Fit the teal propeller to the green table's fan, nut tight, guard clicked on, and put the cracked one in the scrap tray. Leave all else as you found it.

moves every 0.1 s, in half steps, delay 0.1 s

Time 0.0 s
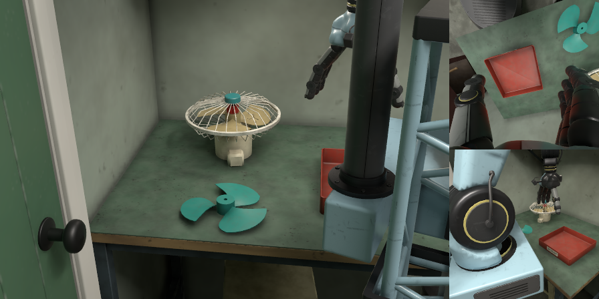C527 R571608533500600500412500548153t500408676i530590678m500590678r470590678e609453466

hold
B500500503
B500500511
B500500522
R497500499 B500500533
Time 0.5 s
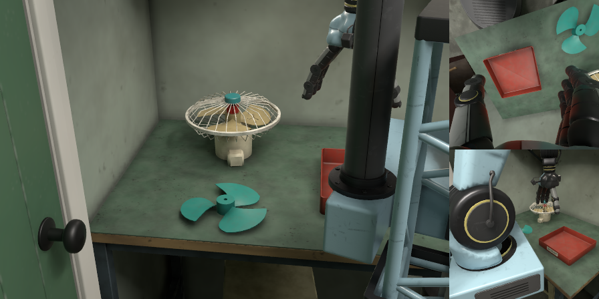C527 R567608533500600500411500545153t500408676i530590678m500590678r470590678e607453466

B500500543
B500500553
B500500561
R497500499 B500500567
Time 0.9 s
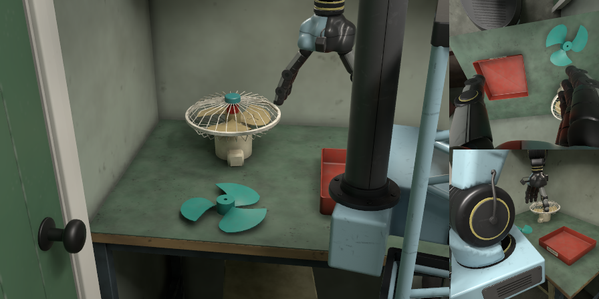C527 R550608528500600500406500534153t500408676i530590678m500590678r470590678e600453467

B500500571
B500500575
B500500577
B500500577
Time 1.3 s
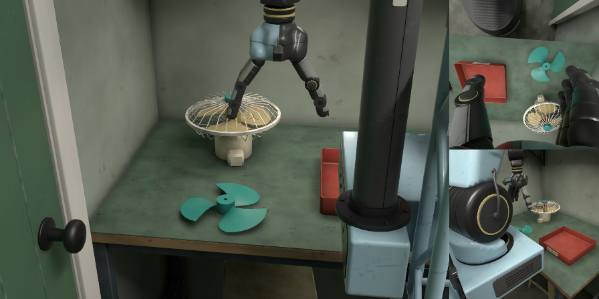C527 R524608515500600500401500513153t500408676i530590678m500590678r470590678e586453466

B500500575
B500500571
B500500565
B500500559
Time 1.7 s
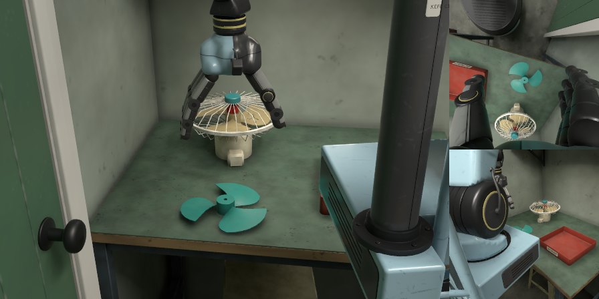C527 R499608494500600500401500489153t500408676i530590678m500590678r470590678e569453461

B500500551
B500500542
R503500501 B500500531
B500500520
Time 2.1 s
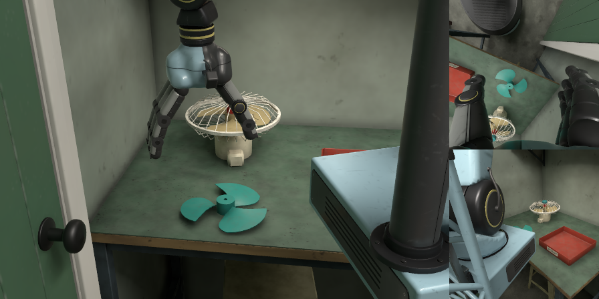C527 R489608482500600500403501478153t500408676i530590678m500590678r470590678e563453457

B500500509
R501498504
hold
hold
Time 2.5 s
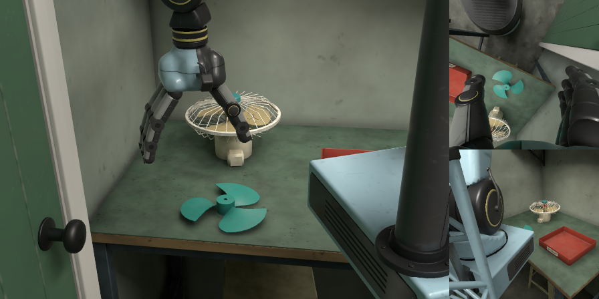C527 R487608480500600500403500475153t500408676i530590678m500590678r470590678e561453456

hold
Ri500502499r500502499
Ri500510495r500510495
Ri500520490r500520490
Ri500523487r500523487
Ri500524484r500524484
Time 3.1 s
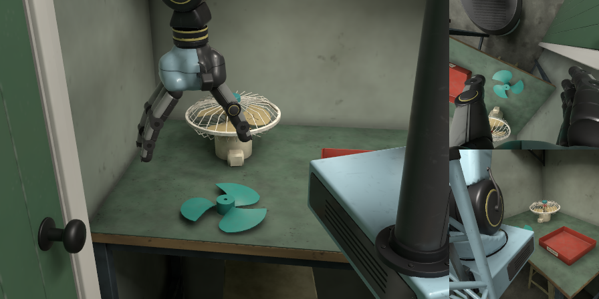C527 R487608480500600500403500475153t500408676i530599674m500590678r470599674e561453456

hold
Ri500511492r500511492
hold
hold
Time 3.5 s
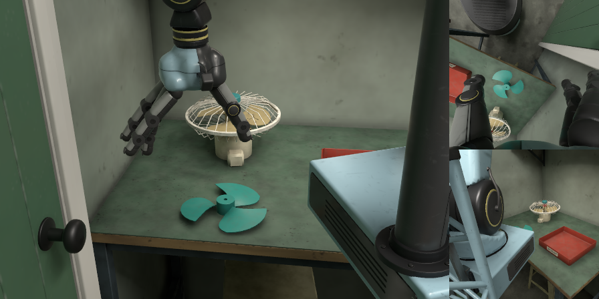C527 R487608480500600500403500475153t500407676i530624657m500590678r470624657e561453456

R501502510500506500500t500503500m500497500
R504504522501516502500t500507500m500494500
R504510543499530503500t500509500m500491500
R508512559499542504500t500510500m500490500
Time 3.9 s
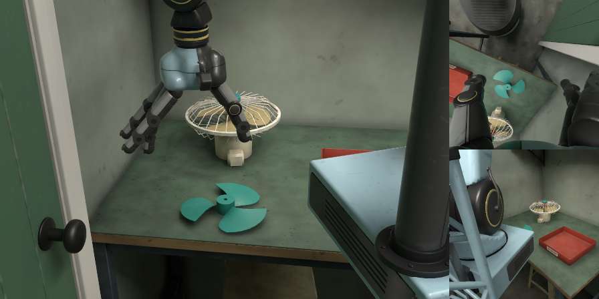C527 R487609483500600500401500483150t500412676i530624658m500585679r470624658e561454458

R508516578499552504500t500510499m500490499
R511518592501556502500t500509499m500489499
R512522602501558502500t500507500m500489500
R512524606503560501500t500506500m500489500
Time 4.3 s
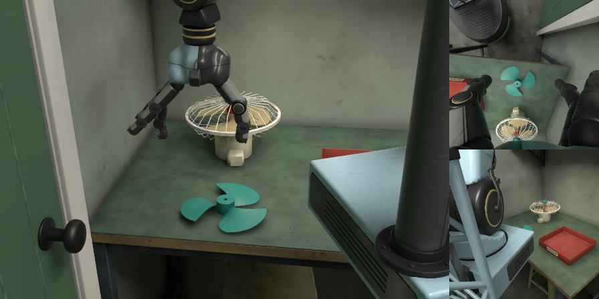C527 R489612497498600500401498516128t500423676i530624658m500573678r470624658e559456463

R514524605503560501500t500506500m500489500
R512522606503558501500t500507500m500489500
R512522606503558501500t500508500m500489500
R512522602502558499500t500509499m500495500
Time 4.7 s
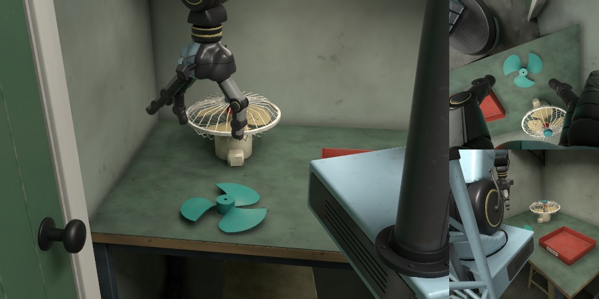C527 R492617520497600501418497557108t500430676i530624658m500560678r470624658e555462471

R511520592502558499500t500509500m500495500
R508516582503558501500t500509500m500496500
R507514568503554501500t500509500
R506510553502548499500t500498500m500498500
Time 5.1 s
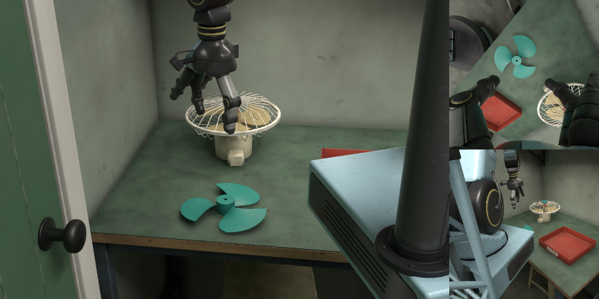C527 R494621541499600502454497589090t500440676i530624658m500552678r470624658e549470480

R504506537502534499500t500505500i500499500m500486499r500499501
R502504523503520501500t500498500i500501499m500499500r500501499
R501502510503510501500t500503500
Rt500504500
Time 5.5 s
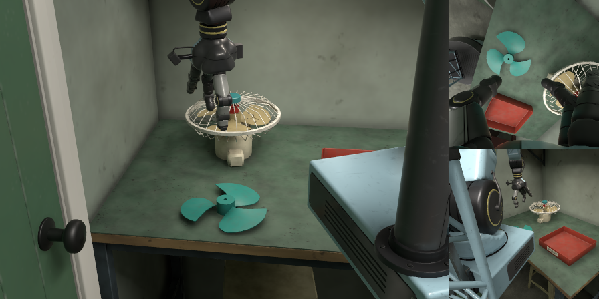C527 R495623548499600503474497596079t500442676i530621660m500545678r470623658e547472482

hold
Rt500501500m500499500
Rt500510499i500499500m500483498r500499500
Rt500502500i500502498m500501500r500502498
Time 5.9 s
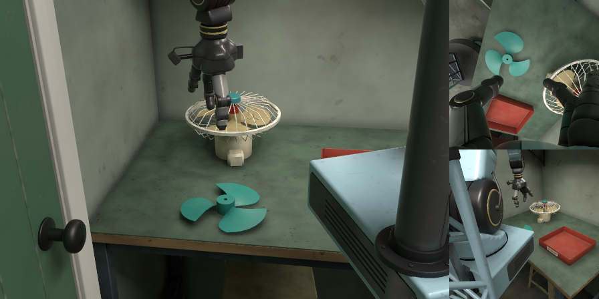C527 R495623549499600504476496597081t500445676i530623659m500549678r470623659e546472482

Ri500504496r500504497
Ri500505496r500505496e504504499
Ri500505496
Re507508495
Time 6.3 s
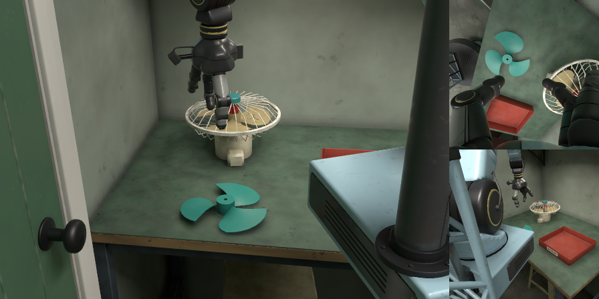C527 R495623549499600504475496597078t500448676i530622660m500549678r470624658e547472481

Ri500501499e506510494
Ri500501499e506512492
R500498500e506512492
Ri500502498e507514491
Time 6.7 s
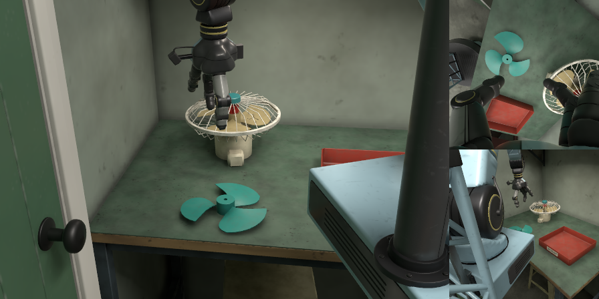C527 R495623549499600504475496597080t500448676i530623658m500550678r470625657e548474480

Re509516490
Re509516488
R500498500e509518488
Ri500503497e508520487
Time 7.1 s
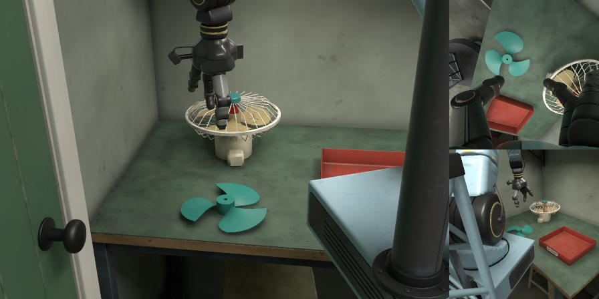C527 R495623548499600504475496597080t500448676i530623659m500550678r470625657e550478477

Re510522486
Re510524486
Re510526486
Re510526486
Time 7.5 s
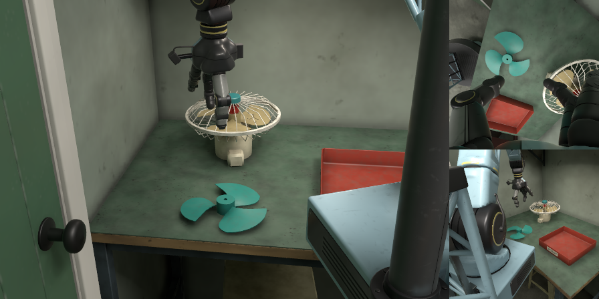C527 R495623548499600504475496597080t500448676i530622659m500550678r470625657e552483474

Re512528485
Re512530485
Re512532485
Re511532483
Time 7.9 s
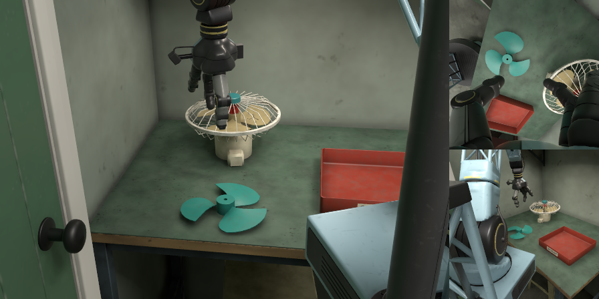C527 R495623548499600504475496597080t500448676i530622659m500550678r470625657e555489471

Re509532484
Re510532486
Re510532486
Re511534488
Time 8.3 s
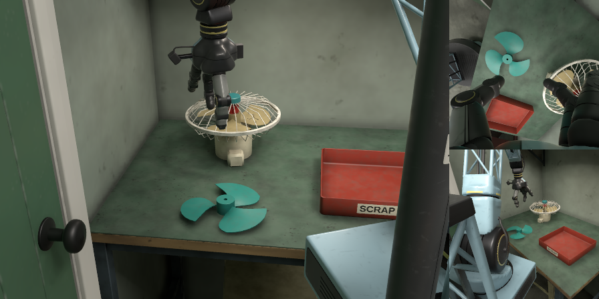C527 R495623548499600504475496597080t500448676i530622659m500550678r470625657e557494468

Re509534488
Re508534487
Re508534487
Re509536488
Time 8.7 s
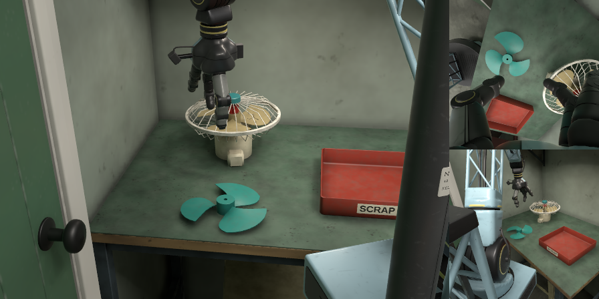C527 R495622548499600504476496597080t500448676i530622659m500550678r470625657e560502464

Re509536488
Re507536489
Re507536489
Re507538491
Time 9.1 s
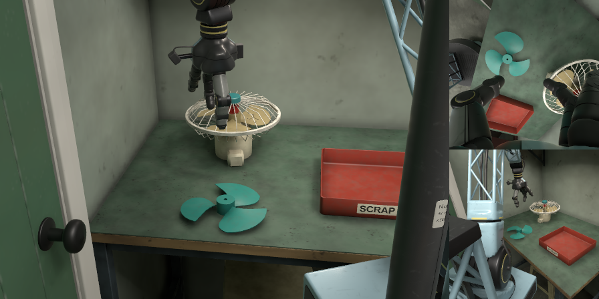C527 R495622548499600504476496597080t500448676i530622659m500550678r470625657e561508462

Re507538491
Re506538492
Re506538492
Re506538492
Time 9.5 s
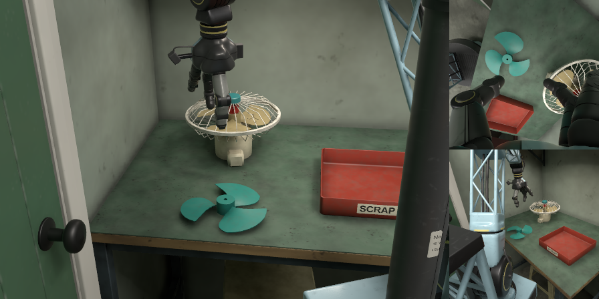C527 R495622548499600504476496597080t500448676i530622659m500550678r470625657e563517459

Re504538492
Re504538492
Re504540494
Re504540494
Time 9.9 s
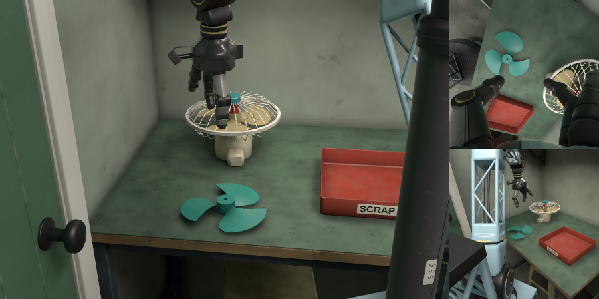C527 R495623548499600504476496597080t500448676i530622659m500550678r470625657e564523458

Re502540495
Re502538495
Re501534497
Re502528499
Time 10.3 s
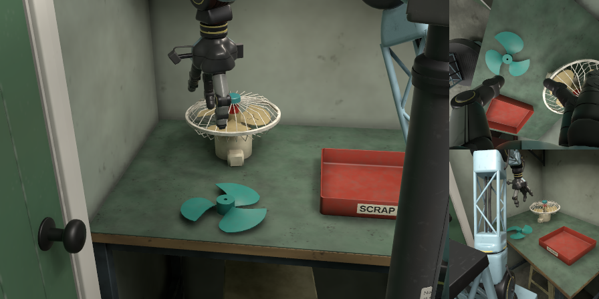C527 R495622548499600504476496597080t500448676i530622659m500550678r470625657e565533456

R500502500e500524500
Re500522500
Re500520500
Re500518500
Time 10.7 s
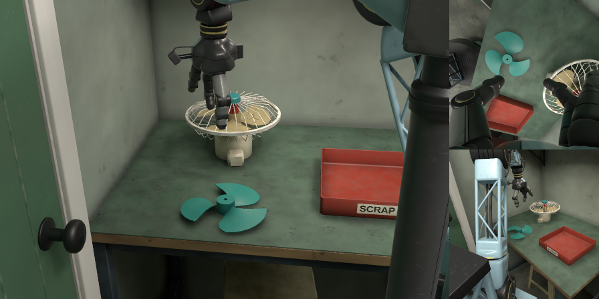C527 R495623548499600504476496597080t500448676i530622659m500550678r470625657e566537455

Re500516500
hold
Re500510500
hold
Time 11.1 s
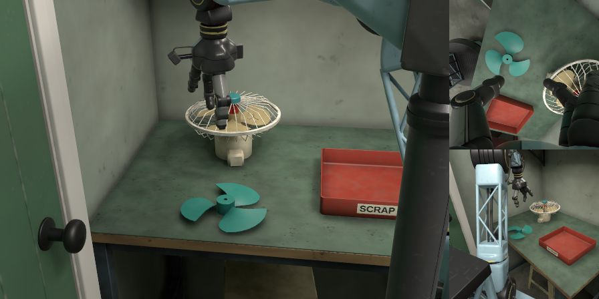C527 R495623548499600504476496597080t500448676i530622659m500550678r470625657e566540455

hold
hold
hold
R504502511500504500500
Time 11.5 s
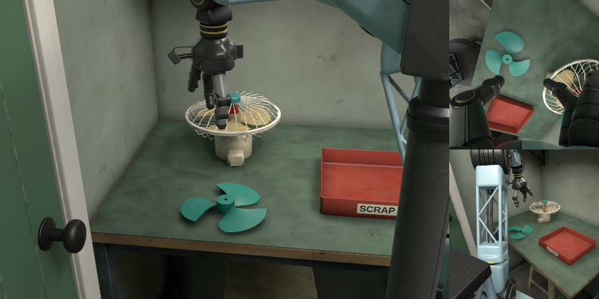C527 R495623548499600504476496597080t500448676i530622659m500550678r470625657e566541455

R506502523500510500500
R509504543498518501500
R510506560498526501500
R516508581500532500500
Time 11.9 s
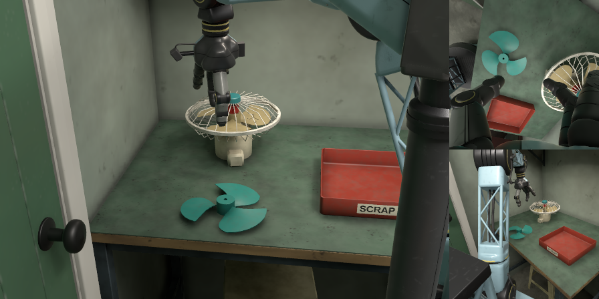C527 R496623555499600503485497599080t500448676i530622659m500550678r470625657e564542458

R518508593500534500500
R517508602500534500500
R519508608500532500500
R521508607500532500500
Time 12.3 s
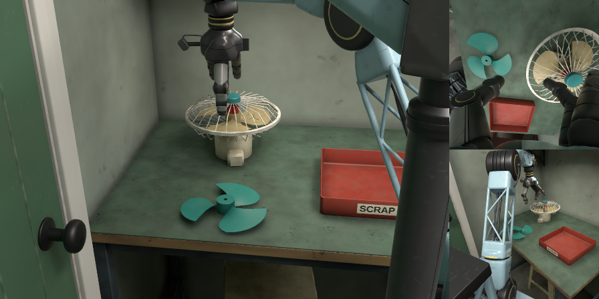C527 R500624575500600503510497600080t500448676i530622659m500550678r470625657e559550471

R522508605502534499500
R517508596502534499500
R515506586503534501500
R514506569503532501500
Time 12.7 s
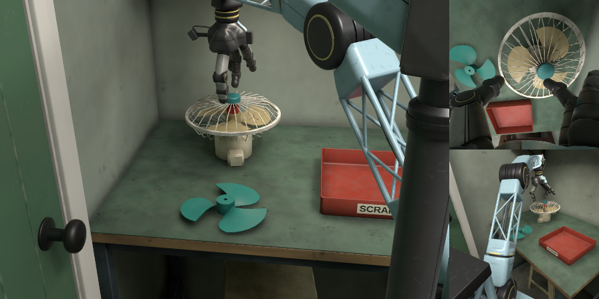C527 R504626596501600502534497594080t500448676i530622659m500551678r470625657e553563489

R510504554502530499500
R507502538500522500500
R505502526500514500500
R504500511
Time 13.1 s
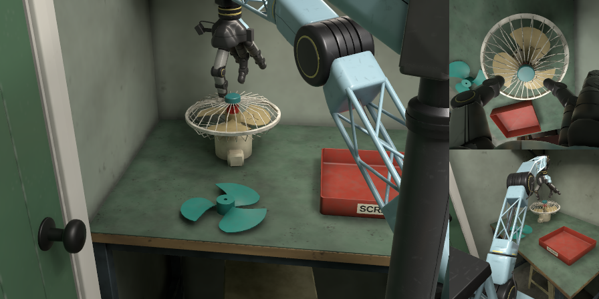C527 R506627606502600502551497586080t500448676i530622659m500551678r470625657e551575500

hold
hold
hold
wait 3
R500510500t500503500i500502498m500496500
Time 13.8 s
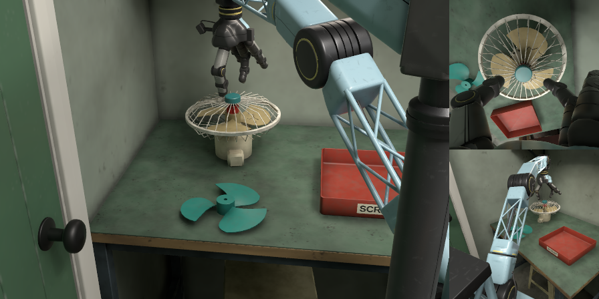C527 R506626607502600502552497585080t500448676i530622659m500551678r470625657e550576501

R498522501t500507500m500493500
R498530501t500510500m500490500
R498532501t500512500i500503497m500489500
R498530501t500512500m500488500
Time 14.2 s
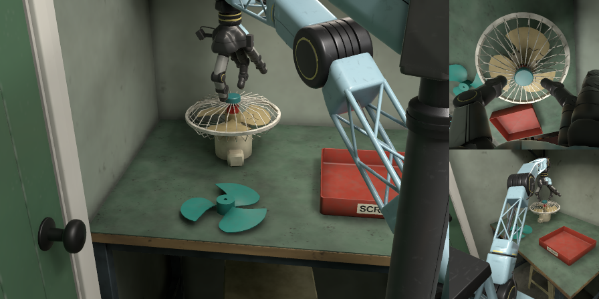C527 R505632607502600502552497585063t500456676i530621660m500541678r470625657e550576500

R500526500t500512500m500488500
R500516500t500512500m500488500
R503512501502500499500t500509498i500502498m500489497r500498502
R503512503502500499500t500519494i500499500m500473490r500495504
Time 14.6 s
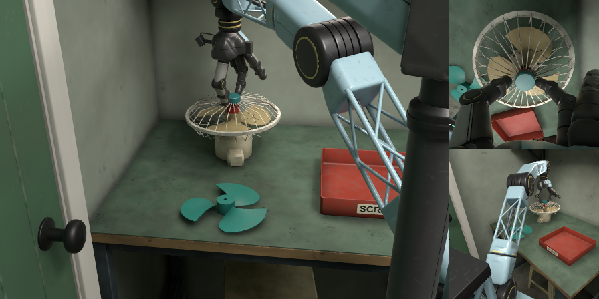C527 R505635607501600502552497585046t500463677i530621661m500533679r470625657e550575500

R504514505t500530489i500496503m500458481r500493506
R503512503t500530489i500494505m500457480r500493506
R500510500t500529489i500495504m500457480r500492506
Rt500529490i500496503r500492506
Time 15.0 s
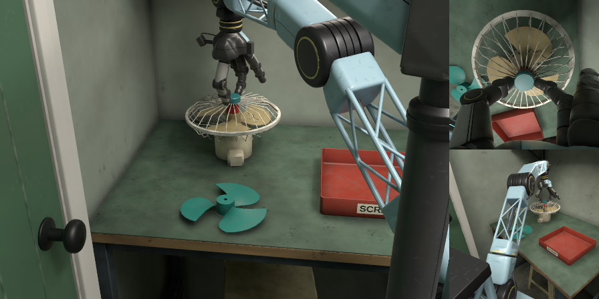C527 R505635607501600502552498585038t500469674i530612667m500530677r470617664e551575500

Rt500528490r500492506
Ri500497502r500492505
hold
R501508502
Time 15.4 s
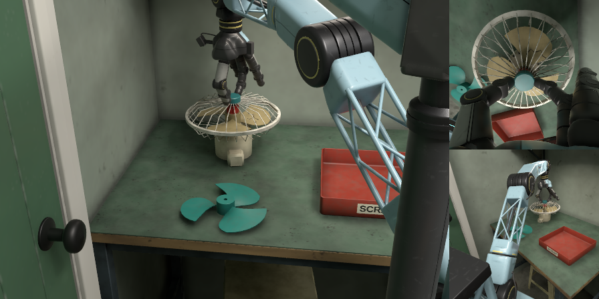C527 R505635607501600502552498585038t500469674i530609670m500530677r470606671e551575500

R501504502i500499500r500495502
R500500500i500499501r500494503
R500496500i500497502r500494503
R500492500i500496502r500494503
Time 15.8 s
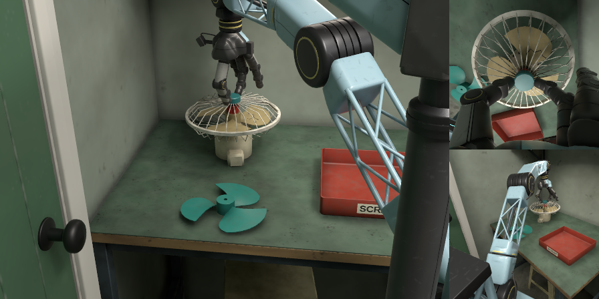C527 R505635607501600502552498585038t500469674i530607671m500530677r470600674e550575500

R500486500i500498501r500495502
R500482500
R500480500i500497501r500498501
hold
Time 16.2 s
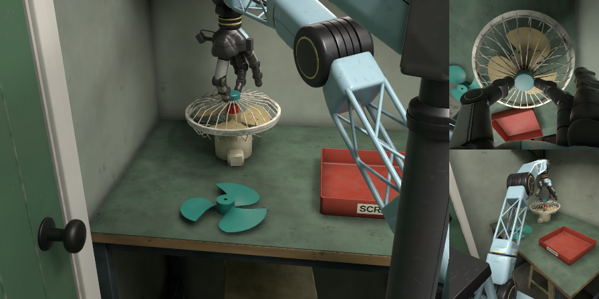C527 R505633607502600503552497585038t500469674i530605672m500529677r470595676e550575500

R502496499
R502498499i500495502
hold
R500496500i500495502
R503484501500502500500
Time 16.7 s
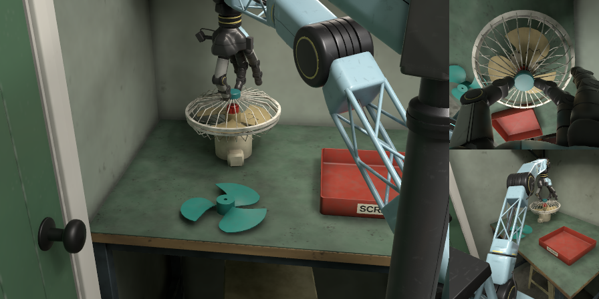C527 R505632607502600503552497585038t500469674i530598675m500529677r470595676e550575500

R509470501500504500500
R529462503500510500500
R550462504500516500500
R576474505500524500500
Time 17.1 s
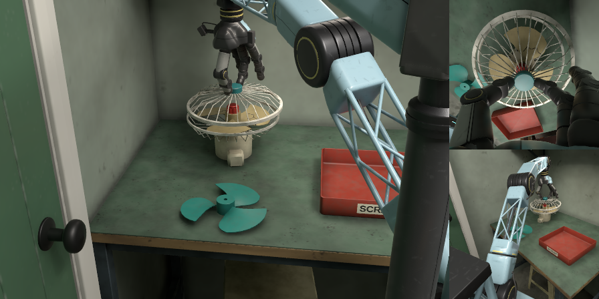C527 R509626608502600503557496582038t500469674i530595676m500529677r470595676e553574500

R592490508500528500500
R605498510500532500500
R608500511500534500500
R608502511500534500500
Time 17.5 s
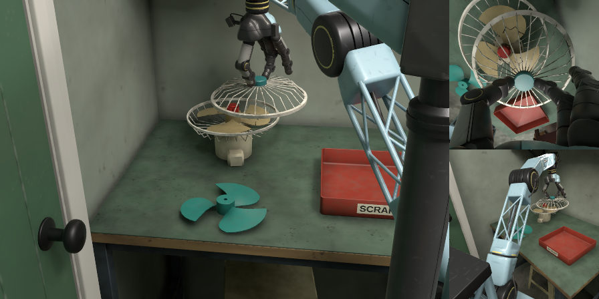C527 R529624610502600503573496568038t500469674i530595676m500529677r470595676e561568497

R607504509500534500500
R607502509500534500500
R607502509499534498500
R601506511499534498500
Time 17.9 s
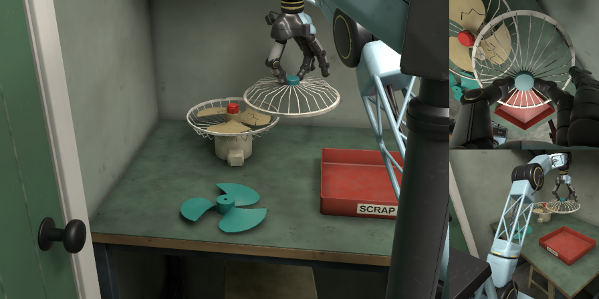C527 R552624612503600502588497548038t500469674i530595676m500529677r470595676e569564497

R594512509500534500500
R579532506500534500500
R563558505499534498500
R542582504499534498500
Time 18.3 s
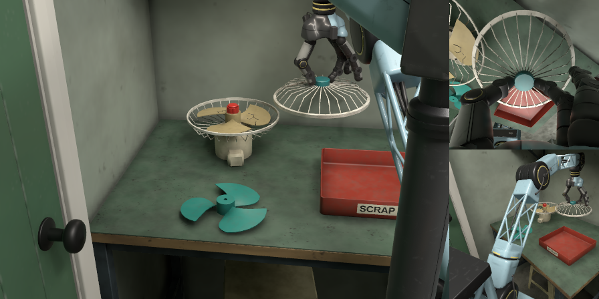C527 R569628613503600501596497527038t500469674i530595676m500529677r470595676e574564497

R529594503502534499500
R518596502502530499500
R509588501500526500500
R504574501499520498500
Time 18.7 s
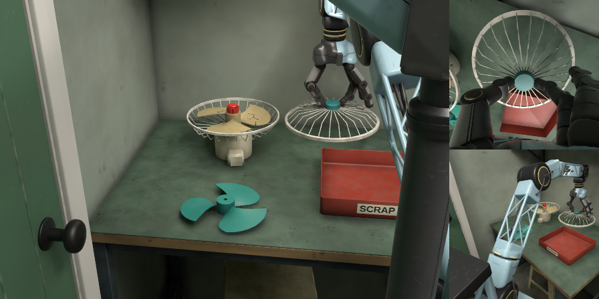C527 R576647614503600500600497503038t500469674i530595676m500529677r470595676e573565499

R502560499501512497500
R499548498502506499500
R499542498
R500548500
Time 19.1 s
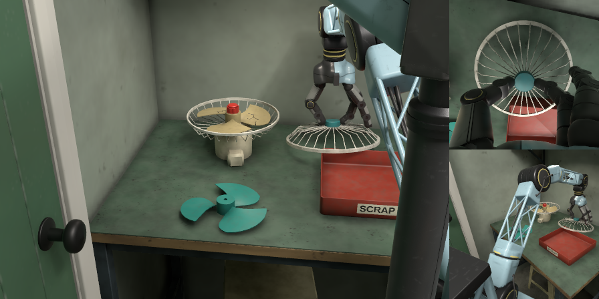C527 R576658614503600500600497493038t500469674i530595676m500530677r470595676e572568501

R497554499
R497554499
hold
hold
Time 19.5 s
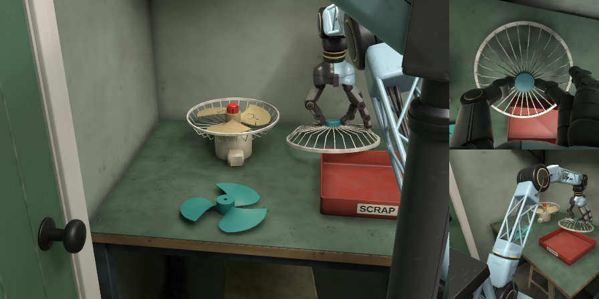C527 R576659614504600501600496492038t500470674i530595676m500530675r470595676e571567501

R500538500t500514496m500477493
R500522500t500499500m500499500
R500510500m500500501
R502500499
R499496498t500499501m500500501
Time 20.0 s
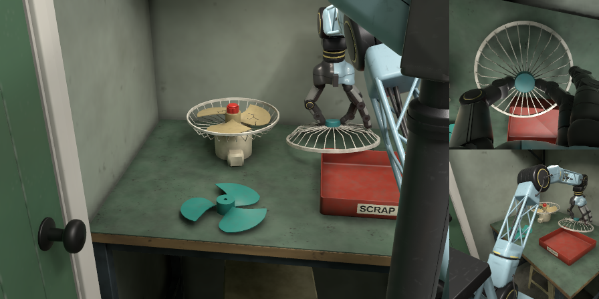C527 R576659614504600500600496492041t500468674i530595676m500532675r470595676e572568501

R499492498t500499500m500501500
R500484500t500495500i500502499m500504500r500502499
R498472501t500488501i500514492m500511501r500515492
R489464500500502500500t500486501i500517491m500513501r500519489
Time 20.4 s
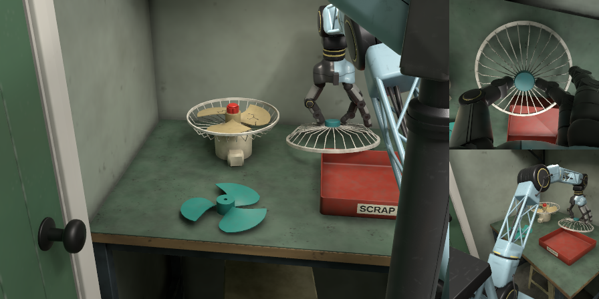C527 R576657614504600500600496492044t500466674i530595676m500533676r470595676e572567500

R475460496500506500500t500489501i500516490m500509501r500519488
R449460495500514500500t500494501i500514491m500504501r500516489
R426462494500524500500i500512491r500512491
R406468493500532500500i500510493
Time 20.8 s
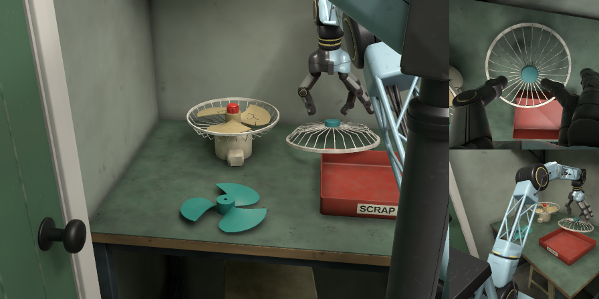C527 R569648613504600500599496485069t500453675i530617663m500545678r470619662e568566498

R401470490498538501500r500503497
R397474490498540501500i500503498r500501499
R397478492500540500500i500501499r500501499
R395478490500538500500r500504496
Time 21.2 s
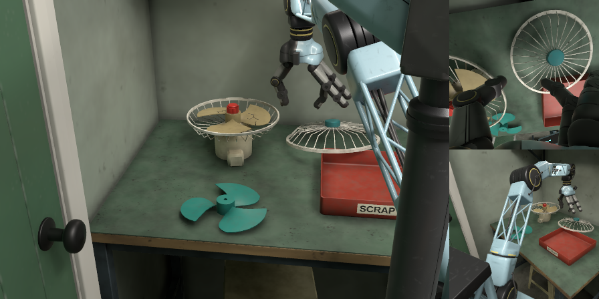C527 R548642611504600498591496458070t500452676i530623658m500545678r470622660e558569497

R397476490500538500500r500504497
R397480492501540502500
R399482491499540503500r500502498
R409480489498540501500
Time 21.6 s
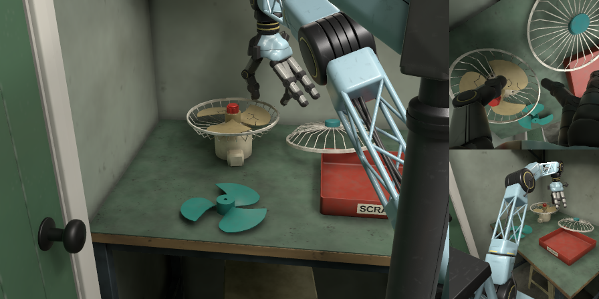C527 R526637609503600498574497433070t500452676i530624657m500545678r470624657e548575498

R419484492500538500500
R435488495500536500500
R450490496501532502500
R468494499499524503500
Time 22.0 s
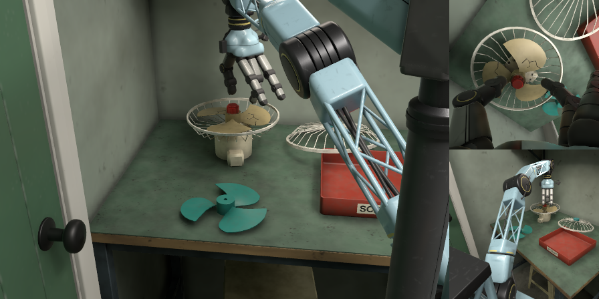C527 R509634608503600497553496415070t500452676i530624657m500545678r470625656e542581501

R478494497499516503500
R489498500
hold
hold
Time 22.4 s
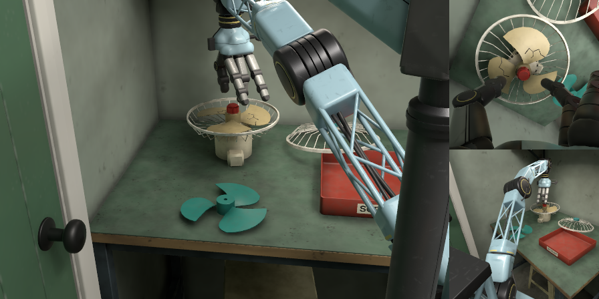C527 R505633608502600497544496410070t500452676i530624657m500545678r470625657e541583502

hold
hold
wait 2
R500512500500502500500t500504500m500497500
R500524500500506500500t500507500m500493500
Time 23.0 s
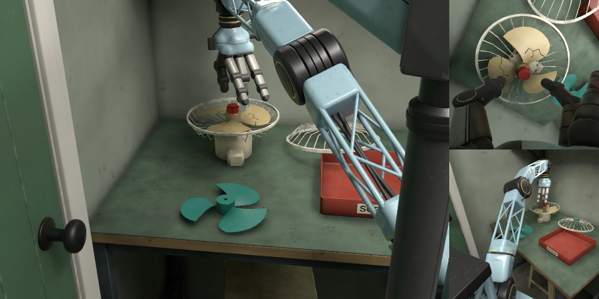C527 R505633608501600497545496411070t500452676i530624657m500545678r470625657e541583502

R500532500500506500500t500510500m500490500
R502534499500506500500t500512500m500488500
R500532500t500512500m500488500
R500528500502504499500t500512500m500488500
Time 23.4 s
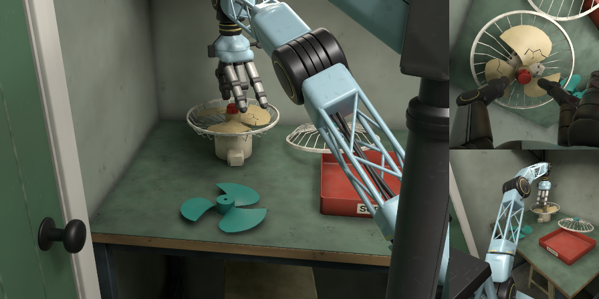C527 R505640607501600496540496409049t500462676i530624657m500534678r470625657e540582500

R500518500t500512500m500489500
R502510499t500507498i500498502m500489497r500497502
Rt500516494i500495504m500475490r500493506
R500504500t500525489i500493506m500461480r500493506
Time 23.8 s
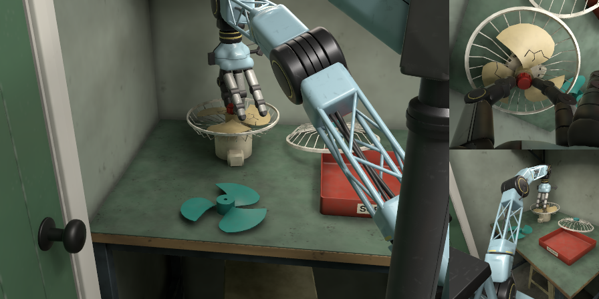C527 R505643607501600497539497408030t500472676i530624658m500525678r470623658e539581499

Rt500528488i500493506m500458478r500492506
Rt500528488i500492506m500458478r500492506
Ri500492506r500492506
Ri500492506r500492505
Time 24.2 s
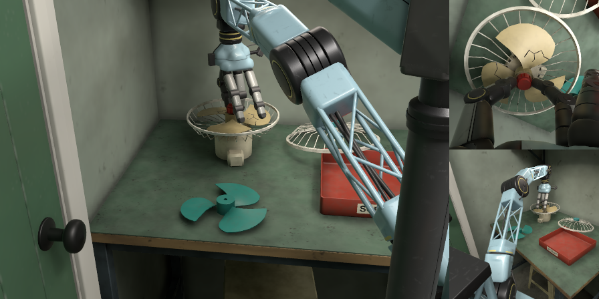C527 R505643607501600497539497408027t500474675i530615665m500524677r470614665e539581499

Ri500492505r500492505
R500500500500494500500r500492505
R500502500500464500500i500497502r500492505
R500502500500432500500i500496502r500492505
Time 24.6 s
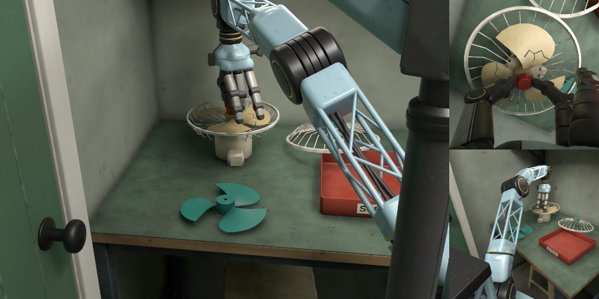C527 R505643607501600497540497409027t500474675i530606671m500524677r470606671e539581499

R500504500500414500500
R500504500500410500500
R500504500500410500500i500497502r500499500
R500504500500410500500i500496502
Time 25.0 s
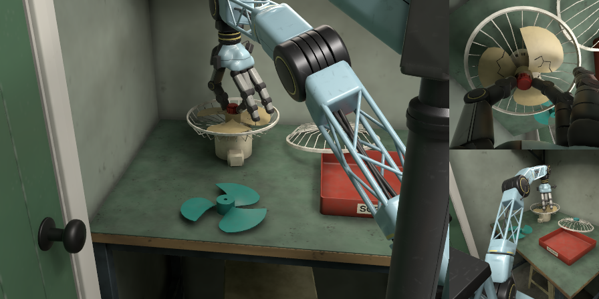C527 R505643608503600498587497451027t500474674i530602673m500524677r470598676e542580499

R500504500500410500500
R502504499500410500500i500499500r500498501
R502504499500410500500i500499500r500497501
R502504499500410500500i500498500
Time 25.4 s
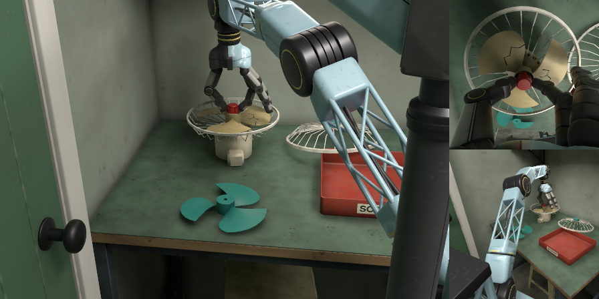C527 R505643607503600501599496514027t500474674i530598675m500524677r470597676e545577499

R502504499500410500500
R502504499500410500500i500497501
R502504499500410500500
R502504499500410500500
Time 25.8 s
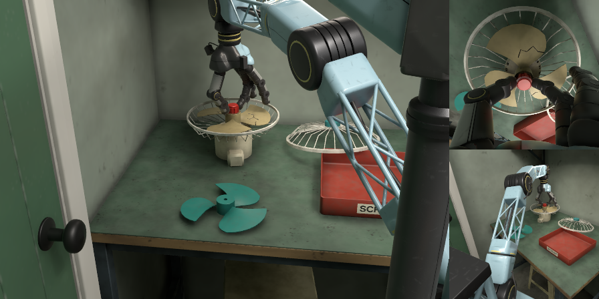C527 R505643607502600503569496572027t500474674i530596676m500524677r470595676e549575499

R502504499500412500500
R502504499500412500500
R502504499500410500500
R503504501500410500500
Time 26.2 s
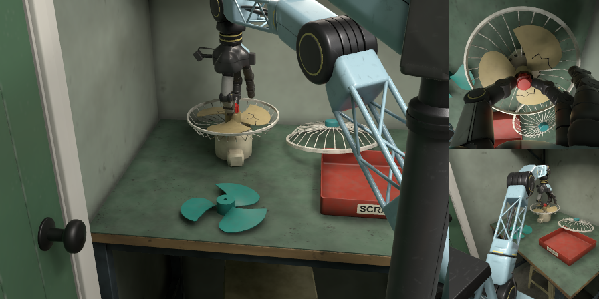C527 R505643607501600504520496598027t500474674i530595676m500524677r470595676e552573499

R503506501500410500500
R503506501500410500500
R503506501500410500500
R501506502500410500500
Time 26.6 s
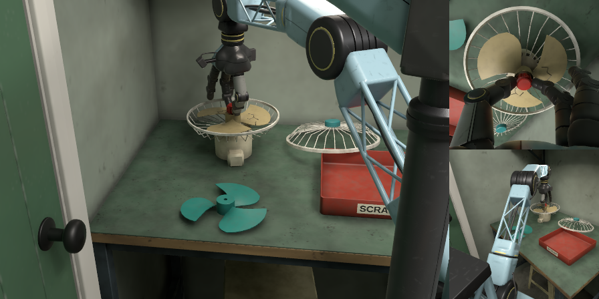C527 R505643607498600504456496590027t500474674i530595676m500524677r470595676e557573501

R501506502500410500500
R501506502500412500500
R501506502500412500500
R501506502500410500500
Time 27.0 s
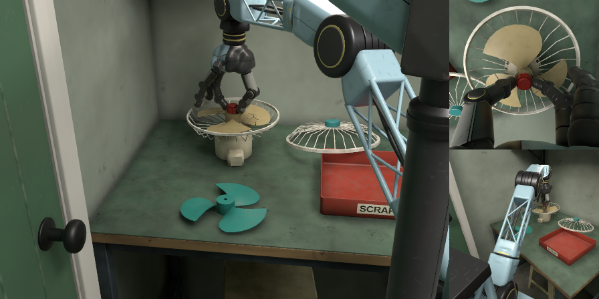C527 R505643607497600502407496537027t500474674i530595676m500524677r470595676e562574504

R501506502500410500500
R501506502500410500500
R501506502499410498500
R501506502499410498500
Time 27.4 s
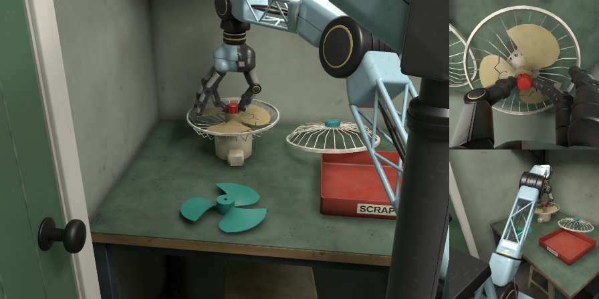C527 R505643607496600499404496472027t500474674i530595676m500524677r470595676e564577507

R500506500500410500500
R500506500500410500500
R500506500500410500500
R500506500500412500500
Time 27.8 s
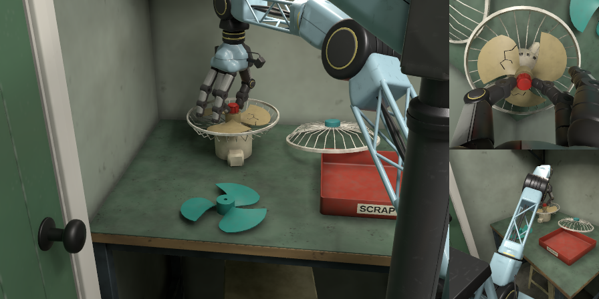C527 R505643607498600498435497424027t500474674i530595676m500524677r470595676e566579510

R500506500500412500500
R500506500499410498500
R500506500499410498500
R500506500500412500500
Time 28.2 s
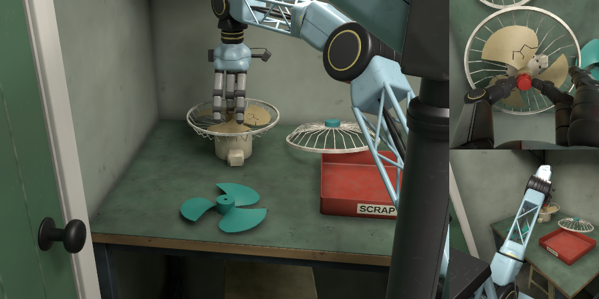C527 R505643607500600497494497400027t500474674i530595676m500524677r470595676e567582512

R500506500500418500500
R500506500500448500500
R500506500500480500500
hold
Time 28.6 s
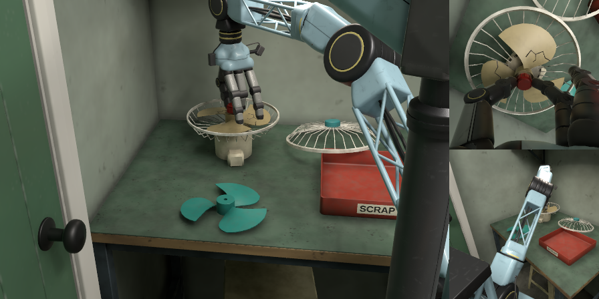C527 R505643608502600497547497412027t500474674i530595676m500524677r470595676e568584513

hold
R500504500t500521493m500467486
R500502500t500507498m500488497
Rt500499500m500499500
R500500500m500501500
Rt500499500
R502500499500506500500
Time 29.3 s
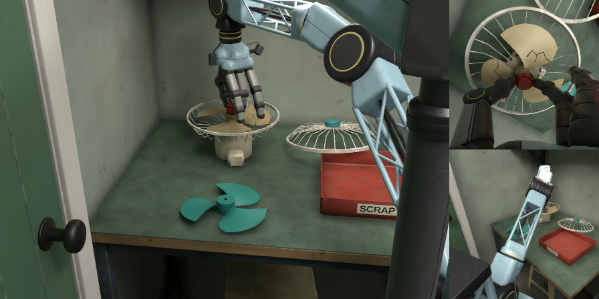C527 R505643608502600497548497412031t500472675i530595676m500526678r470595676e568584513

R502500499500536500500t500497500m500502500
R500500500500568500500
R500498500500584500500t500497499m500503499
R502498499498588501500t500498500i500511494m500503500r500511494
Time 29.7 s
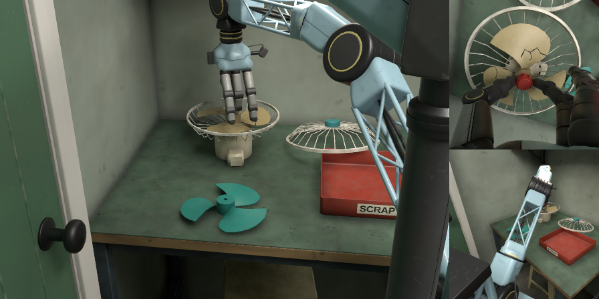C527 R505643608501600497517497401035t500470675i530595676m500528677r470595676e567583513

R502498499498588501500t500498501i500520489r500519489
R500502500500588500500t500498501i500520488m500502501r500520488
R500500500500588500500i500518488r500518488
R502498499500590500500i500512491r500513491
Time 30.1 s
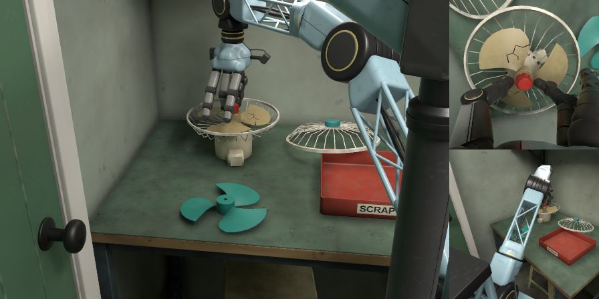C527 R505643607498600497446496416040t500467675i530616664m500531678r470615664e566580510

R502500499500590500500i500508493m500501500r500509493
R499500498500588500500i500504496
R500500500500588500500
R500498500500588500500i500502499
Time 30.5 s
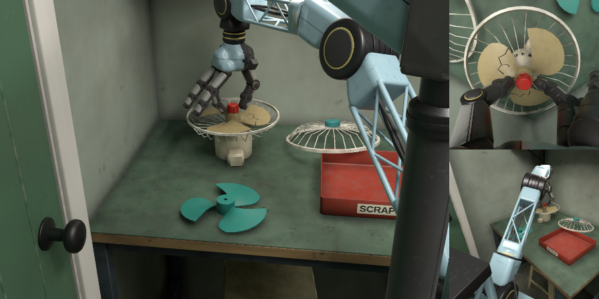C527 R505643607497600499409496459041t500467675i530623658m500531678r470624658e564578508

R500498500500588500500
R500500500500588500500
R502500499500588500500
R499498498500588500500
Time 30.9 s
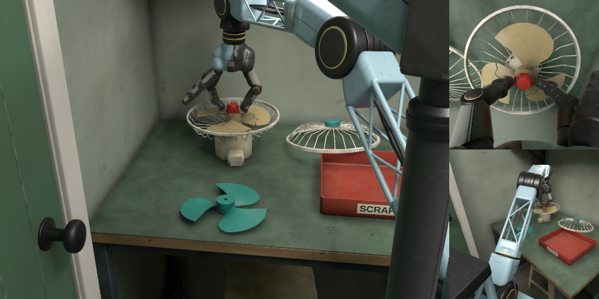C527 R506643608497600501405497531041t500467675i530625657m500532678r470624657e561575504

R499498498500588500500
R500502500500588500500
R500500500501588502500
R500500500501588502500
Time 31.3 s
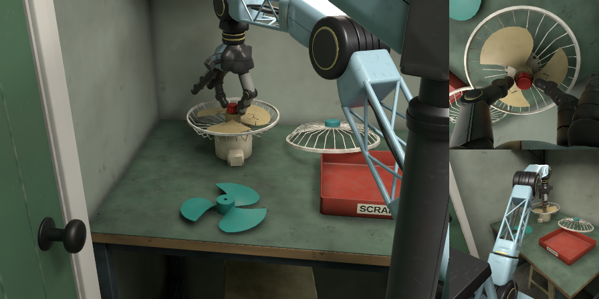C527 R506643608498600503437497578041t500467675i530625657m500532678r470624657e558574502

R499500498500588500500
R500500500500588500500
R497500499500588500500
R500498500500588500500
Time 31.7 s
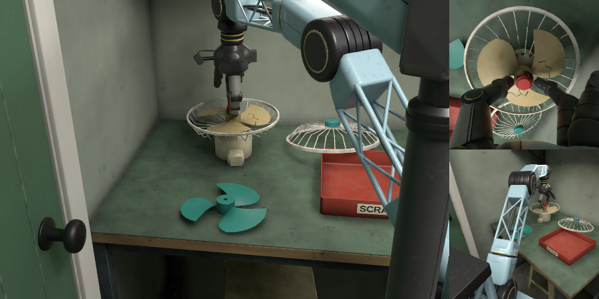C527 R505643607500600504506496600041t500467675i530625657m500532678r470624657e553573499

R500500500500588500500
R500500500500588500500
R500500500500588500500
R498500501500588500500
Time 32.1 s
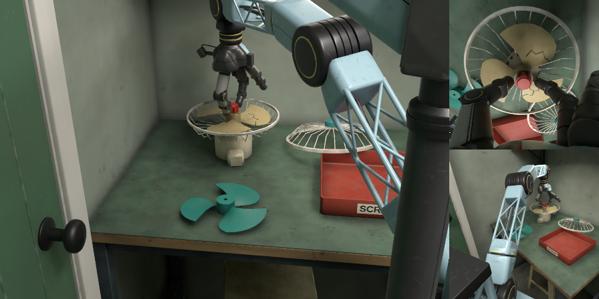C527 R506643607502600503559496581041t500467675i530625657m500532678r470624657e549574499

R500500500500588500500
R500500500500588500500
R500500500500588500500
R500500500498588501500
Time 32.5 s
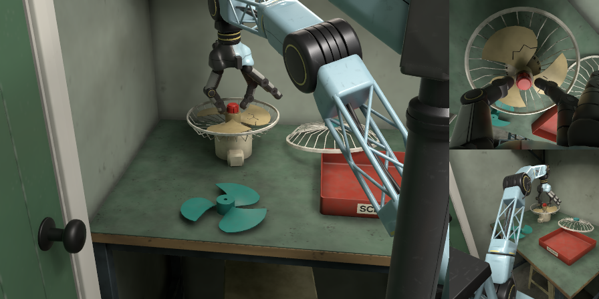C527 R505643607503600501598496520041t500467675i530625657m500532678r470624657e544577499

R500500500498588501500
R501500502500588500500
R500500500500588500500
R500500500500588500500
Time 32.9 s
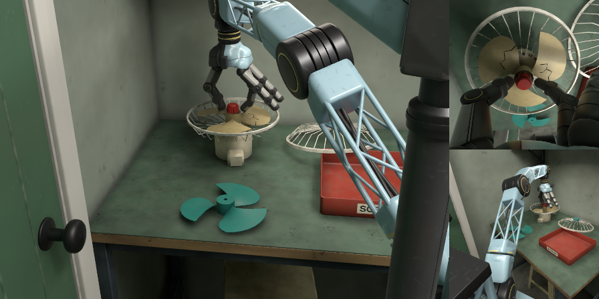C527 R505643607503600499590497456041t500467675i530625657m500532678r470624657e541580499

R500500500500588500500
R503500501500588500500
R503500501500580500500
R500500500498550501500
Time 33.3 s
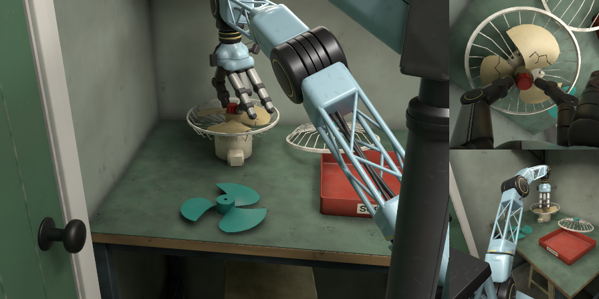C527 R506643608502600497546497411041t500467675i530625657m500532678r470624657e539581499

hold
R502500499500502500500
hold
R500500500
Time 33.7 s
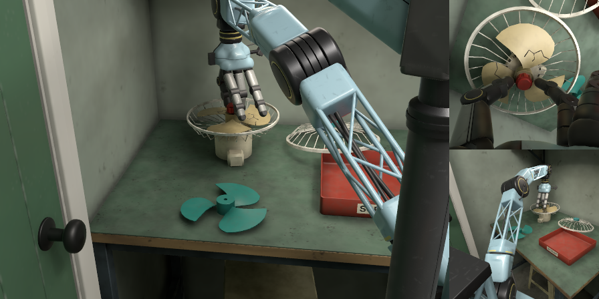C527 R505643607501600497539497408041t500467675i530625657m500532678r470624657e539582499

Rt500501500m500499500
Rt500504500m500495500
R502498499t500508500m500492500
Rt500502500m500497499
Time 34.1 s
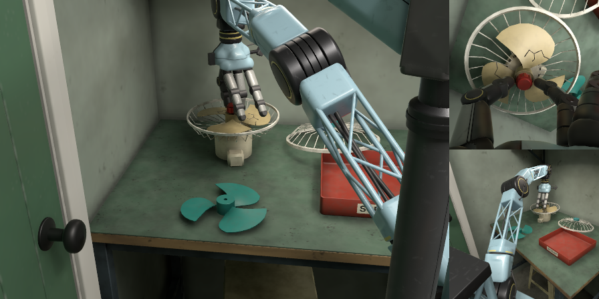C527 R505643608501600497539497408035t500470675i530625657m500528678r470624657e539582499

Rt500511497i500497502m500483495r500496504
Rt500521492i500494505m500469486r500493506
Rt500529488i500492506m500458479r500493506
Ri500492506r500492506
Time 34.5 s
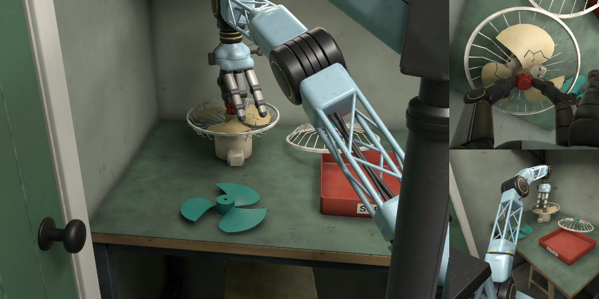C527 R506643607501600497539497408027t500473675i530621660m500524677r470620661e539582499

Rt500528488i500492506r500492506
Ri500492505r500492506
Ri500492505r500492505
Ri500492505r500492505
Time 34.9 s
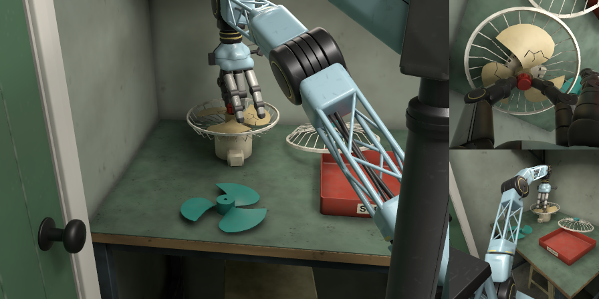C527 R506643608501600497539497408027t500474675i530609668m500523677r470610669e539582499

R500500500500494500500i500492505
R500500500500464500500i500492505r500493504
R500500500500432500500i500491504
R500502500500414500500
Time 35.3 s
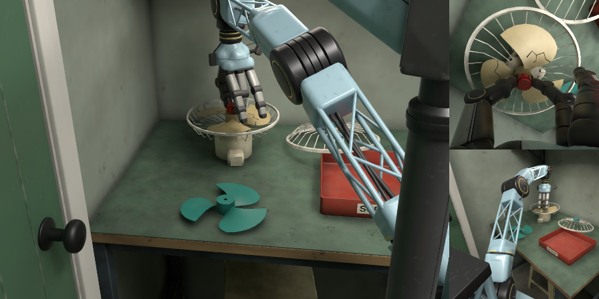C527 R506643608502600497561497421027t500474675i530600674m500524676r470602674e540581500

R500502500500412500500i500494502r500497501
R499502498500412500500
R499502498500412500500i500499501r500497501
R501502497500410500500r500496501
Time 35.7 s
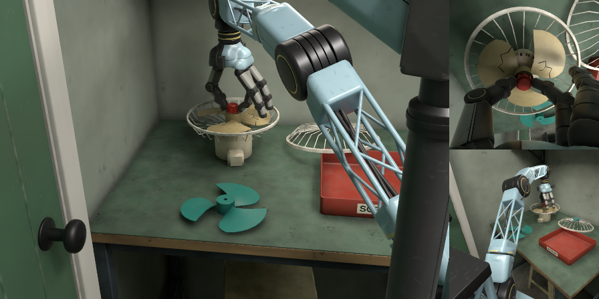C527 R505643608503600499597496474027t500474675i530595676m500524676r470598675e542580500

R502502499500410500500
R502502499500412500500
R501502497500412500500
R502502499500412500500
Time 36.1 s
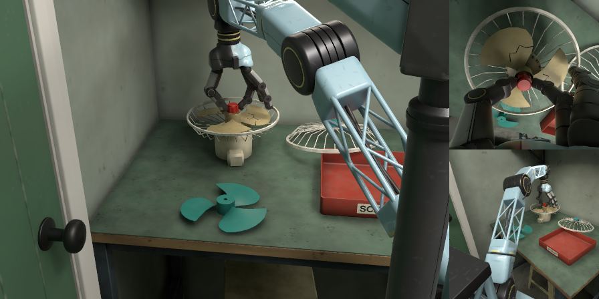C527 R505643608503600501592496539027t500474675i530595676m500524676r470594676e545577499

R502502499500412500500
R504502499500412500500
R504502499500412500500
R504502499500412500500
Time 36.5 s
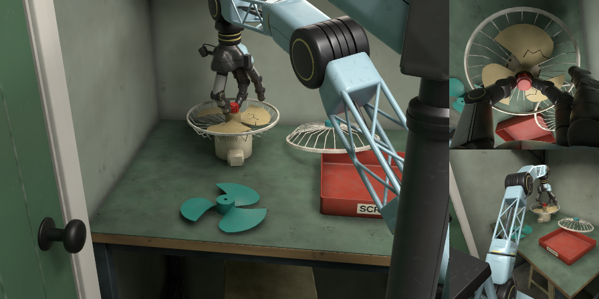C527 R505643607502600503550496587027t500474675i530595676m500524676r470594676e549575499

R504502499500410500500
R504502501500410500500
R504502501500412500500
R504502501500412500500
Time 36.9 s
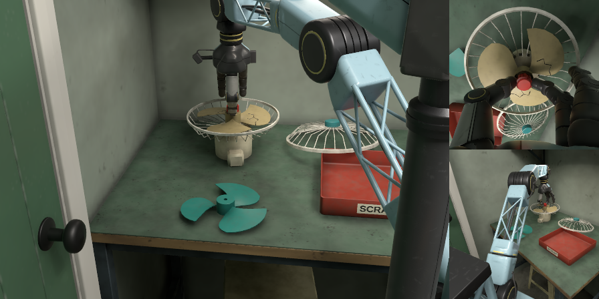C527 R505643607500600504494496600026t500474675i530595676m500524676r470594676e553573499

R503502501500412500500
R503502501500412500500
R503502501500412500500
R503502501500412500500
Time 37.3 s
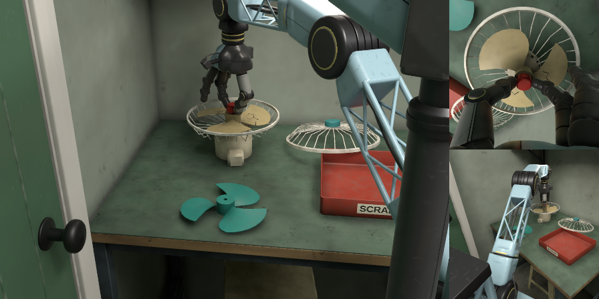C527 R505643607498600503435496576027t500474675i530595676m500524677r470594676e557573501

R503502501500412500500
R503502501500412500500
R503502501500412500500
R503502501500412500500
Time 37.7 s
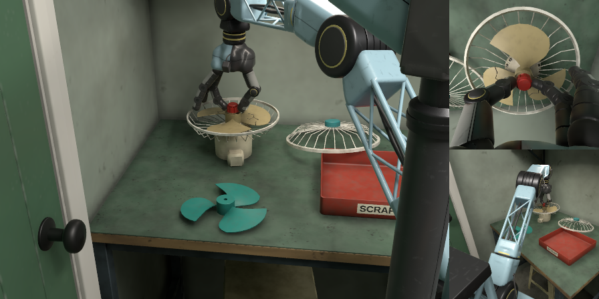C527 R505643607496600501401496512027t500474674i530595676m500524677r470594676e562575505

R501502502500410500500
R501502502500410500500
R501502502500412500500
R501502502500412500500
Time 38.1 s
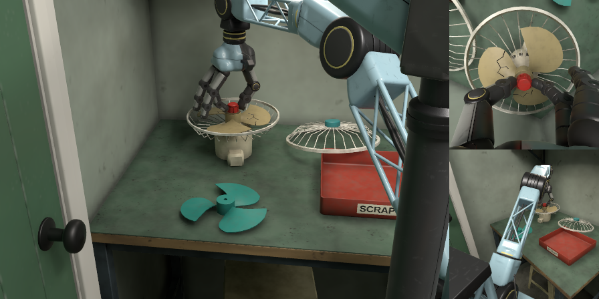C527 R506643607497600498414496449026t500474674i530595676m500524677r470594676e565578508

R501502502499412498500
R501502502499412498500
R501502502500412500500
R500502500500412500500
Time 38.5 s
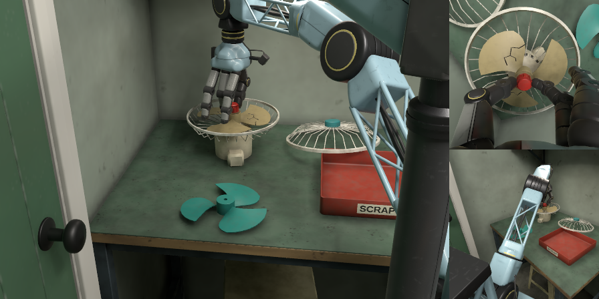C527 R506643607499600497463496407026t500474674i530595676m500524676r470594676e566581511

R500502500500412500500
R500502500500412500500
R500502500500412500500
R500502500500418500500e510514509
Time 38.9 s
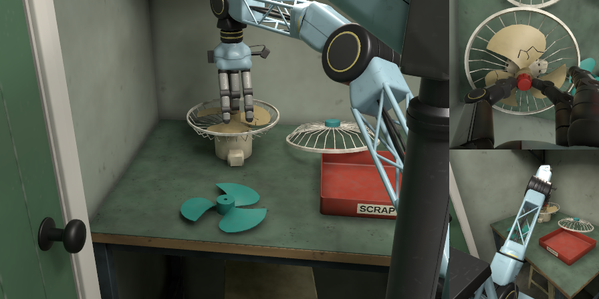C527 R506643608501600497519496402026t500474674i530595676m500524676r470594676e567583512

R500500500500448500500
hold
hold
hold
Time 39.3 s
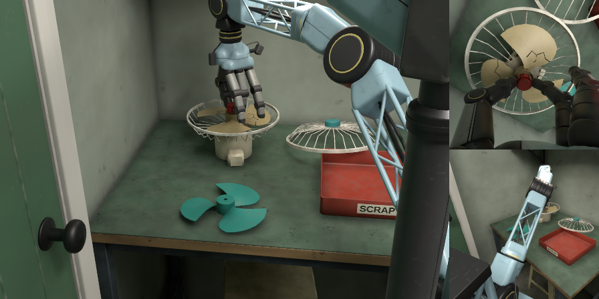C527 R505643608502600497548496413026t500474675i530595676m500524676r470594676e568585514

Rt500514495m500478492
R502498499500500500500t500499500m500499500
Rm500501500
hold
R500498500t500500499
R500498500500506500500i500502499m500501500r500502499
R500498500500536500500t500497500m500503500
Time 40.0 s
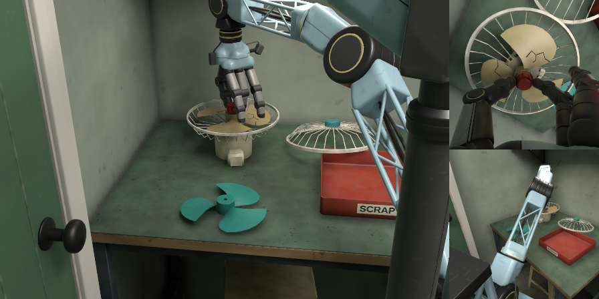C527 R506643608502600497548496412032t500471675i530595676m500526677r470595676e568584514

R500498500500568500500t500497500m500503500
R500498500500584500500t500497500
R502500499500588500500i500510495m500502500r500510495
R502500499500588500500t500498501i500519489m500502501r500515492
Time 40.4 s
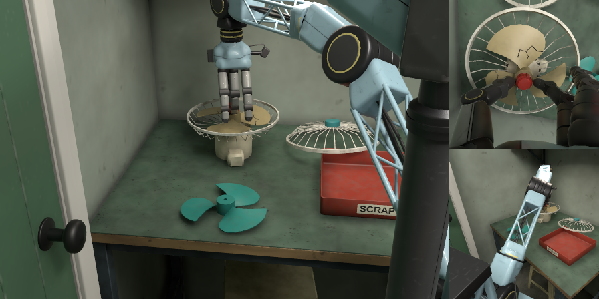C527 R506643608500600496493496400038t500468675i530598675m500529677r470598674e566583512

R499500498500588500500i500520488r500521488
R500500500500588500500i500517488m500502501r500517489
R500500500500588500500i500511492r500513491
R502498499500588500500t500499500i500507494r500507494
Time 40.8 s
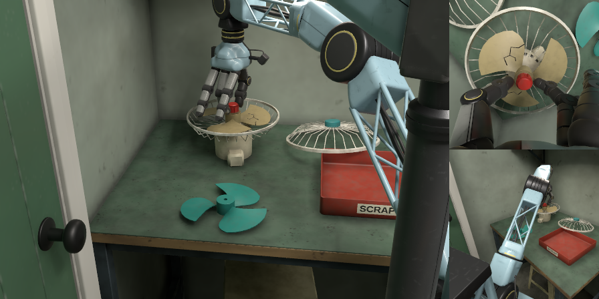C527 R506643608498600497440497420041t500467675i530619662m500531678r470618662e566581510

R500500500500588500500r500504496e500488489
R500500500500588500500i500502498r500503497
R502498499500588500500
R499498498500588500500
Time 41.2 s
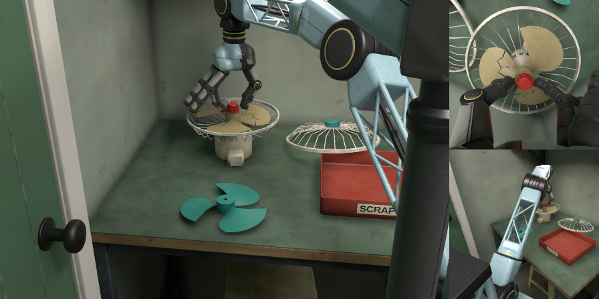C527 R506643608497600499404497473042t500466675i530624657m500531678r470621660e565578508

R502500499500590500500r500505496
R500502500501590502500
R499498498501588502500r500502498
R501498497500588500500
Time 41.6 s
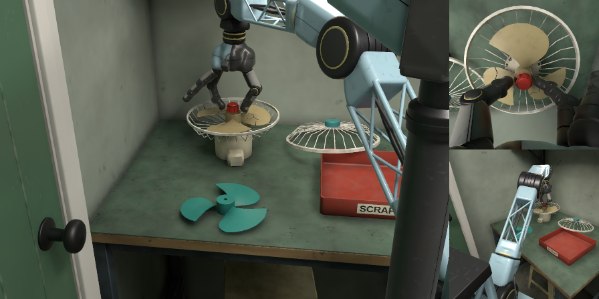C527 R506642607497600502411496546042t500466675i530624657m500531678r470625657e562575504

R500500500500588500500
R500500500500588500500
R500498500500588500500
R500500500500588500500
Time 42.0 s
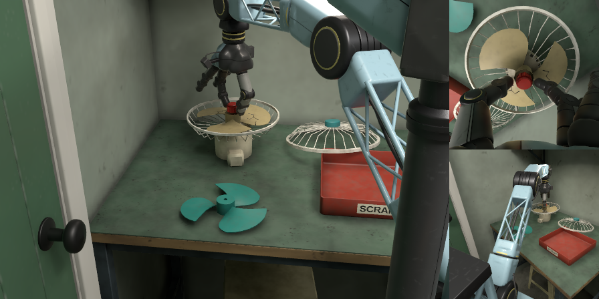C527 R506642607498600503457496590042t500466675i530624657m500531678r470624657e558574501

R500500500500588500500
R500500500500588500500
R499500498500588500500
R500500500500588500500
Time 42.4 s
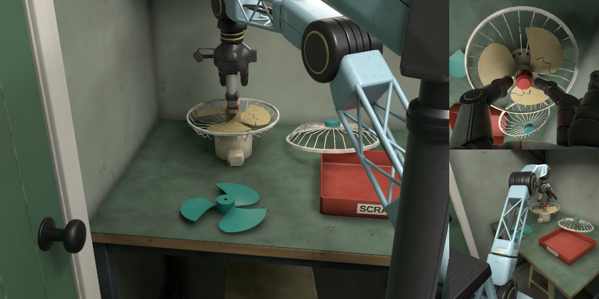C527 R506643607501600504521496598042t500466675i530624657m500531678r470624657e553574500

R500498500500588500500
R498500501500588500500
R497502499500588500500
R500500500500588500500
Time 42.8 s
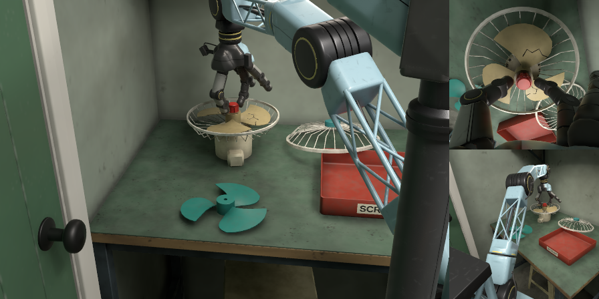C527 R505643607503600502576496564042t500466675i530624657m500531678r470624657e548576499

R501498502500588500500
R501500502500588500500
R500502500500588500500
R500500500500588500500
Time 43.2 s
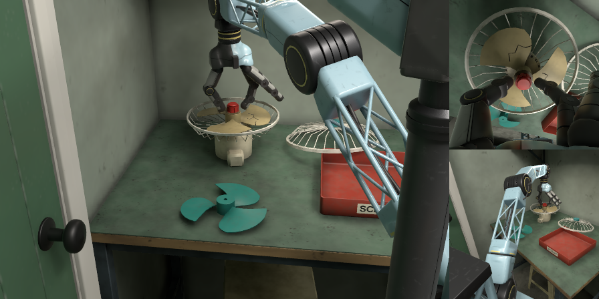C527 R505643608504600501599496513042t500466675i530624657m500531678r470624657e546578499

R502498499500588500500
R500500500498588501500
R500500500500588500500
R501502502500588500500
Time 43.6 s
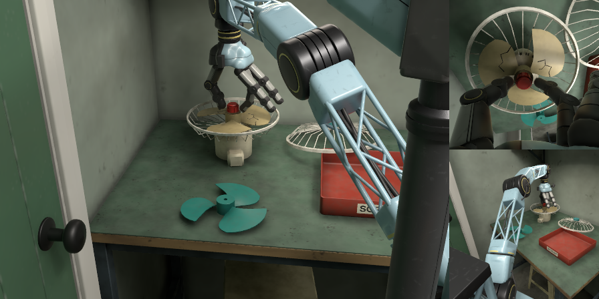C527 R505642608503600498582497443042t500466675i530624657m500531678r470624657e542580500

R500500500500588500500
R500500500498580501500
R502500499498550501500
R503498501500518500500
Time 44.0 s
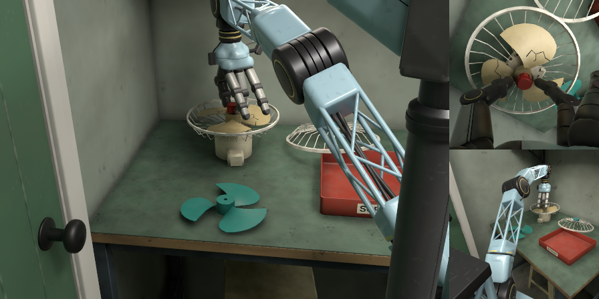C527 R505642607501600497540496409042t500466675i530624657m500531678r470624657e540582500

hold
R500500500
Rt500501500m500498500
Rt500504500m500495500
Rt500508500m500495500
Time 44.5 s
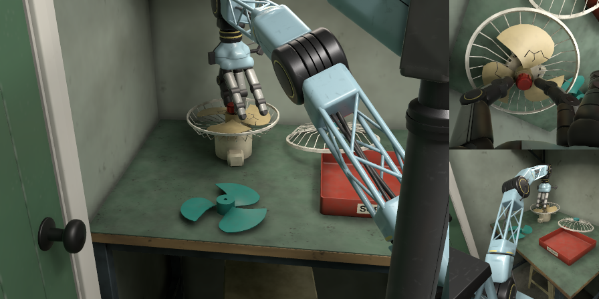C527 R506642608501600497540497408040t500467675i530624657m500530678r470624657e540582500

Rt500509500m500495500
Rt500504500m500495500
Rt500499500m500499500
Rt500510497i500497503m500483494r500497503
Rt500521492i500493506m500467485r500493506
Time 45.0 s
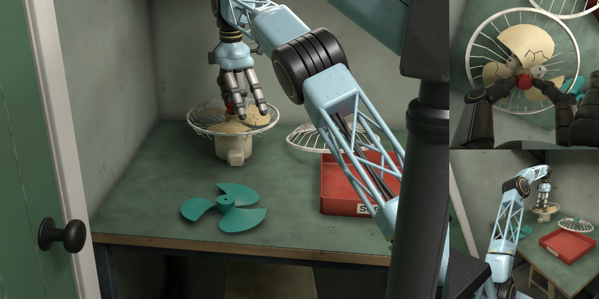C527 R506642608501600497540497408031t500472676i530624657m500526679r470624657e540582500

R500500500500494500500t500530487m500457477r500493506
R500500500500464500500i500492506r500492506
R500500500500432500500i500492506m500457478r500492506
R502500499500416500500i500492506r500492506
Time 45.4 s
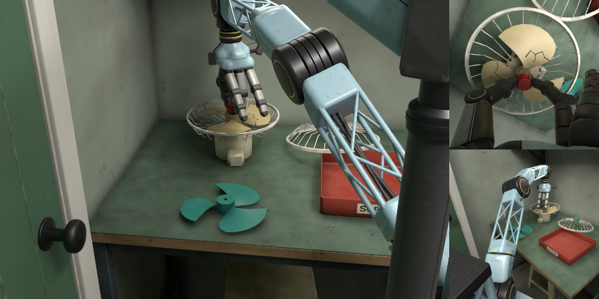C527 R506643608502600497555496417027t500474675i530616664m500524677r470616664e541582500

R501500497500412500500i500492505r500492505
R501502497500412500500i500492505r500492505
R502502499500412500500i500492505r500493504
R502502499500412500500i500492505r500492504
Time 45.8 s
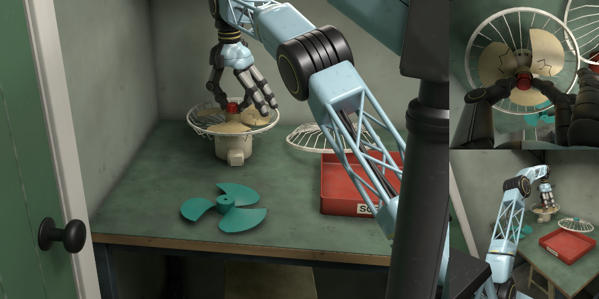C527 R505643608503600499591496459026t500474675i530607670m500523677r470607670e543580500

R502502499500412500500
R501502497500410500500r500494503
R504502499500410500500r500494503
R504502499500412500500
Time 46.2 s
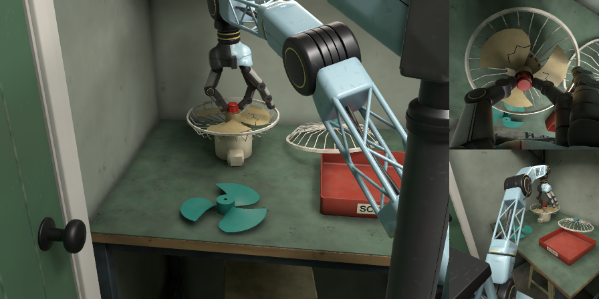C527 R505643608503600501597496524026t500474675i530600674m500524677r470600674e546578500

R504502499500412500500
R504502499500412500500
R504502499500412500500
R504502499500412500500
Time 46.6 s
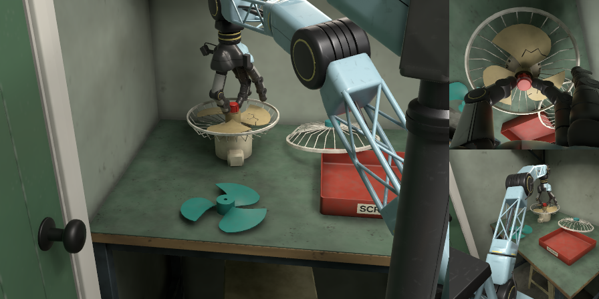C527 R505643608502600503563496578026t500474675i530600675m500524677r470595676e549575499

R504502501500412500500
R504502501500412500500
R504502501500412500500
R504502501500412500500
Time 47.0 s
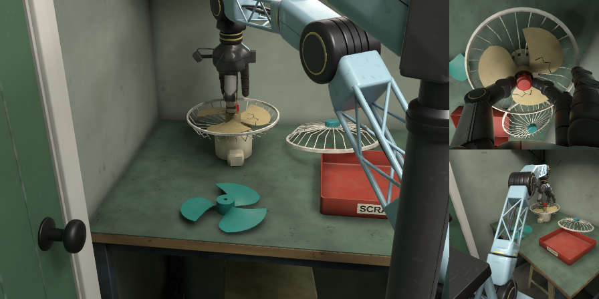C527 R505643607500600504502496600026t500474675i530600675m500524677r470595676e554574500

R504502501500412500500
R504502501500410500500
R504502501500410500500
R503502503500412500500
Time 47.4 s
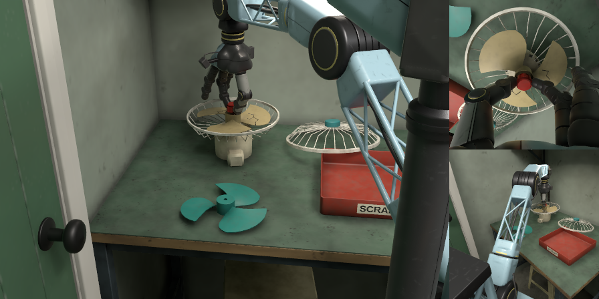C527 R505643607498600503441496580026t500474675i530600675m500524677r470595676e558574502

R503502503500412500500
R503502503500412500500
R503502503500412500500
R503502501500412500500
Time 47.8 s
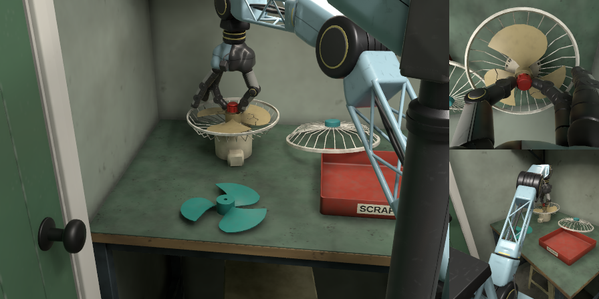C527 R505643607496600501402496520026t500474675i530600675m500524677r470595676e563576505

R503502501500412500500
R501502502500412500500
R501502502500412500500
R501502502500412500500
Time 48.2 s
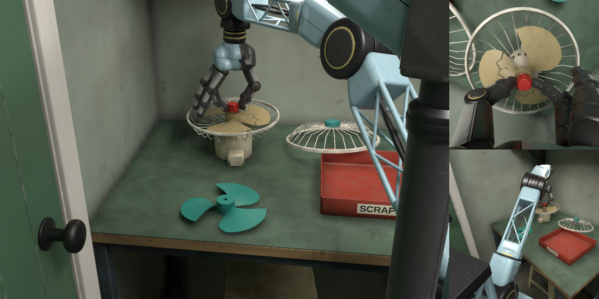C527 R506643607496600499407496463026t500474675i530600675m500524677r470595676e565578508

R501502502500410500500
R501500502500410500500
R501500502500412500500
R500498500502412499500
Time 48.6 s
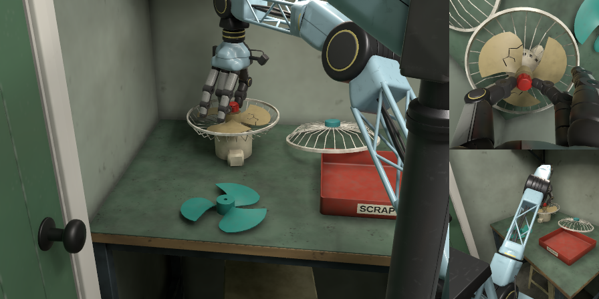C527 R506643608498600496456496410026t500474675i530600675m500524677r470595676e566582511

R500498500502412499500
R500496500500412500500
R500496500500412500500
R502494499500420500500
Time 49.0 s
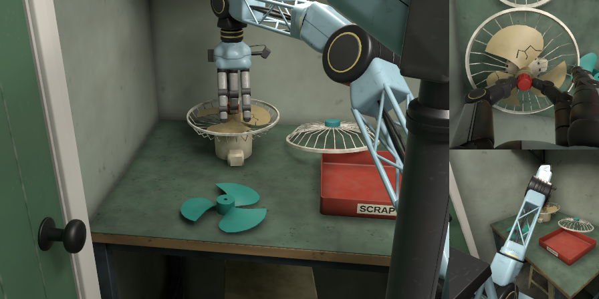C527 R506642608501600496520496402026t500474675i530600675m500524677r470595676e567584513

R501492497502450499500e508504506
R500494500500482500500e506506506
R500492500500498500500
R500490500
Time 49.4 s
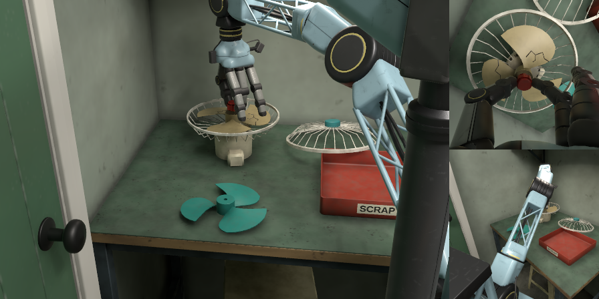C527 R506641608502600497549496413026t500474675i530600675m500524677r470595676e568585514

R499490498
R500488500
hold
hold
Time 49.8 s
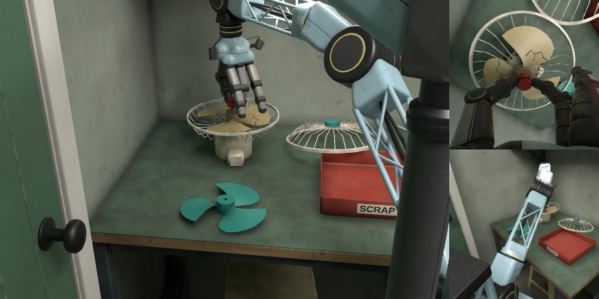C527 R506639608502600497548496413026t500474675i530600675m500524677r470595676e567585514

hold
R496492495
R489484487500502500500
R476486473500510500500
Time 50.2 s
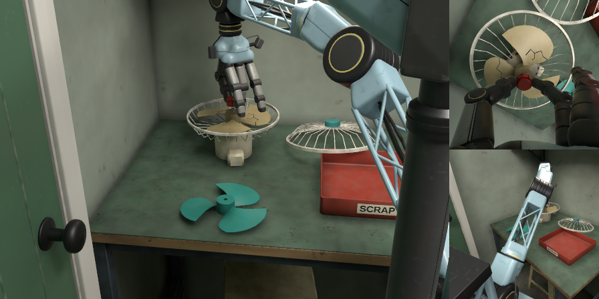C527 R505637606502600497548496412026t500474675i530600675m500524677r470595676e567584513

R462496458500516500500
R448504444500522500500
R441506434500528500500
R434510426500530500500e492468471
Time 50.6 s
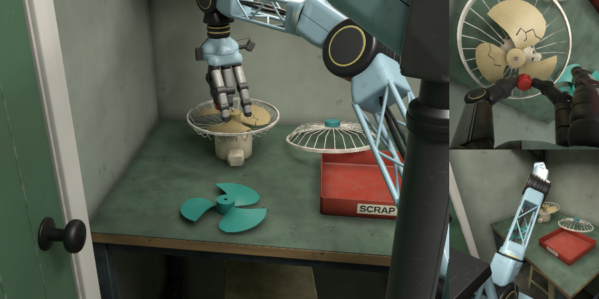C527 R495638596502600497533497406026t500474675i530600675m500524677r470595676e566577508

R430514423498530501500e488472470
R432522426498530501500e483476470
R432528428500530500500e481478471
R436542431500530500500e481482475
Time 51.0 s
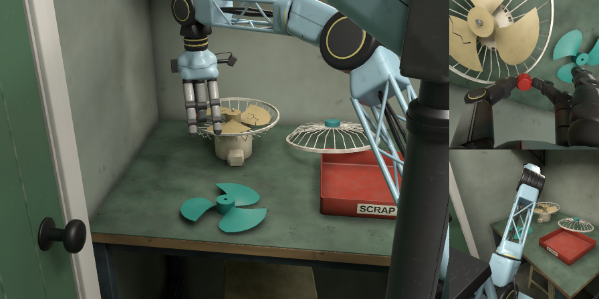C527 R482641582501600497514497401026t500474675i530600675m500524677r470595676e563573503

R442554438499530503500e483488481
R452570449499530503500
R464578458498530501500
R475580471500528500500
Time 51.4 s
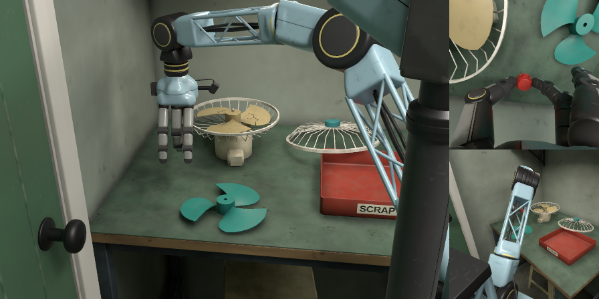C527 R469656569500600496489496401026t500474675i530600675m500524677r470595676e558571498

R486576484500524500500
R495564491501518502500
R497554497501512502500
R499542498
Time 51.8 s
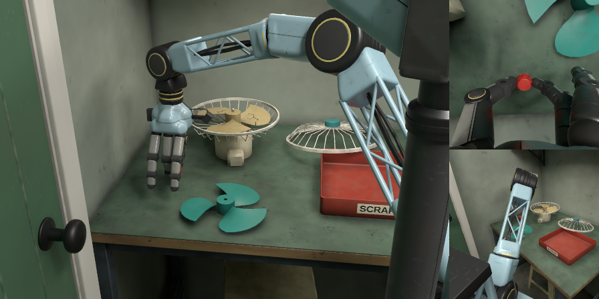C527 R467670566499600497474497403026t500474675i530600675m500524677r470595676e556572499

R500536500
R501526502
R503518501
R502510499
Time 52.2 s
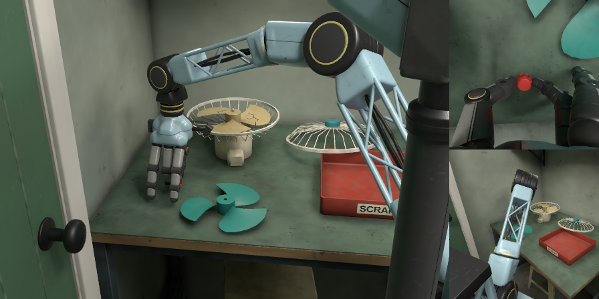C527 R467676566499600497474497403026t500474675i530600675m500524677r470595676e555574501

hold
hold
R500504500t500514495m500476491
R500502500t500499500m500499500
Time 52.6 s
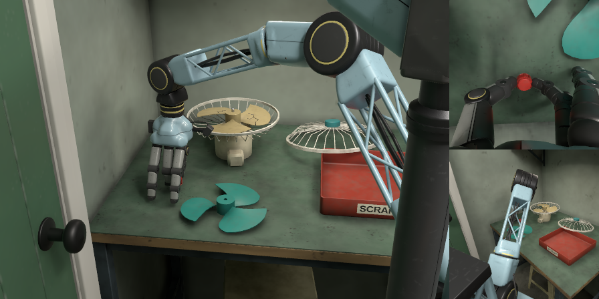C527 R467676566499600498474498403027t500475674i530600675m500524678r470595676e555574500

R502500499m500500501
R502498499t500499500m500500499
R500496500t500499500m500499499
R500492500t500499500m500500499
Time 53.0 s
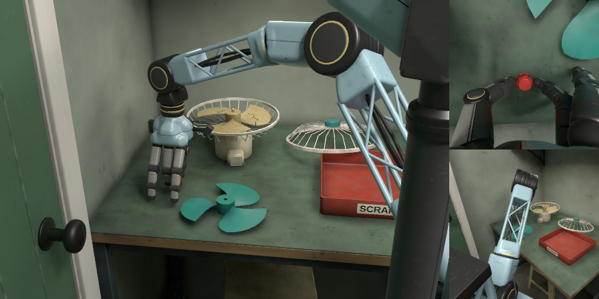C527 R467676566499600497474497403031t500472675i530600675m500527678r470595676e556574500

R500482500t500495500i500502499m500504500r500502499
R500470500t500489501i500513492m500509500r500515492
R500456500500502500500t500486501i500519488m500512500r500517491
R503444501t500486501i500518487m500512500r500516490
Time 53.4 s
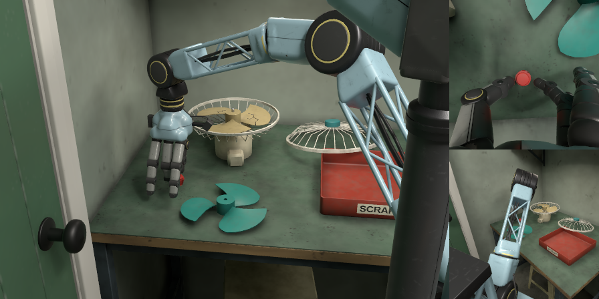C527 R467670566499600497474497404047t500464675i530610669m500534678r470607671e556572499

R506424504500504500500t500487500i500512491m500512500r500514490
R510408511498506501500t500487500i500508493m500511500r500512490
R520400521498506501500m500509500r500510492
R531404534499506498500i500502498m500506500r500506495
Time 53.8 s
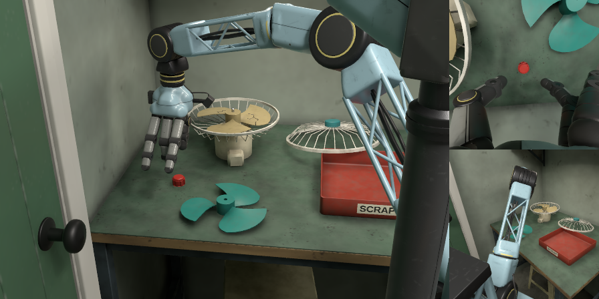C527 R469652569498600497470496405074t500450676i530621660m500547678r470621660e558569496

R544416548499508498500i500505496
R555434561500510500500i500505496
R568458574500510500500i500503497
R575478580499508498500
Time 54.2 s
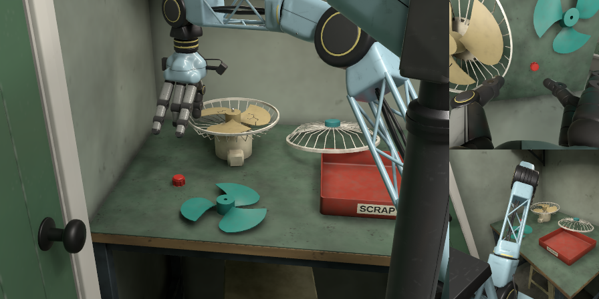C527 R481637580498600497464496407080t500448676i530624657m500550678r470625657e561569498

R576494584499508498500i500501499
R575504582500508500500i500503497
R570506573502508499500
R561506565502508499500
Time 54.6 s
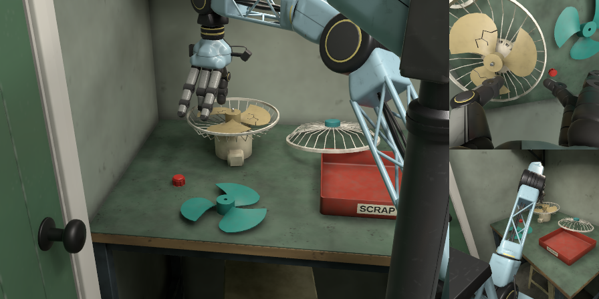C527 R494637595498600496460496408080t500447676i530622659m500550678r470625657e564574504

R548504553500508500500
R538504542500508500500
R527502529
R519500519
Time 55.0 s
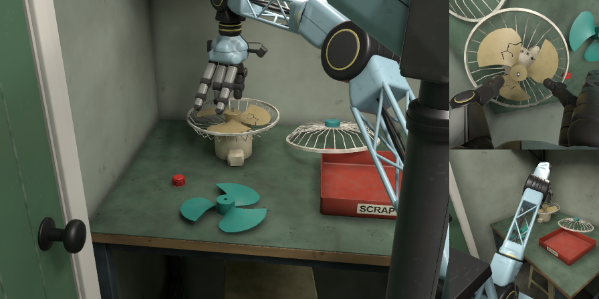C527 R504638606498600496455496411080t500447676i530622659m500550678r470625657e566580510

R510500509502502499500
hold
hold
hold
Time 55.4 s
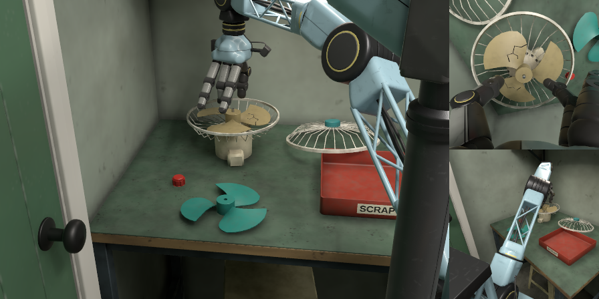C527 R506638608498600497454496411080t500447676i530622659m500550678r470625657e566581511

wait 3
R500510500t500504500i500503498m500497500
R500522500t500507500m500493500
R500532500t500510500m500490500
R500532500500502500500t500512500m500488500
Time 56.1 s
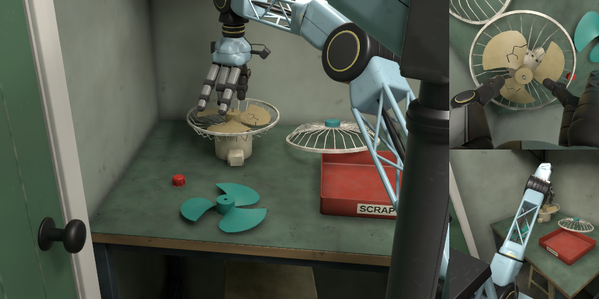C527 R506640608498600497454497411075t500450676i530623658m500548678r470625657e567581511

R497530499t500512500m500488500
R499524498t500512500m500488500
R500518500t500512500m500489500
R501510502t500507498i500498502m500489497r500498502
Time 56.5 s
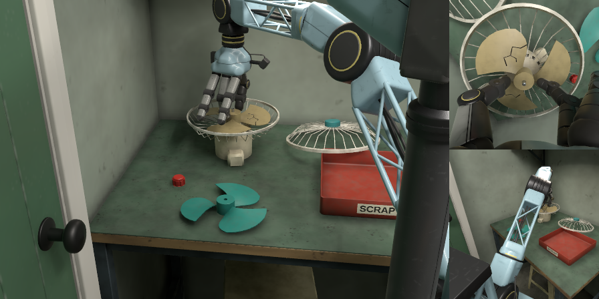C527 R505647607498600497453497412045t500464676i530625657m500532678r470625657e568581511

R500506500t500517495i500494505m500474491r500494505
Rt500526490i500493506m500459482r500493506
Rt500529489i500492506m500457480r500492506
Rt500529489i500492506m500457480r500492506
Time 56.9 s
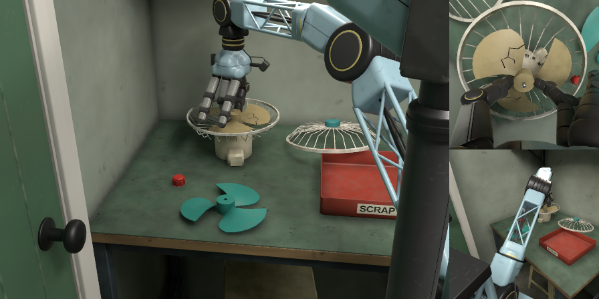C527 R505648607498600497453496412037t500468675i530619662m500528677r470619662e568581511

R503502501499500498500t500529489i500492506r500492506
Ri500492505r500492505
Ri500492505r500492505
R502500499i500492505r500492505
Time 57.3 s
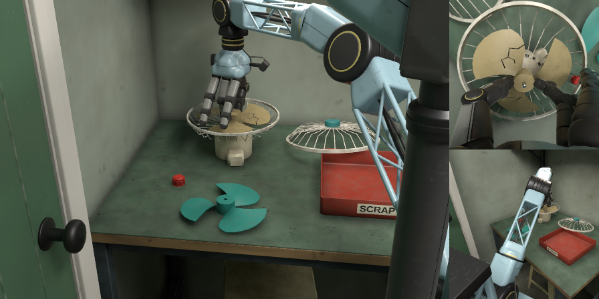C527 R505648607499600497453496412036t500469675i530609668m500528677r470609669e567582512

R500490500i500492505r500492505
R502480499i500492505r500492504
R502468499t500526491i500493504m500460483
R501460502t500523492i500495502m500465485r500496502
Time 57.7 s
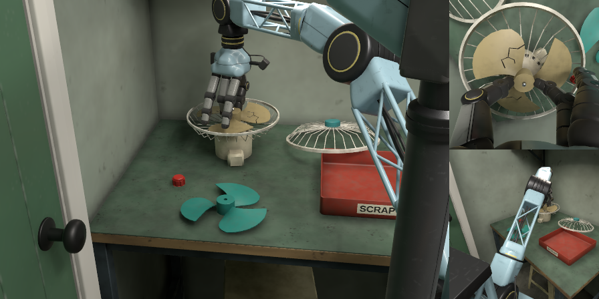C527 R505645607499600497453496412036t500469675i530600674m500528677r470599674e567582511

R500456500t500526491m500460483r500496502
R504458499t500521493i500497501m500467487r500495502
R514462493t500515496i500494502m500475492r500494502
R528466484500502500500t500512497i500495502m500479494
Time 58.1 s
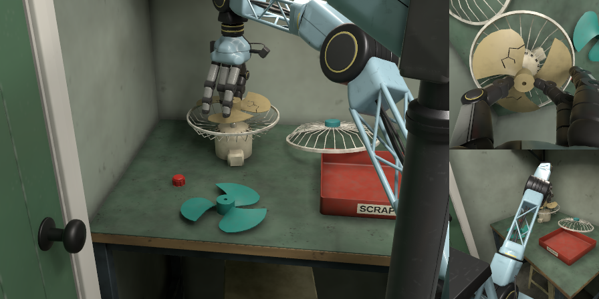C527 R506638607499600497453497412037t500469675i530596676m500529677r470595676e565582511

R550474468500504500500i500498501r500499500
R569484455500506500500t500515496i500501500m500477493r500502499
R586496449500508500500t500518494i500502499m500472490
R589502445500508500500t500521493i500502499m500468487r500502499
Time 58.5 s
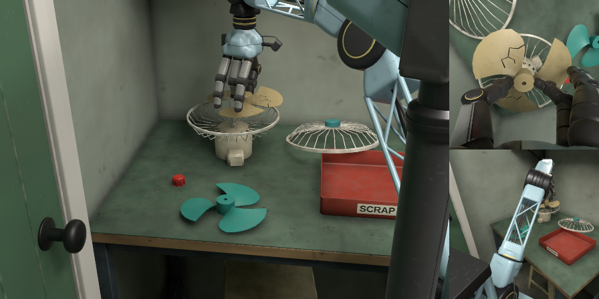C527 R518632600499600497450497413037t500468675i530593677m500529678r470592677e579566500

R590508443498510501500t500524492m500464485
R590510443498510501500t500526490m500461482r500501500
R591512445498512501500t500529489m500457480
R591512445498512501500t500528489m500458480
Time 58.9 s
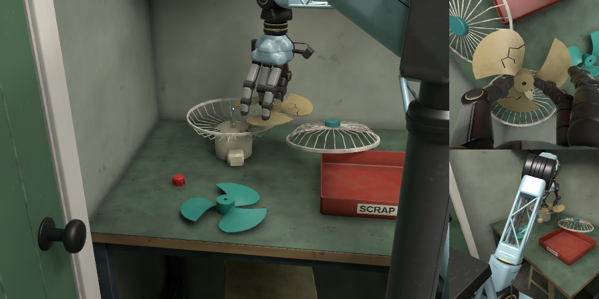C527 R534634590498600498445497417037t500469675i530594676m500528678r470594676e588556489

R591514445499510498500
R591516445499510498500t500527490m500459481
R591518445498510501500
R591520445498510501500e515468435
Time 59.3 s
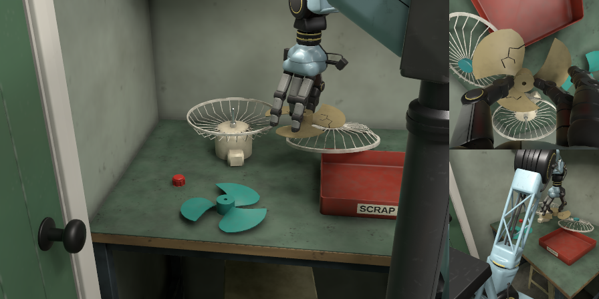C527 R553638578498600498438497421036t500469675i530594676m500528677r470594676e597546474

R590522447499510498500e503470435
R587522446499512498500e493474439
R587524446498512501500e497478444
R583528447498510501500e498482452
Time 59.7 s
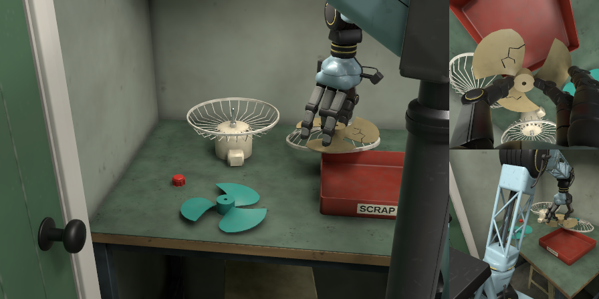C527 R575643565498600498431497427036t500469675i530594676m500528678r470594676e598539457

R575532454499510498500e497488461
R563534463499510498500e499492473
R547532471499510498500
R535530479499508498500
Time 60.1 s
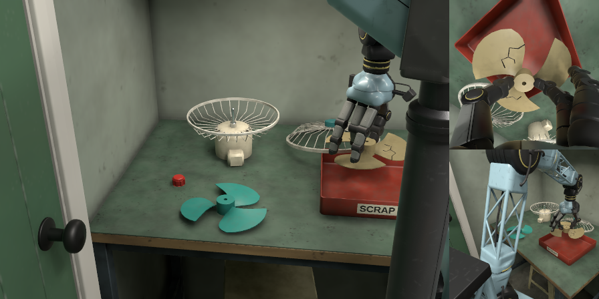C527 R589650556497600498426496433036t500469675i530594676m500528678r470594676e598537450

R519528487
R509520495500502500500
R503510497
R502502499
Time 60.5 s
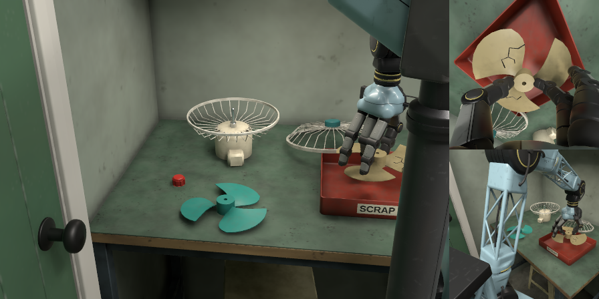C527 R593655553497600498424497435036t500469675i530594676m500528678r470594676e599537450

hold
hold
R502506499500508500500
R504516499500514500500
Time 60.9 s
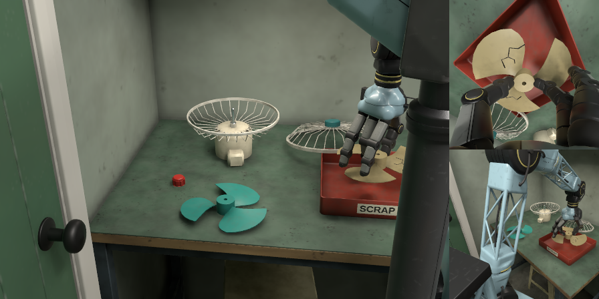C527 R593656553497600498423497436036t500469675i530594676m500528678r470594676e599537451

R504528499500516500500
R503534497500514500500
R501538497500508500500
R501540497500504500500
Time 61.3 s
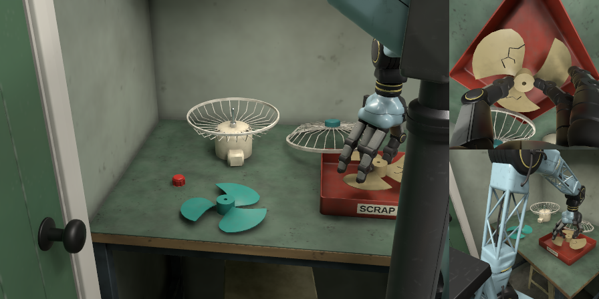C527 R594662553497600498417497444036t500469675i530594676m500528678r470594676e599537452

R502540499
R502536499
R500526500
R500518500
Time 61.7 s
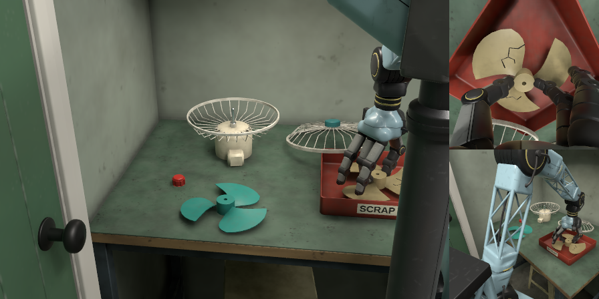C527 R594670553497600498417496445036t500469675i530594676m500528678r470594676e600539456

R500510500
R500506500
hold
hold
Rt500514496m500478493
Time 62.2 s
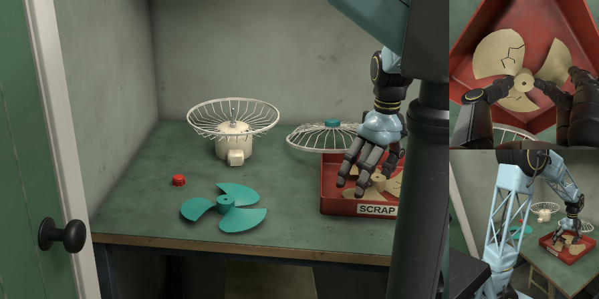C527 R594672553497600498417496445036t500469675i530594676m500528677r470594676e600539458

R500502500t500501500m500499500
R500500500t500499500m500501500
R499498498
R499496498t500500499
R500494500t500499500m500500499
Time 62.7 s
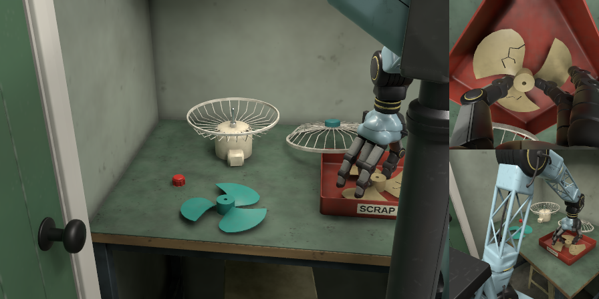C527 R594671553497600498417496445041t500467675i530594676m500531678r470594676e600539457

R500484500t500495500i500502499m500504500r500502499
R498474501t500490500i500515492m500510500r500515492
R490464497500502500500t500487500i500517491m500513500r500520489
R476460493500504500500t500487500i500517490m500513500r500522486
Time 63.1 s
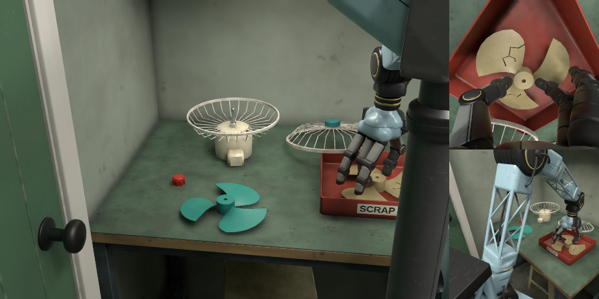C527 R594667553497600498417497445052t500461675i530601673m500536678r470602673e599538455

R451464488500506500500t500488500i500515489m500511500r500516489
R426476482498510501500i500513490m500508501r500511491
R407486477498516501500i500510492
R402490473500518500500m500502500r500502498
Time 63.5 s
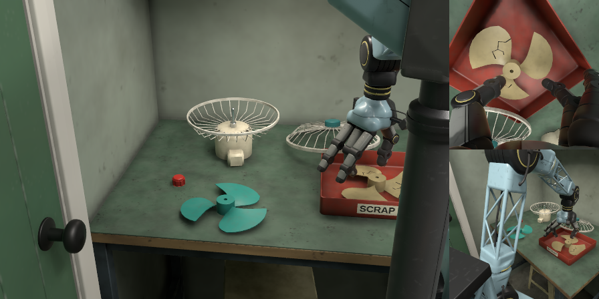C527 R582661550497600498413496450078t500449675i530620660m500549678r470622660e595536450

R400496474500520500500i500503498r500505496
R398500474500522500500r500505496
R398502474498522501500i500501499r500504496
R397502473501520502500
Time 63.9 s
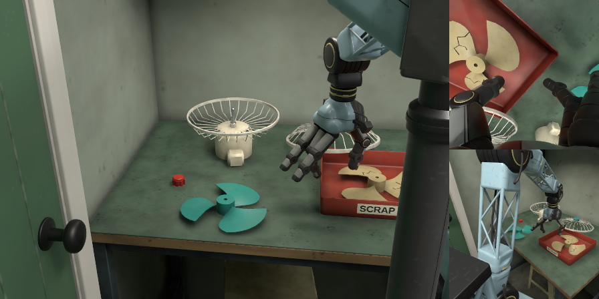C527 R560660544498600499407497464080t500447675i530625657m500550678r470624658e590536448

R397504473501520502500r500502498
R397504473499520503500r500503497
R398504474499520503500
R398506474501522502500r500504496
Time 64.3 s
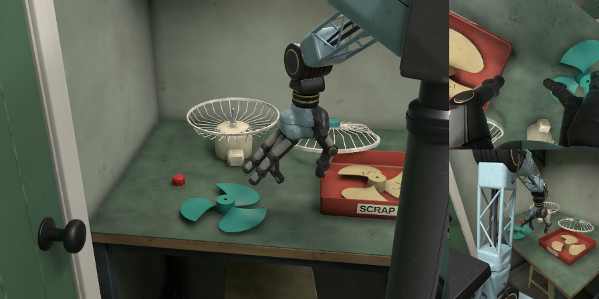C527 R541661539497600499403497477080t500447675i530624657m500550678r470622660e587536448

R397504473500522500500
R402504475500520500500
R414504477501520502500r500503497
R423504480499520503500
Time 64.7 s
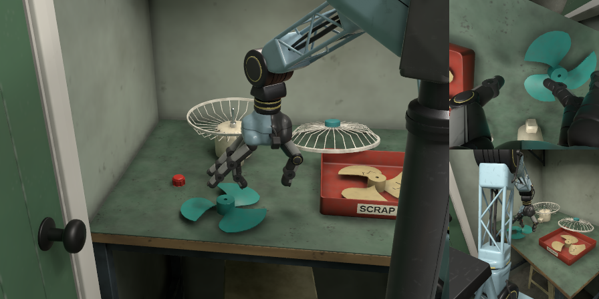C527 R520662534498600500400498493080t500447675i530625657m500550678r470622660e581538451

R437502484499518503500
R451502488501516502500
R467502490501510502500r500503497
R476502493501506502500
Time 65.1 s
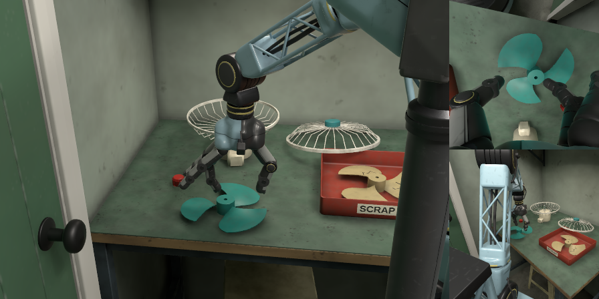C527 R506663530497600500400497507080t500447675i530625657m500550678r470621661e576539454

hold
Rr500503497
hold
Rr500503497
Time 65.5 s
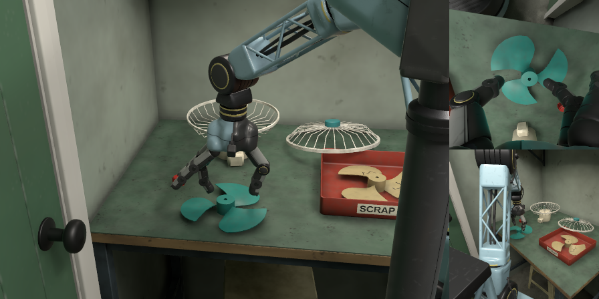C527 R503663530496600500401496510080t500447675i530625657m500550678r470619662e575539454

Rr500503497
Rr500506494
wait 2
R490500508500504500500
R482502515500510500500
R481502517499512498500
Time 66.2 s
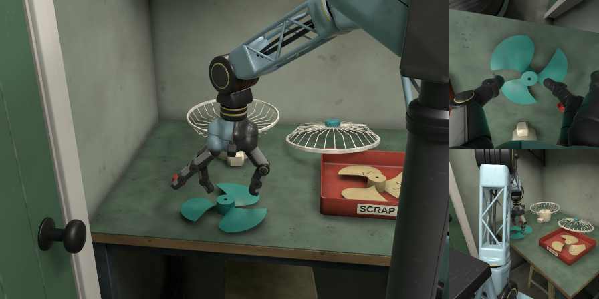C527 R502663530496600501401496511080t500447675i530625657m500550678r470619662e574539455

R487500511500510500500
R493500505500506500500
hold
hold
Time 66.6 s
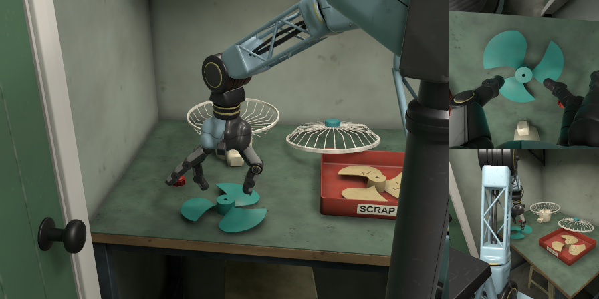C527 R499663533497600500402497518080t500447675i530625657m500550678r470619662e572541458

hold
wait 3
R500510500t500504500m500496500
R500522500t500507500m500493500
R498532501t500511500m500490500
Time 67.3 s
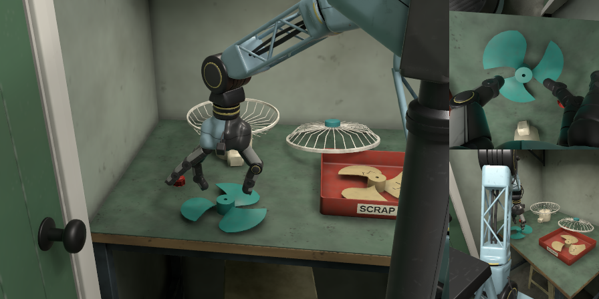C527 R499664533497600501402497518079t500448675i530625657m500550678r470619662e572541458

R500534500t500512500m500489500
R500532500t500512500m500488500
R500526500t500511500m500488500
R500516500t500511500m500489500
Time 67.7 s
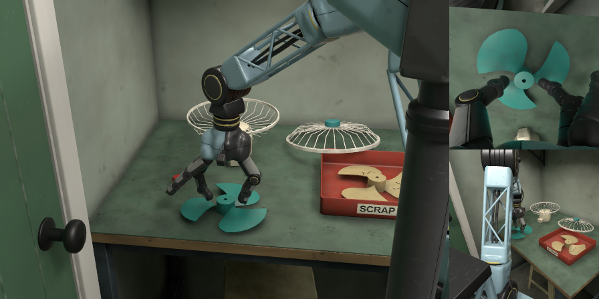C527 R499671533497600500402497518055t500460675i530625657m500538678r470619662e570542461

R500510500t500503500i500499501m500495499r500505495
Rt500512497i500496504m500481494r500503498
Rt500522493i500494505m500466486r500499500
Rt500530489i500493506m500457480r500496503
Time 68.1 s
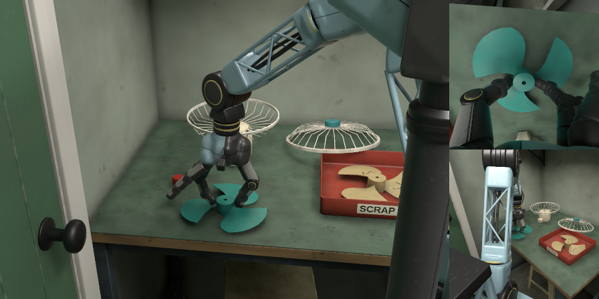C527 R499673533497600501402497518039t500467675i530623658m500529677r470619662e570543462

Rt500529489i500492506m500459481r500492506
Rt500530489i500492506m500457480r500492506
Ri500492506r500492505
Ri500492505r500492505
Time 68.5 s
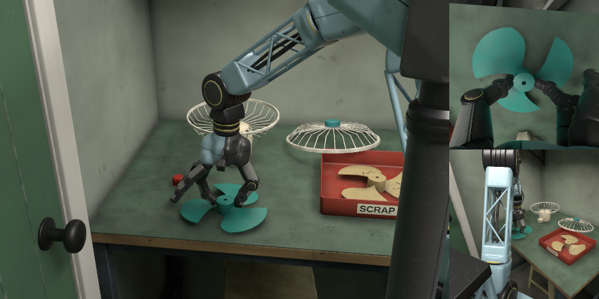C527 R499673533497600501402497518037t500468675i530615665m500528677r470613667e570543462

R500500500500502500500t500527490i500492505m500460482r500492505
R500490500t500522493i500492505m500468488r500492505
R500478500t500516495i500492505m500476492r500492505
R501460502500498500500t500514496i500492504m500478493r500494503
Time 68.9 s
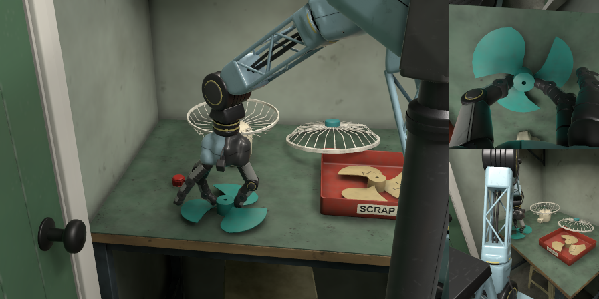C527 R499672533497600501402497519037t500468675i530604672m500528677r470602673e570543461

R501446504500496500500t500513497i500493504m500480494r500497501
R501428508500490500500t500516495i500495502m500475491r500500499
R503416516500486500500t500519494i500496502m500470489r500499500
R502408531500480500500t500523492i500498500m500466486r500497501
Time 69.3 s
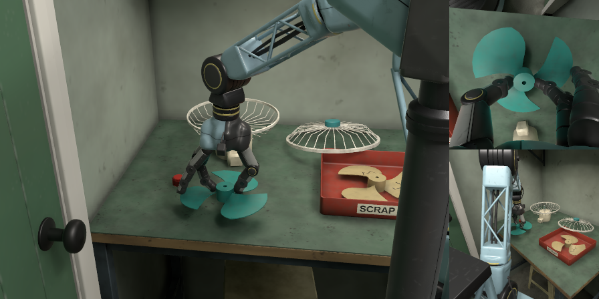C527 R499662534497600501401497515038t500468675i530597676m500529677r470597675e572541458

R503410545498476501500t500526491i500499500m500462484
R505420564498472501500t500528489m500459481
R508432578500472500500t500530488m500457479
R508450590500472500500
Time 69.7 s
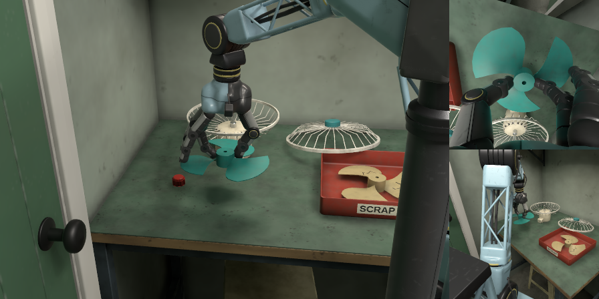C527 R500641545496600500400496495037t500468675i530594676m500528677r470595676e575542461

R507464599499472498500t500529489
R509480605499472498500
R508490607502474499500
R510498607503474501500
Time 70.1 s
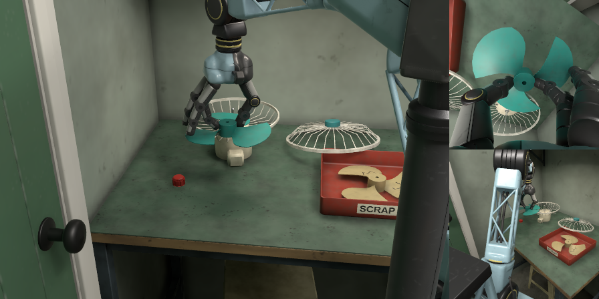C527 R502634562497600498403496477036t500469675i530594676m500528677r470595676e573547472

R508502607500472500500
R509502605500472500500
R508502601502472499500
R508500590503472501500
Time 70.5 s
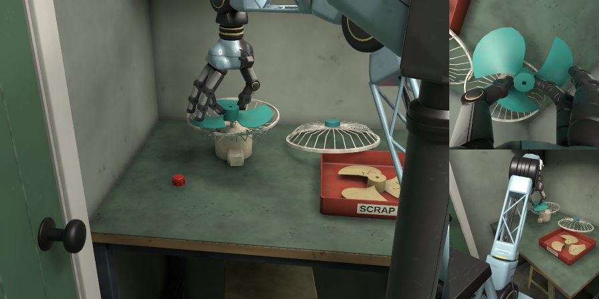C527 R504634587497600497410496456036t500469675i530594676m500528677r470595676e569563495

R505502581503474501500
R506502566502476499500
R503502552502480499500
R502500535502486499500
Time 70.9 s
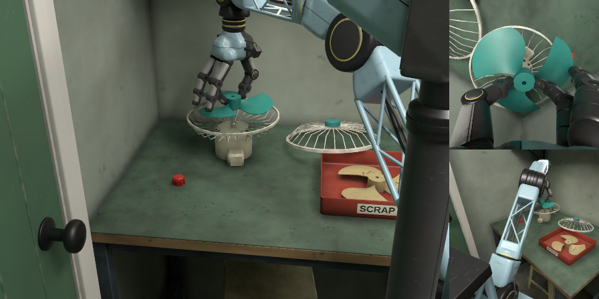C527 R505634602497600497419496441036t500469675i530594676m500528677r470595676e566574504

R502500523502492499500
R501498510
R501500504
hold
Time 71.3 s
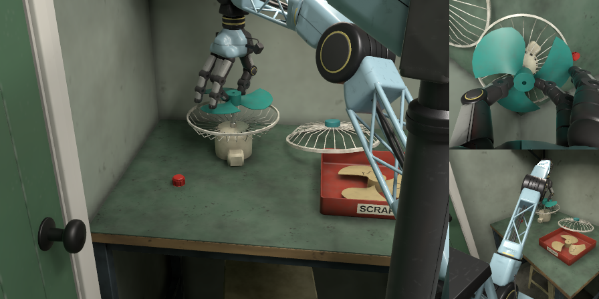C527 R506634608497600497424496435036t500469675i530594676m500528677r470595676e563580509

hold
hold
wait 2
R498504501
R499510503
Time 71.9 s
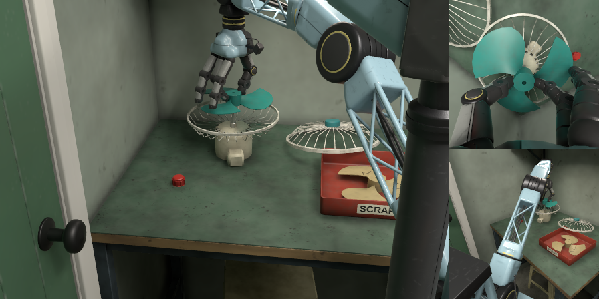C527 R506634608497600498424496435036t500469675i530594676m500528677r470595676e563580509

R499514503
R500512500
R500510500
R500510500
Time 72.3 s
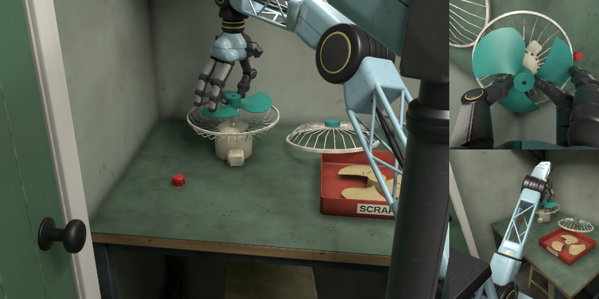C527 R505637608497600498424496435036t500469675i530594676m500528677r470595676e563580509

R502512499
R502514499
R502518499
R500524500
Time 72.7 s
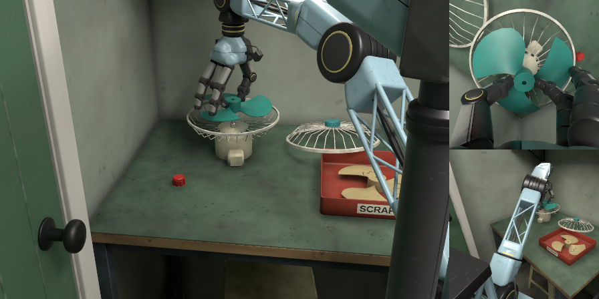C527 R505640608497600498424496435036t500469675i530594676m500528677r470595676e564580509

R502526499
R503528501
R502526499
R502522499
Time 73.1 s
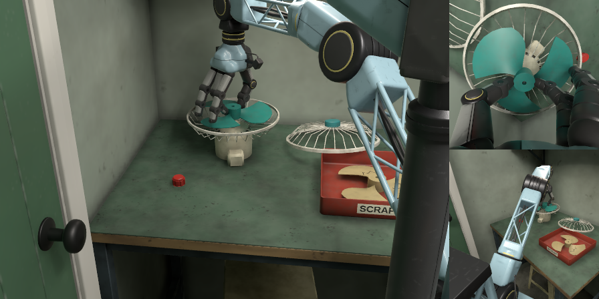C527 R505645608497600498424496435036t500469675i530594676m500528677r470595676e565580509

R502514499
R503508501
R503504501
R502502499
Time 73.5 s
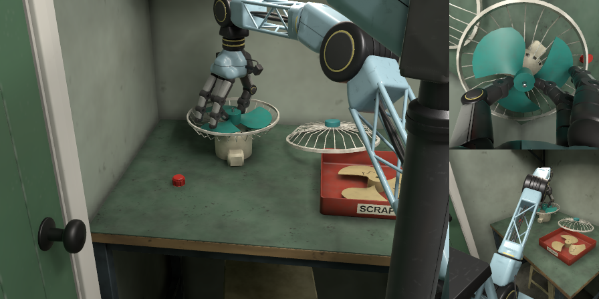C527 R505648608497600498424496435036t500469675i530594676m500528677r470595676e565580510

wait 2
Rt500515495m500477492
R502500499t500499500m500499500
Rm500500501
R500498500t500499500m500499500
R500496500t500499500m500499500
R500494500t500499500m500500499
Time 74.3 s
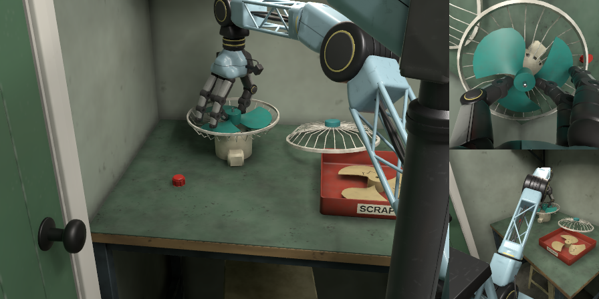C527 R505648608497600498424496435041t500467675i530594676m500531678r470595676e565580509

R499484498t500495500i500502499m500504499r500502499
R499472498t500490500i500515492m500509499r500515492
R493462492500498500500t500488501i500517491m500512500r500520489
R486458484500494500500t500489501i500517490m500511501r500522486
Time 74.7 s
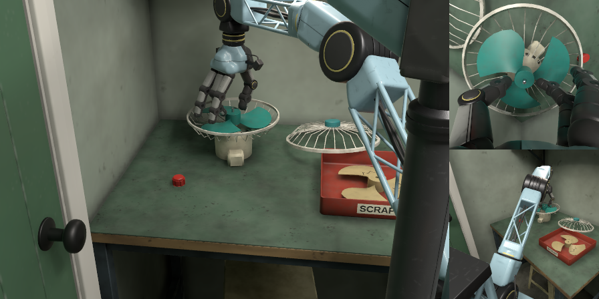C527 R505643607497600498424496435056t500459675i530606671m500539677r470607670e564579509

R468464464500488500500i500515489r500516489
R452476447500484500500t500496500i500513490r500510492
R435488430500478500500i500510492m500501500r500506495
R429496423500474500500r500503497
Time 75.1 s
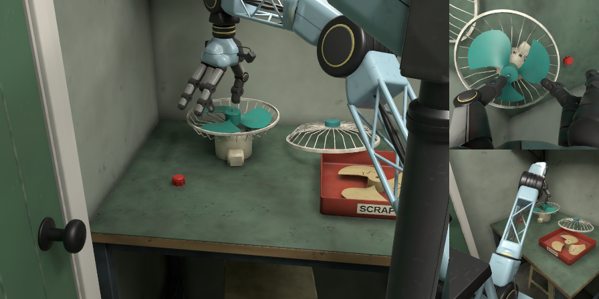C527 R497637599497600498430496428069t500453676i530620660m500545678r470622660e563576505

R428504421500472500500i500503498r500502498
R428512421500472500500
R428522421498472501500
R431532425498472501500
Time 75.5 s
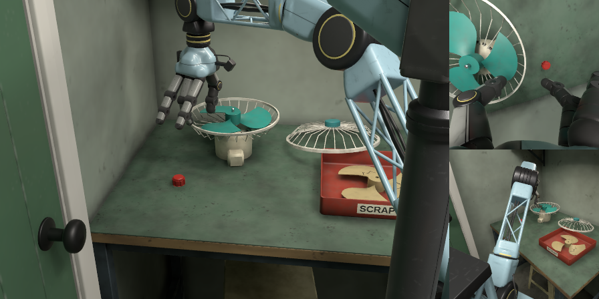C527 R480640581498600497449497414070t500452676i530625657m500545678r470624657e558568496

R438550433498472501500
R448566444500472500500
R463574460500472500500
R474572473499472503500
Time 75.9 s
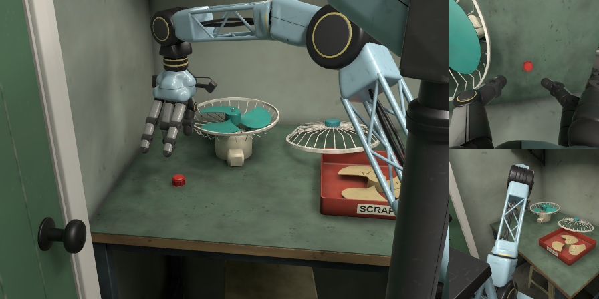C527 R470651569499600497465497406070t500452676i530625657m500545678r470624657e556568495

R486562486499474503500
R495550493500476500500
R498536494500482500500
R499524498501490502500
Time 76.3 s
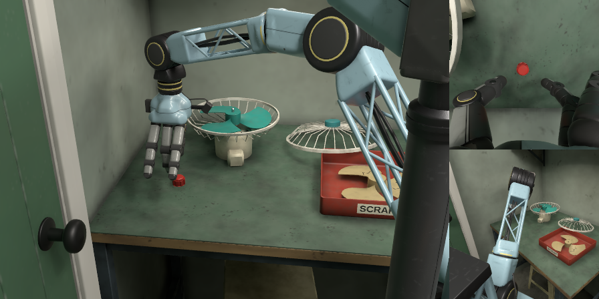C527 R467663566500600496483496401070t500452676i530625657m500545678r470624657e554570497

R500510500501496502500
R500502500
hold
hold
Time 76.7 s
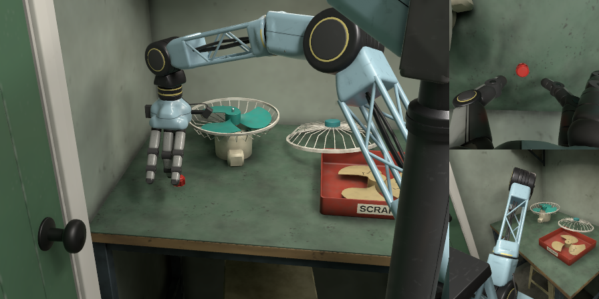C527 R467665566499600497486496401070t500452676i530625657m500545678r470624657e555571498

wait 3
R504512501t500504500m500496500
R509524501t500507500m500493500
R509534501t500510500m500490500
R509534501t500512500m500489500
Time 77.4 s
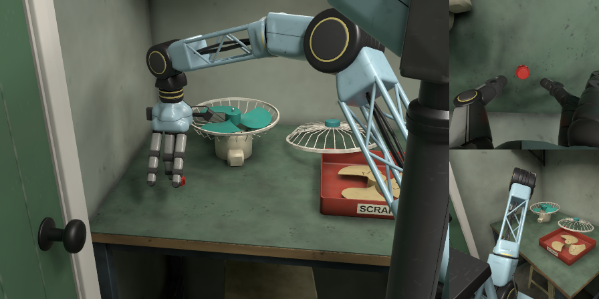C527 R468668566499600496486496401065t500455676i530625657m500543678r470624657e555571498

R506532500t500512500m500488500
R504526501t500512500m500488500
R503518501t500512500m500489500
R501512502t500508498i500499501m500488497r500498502
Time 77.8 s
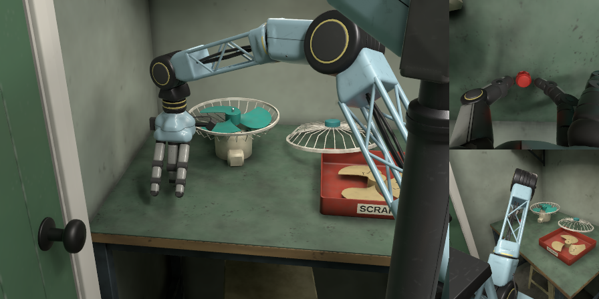C527 R469675567499600496486496401039t500468676i530625657m500529678r470624657e555573499

R500506500t500501500i500499500m500499500r500501500
Rt500511496i500498502m500482493r500497503
Rt500522492i500495504m500467485r500494505
Rt500530487i500494505m500456477r500491508
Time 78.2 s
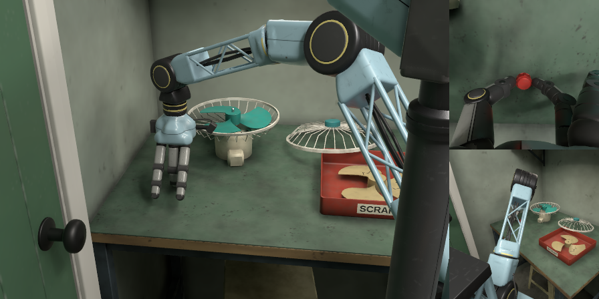C527 R469676567499600497486497401028t500472676i530621660m500524678r470623658e555573500

Ri500491507r500491507
Ri500492506r500493505
Ri500492506r500494504
Ri500493505r500493504
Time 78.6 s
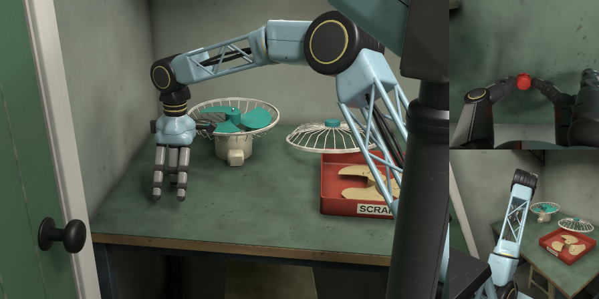C527 R469676567499600497486497401027t500474675i530613667m500523677r470612667e555573500

R500492500i500494504r500493504
R500478500i500498501r500493504
R500458500500498500500r500493504
R503442501500494500500i500499500r500494503
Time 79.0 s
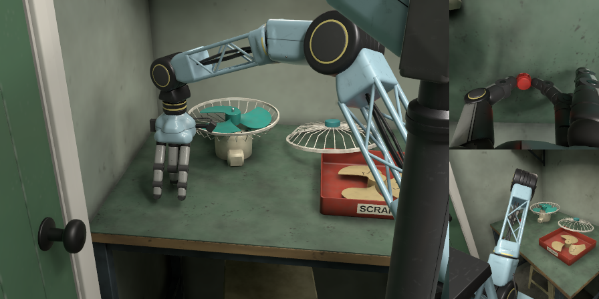C527 R469674567499600497486497401027t500474675i530606671m500523677r470605672e556572499

R507422508500490500500i500496502r500495502
R514410514499484498500
R523406524499480498500i500494503r500496502
R532410536500478500500
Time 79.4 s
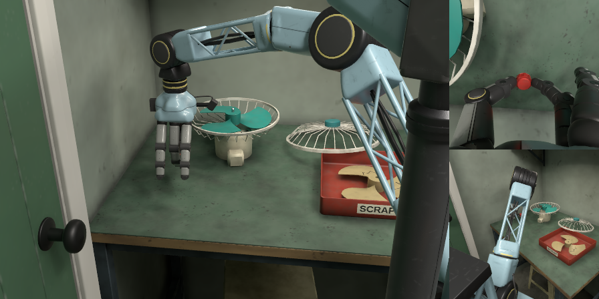C527 R470659568500600497493497400027t500474675i530604672m500523677r470598675e557569497

R546422552500478500500
R556438563500478500500i500496502
R563460571499478498500
R569476575499478498500
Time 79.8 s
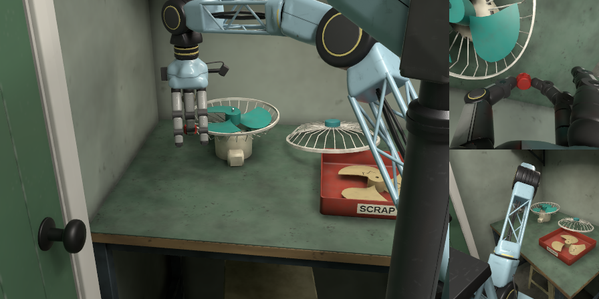C527 R479642578500600497510497401026t500474675i530599674m500523677r470595676e561570499

R570490579500478500500i500497501
R571494577500478500500
R564496569500478500500
R554498562500480500500
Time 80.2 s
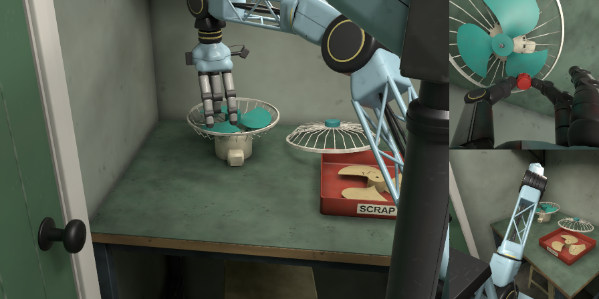C527 R494638594501600496526496404026t500474675i530595676m500523677r470595676e565576506

R545498550502480499500
R535498539502482499500
R524496526502488499500
R517500517501492497500
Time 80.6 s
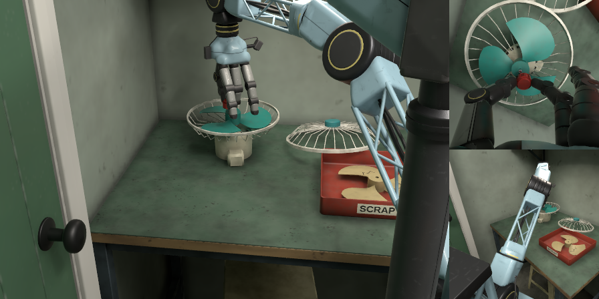C527 R504638606501600496541496409026t500474675i530595676m500523677r470595676e567583513

R510500509
hold
hold
hold
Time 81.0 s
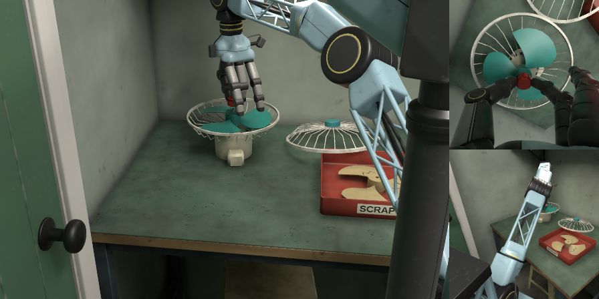C527 R506638608502600497543496410026t500474675i530595676m500523677r470595676e566584513

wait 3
R497504499501496502500
R496510499501492502500
R498512501500490500500e510510509
R500512500500490500500e516512516
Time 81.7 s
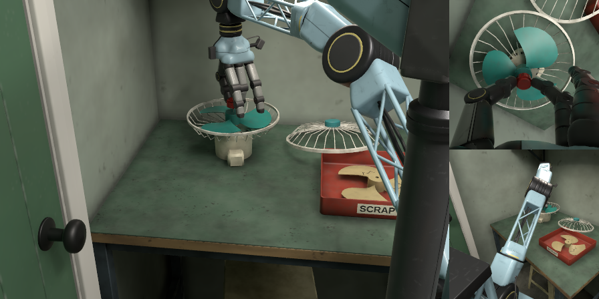C527 R505639607502600497547497412026t500474675i530595676m500523677r470595676e567584513

R503512501e515508512
R500512500
R498512501
R500510500500506500500
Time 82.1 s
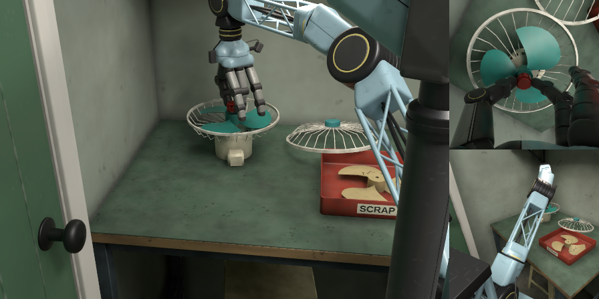C527 R505642608502600497550497413026t500474675i530595676m500523677r470595676e569586515

R499506498498536501500
R500506500498568501500
R500506500500586500500
R500506500500590500500
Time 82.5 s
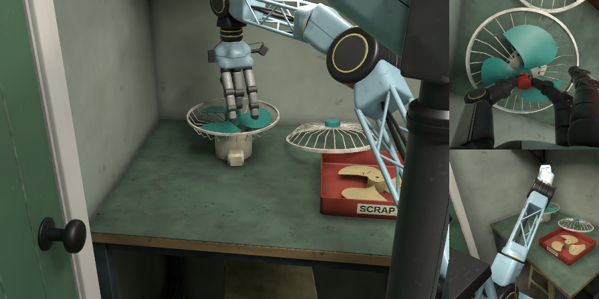C527 R506642608500600497519497402026t500474675i530595676m500523677r470595676e569585515

R500506500498590501500
R500506500498590501500
R500506500499590498500
R500504500499590498500
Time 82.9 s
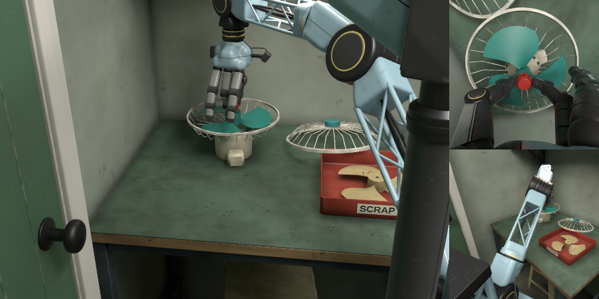C527 R506642607498600497455496411026t500474675i530595676m500523677r470595676e568583513

R500504500500590500500
R500504500500590500500
R500504500500590500500
R500504500498590501500
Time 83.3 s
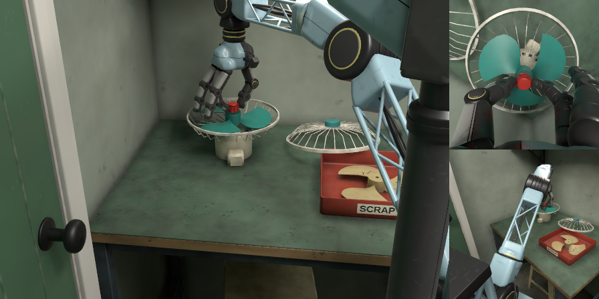C527 R505642607497600499407497464026t500474675i530595676m500523677r470595676e566579509

R500504500500590500500
R501504502500590500500
R500504500500590500500
R501504502500590500500
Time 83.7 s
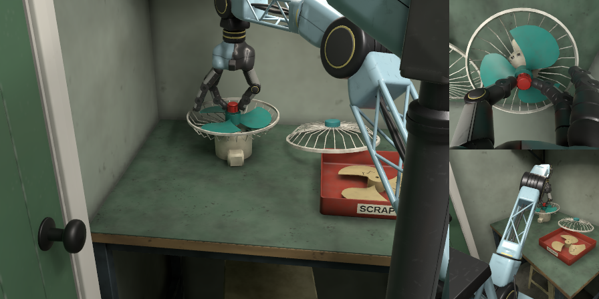C527 R505642607496600501404496528026t500474675i530595676m500523677r470595676e564576506

R500504500500590500500
R502504499500592500500
R503504501500590500500
R503504501500590500500
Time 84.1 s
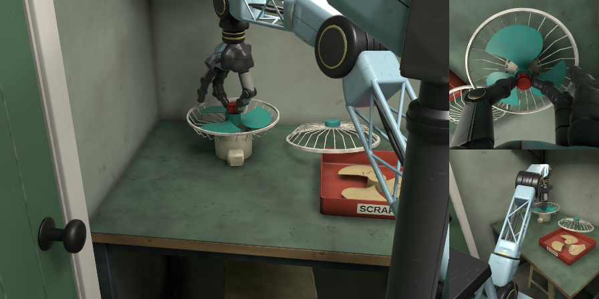C527 R505642607498600503435496576026t500474675i530595676m500524677r470595676e561574503

R502504499500590500500
R502504499500590500500e485500495
R502504499498590501500
R502504499498590501500
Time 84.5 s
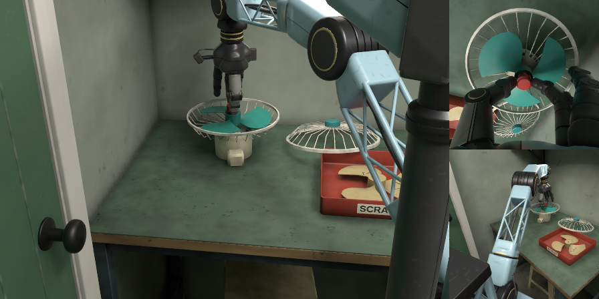C527 R505642607500600504503496600026t500474675i530595676m500524677r470595676e557574501

R502504499500590500500
R502504499500590500500
R502504499499590498500
R502504499497590499500
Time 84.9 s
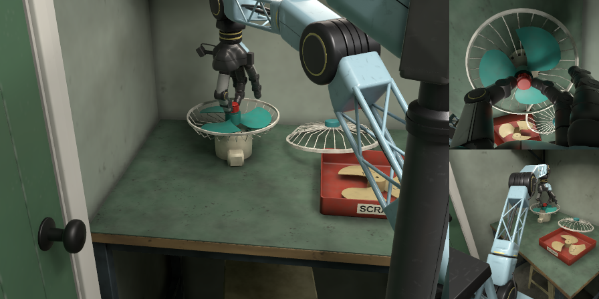C527 R505642608501600503557496582026t500474675i530595676m500523677r470595676e553575500

R502504499498590501500
R502504499500590500500
R499504498500590500500
R499504498500590500500
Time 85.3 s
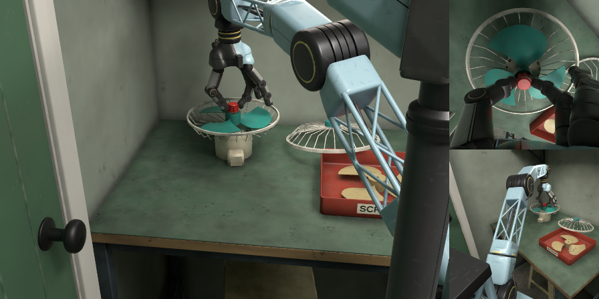C527 R505642608503600501597497523026t500474675i530595676m500523677r470595676e548577500

R500504500498590501500
R500504500497590499500
R499504498498590501500
R499504498500590500500
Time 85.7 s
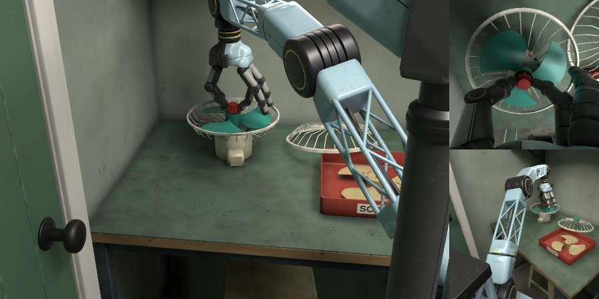C527 R505642608504600499594496466026t500474675i530595676m500524677r470595676e545580501

R499504498500588500500
R499504498500566500500
R499504498498538501500
R499504498498524501500
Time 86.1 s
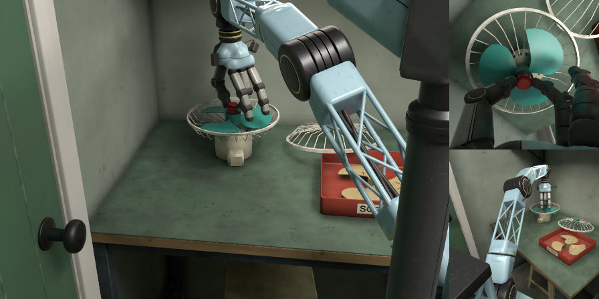C527 R506642608502600497562497421026t500474675i530595676m500523677r470595676e543581501

R499504498500522500500
R499504498500522500500
R497504499500522500500
R500504500500522500500
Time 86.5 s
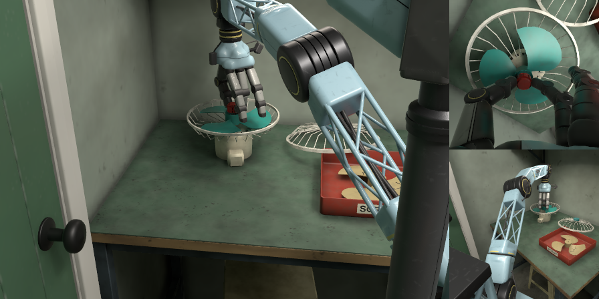C527 R506642608502600497550497414026t500474675i530595676m500523677r470595676e542581501

R500506500500522500500e476508493
R499504498500518500500e463510492
R497504499
R500504500
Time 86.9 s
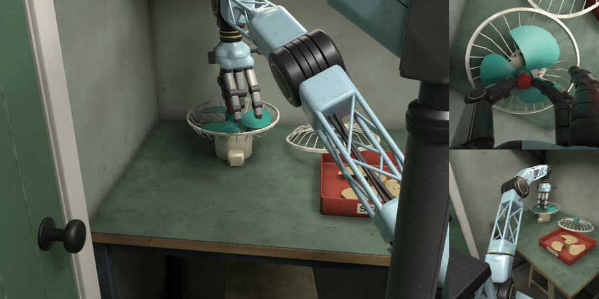C527 R506642608501600497538497407026t500474675i530595676m500523677r470595676e538583499

R500504500
hold
R497504499t500516494m500475490
Rt500502500m500497500
Rt500499500m500500501
Rm500501500
Rt500499500
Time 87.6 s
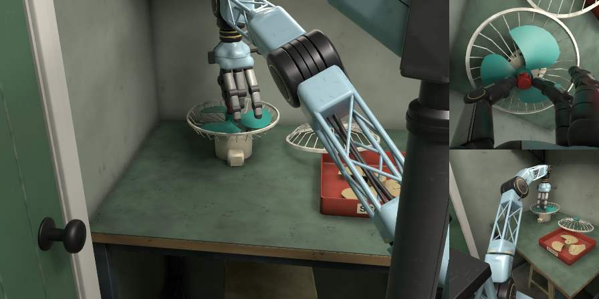C527 R506642608501600497538497407030t500472675i530595676m500525678r470595676e538583499

R500502500m500500499
Rt500496500m500503500
Rt500494500i500515492m500506500r500514492
Rt500494500i500517491m500506500r500522487
Rt500497500i500520488m500503500r500523486
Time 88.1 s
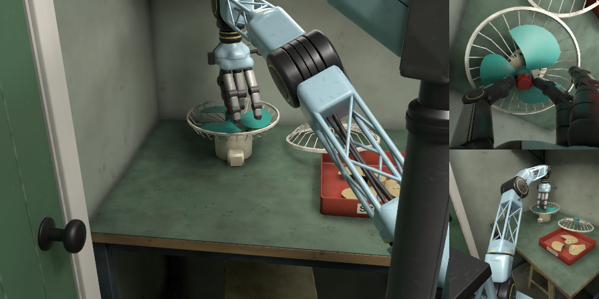C527 R505643608501600497538497407039t500468675i530602673m500530678r470601673e538583499

Ri500516489r500516489
Ri500513490r500509492
R500498500i500508493r500505495
Rr500503497
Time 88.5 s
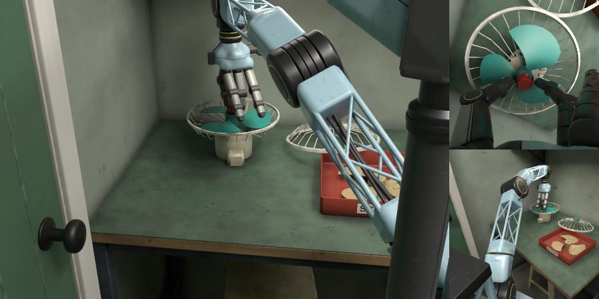C527 R505643608501600497538497407043t500466675i530622660m500532678r470621660e538583499

R500498500500484500500i500503497r500503497
R500500500500450500500r500503497
R502500499500424500500r500503497
R502500499500412500500i500505496r500503497
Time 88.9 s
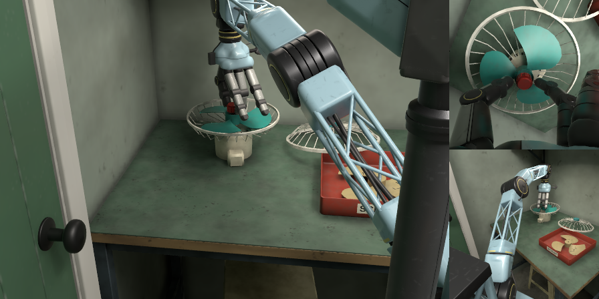C527 R505642608502600497558497419043t500466675i530622660m500532678r470618663e539582499

R499498498500410500500r500507494
R499498498500412500500i500503497
R500500500500412500500i500500499
R500500500500412500500
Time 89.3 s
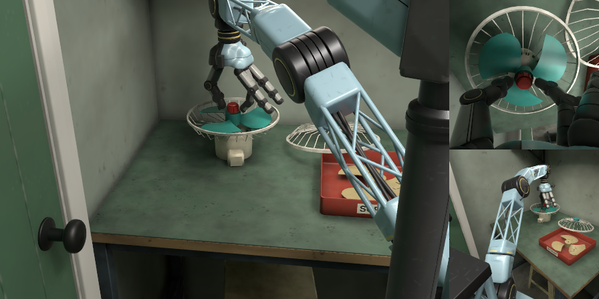C527 R505642607503600499596496471043t500466675i530625657m500532678r470623659e541580499

R500500500500412500500
R499498498502412499500i500501500
R502500499501412502500i500500501
R499498498501412502500i500500501
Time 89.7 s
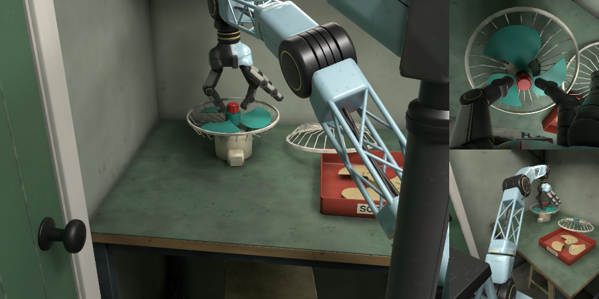C527 R505643608504600501596496528043t500466675i530625656m500532678r470625657e544578499

R502500499500412500500
R499500498500412500500
R501500502500412500500i500501499
R503498501502412499500
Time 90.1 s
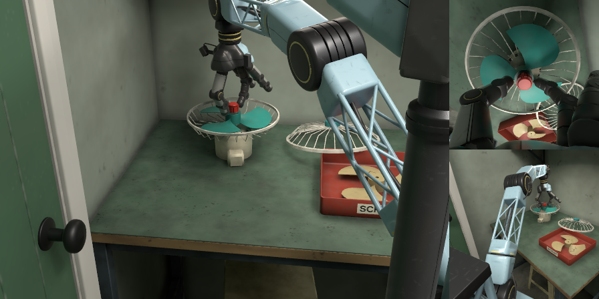C527 R505643607502600503552497585043t500466675i530623658m500532678r470625657e549575499

R502498499500412500500
R501498497500412500500
R503500501500412500500
R500500500501412502500
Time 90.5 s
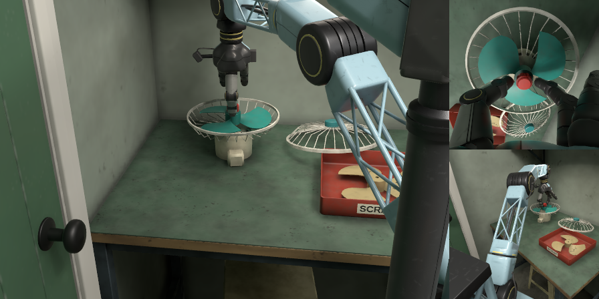C527 R506643607500600504489496599043t500466675i530623658m500532678r470625657e553574499

R501500502500412500500
R500500500500412500500
R500500500500412500500
R502500499500412500500
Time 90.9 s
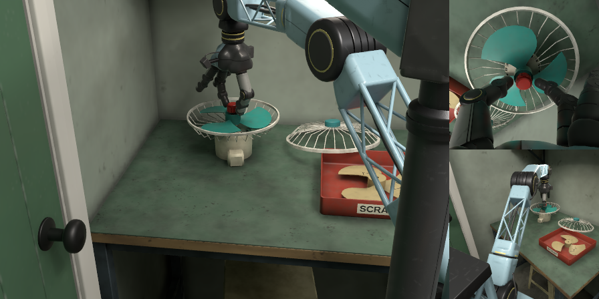C527 R505643607498600503437496578043t500466675i530623658m500532678r470625657e557574501

R503500501500412500500
R500500500500412500500
R500500500500412500500
R500500500500410500500
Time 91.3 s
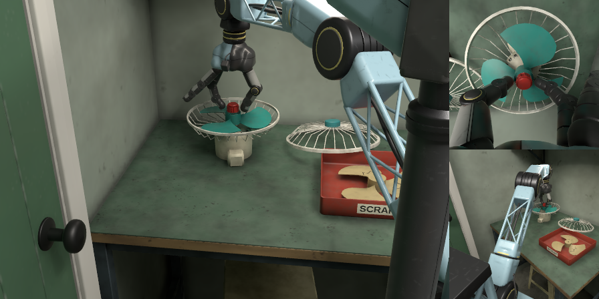C527 R506642607496600501403496523043t500466675i530623658m500532678r470625657e561575504

R503500501500412500500
R501500502500412500500
R500500500500412500500
R500502500500412500500
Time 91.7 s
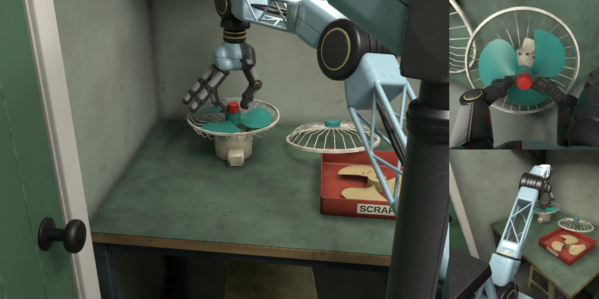C527 R506643607497600498413496452043t500466675i530623658m500532678r470625657e564578508

R500498500500412500500
R500498500500412500500
R500502500500412500500
R500500500500412500500
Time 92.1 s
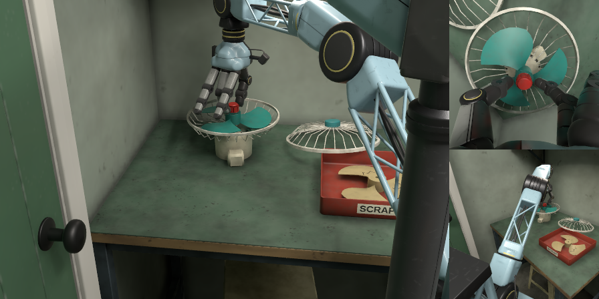C527 R506643607498600497460496408043t500466675i530623658m500532678r470625657e565581510

R500500500502412499500
R498500501502422499500
R500500500500446500500
R500500500500466500500
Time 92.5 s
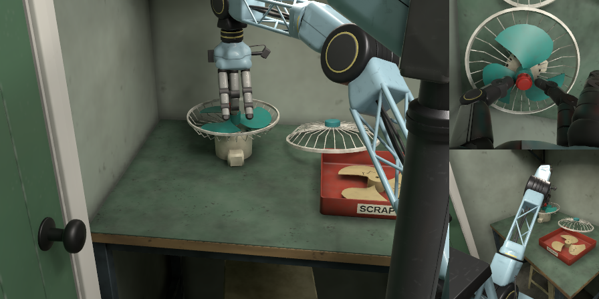C527 R505642608501600497519497402043t500466675i530623658m500532678r470625657e566583512

R499500498500474500500
R499500498500476500500
R500502500500476500500
R500500500500476500500
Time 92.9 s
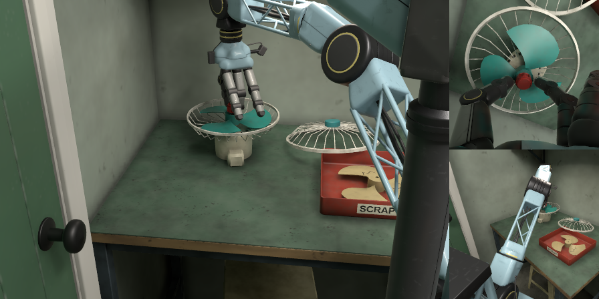C527 R505643607501600497536497407043t500466675i530623658m500532678r470625657e566583512

R499498498500478500500e519514517
R500500500500486500500
R503500503
hold
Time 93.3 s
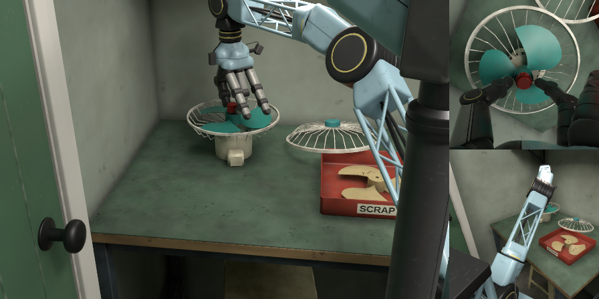C527 R506643608502600497550497413043t500466675i530623658m500532678r470625657e569585514

hold
hold
hold
Rt500502500i500501499m500497500
R499498498t500505500m500494500
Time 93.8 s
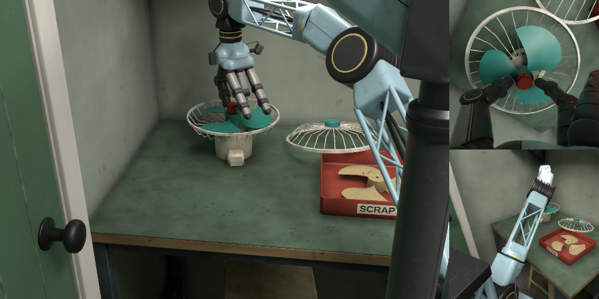C527 R505643607502600497550497413043t500466675i530623658m500532678r470625657e569585514

Rt500509500m500491500
R500500500t500509500m500496500
Rt500504500i500502498m500496500
Rt500503499m500492498r500499500
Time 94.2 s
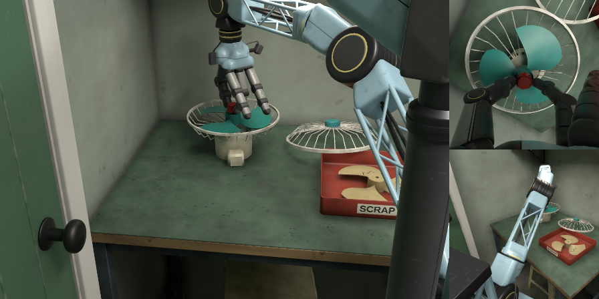C527 R505642607501600497550497413031t500472676i530623659m500526678r470625657e569585514

Rt500514495i500498501m500474490r500496503
R502502499500506500500t500525489i500495504m500460480r500493506
R500502500500536500500t500528488i500492506m500457477r500493506
R500502500500568500500t500529488i500494505m500457478r500494504
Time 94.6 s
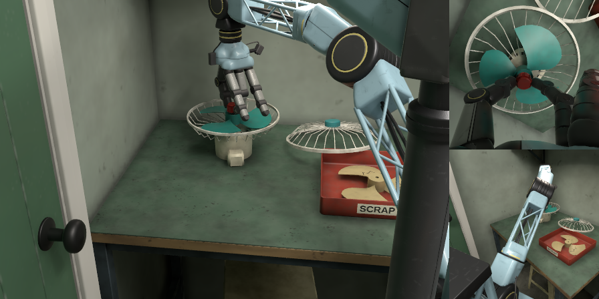C527 R505643607501600497546497411027t500473675i530616665m500523677r470616664e569585514

R502502499500584500500t500528488i500496503m500457478r500495504
R502502499500588500500i500498501r500496503e499492496
R502502499497590499500
R502502499498590501500
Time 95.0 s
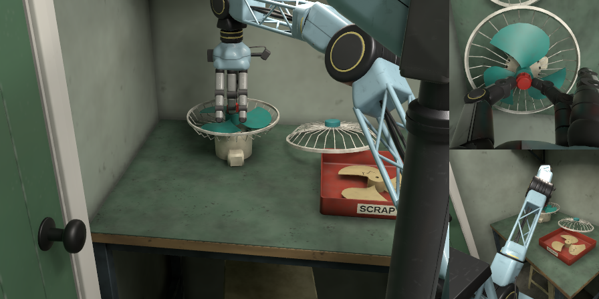C527 R505643607499600497486497401027t500473675i530609670m500523677r470609669e568583513

R502502499500588500500i500495503r500499501
R501502497500588500500
R501502497498588501500i500494503
R501502497498588501500
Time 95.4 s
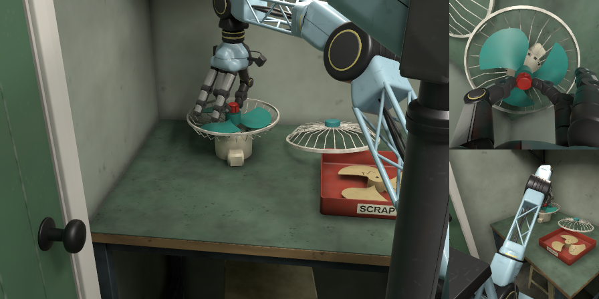C527 R505643608497600498429497430027t500473675i530605672m500523677r470608670e567581511

R501502497500590500500i500497502
R501502497500590500500i500495502
R501502497500588500500
R499502496498588501500i500498501
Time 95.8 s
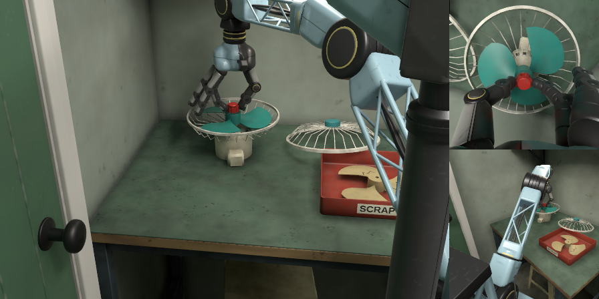C527 R505643608496600500400496497027t500474675i530598675m500524677r470608670e565577507

R499502496498588501500i500497501
R499502496500588500500
R499502496500588500500
R499502496500588500500
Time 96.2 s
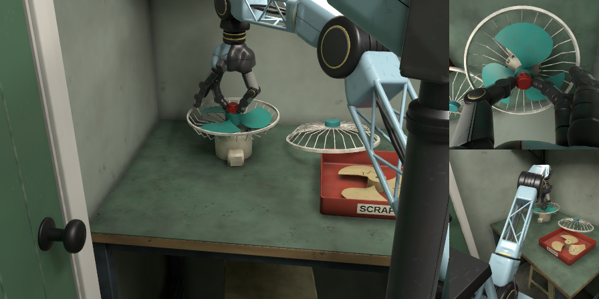C527 R506643608497600502414496551027t500474675i530595676m500524677r470608670e563575505

R497502497498590501500
R497502497500590500500
R497502497500588500500
R497502497500588500500
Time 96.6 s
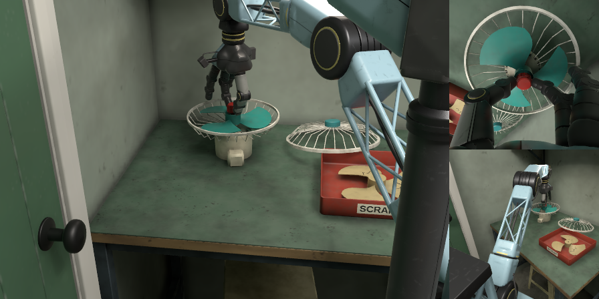C527 R506643607499600504471496596027t500474675i530595676m500524677r470608670e557574501

R497502499498588501500
R497502499500588500500
R497502499500588500500
R497502499500588500500
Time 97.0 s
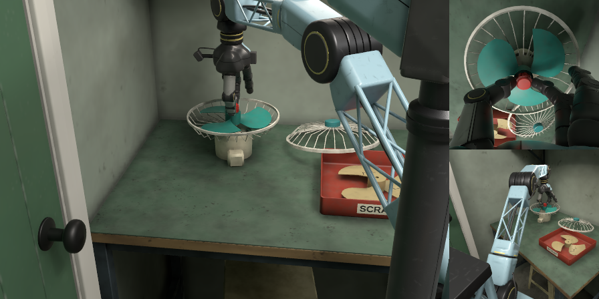C527 R506643607501600504528496596027t500474675i530595676m500524677r470608670e554574500

R496504499500588500500
R497504499500590500500
R498502501500590500500
R498502501498588501500e487514507
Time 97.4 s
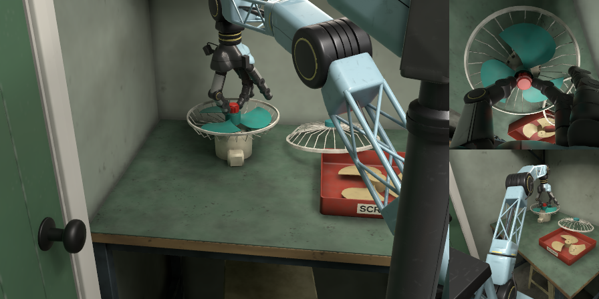C527 R506643607503600502585496552027t500474675i530595676m500524677r470608670e548576499

R498502501498588501500
R498504501500588500500
R498504501500588500500
R498502501500588500500
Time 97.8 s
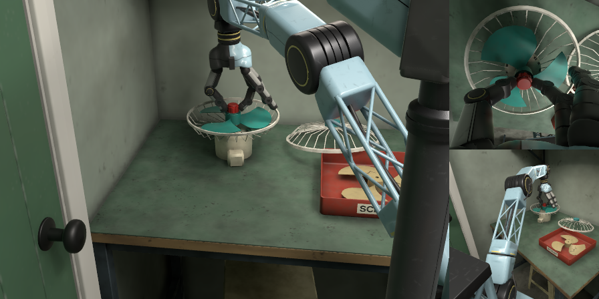C527 R505643607504600500600496498027t500474675i530595676m500524677r470608670e546578500

R498502501500588500500
R500502500500588500500
R501502502500586500500
R501502502498566501500
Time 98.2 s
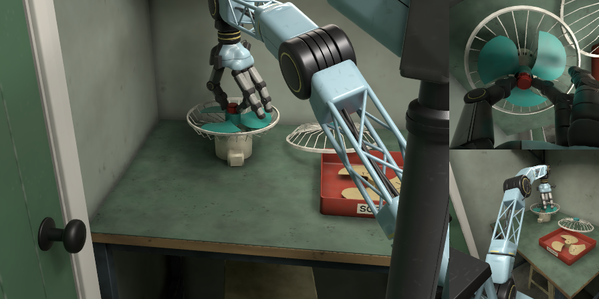C527 R505643607503600498573496432027t500474675i530595676m500524677r470608670e542581500

R500502500498540501500
R500502500500526500500
R500502500500524500500
R500502500500524500500
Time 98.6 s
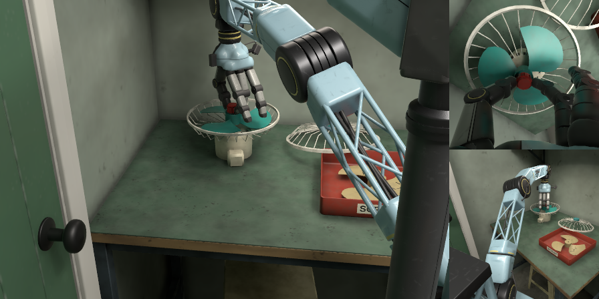C527 R505643607502600497555496417027t500474675i530595676m500523677r470608670e542582500

R500504500500522500500
R502504499500522500500e480506492
R502504499500518500500e469510490
R500502500500510500500
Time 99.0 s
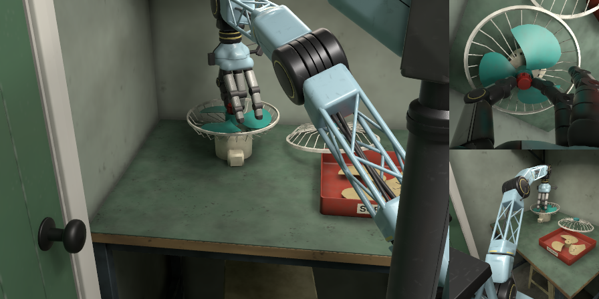C527 R505643607501600497540496408027t500474675i530595676m500523677r470608670e540582500

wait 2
Rt500523491m500464483
R500500500t500509497m500485495
Rt500499500m500500501
Rm500501500
R500498500
R500500500500494500500t500500499
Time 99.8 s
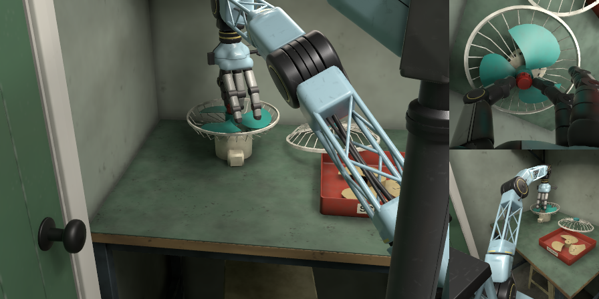C527 R505643607501600496537496407031t500472675i530595676m500526678r470608670e538583499

R502498499500464500500t500498500m500501500
R502498499500432500500t500496500m500503500
R500498500502414499500t500496500m500504500
R497500499500412500500t500497500i500502499r500501499
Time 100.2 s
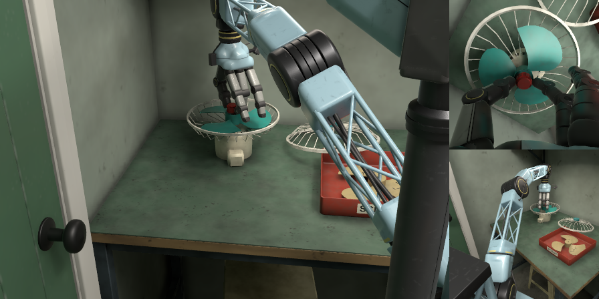C527 R505643607502600497566496425035t500469675i530595676m500528678r470608670e539582499

R499500498500412500500i500515492m500503500r500509494
R503500501500412500500t500499501i500520489r500510493
R502498499500410500500i500520488r500511491
R500500500500410500500i500515489r500509492
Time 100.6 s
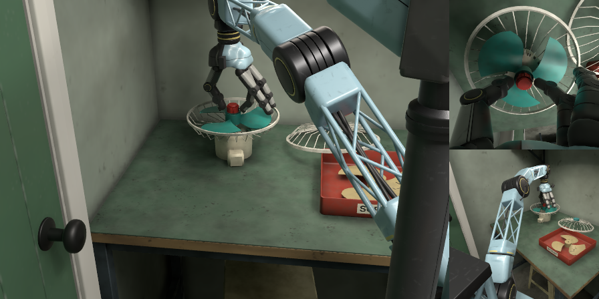C527 R505643607504600499596496472041t500467675i530607670m500531678r470614666e541581499

R499500498501412502500i500511491r500507494
R499500498501412502500
R502498499500412500500r500503498
R500498500502412499500i500502498
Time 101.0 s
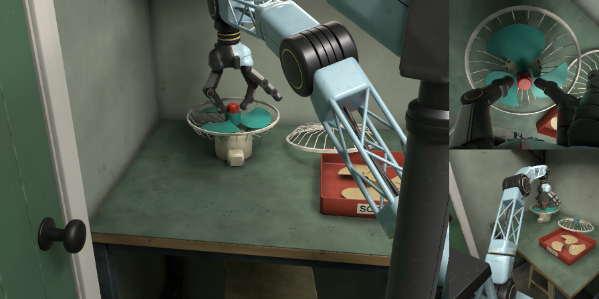C527 R505643607503600501593497537042t500467676i530622659m500531678r470624658e544578498

R499500498500412500500
R502498499500412500500
R501500502500412500500
R500500500501412502500
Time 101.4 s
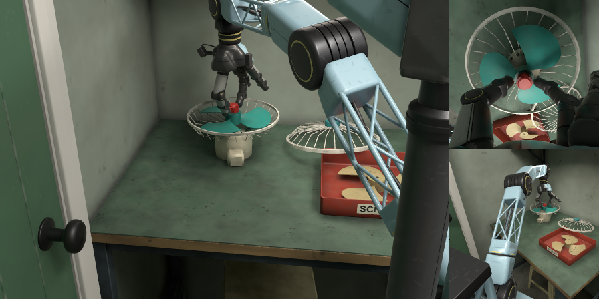C527 R505643607502600503544496590042t500467676i530624657m500531678r470625657e549575499

R502500499501412502500
R502500499500412500500
R500498500500412500500
R500500500500412500500
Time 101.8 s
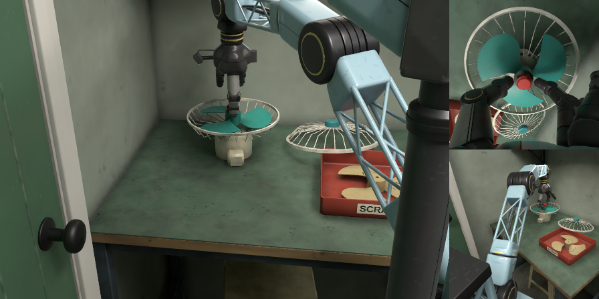C527 R505643607500600504488496599042t500467676i530624657m500531678r470625657e553574499

R502500499500412500500
R502500499500412500500
R500498500500412500500
R503500501500412500500
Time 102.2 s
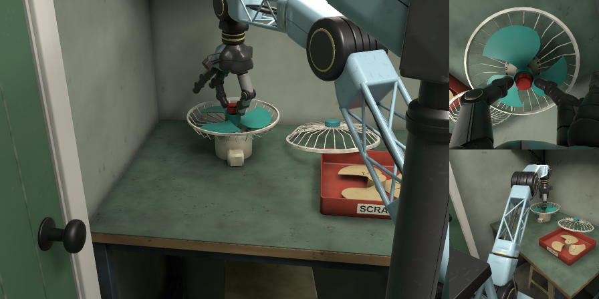C527 R505643607497600502424496565042t500467676i530624657m500531678r470625657e558574502

R500500500500412500500
R501500502500412500500
R500500500500412500500
R500502500500412500500
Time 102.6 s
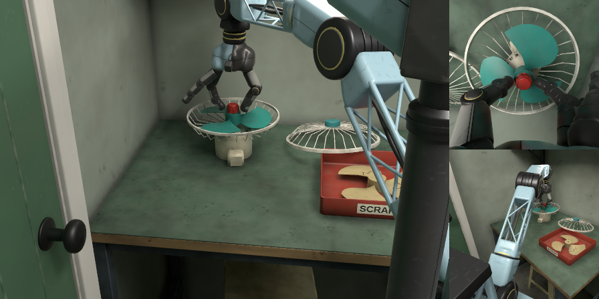C527 R505643607496600501401496514042t500467676i530624657m500531678r470625657e561575504

R500498500500412500500
R500498500500412500500
R503502501500412500500
R500502500500412500500
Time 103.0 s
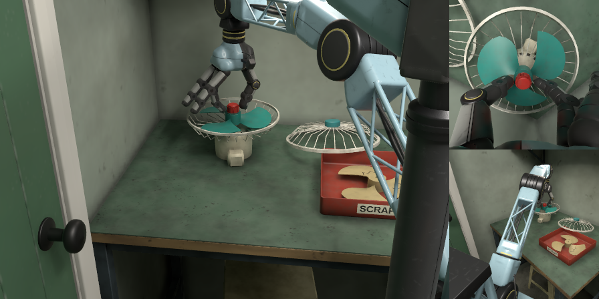C527 R505643607497600498417496444042t500467676i530624657m500531678r470625657e564579508

R498500501500412500500
R500500500500412500500
R500500500500412500500
R500498500500412500500
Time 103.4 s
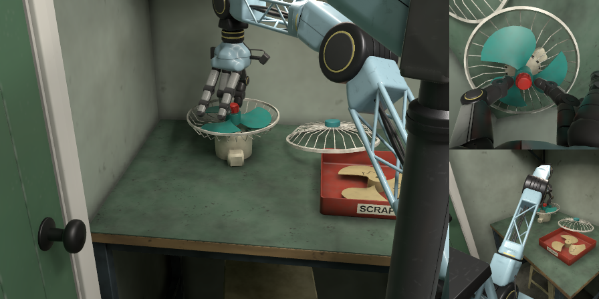C527 R505643607499600496469496405042t500467676i530624657m500531678r470625657e565582511

R500498500500414500500
R500502500500434500500
R500502500502458499500
R499500498502472499500
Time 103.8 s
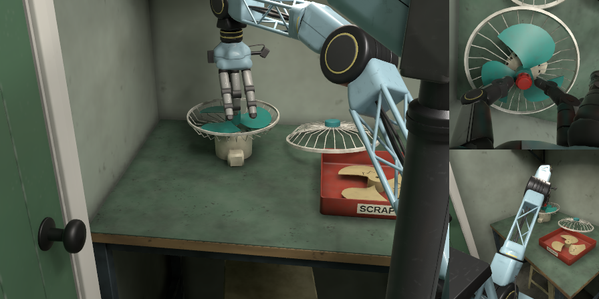C527 R505643607501600496520496402042t500467676i530624657m500531678r470625657e566583512

R499498498500474500500
R500500500500474500500
R500502500500474500500
R499500498500476500500e518514515
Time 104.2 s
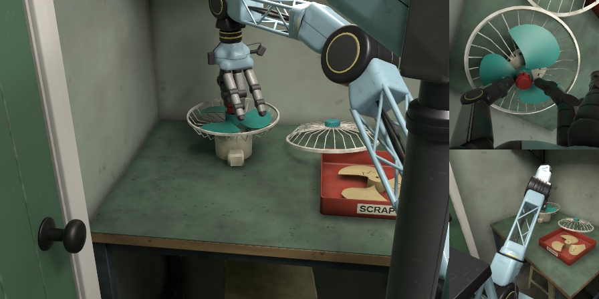C527 R505643607502600497542497409042t500467676i530624657m500531678r470625657e566583512

R500500500500486500500
hold
hold
hold
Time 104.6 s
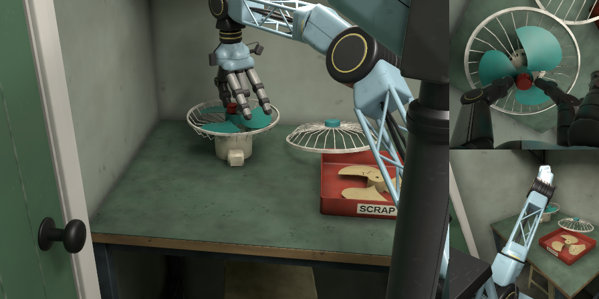C527 R505643607502600497550497413042t500467676i530624657m500531678r470625657e569585514

hold
hold
hold
Rt500503500m500497500e505504507
R503500501t500507500m500493500
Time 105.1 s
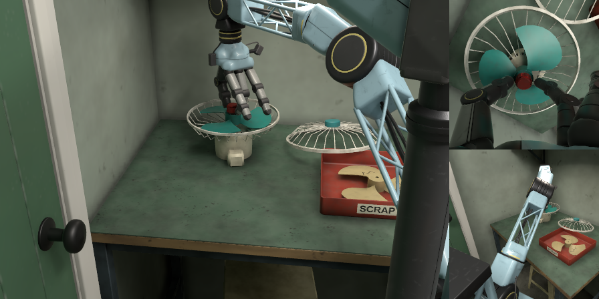C527 R505643607502600497549497413042t500467676i530624657m500531678r470625657e569585514

Rt500505500m500495500
Rt500505500m500495500
Rt500499500m500495500
Rt500506498i500499501m500491497
Rt500517494i500495504m500475490r500496503
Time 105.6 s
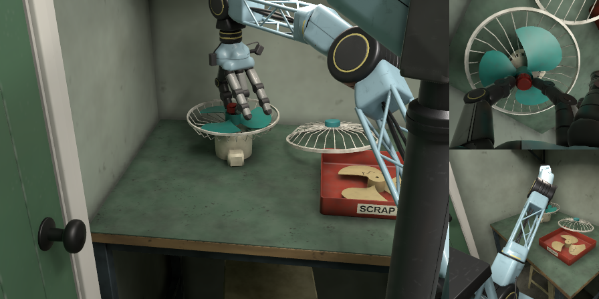C527 R506643607502600497549497413031t500471676i530624657m500525678r470625657e570585515

R498500501500506500500t500528488i500493506m500461480r500493506
R498500501500536500500t500530487i500492506m500458478r500492506
R500500500500568500500i500492506m500457478r500492506
R500500500500584500500t500528488i500492506r500492506
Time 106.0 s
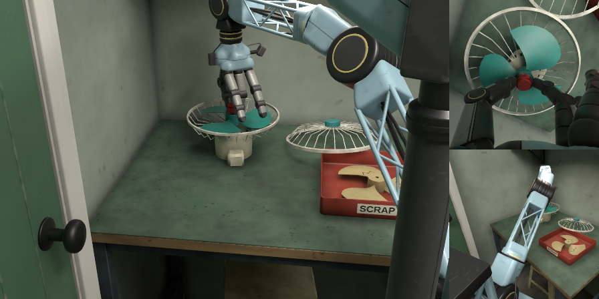C527 R506643608501600497534496406027t500474675i530617663m500524677r470617663e569585515

R500502500500588500500i500492505r500492505
R500502500500590500500i500492505r500492505
R500500500500590500500i500492505r500492505
R498500501500588500500i500492504r500492505
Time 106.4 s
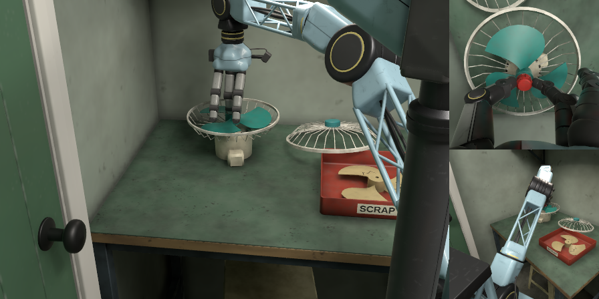C527 R506643607499600497462496408027t500474675i530607670m500524677r470607670e568582512

R498500501500588500500i500492504r500492505
R500500500500588500500i500493504r500493504
R500500500500588500500
R500500500500588500500i500495503
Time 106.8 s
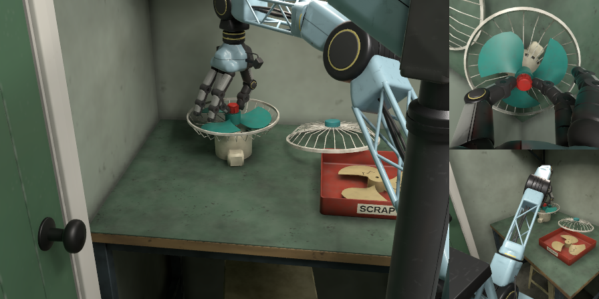C527 R506643607497600498418497443027t500474675i530599674m500524677r470599675e567580510

R500500500500590500500
R501500502500590500500
R501500502500588500500
R501500502500588500500
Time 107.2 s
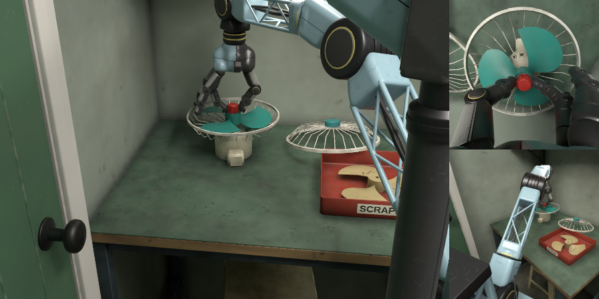C527 R505643607497600500400497505027t500474675i530595676m500524677r470598675e565577507

R503500501500588500500
R503500501500588500500
R503500501502590499500
R503500501500590500500
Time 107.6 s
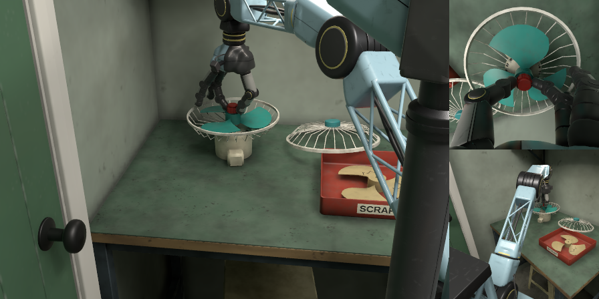C527 R505644607497600502424496565027t500474675i530595676m500524677r470598675e562575504

R503500501500588500500
R503500501500588500500
R502500499499588498500
R502500499499588498500
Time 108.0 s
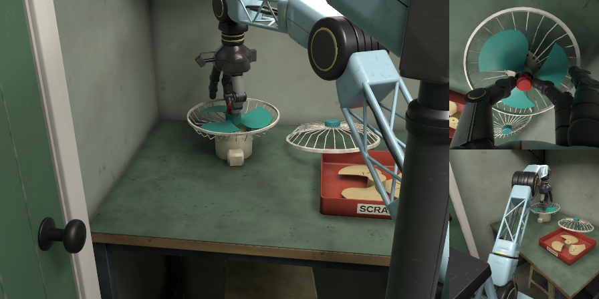C527 R505644608499600504487496599027t500474675i530595676m500524677r470598675e556574501

R502502499500590500500
R501502497500590500500
R501504497498588501500
R499504498498588501500
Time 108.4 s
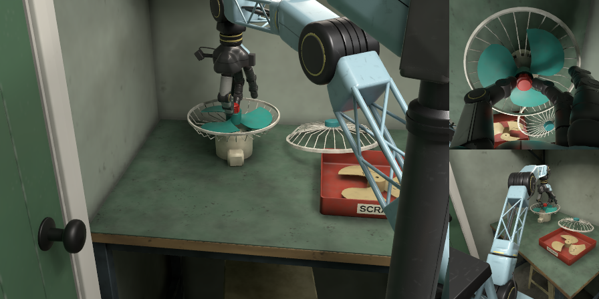C527 R505644608501600504544496590027t500474675i530595676m500524677r470598675e553574500

R499506498500588500500
R499508498499588498500
R499508498497588499500
R499508498498588501500
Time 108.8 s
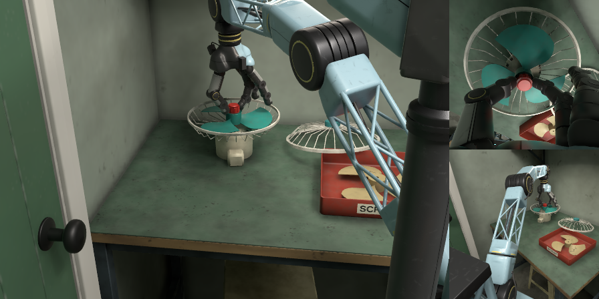C527 R506644608503600502589496545027t500474675i530595676m500524677r470598675e548576499

R499508498498588501500
R499508496498588501500
R499508498498588501500
R499508496500588500500
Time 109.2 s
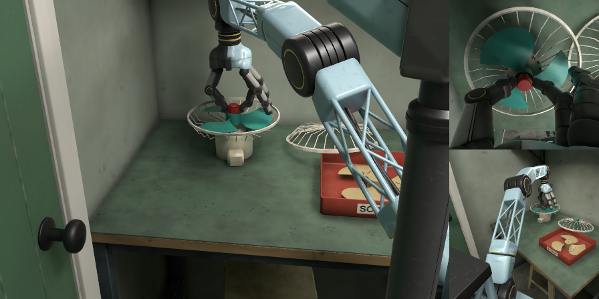C527 R506644608503600500596497473027t500474675i530595676m500524677r470598675e544579500

R497508497497588499500
R497508497498588501500
R498508501500580500500
R497508499500572500500
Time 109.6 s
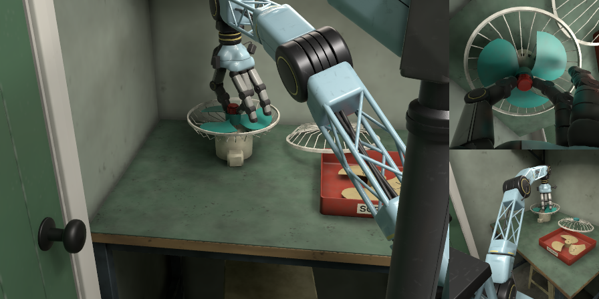C527 R506644608503600498562497422027t500474675i530595676m500524677r470598675e541581500

R497506499498556501500
R498506501498530501500
hold
hold
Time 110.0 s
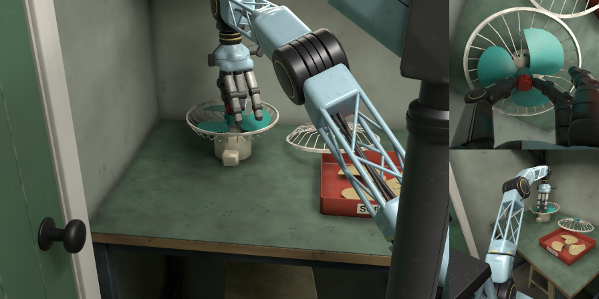C527 R505644607502600496540496408027t500474675i530595676m500524677r470598675e540583500

R503506501
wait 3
R503504501t500515495m500474490
R503502501t500501500m500497500
R503500501t500499500m500500501
R503498501m500501500
R503498501t500500499
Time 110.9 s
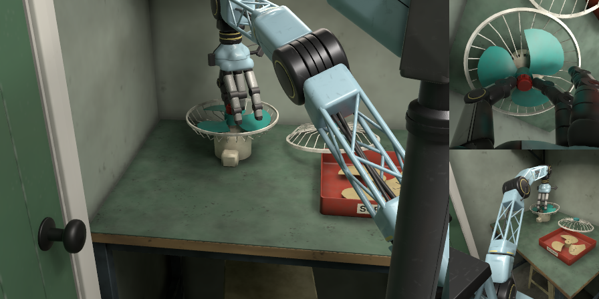C527 R506643608502600496540496408030t500473675i530595676m500526678r470598675e541582500

R499494498t500499499m500500499
R497484499t500496500m500503499
R499474498t500490501i500514492m500509500r500513492e496502499
R511470500t500486501i500517491m500514500r500520488
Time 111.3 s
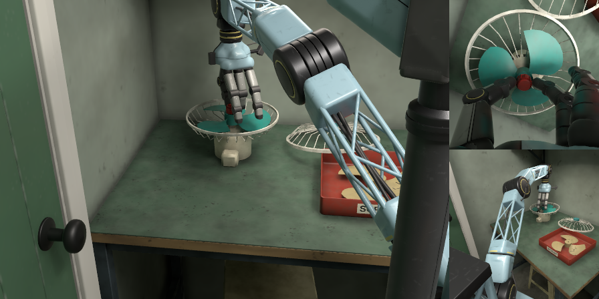C527 R506641608502600496540496408034t500470675i530595676m500528677r470598675e540583501

R524472502500498500500t500486501i500517490m500513500r500520487
R553482507500494500500t500487500i500515490m500512500r500514490
R574496510500492500500t500490500i500513490m500509500r500505495
R591508511498490501500i500510492r500505496
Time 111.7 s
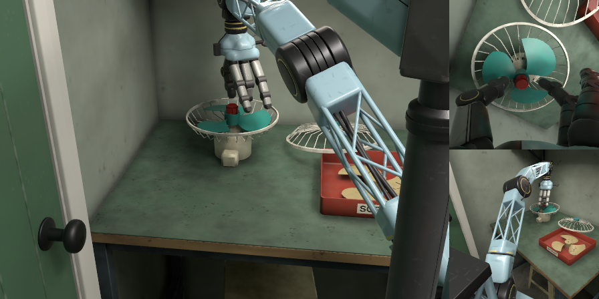C527 R513637608502600497543496410064t500456676i530616664m500543678r470618663e544579500

R600516514498488501500i500506495r500505496
R605520514496488499500
R606522513493488498500r500505496
R605526514491488499500
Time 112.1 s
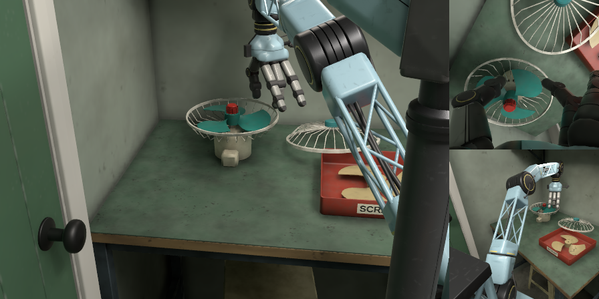C527 R534640611502600494550494414073t500451676i530624657m500547678r470623659e553576502

R604526512489488500500
R602526513489490500500
R600526514491490499500r500502498
R591522512491488499500
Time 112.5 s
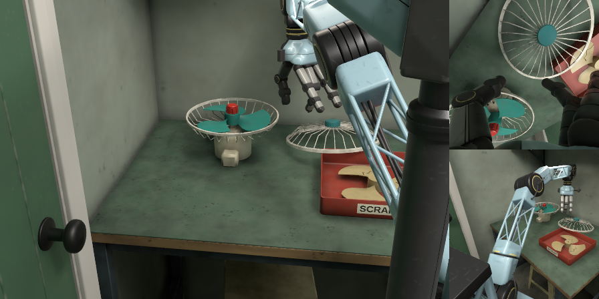C527 R553645613502599488556489418073t500451676i530624657m500547678r470623659e560578506

R580518510491488499500
R565518509491488499500r500503497
R551512507492490501500
R535508504494494500500
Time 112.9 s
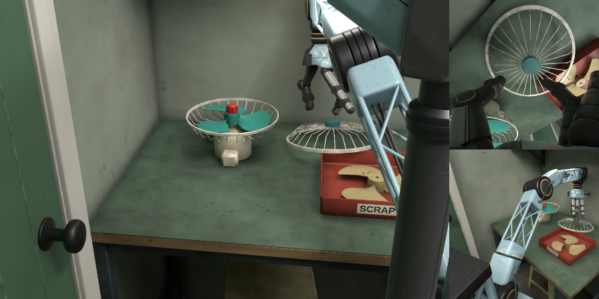C527 R571649615504598482563483424073t500451676i530624657m500547678r470622659e568582512

R525508504496496499500
hold
hold
hold
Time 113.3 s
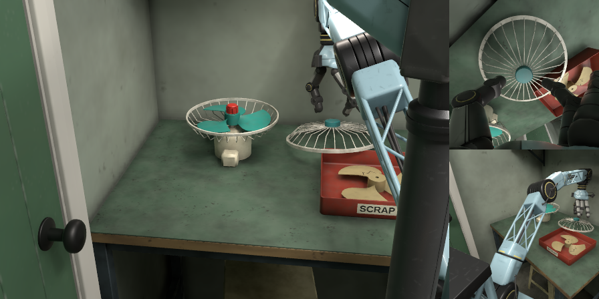C527 R576651616504598479566481427073t500451676i530624657m500547678r470622659e571586515

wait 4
R501510497498500501500t500504500m500497500r500502498
R502520495t500507500m500493500
R502530493498500501500t500510500m500490500
R499530492t500512500m500488500r500503497
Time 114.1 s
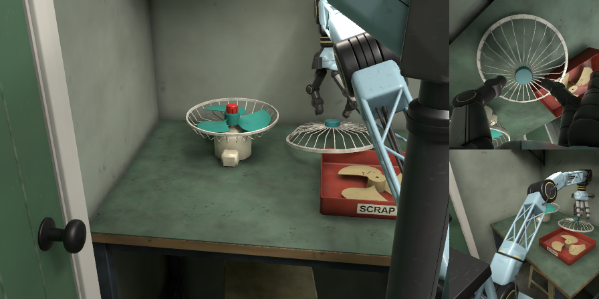C527 R576653616504597478566480428066t500455676i530624657m500543678r470621660e571585515

R500528494t500512500m500488500
R501522496t500512500m500488500
R501514497t500504499m500495499r500503497
R501512496t500513497i500495504m500481494r500501499
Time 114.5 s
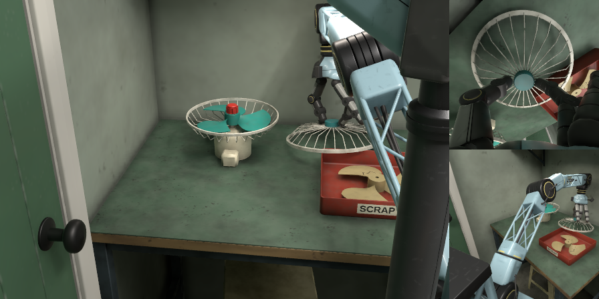C527 R576658615504597478566481428043t500465676i530624657m500532678r470621660e570585514

R501512497497500499500t500524492i500493506m500465486r500497502
R501512497t500530489i500493506m500457480r500494505
Ri500492506r500493505
Rt500529490i500492506m500457480r500495503
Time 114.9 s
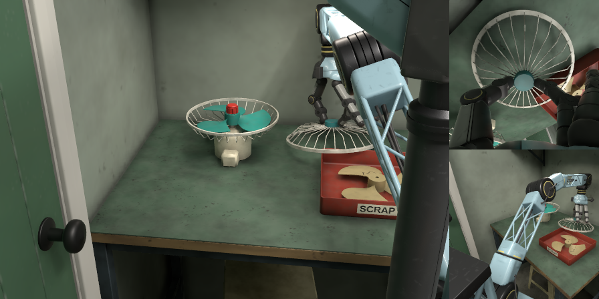C527 R576658614503598478566482427038t500468674i530618663m500529677r470614666e570584514

Ri500492506r500496503
Rt500528490i500492505r500493504
Ri500492505r500493504
Ri500493504r500496502
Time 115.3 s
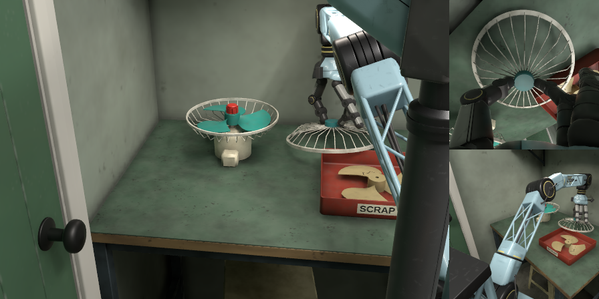C527 R576658614503598478566482427038t500468674i530610669m500529677r470609669e570584514

R499506498i500492504r500495502
R499500498r500495503
R501490497502500499500i500494503r500494503
R501476497506500500500i500495502m500457480r500495503
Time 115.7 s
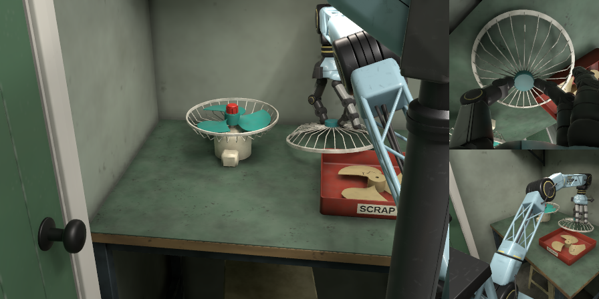C527 R576658614503597478566481427038t500468674i530599674m500529677r470601674e570583513

R501462496513500500500
R499458498517500500500
R499454496519500500500
R501456497517500500500
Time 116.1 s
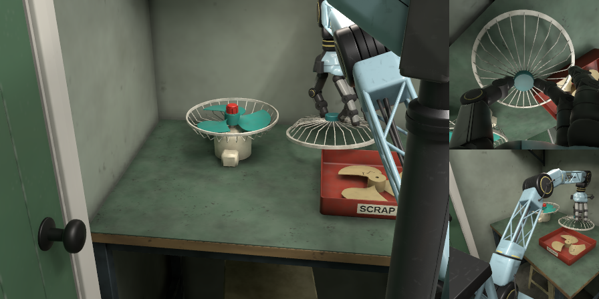C527 R576651614503599488566489426038t500468674i530595676m500529677r470597676e569574506

R499468498513500502500
R502476499509500501500
hold
R498494501
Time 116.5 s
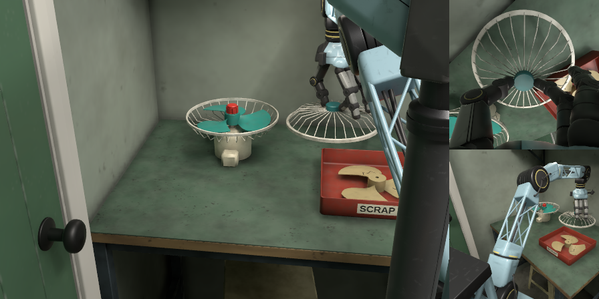C527 R577645614502600496566496425038t500468674i530595676m500529677r470597676e569569501

hold
hold
R500484500
R497466499
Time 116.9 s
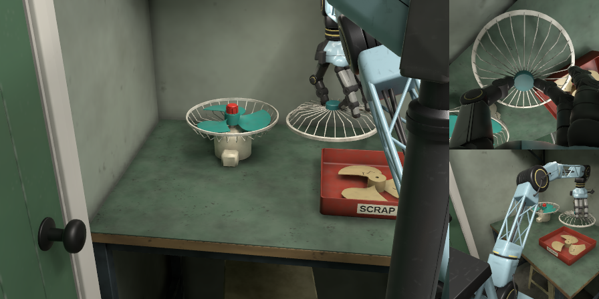C527 R576645614502600497566496425038t500468674i530595676m500529677r470597676e569569501

R490446497503500501500
R478436497
R454428495
R432434494
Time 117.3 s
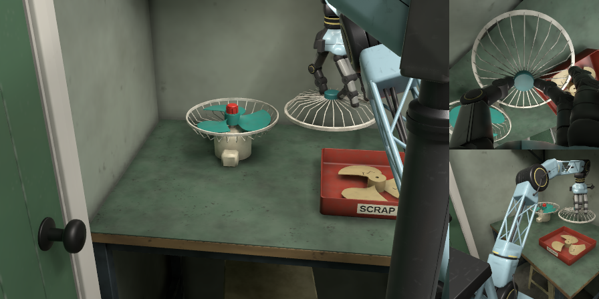C527 R573633614502600498566497425038t500468674i530595676m500529677r470596676e569568499

R412448491500502500500
R401466490
R395482490
R393494491
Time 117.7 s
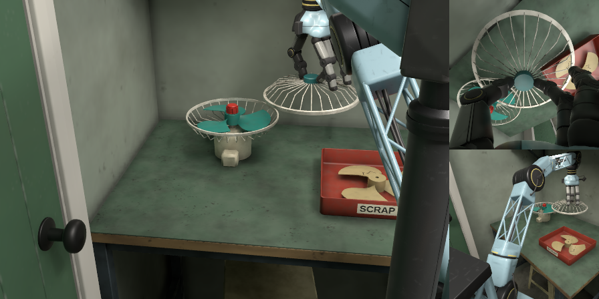C527 R554623612502600498566497424038t500468674i530595676m500529677r470596676e562570499

R393502491
R392508489500502500500
R395510490
R397510490
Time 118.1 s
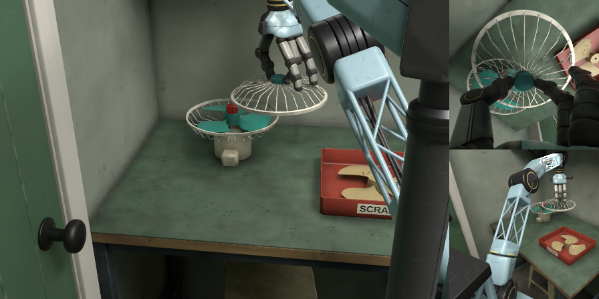C527 R534623610502600498565497424038t500468674i530595676m500529677r470596676e555573499

R406512493
R419512492
R434510493499502503500
R447510495
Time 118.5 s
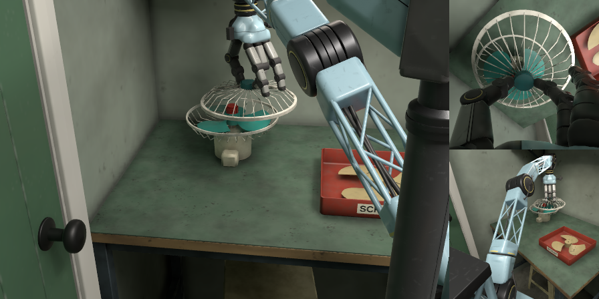C527 R514626608503600498565497424038t500468674i530595676m500529677r470596676e546580501

R465510497
R480510497
R491504499
R497500499
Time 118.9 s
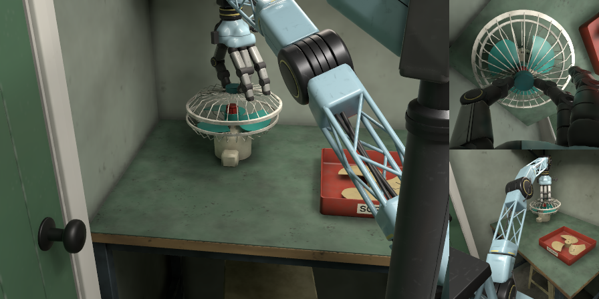C527 R506628607502600497564497423038t500468674i530595676m500529677r470596676e543584503

hold
hold
hold
hold
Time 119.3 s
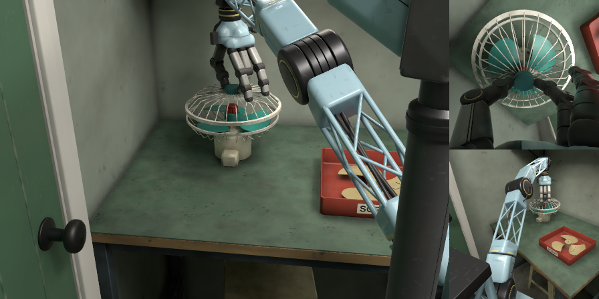C527 R505628607502600497564497423038t500468674i530595676m500529677r470596676e543583503

hold
R500504500
R498510501
R498516501
R498518501
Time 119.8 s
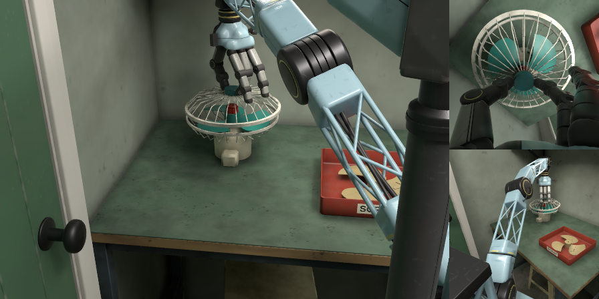C527 R505630608502600497564497423038t500468674i530595676m500529677r470596676e543583502

R500518500501500497500
R499516498
R499514498
R501510502
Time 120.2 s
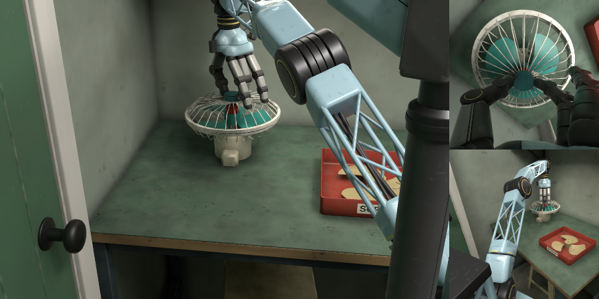C527 R505634607503600498564497423038t500468674i530595676m500529677r470596676e542582501

R500510500
R500512500
R501516502
R501522502
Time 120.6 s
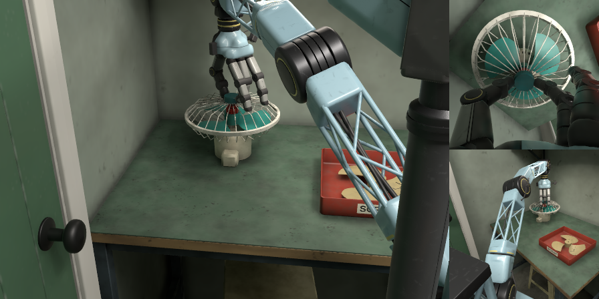C527 R505635607502600499564498423038t500469674i530595676m500529677r470596676e541582500

R501526502
R501530502
R501530502
hold
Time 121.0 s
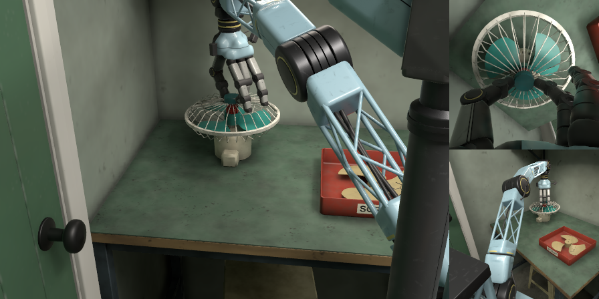C527 R505635607502600499564498423038t500469674i530595676m500529677r470596676e541581500

R501524504
R501516504
R501506502
R501498502
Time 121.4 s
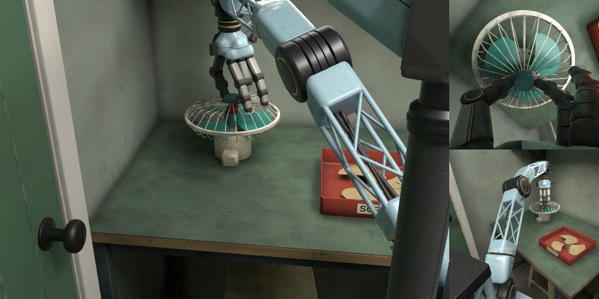C527 R505635607502600499564498423038t500469674i530595676m500529677r470596676e541581500

R501496502
R501492502
hold
hold
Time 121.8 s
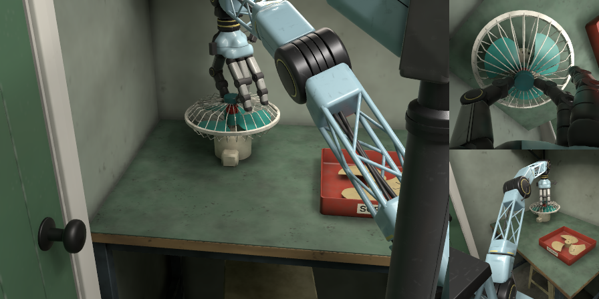C527 R505635607502600498564497423038t500468675i530595676m500529677r470596676e542582501

hold
Rt500515496m500477493
Rt500500499m500499500
Rt500499500m500500499
Rm500500499
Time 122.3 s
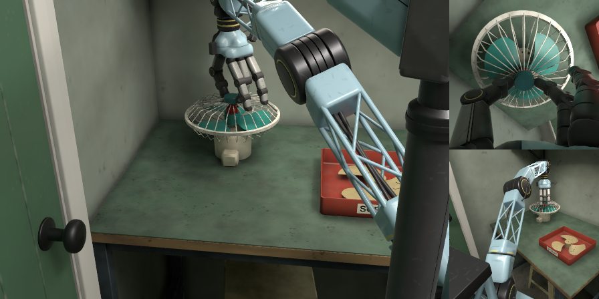C527 R505635608503600498564497423041t500467675i530595676m500531678r470596676e541582501

Rt500499500m500500499
hold
Rt500495500i500502499m500504500r500502499
Rt500489501i500515492m500510501r500515491
Rt500486501i500517491m500513501r500520487
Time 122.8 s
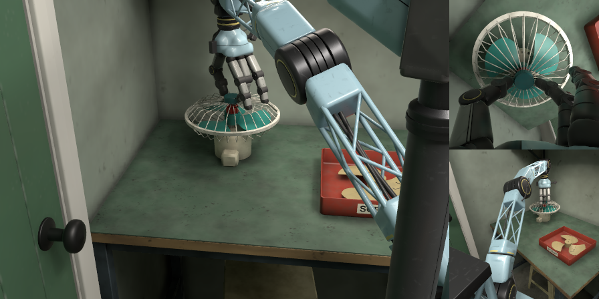C527 R505634608503600498564497423046t500464675i530596675m500533677r470597676e542583501

Rt500486501i500516490m500513501r500520487
Rt500487500i500515490m500512500r500515489
Rt500488500i500513490m500511500r500509493
Rm500509500r500505496
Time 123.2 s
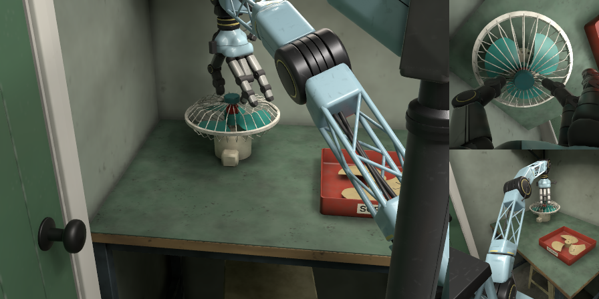C527 R505634608503600498564497423076t500449676i530618663m500549678r470621660e542583501

Ri500504496m500505500r500504496
Ri500503497r500503497
Ri500503497
hold
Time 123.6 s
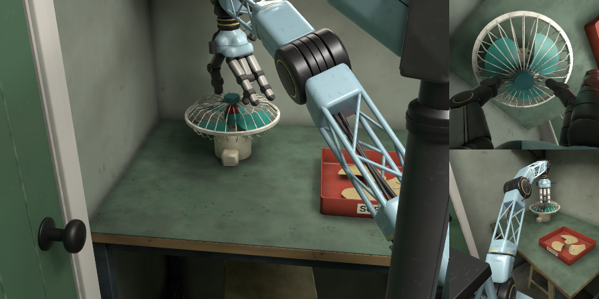C527 R505634608503600498564497423089t500443676i530619662m500555678r470625657e542583501

hold
R500498500i500503497
R500496500i500503497
R502488499i500503497
R502478499i500503497
R504472494i500504496
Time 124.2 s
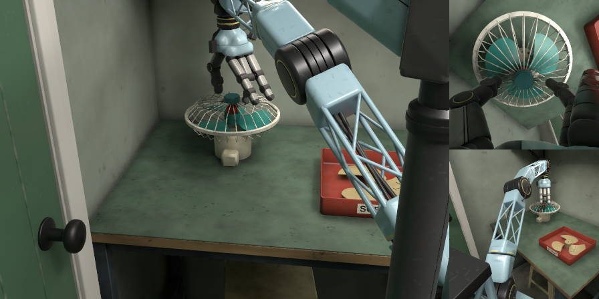C527 R505632607503600498564497423089t500443676i530616664m500555678r470625657e542583502

R507470485
R515472465i500506495
R525478445
R532484427e507414411
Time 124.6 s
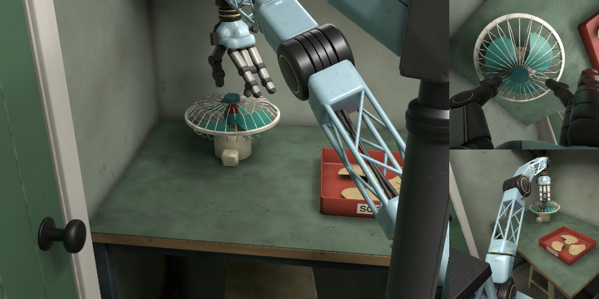C527 R507627603503600498564497423089t500443676i530616664m500555678r470625657e543573494

R537486417i500505496e510416403
R539490412i500505496e524418405
R540490414i500505496e540424414
R538492417i500504496e550434425
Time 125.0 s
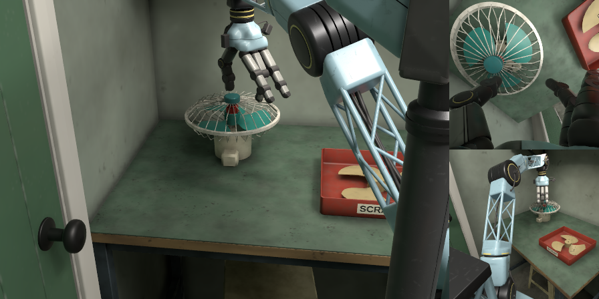C527 R514625587502600498564497423089t500443676i530620661m500555678r470625657e546560478

R535494420i500503497e553444433
R533494425e553452441
R527492438e544462451
R521494452
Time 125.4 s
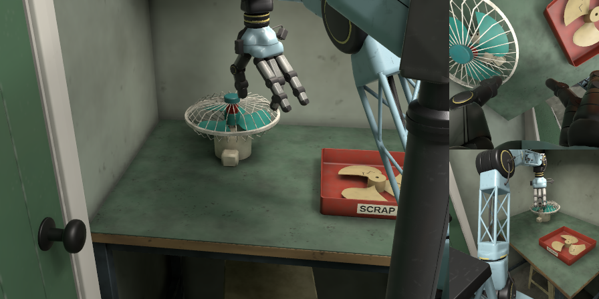C527 R522624569502600498564497423089t500443676i530624657m500555678r470625657e560545460

R515498465
R511498477
R507498489
hold
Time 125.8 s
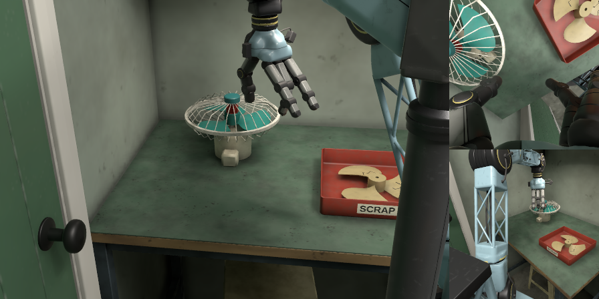C527 R525623562502600498564497423089t500443676i530624657m500555678r470625657e563542455

hold
hold
hold
hold
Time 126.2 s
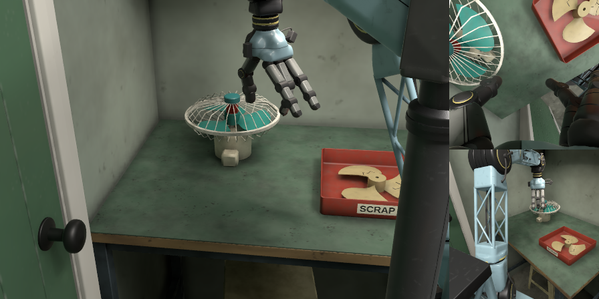C527 R525623562503600498564497423089t500443676i530624657m500555678r470625657e563542455

hold
hold
hold
hold
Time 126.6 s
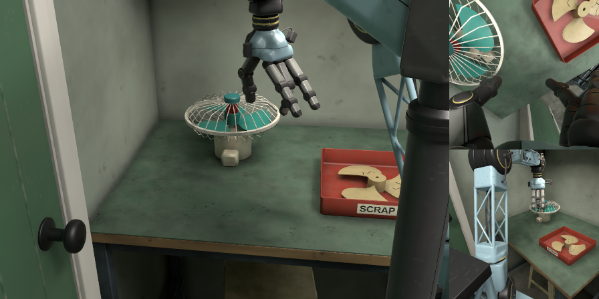C527 R525623562503600498564497423089t500443676i530624657m500555678r470625657e563542455

hold
hold
hold
hold
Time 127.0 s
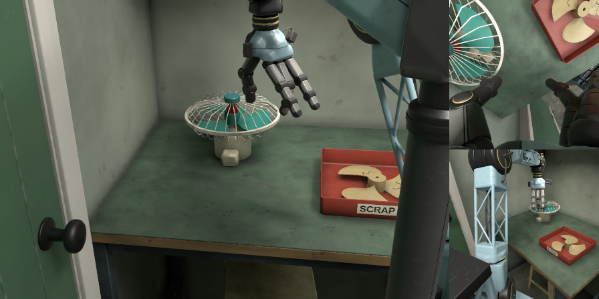C527 R526623562503600498564497423089t500443676i530624657m500555678r470625657e563542455

done
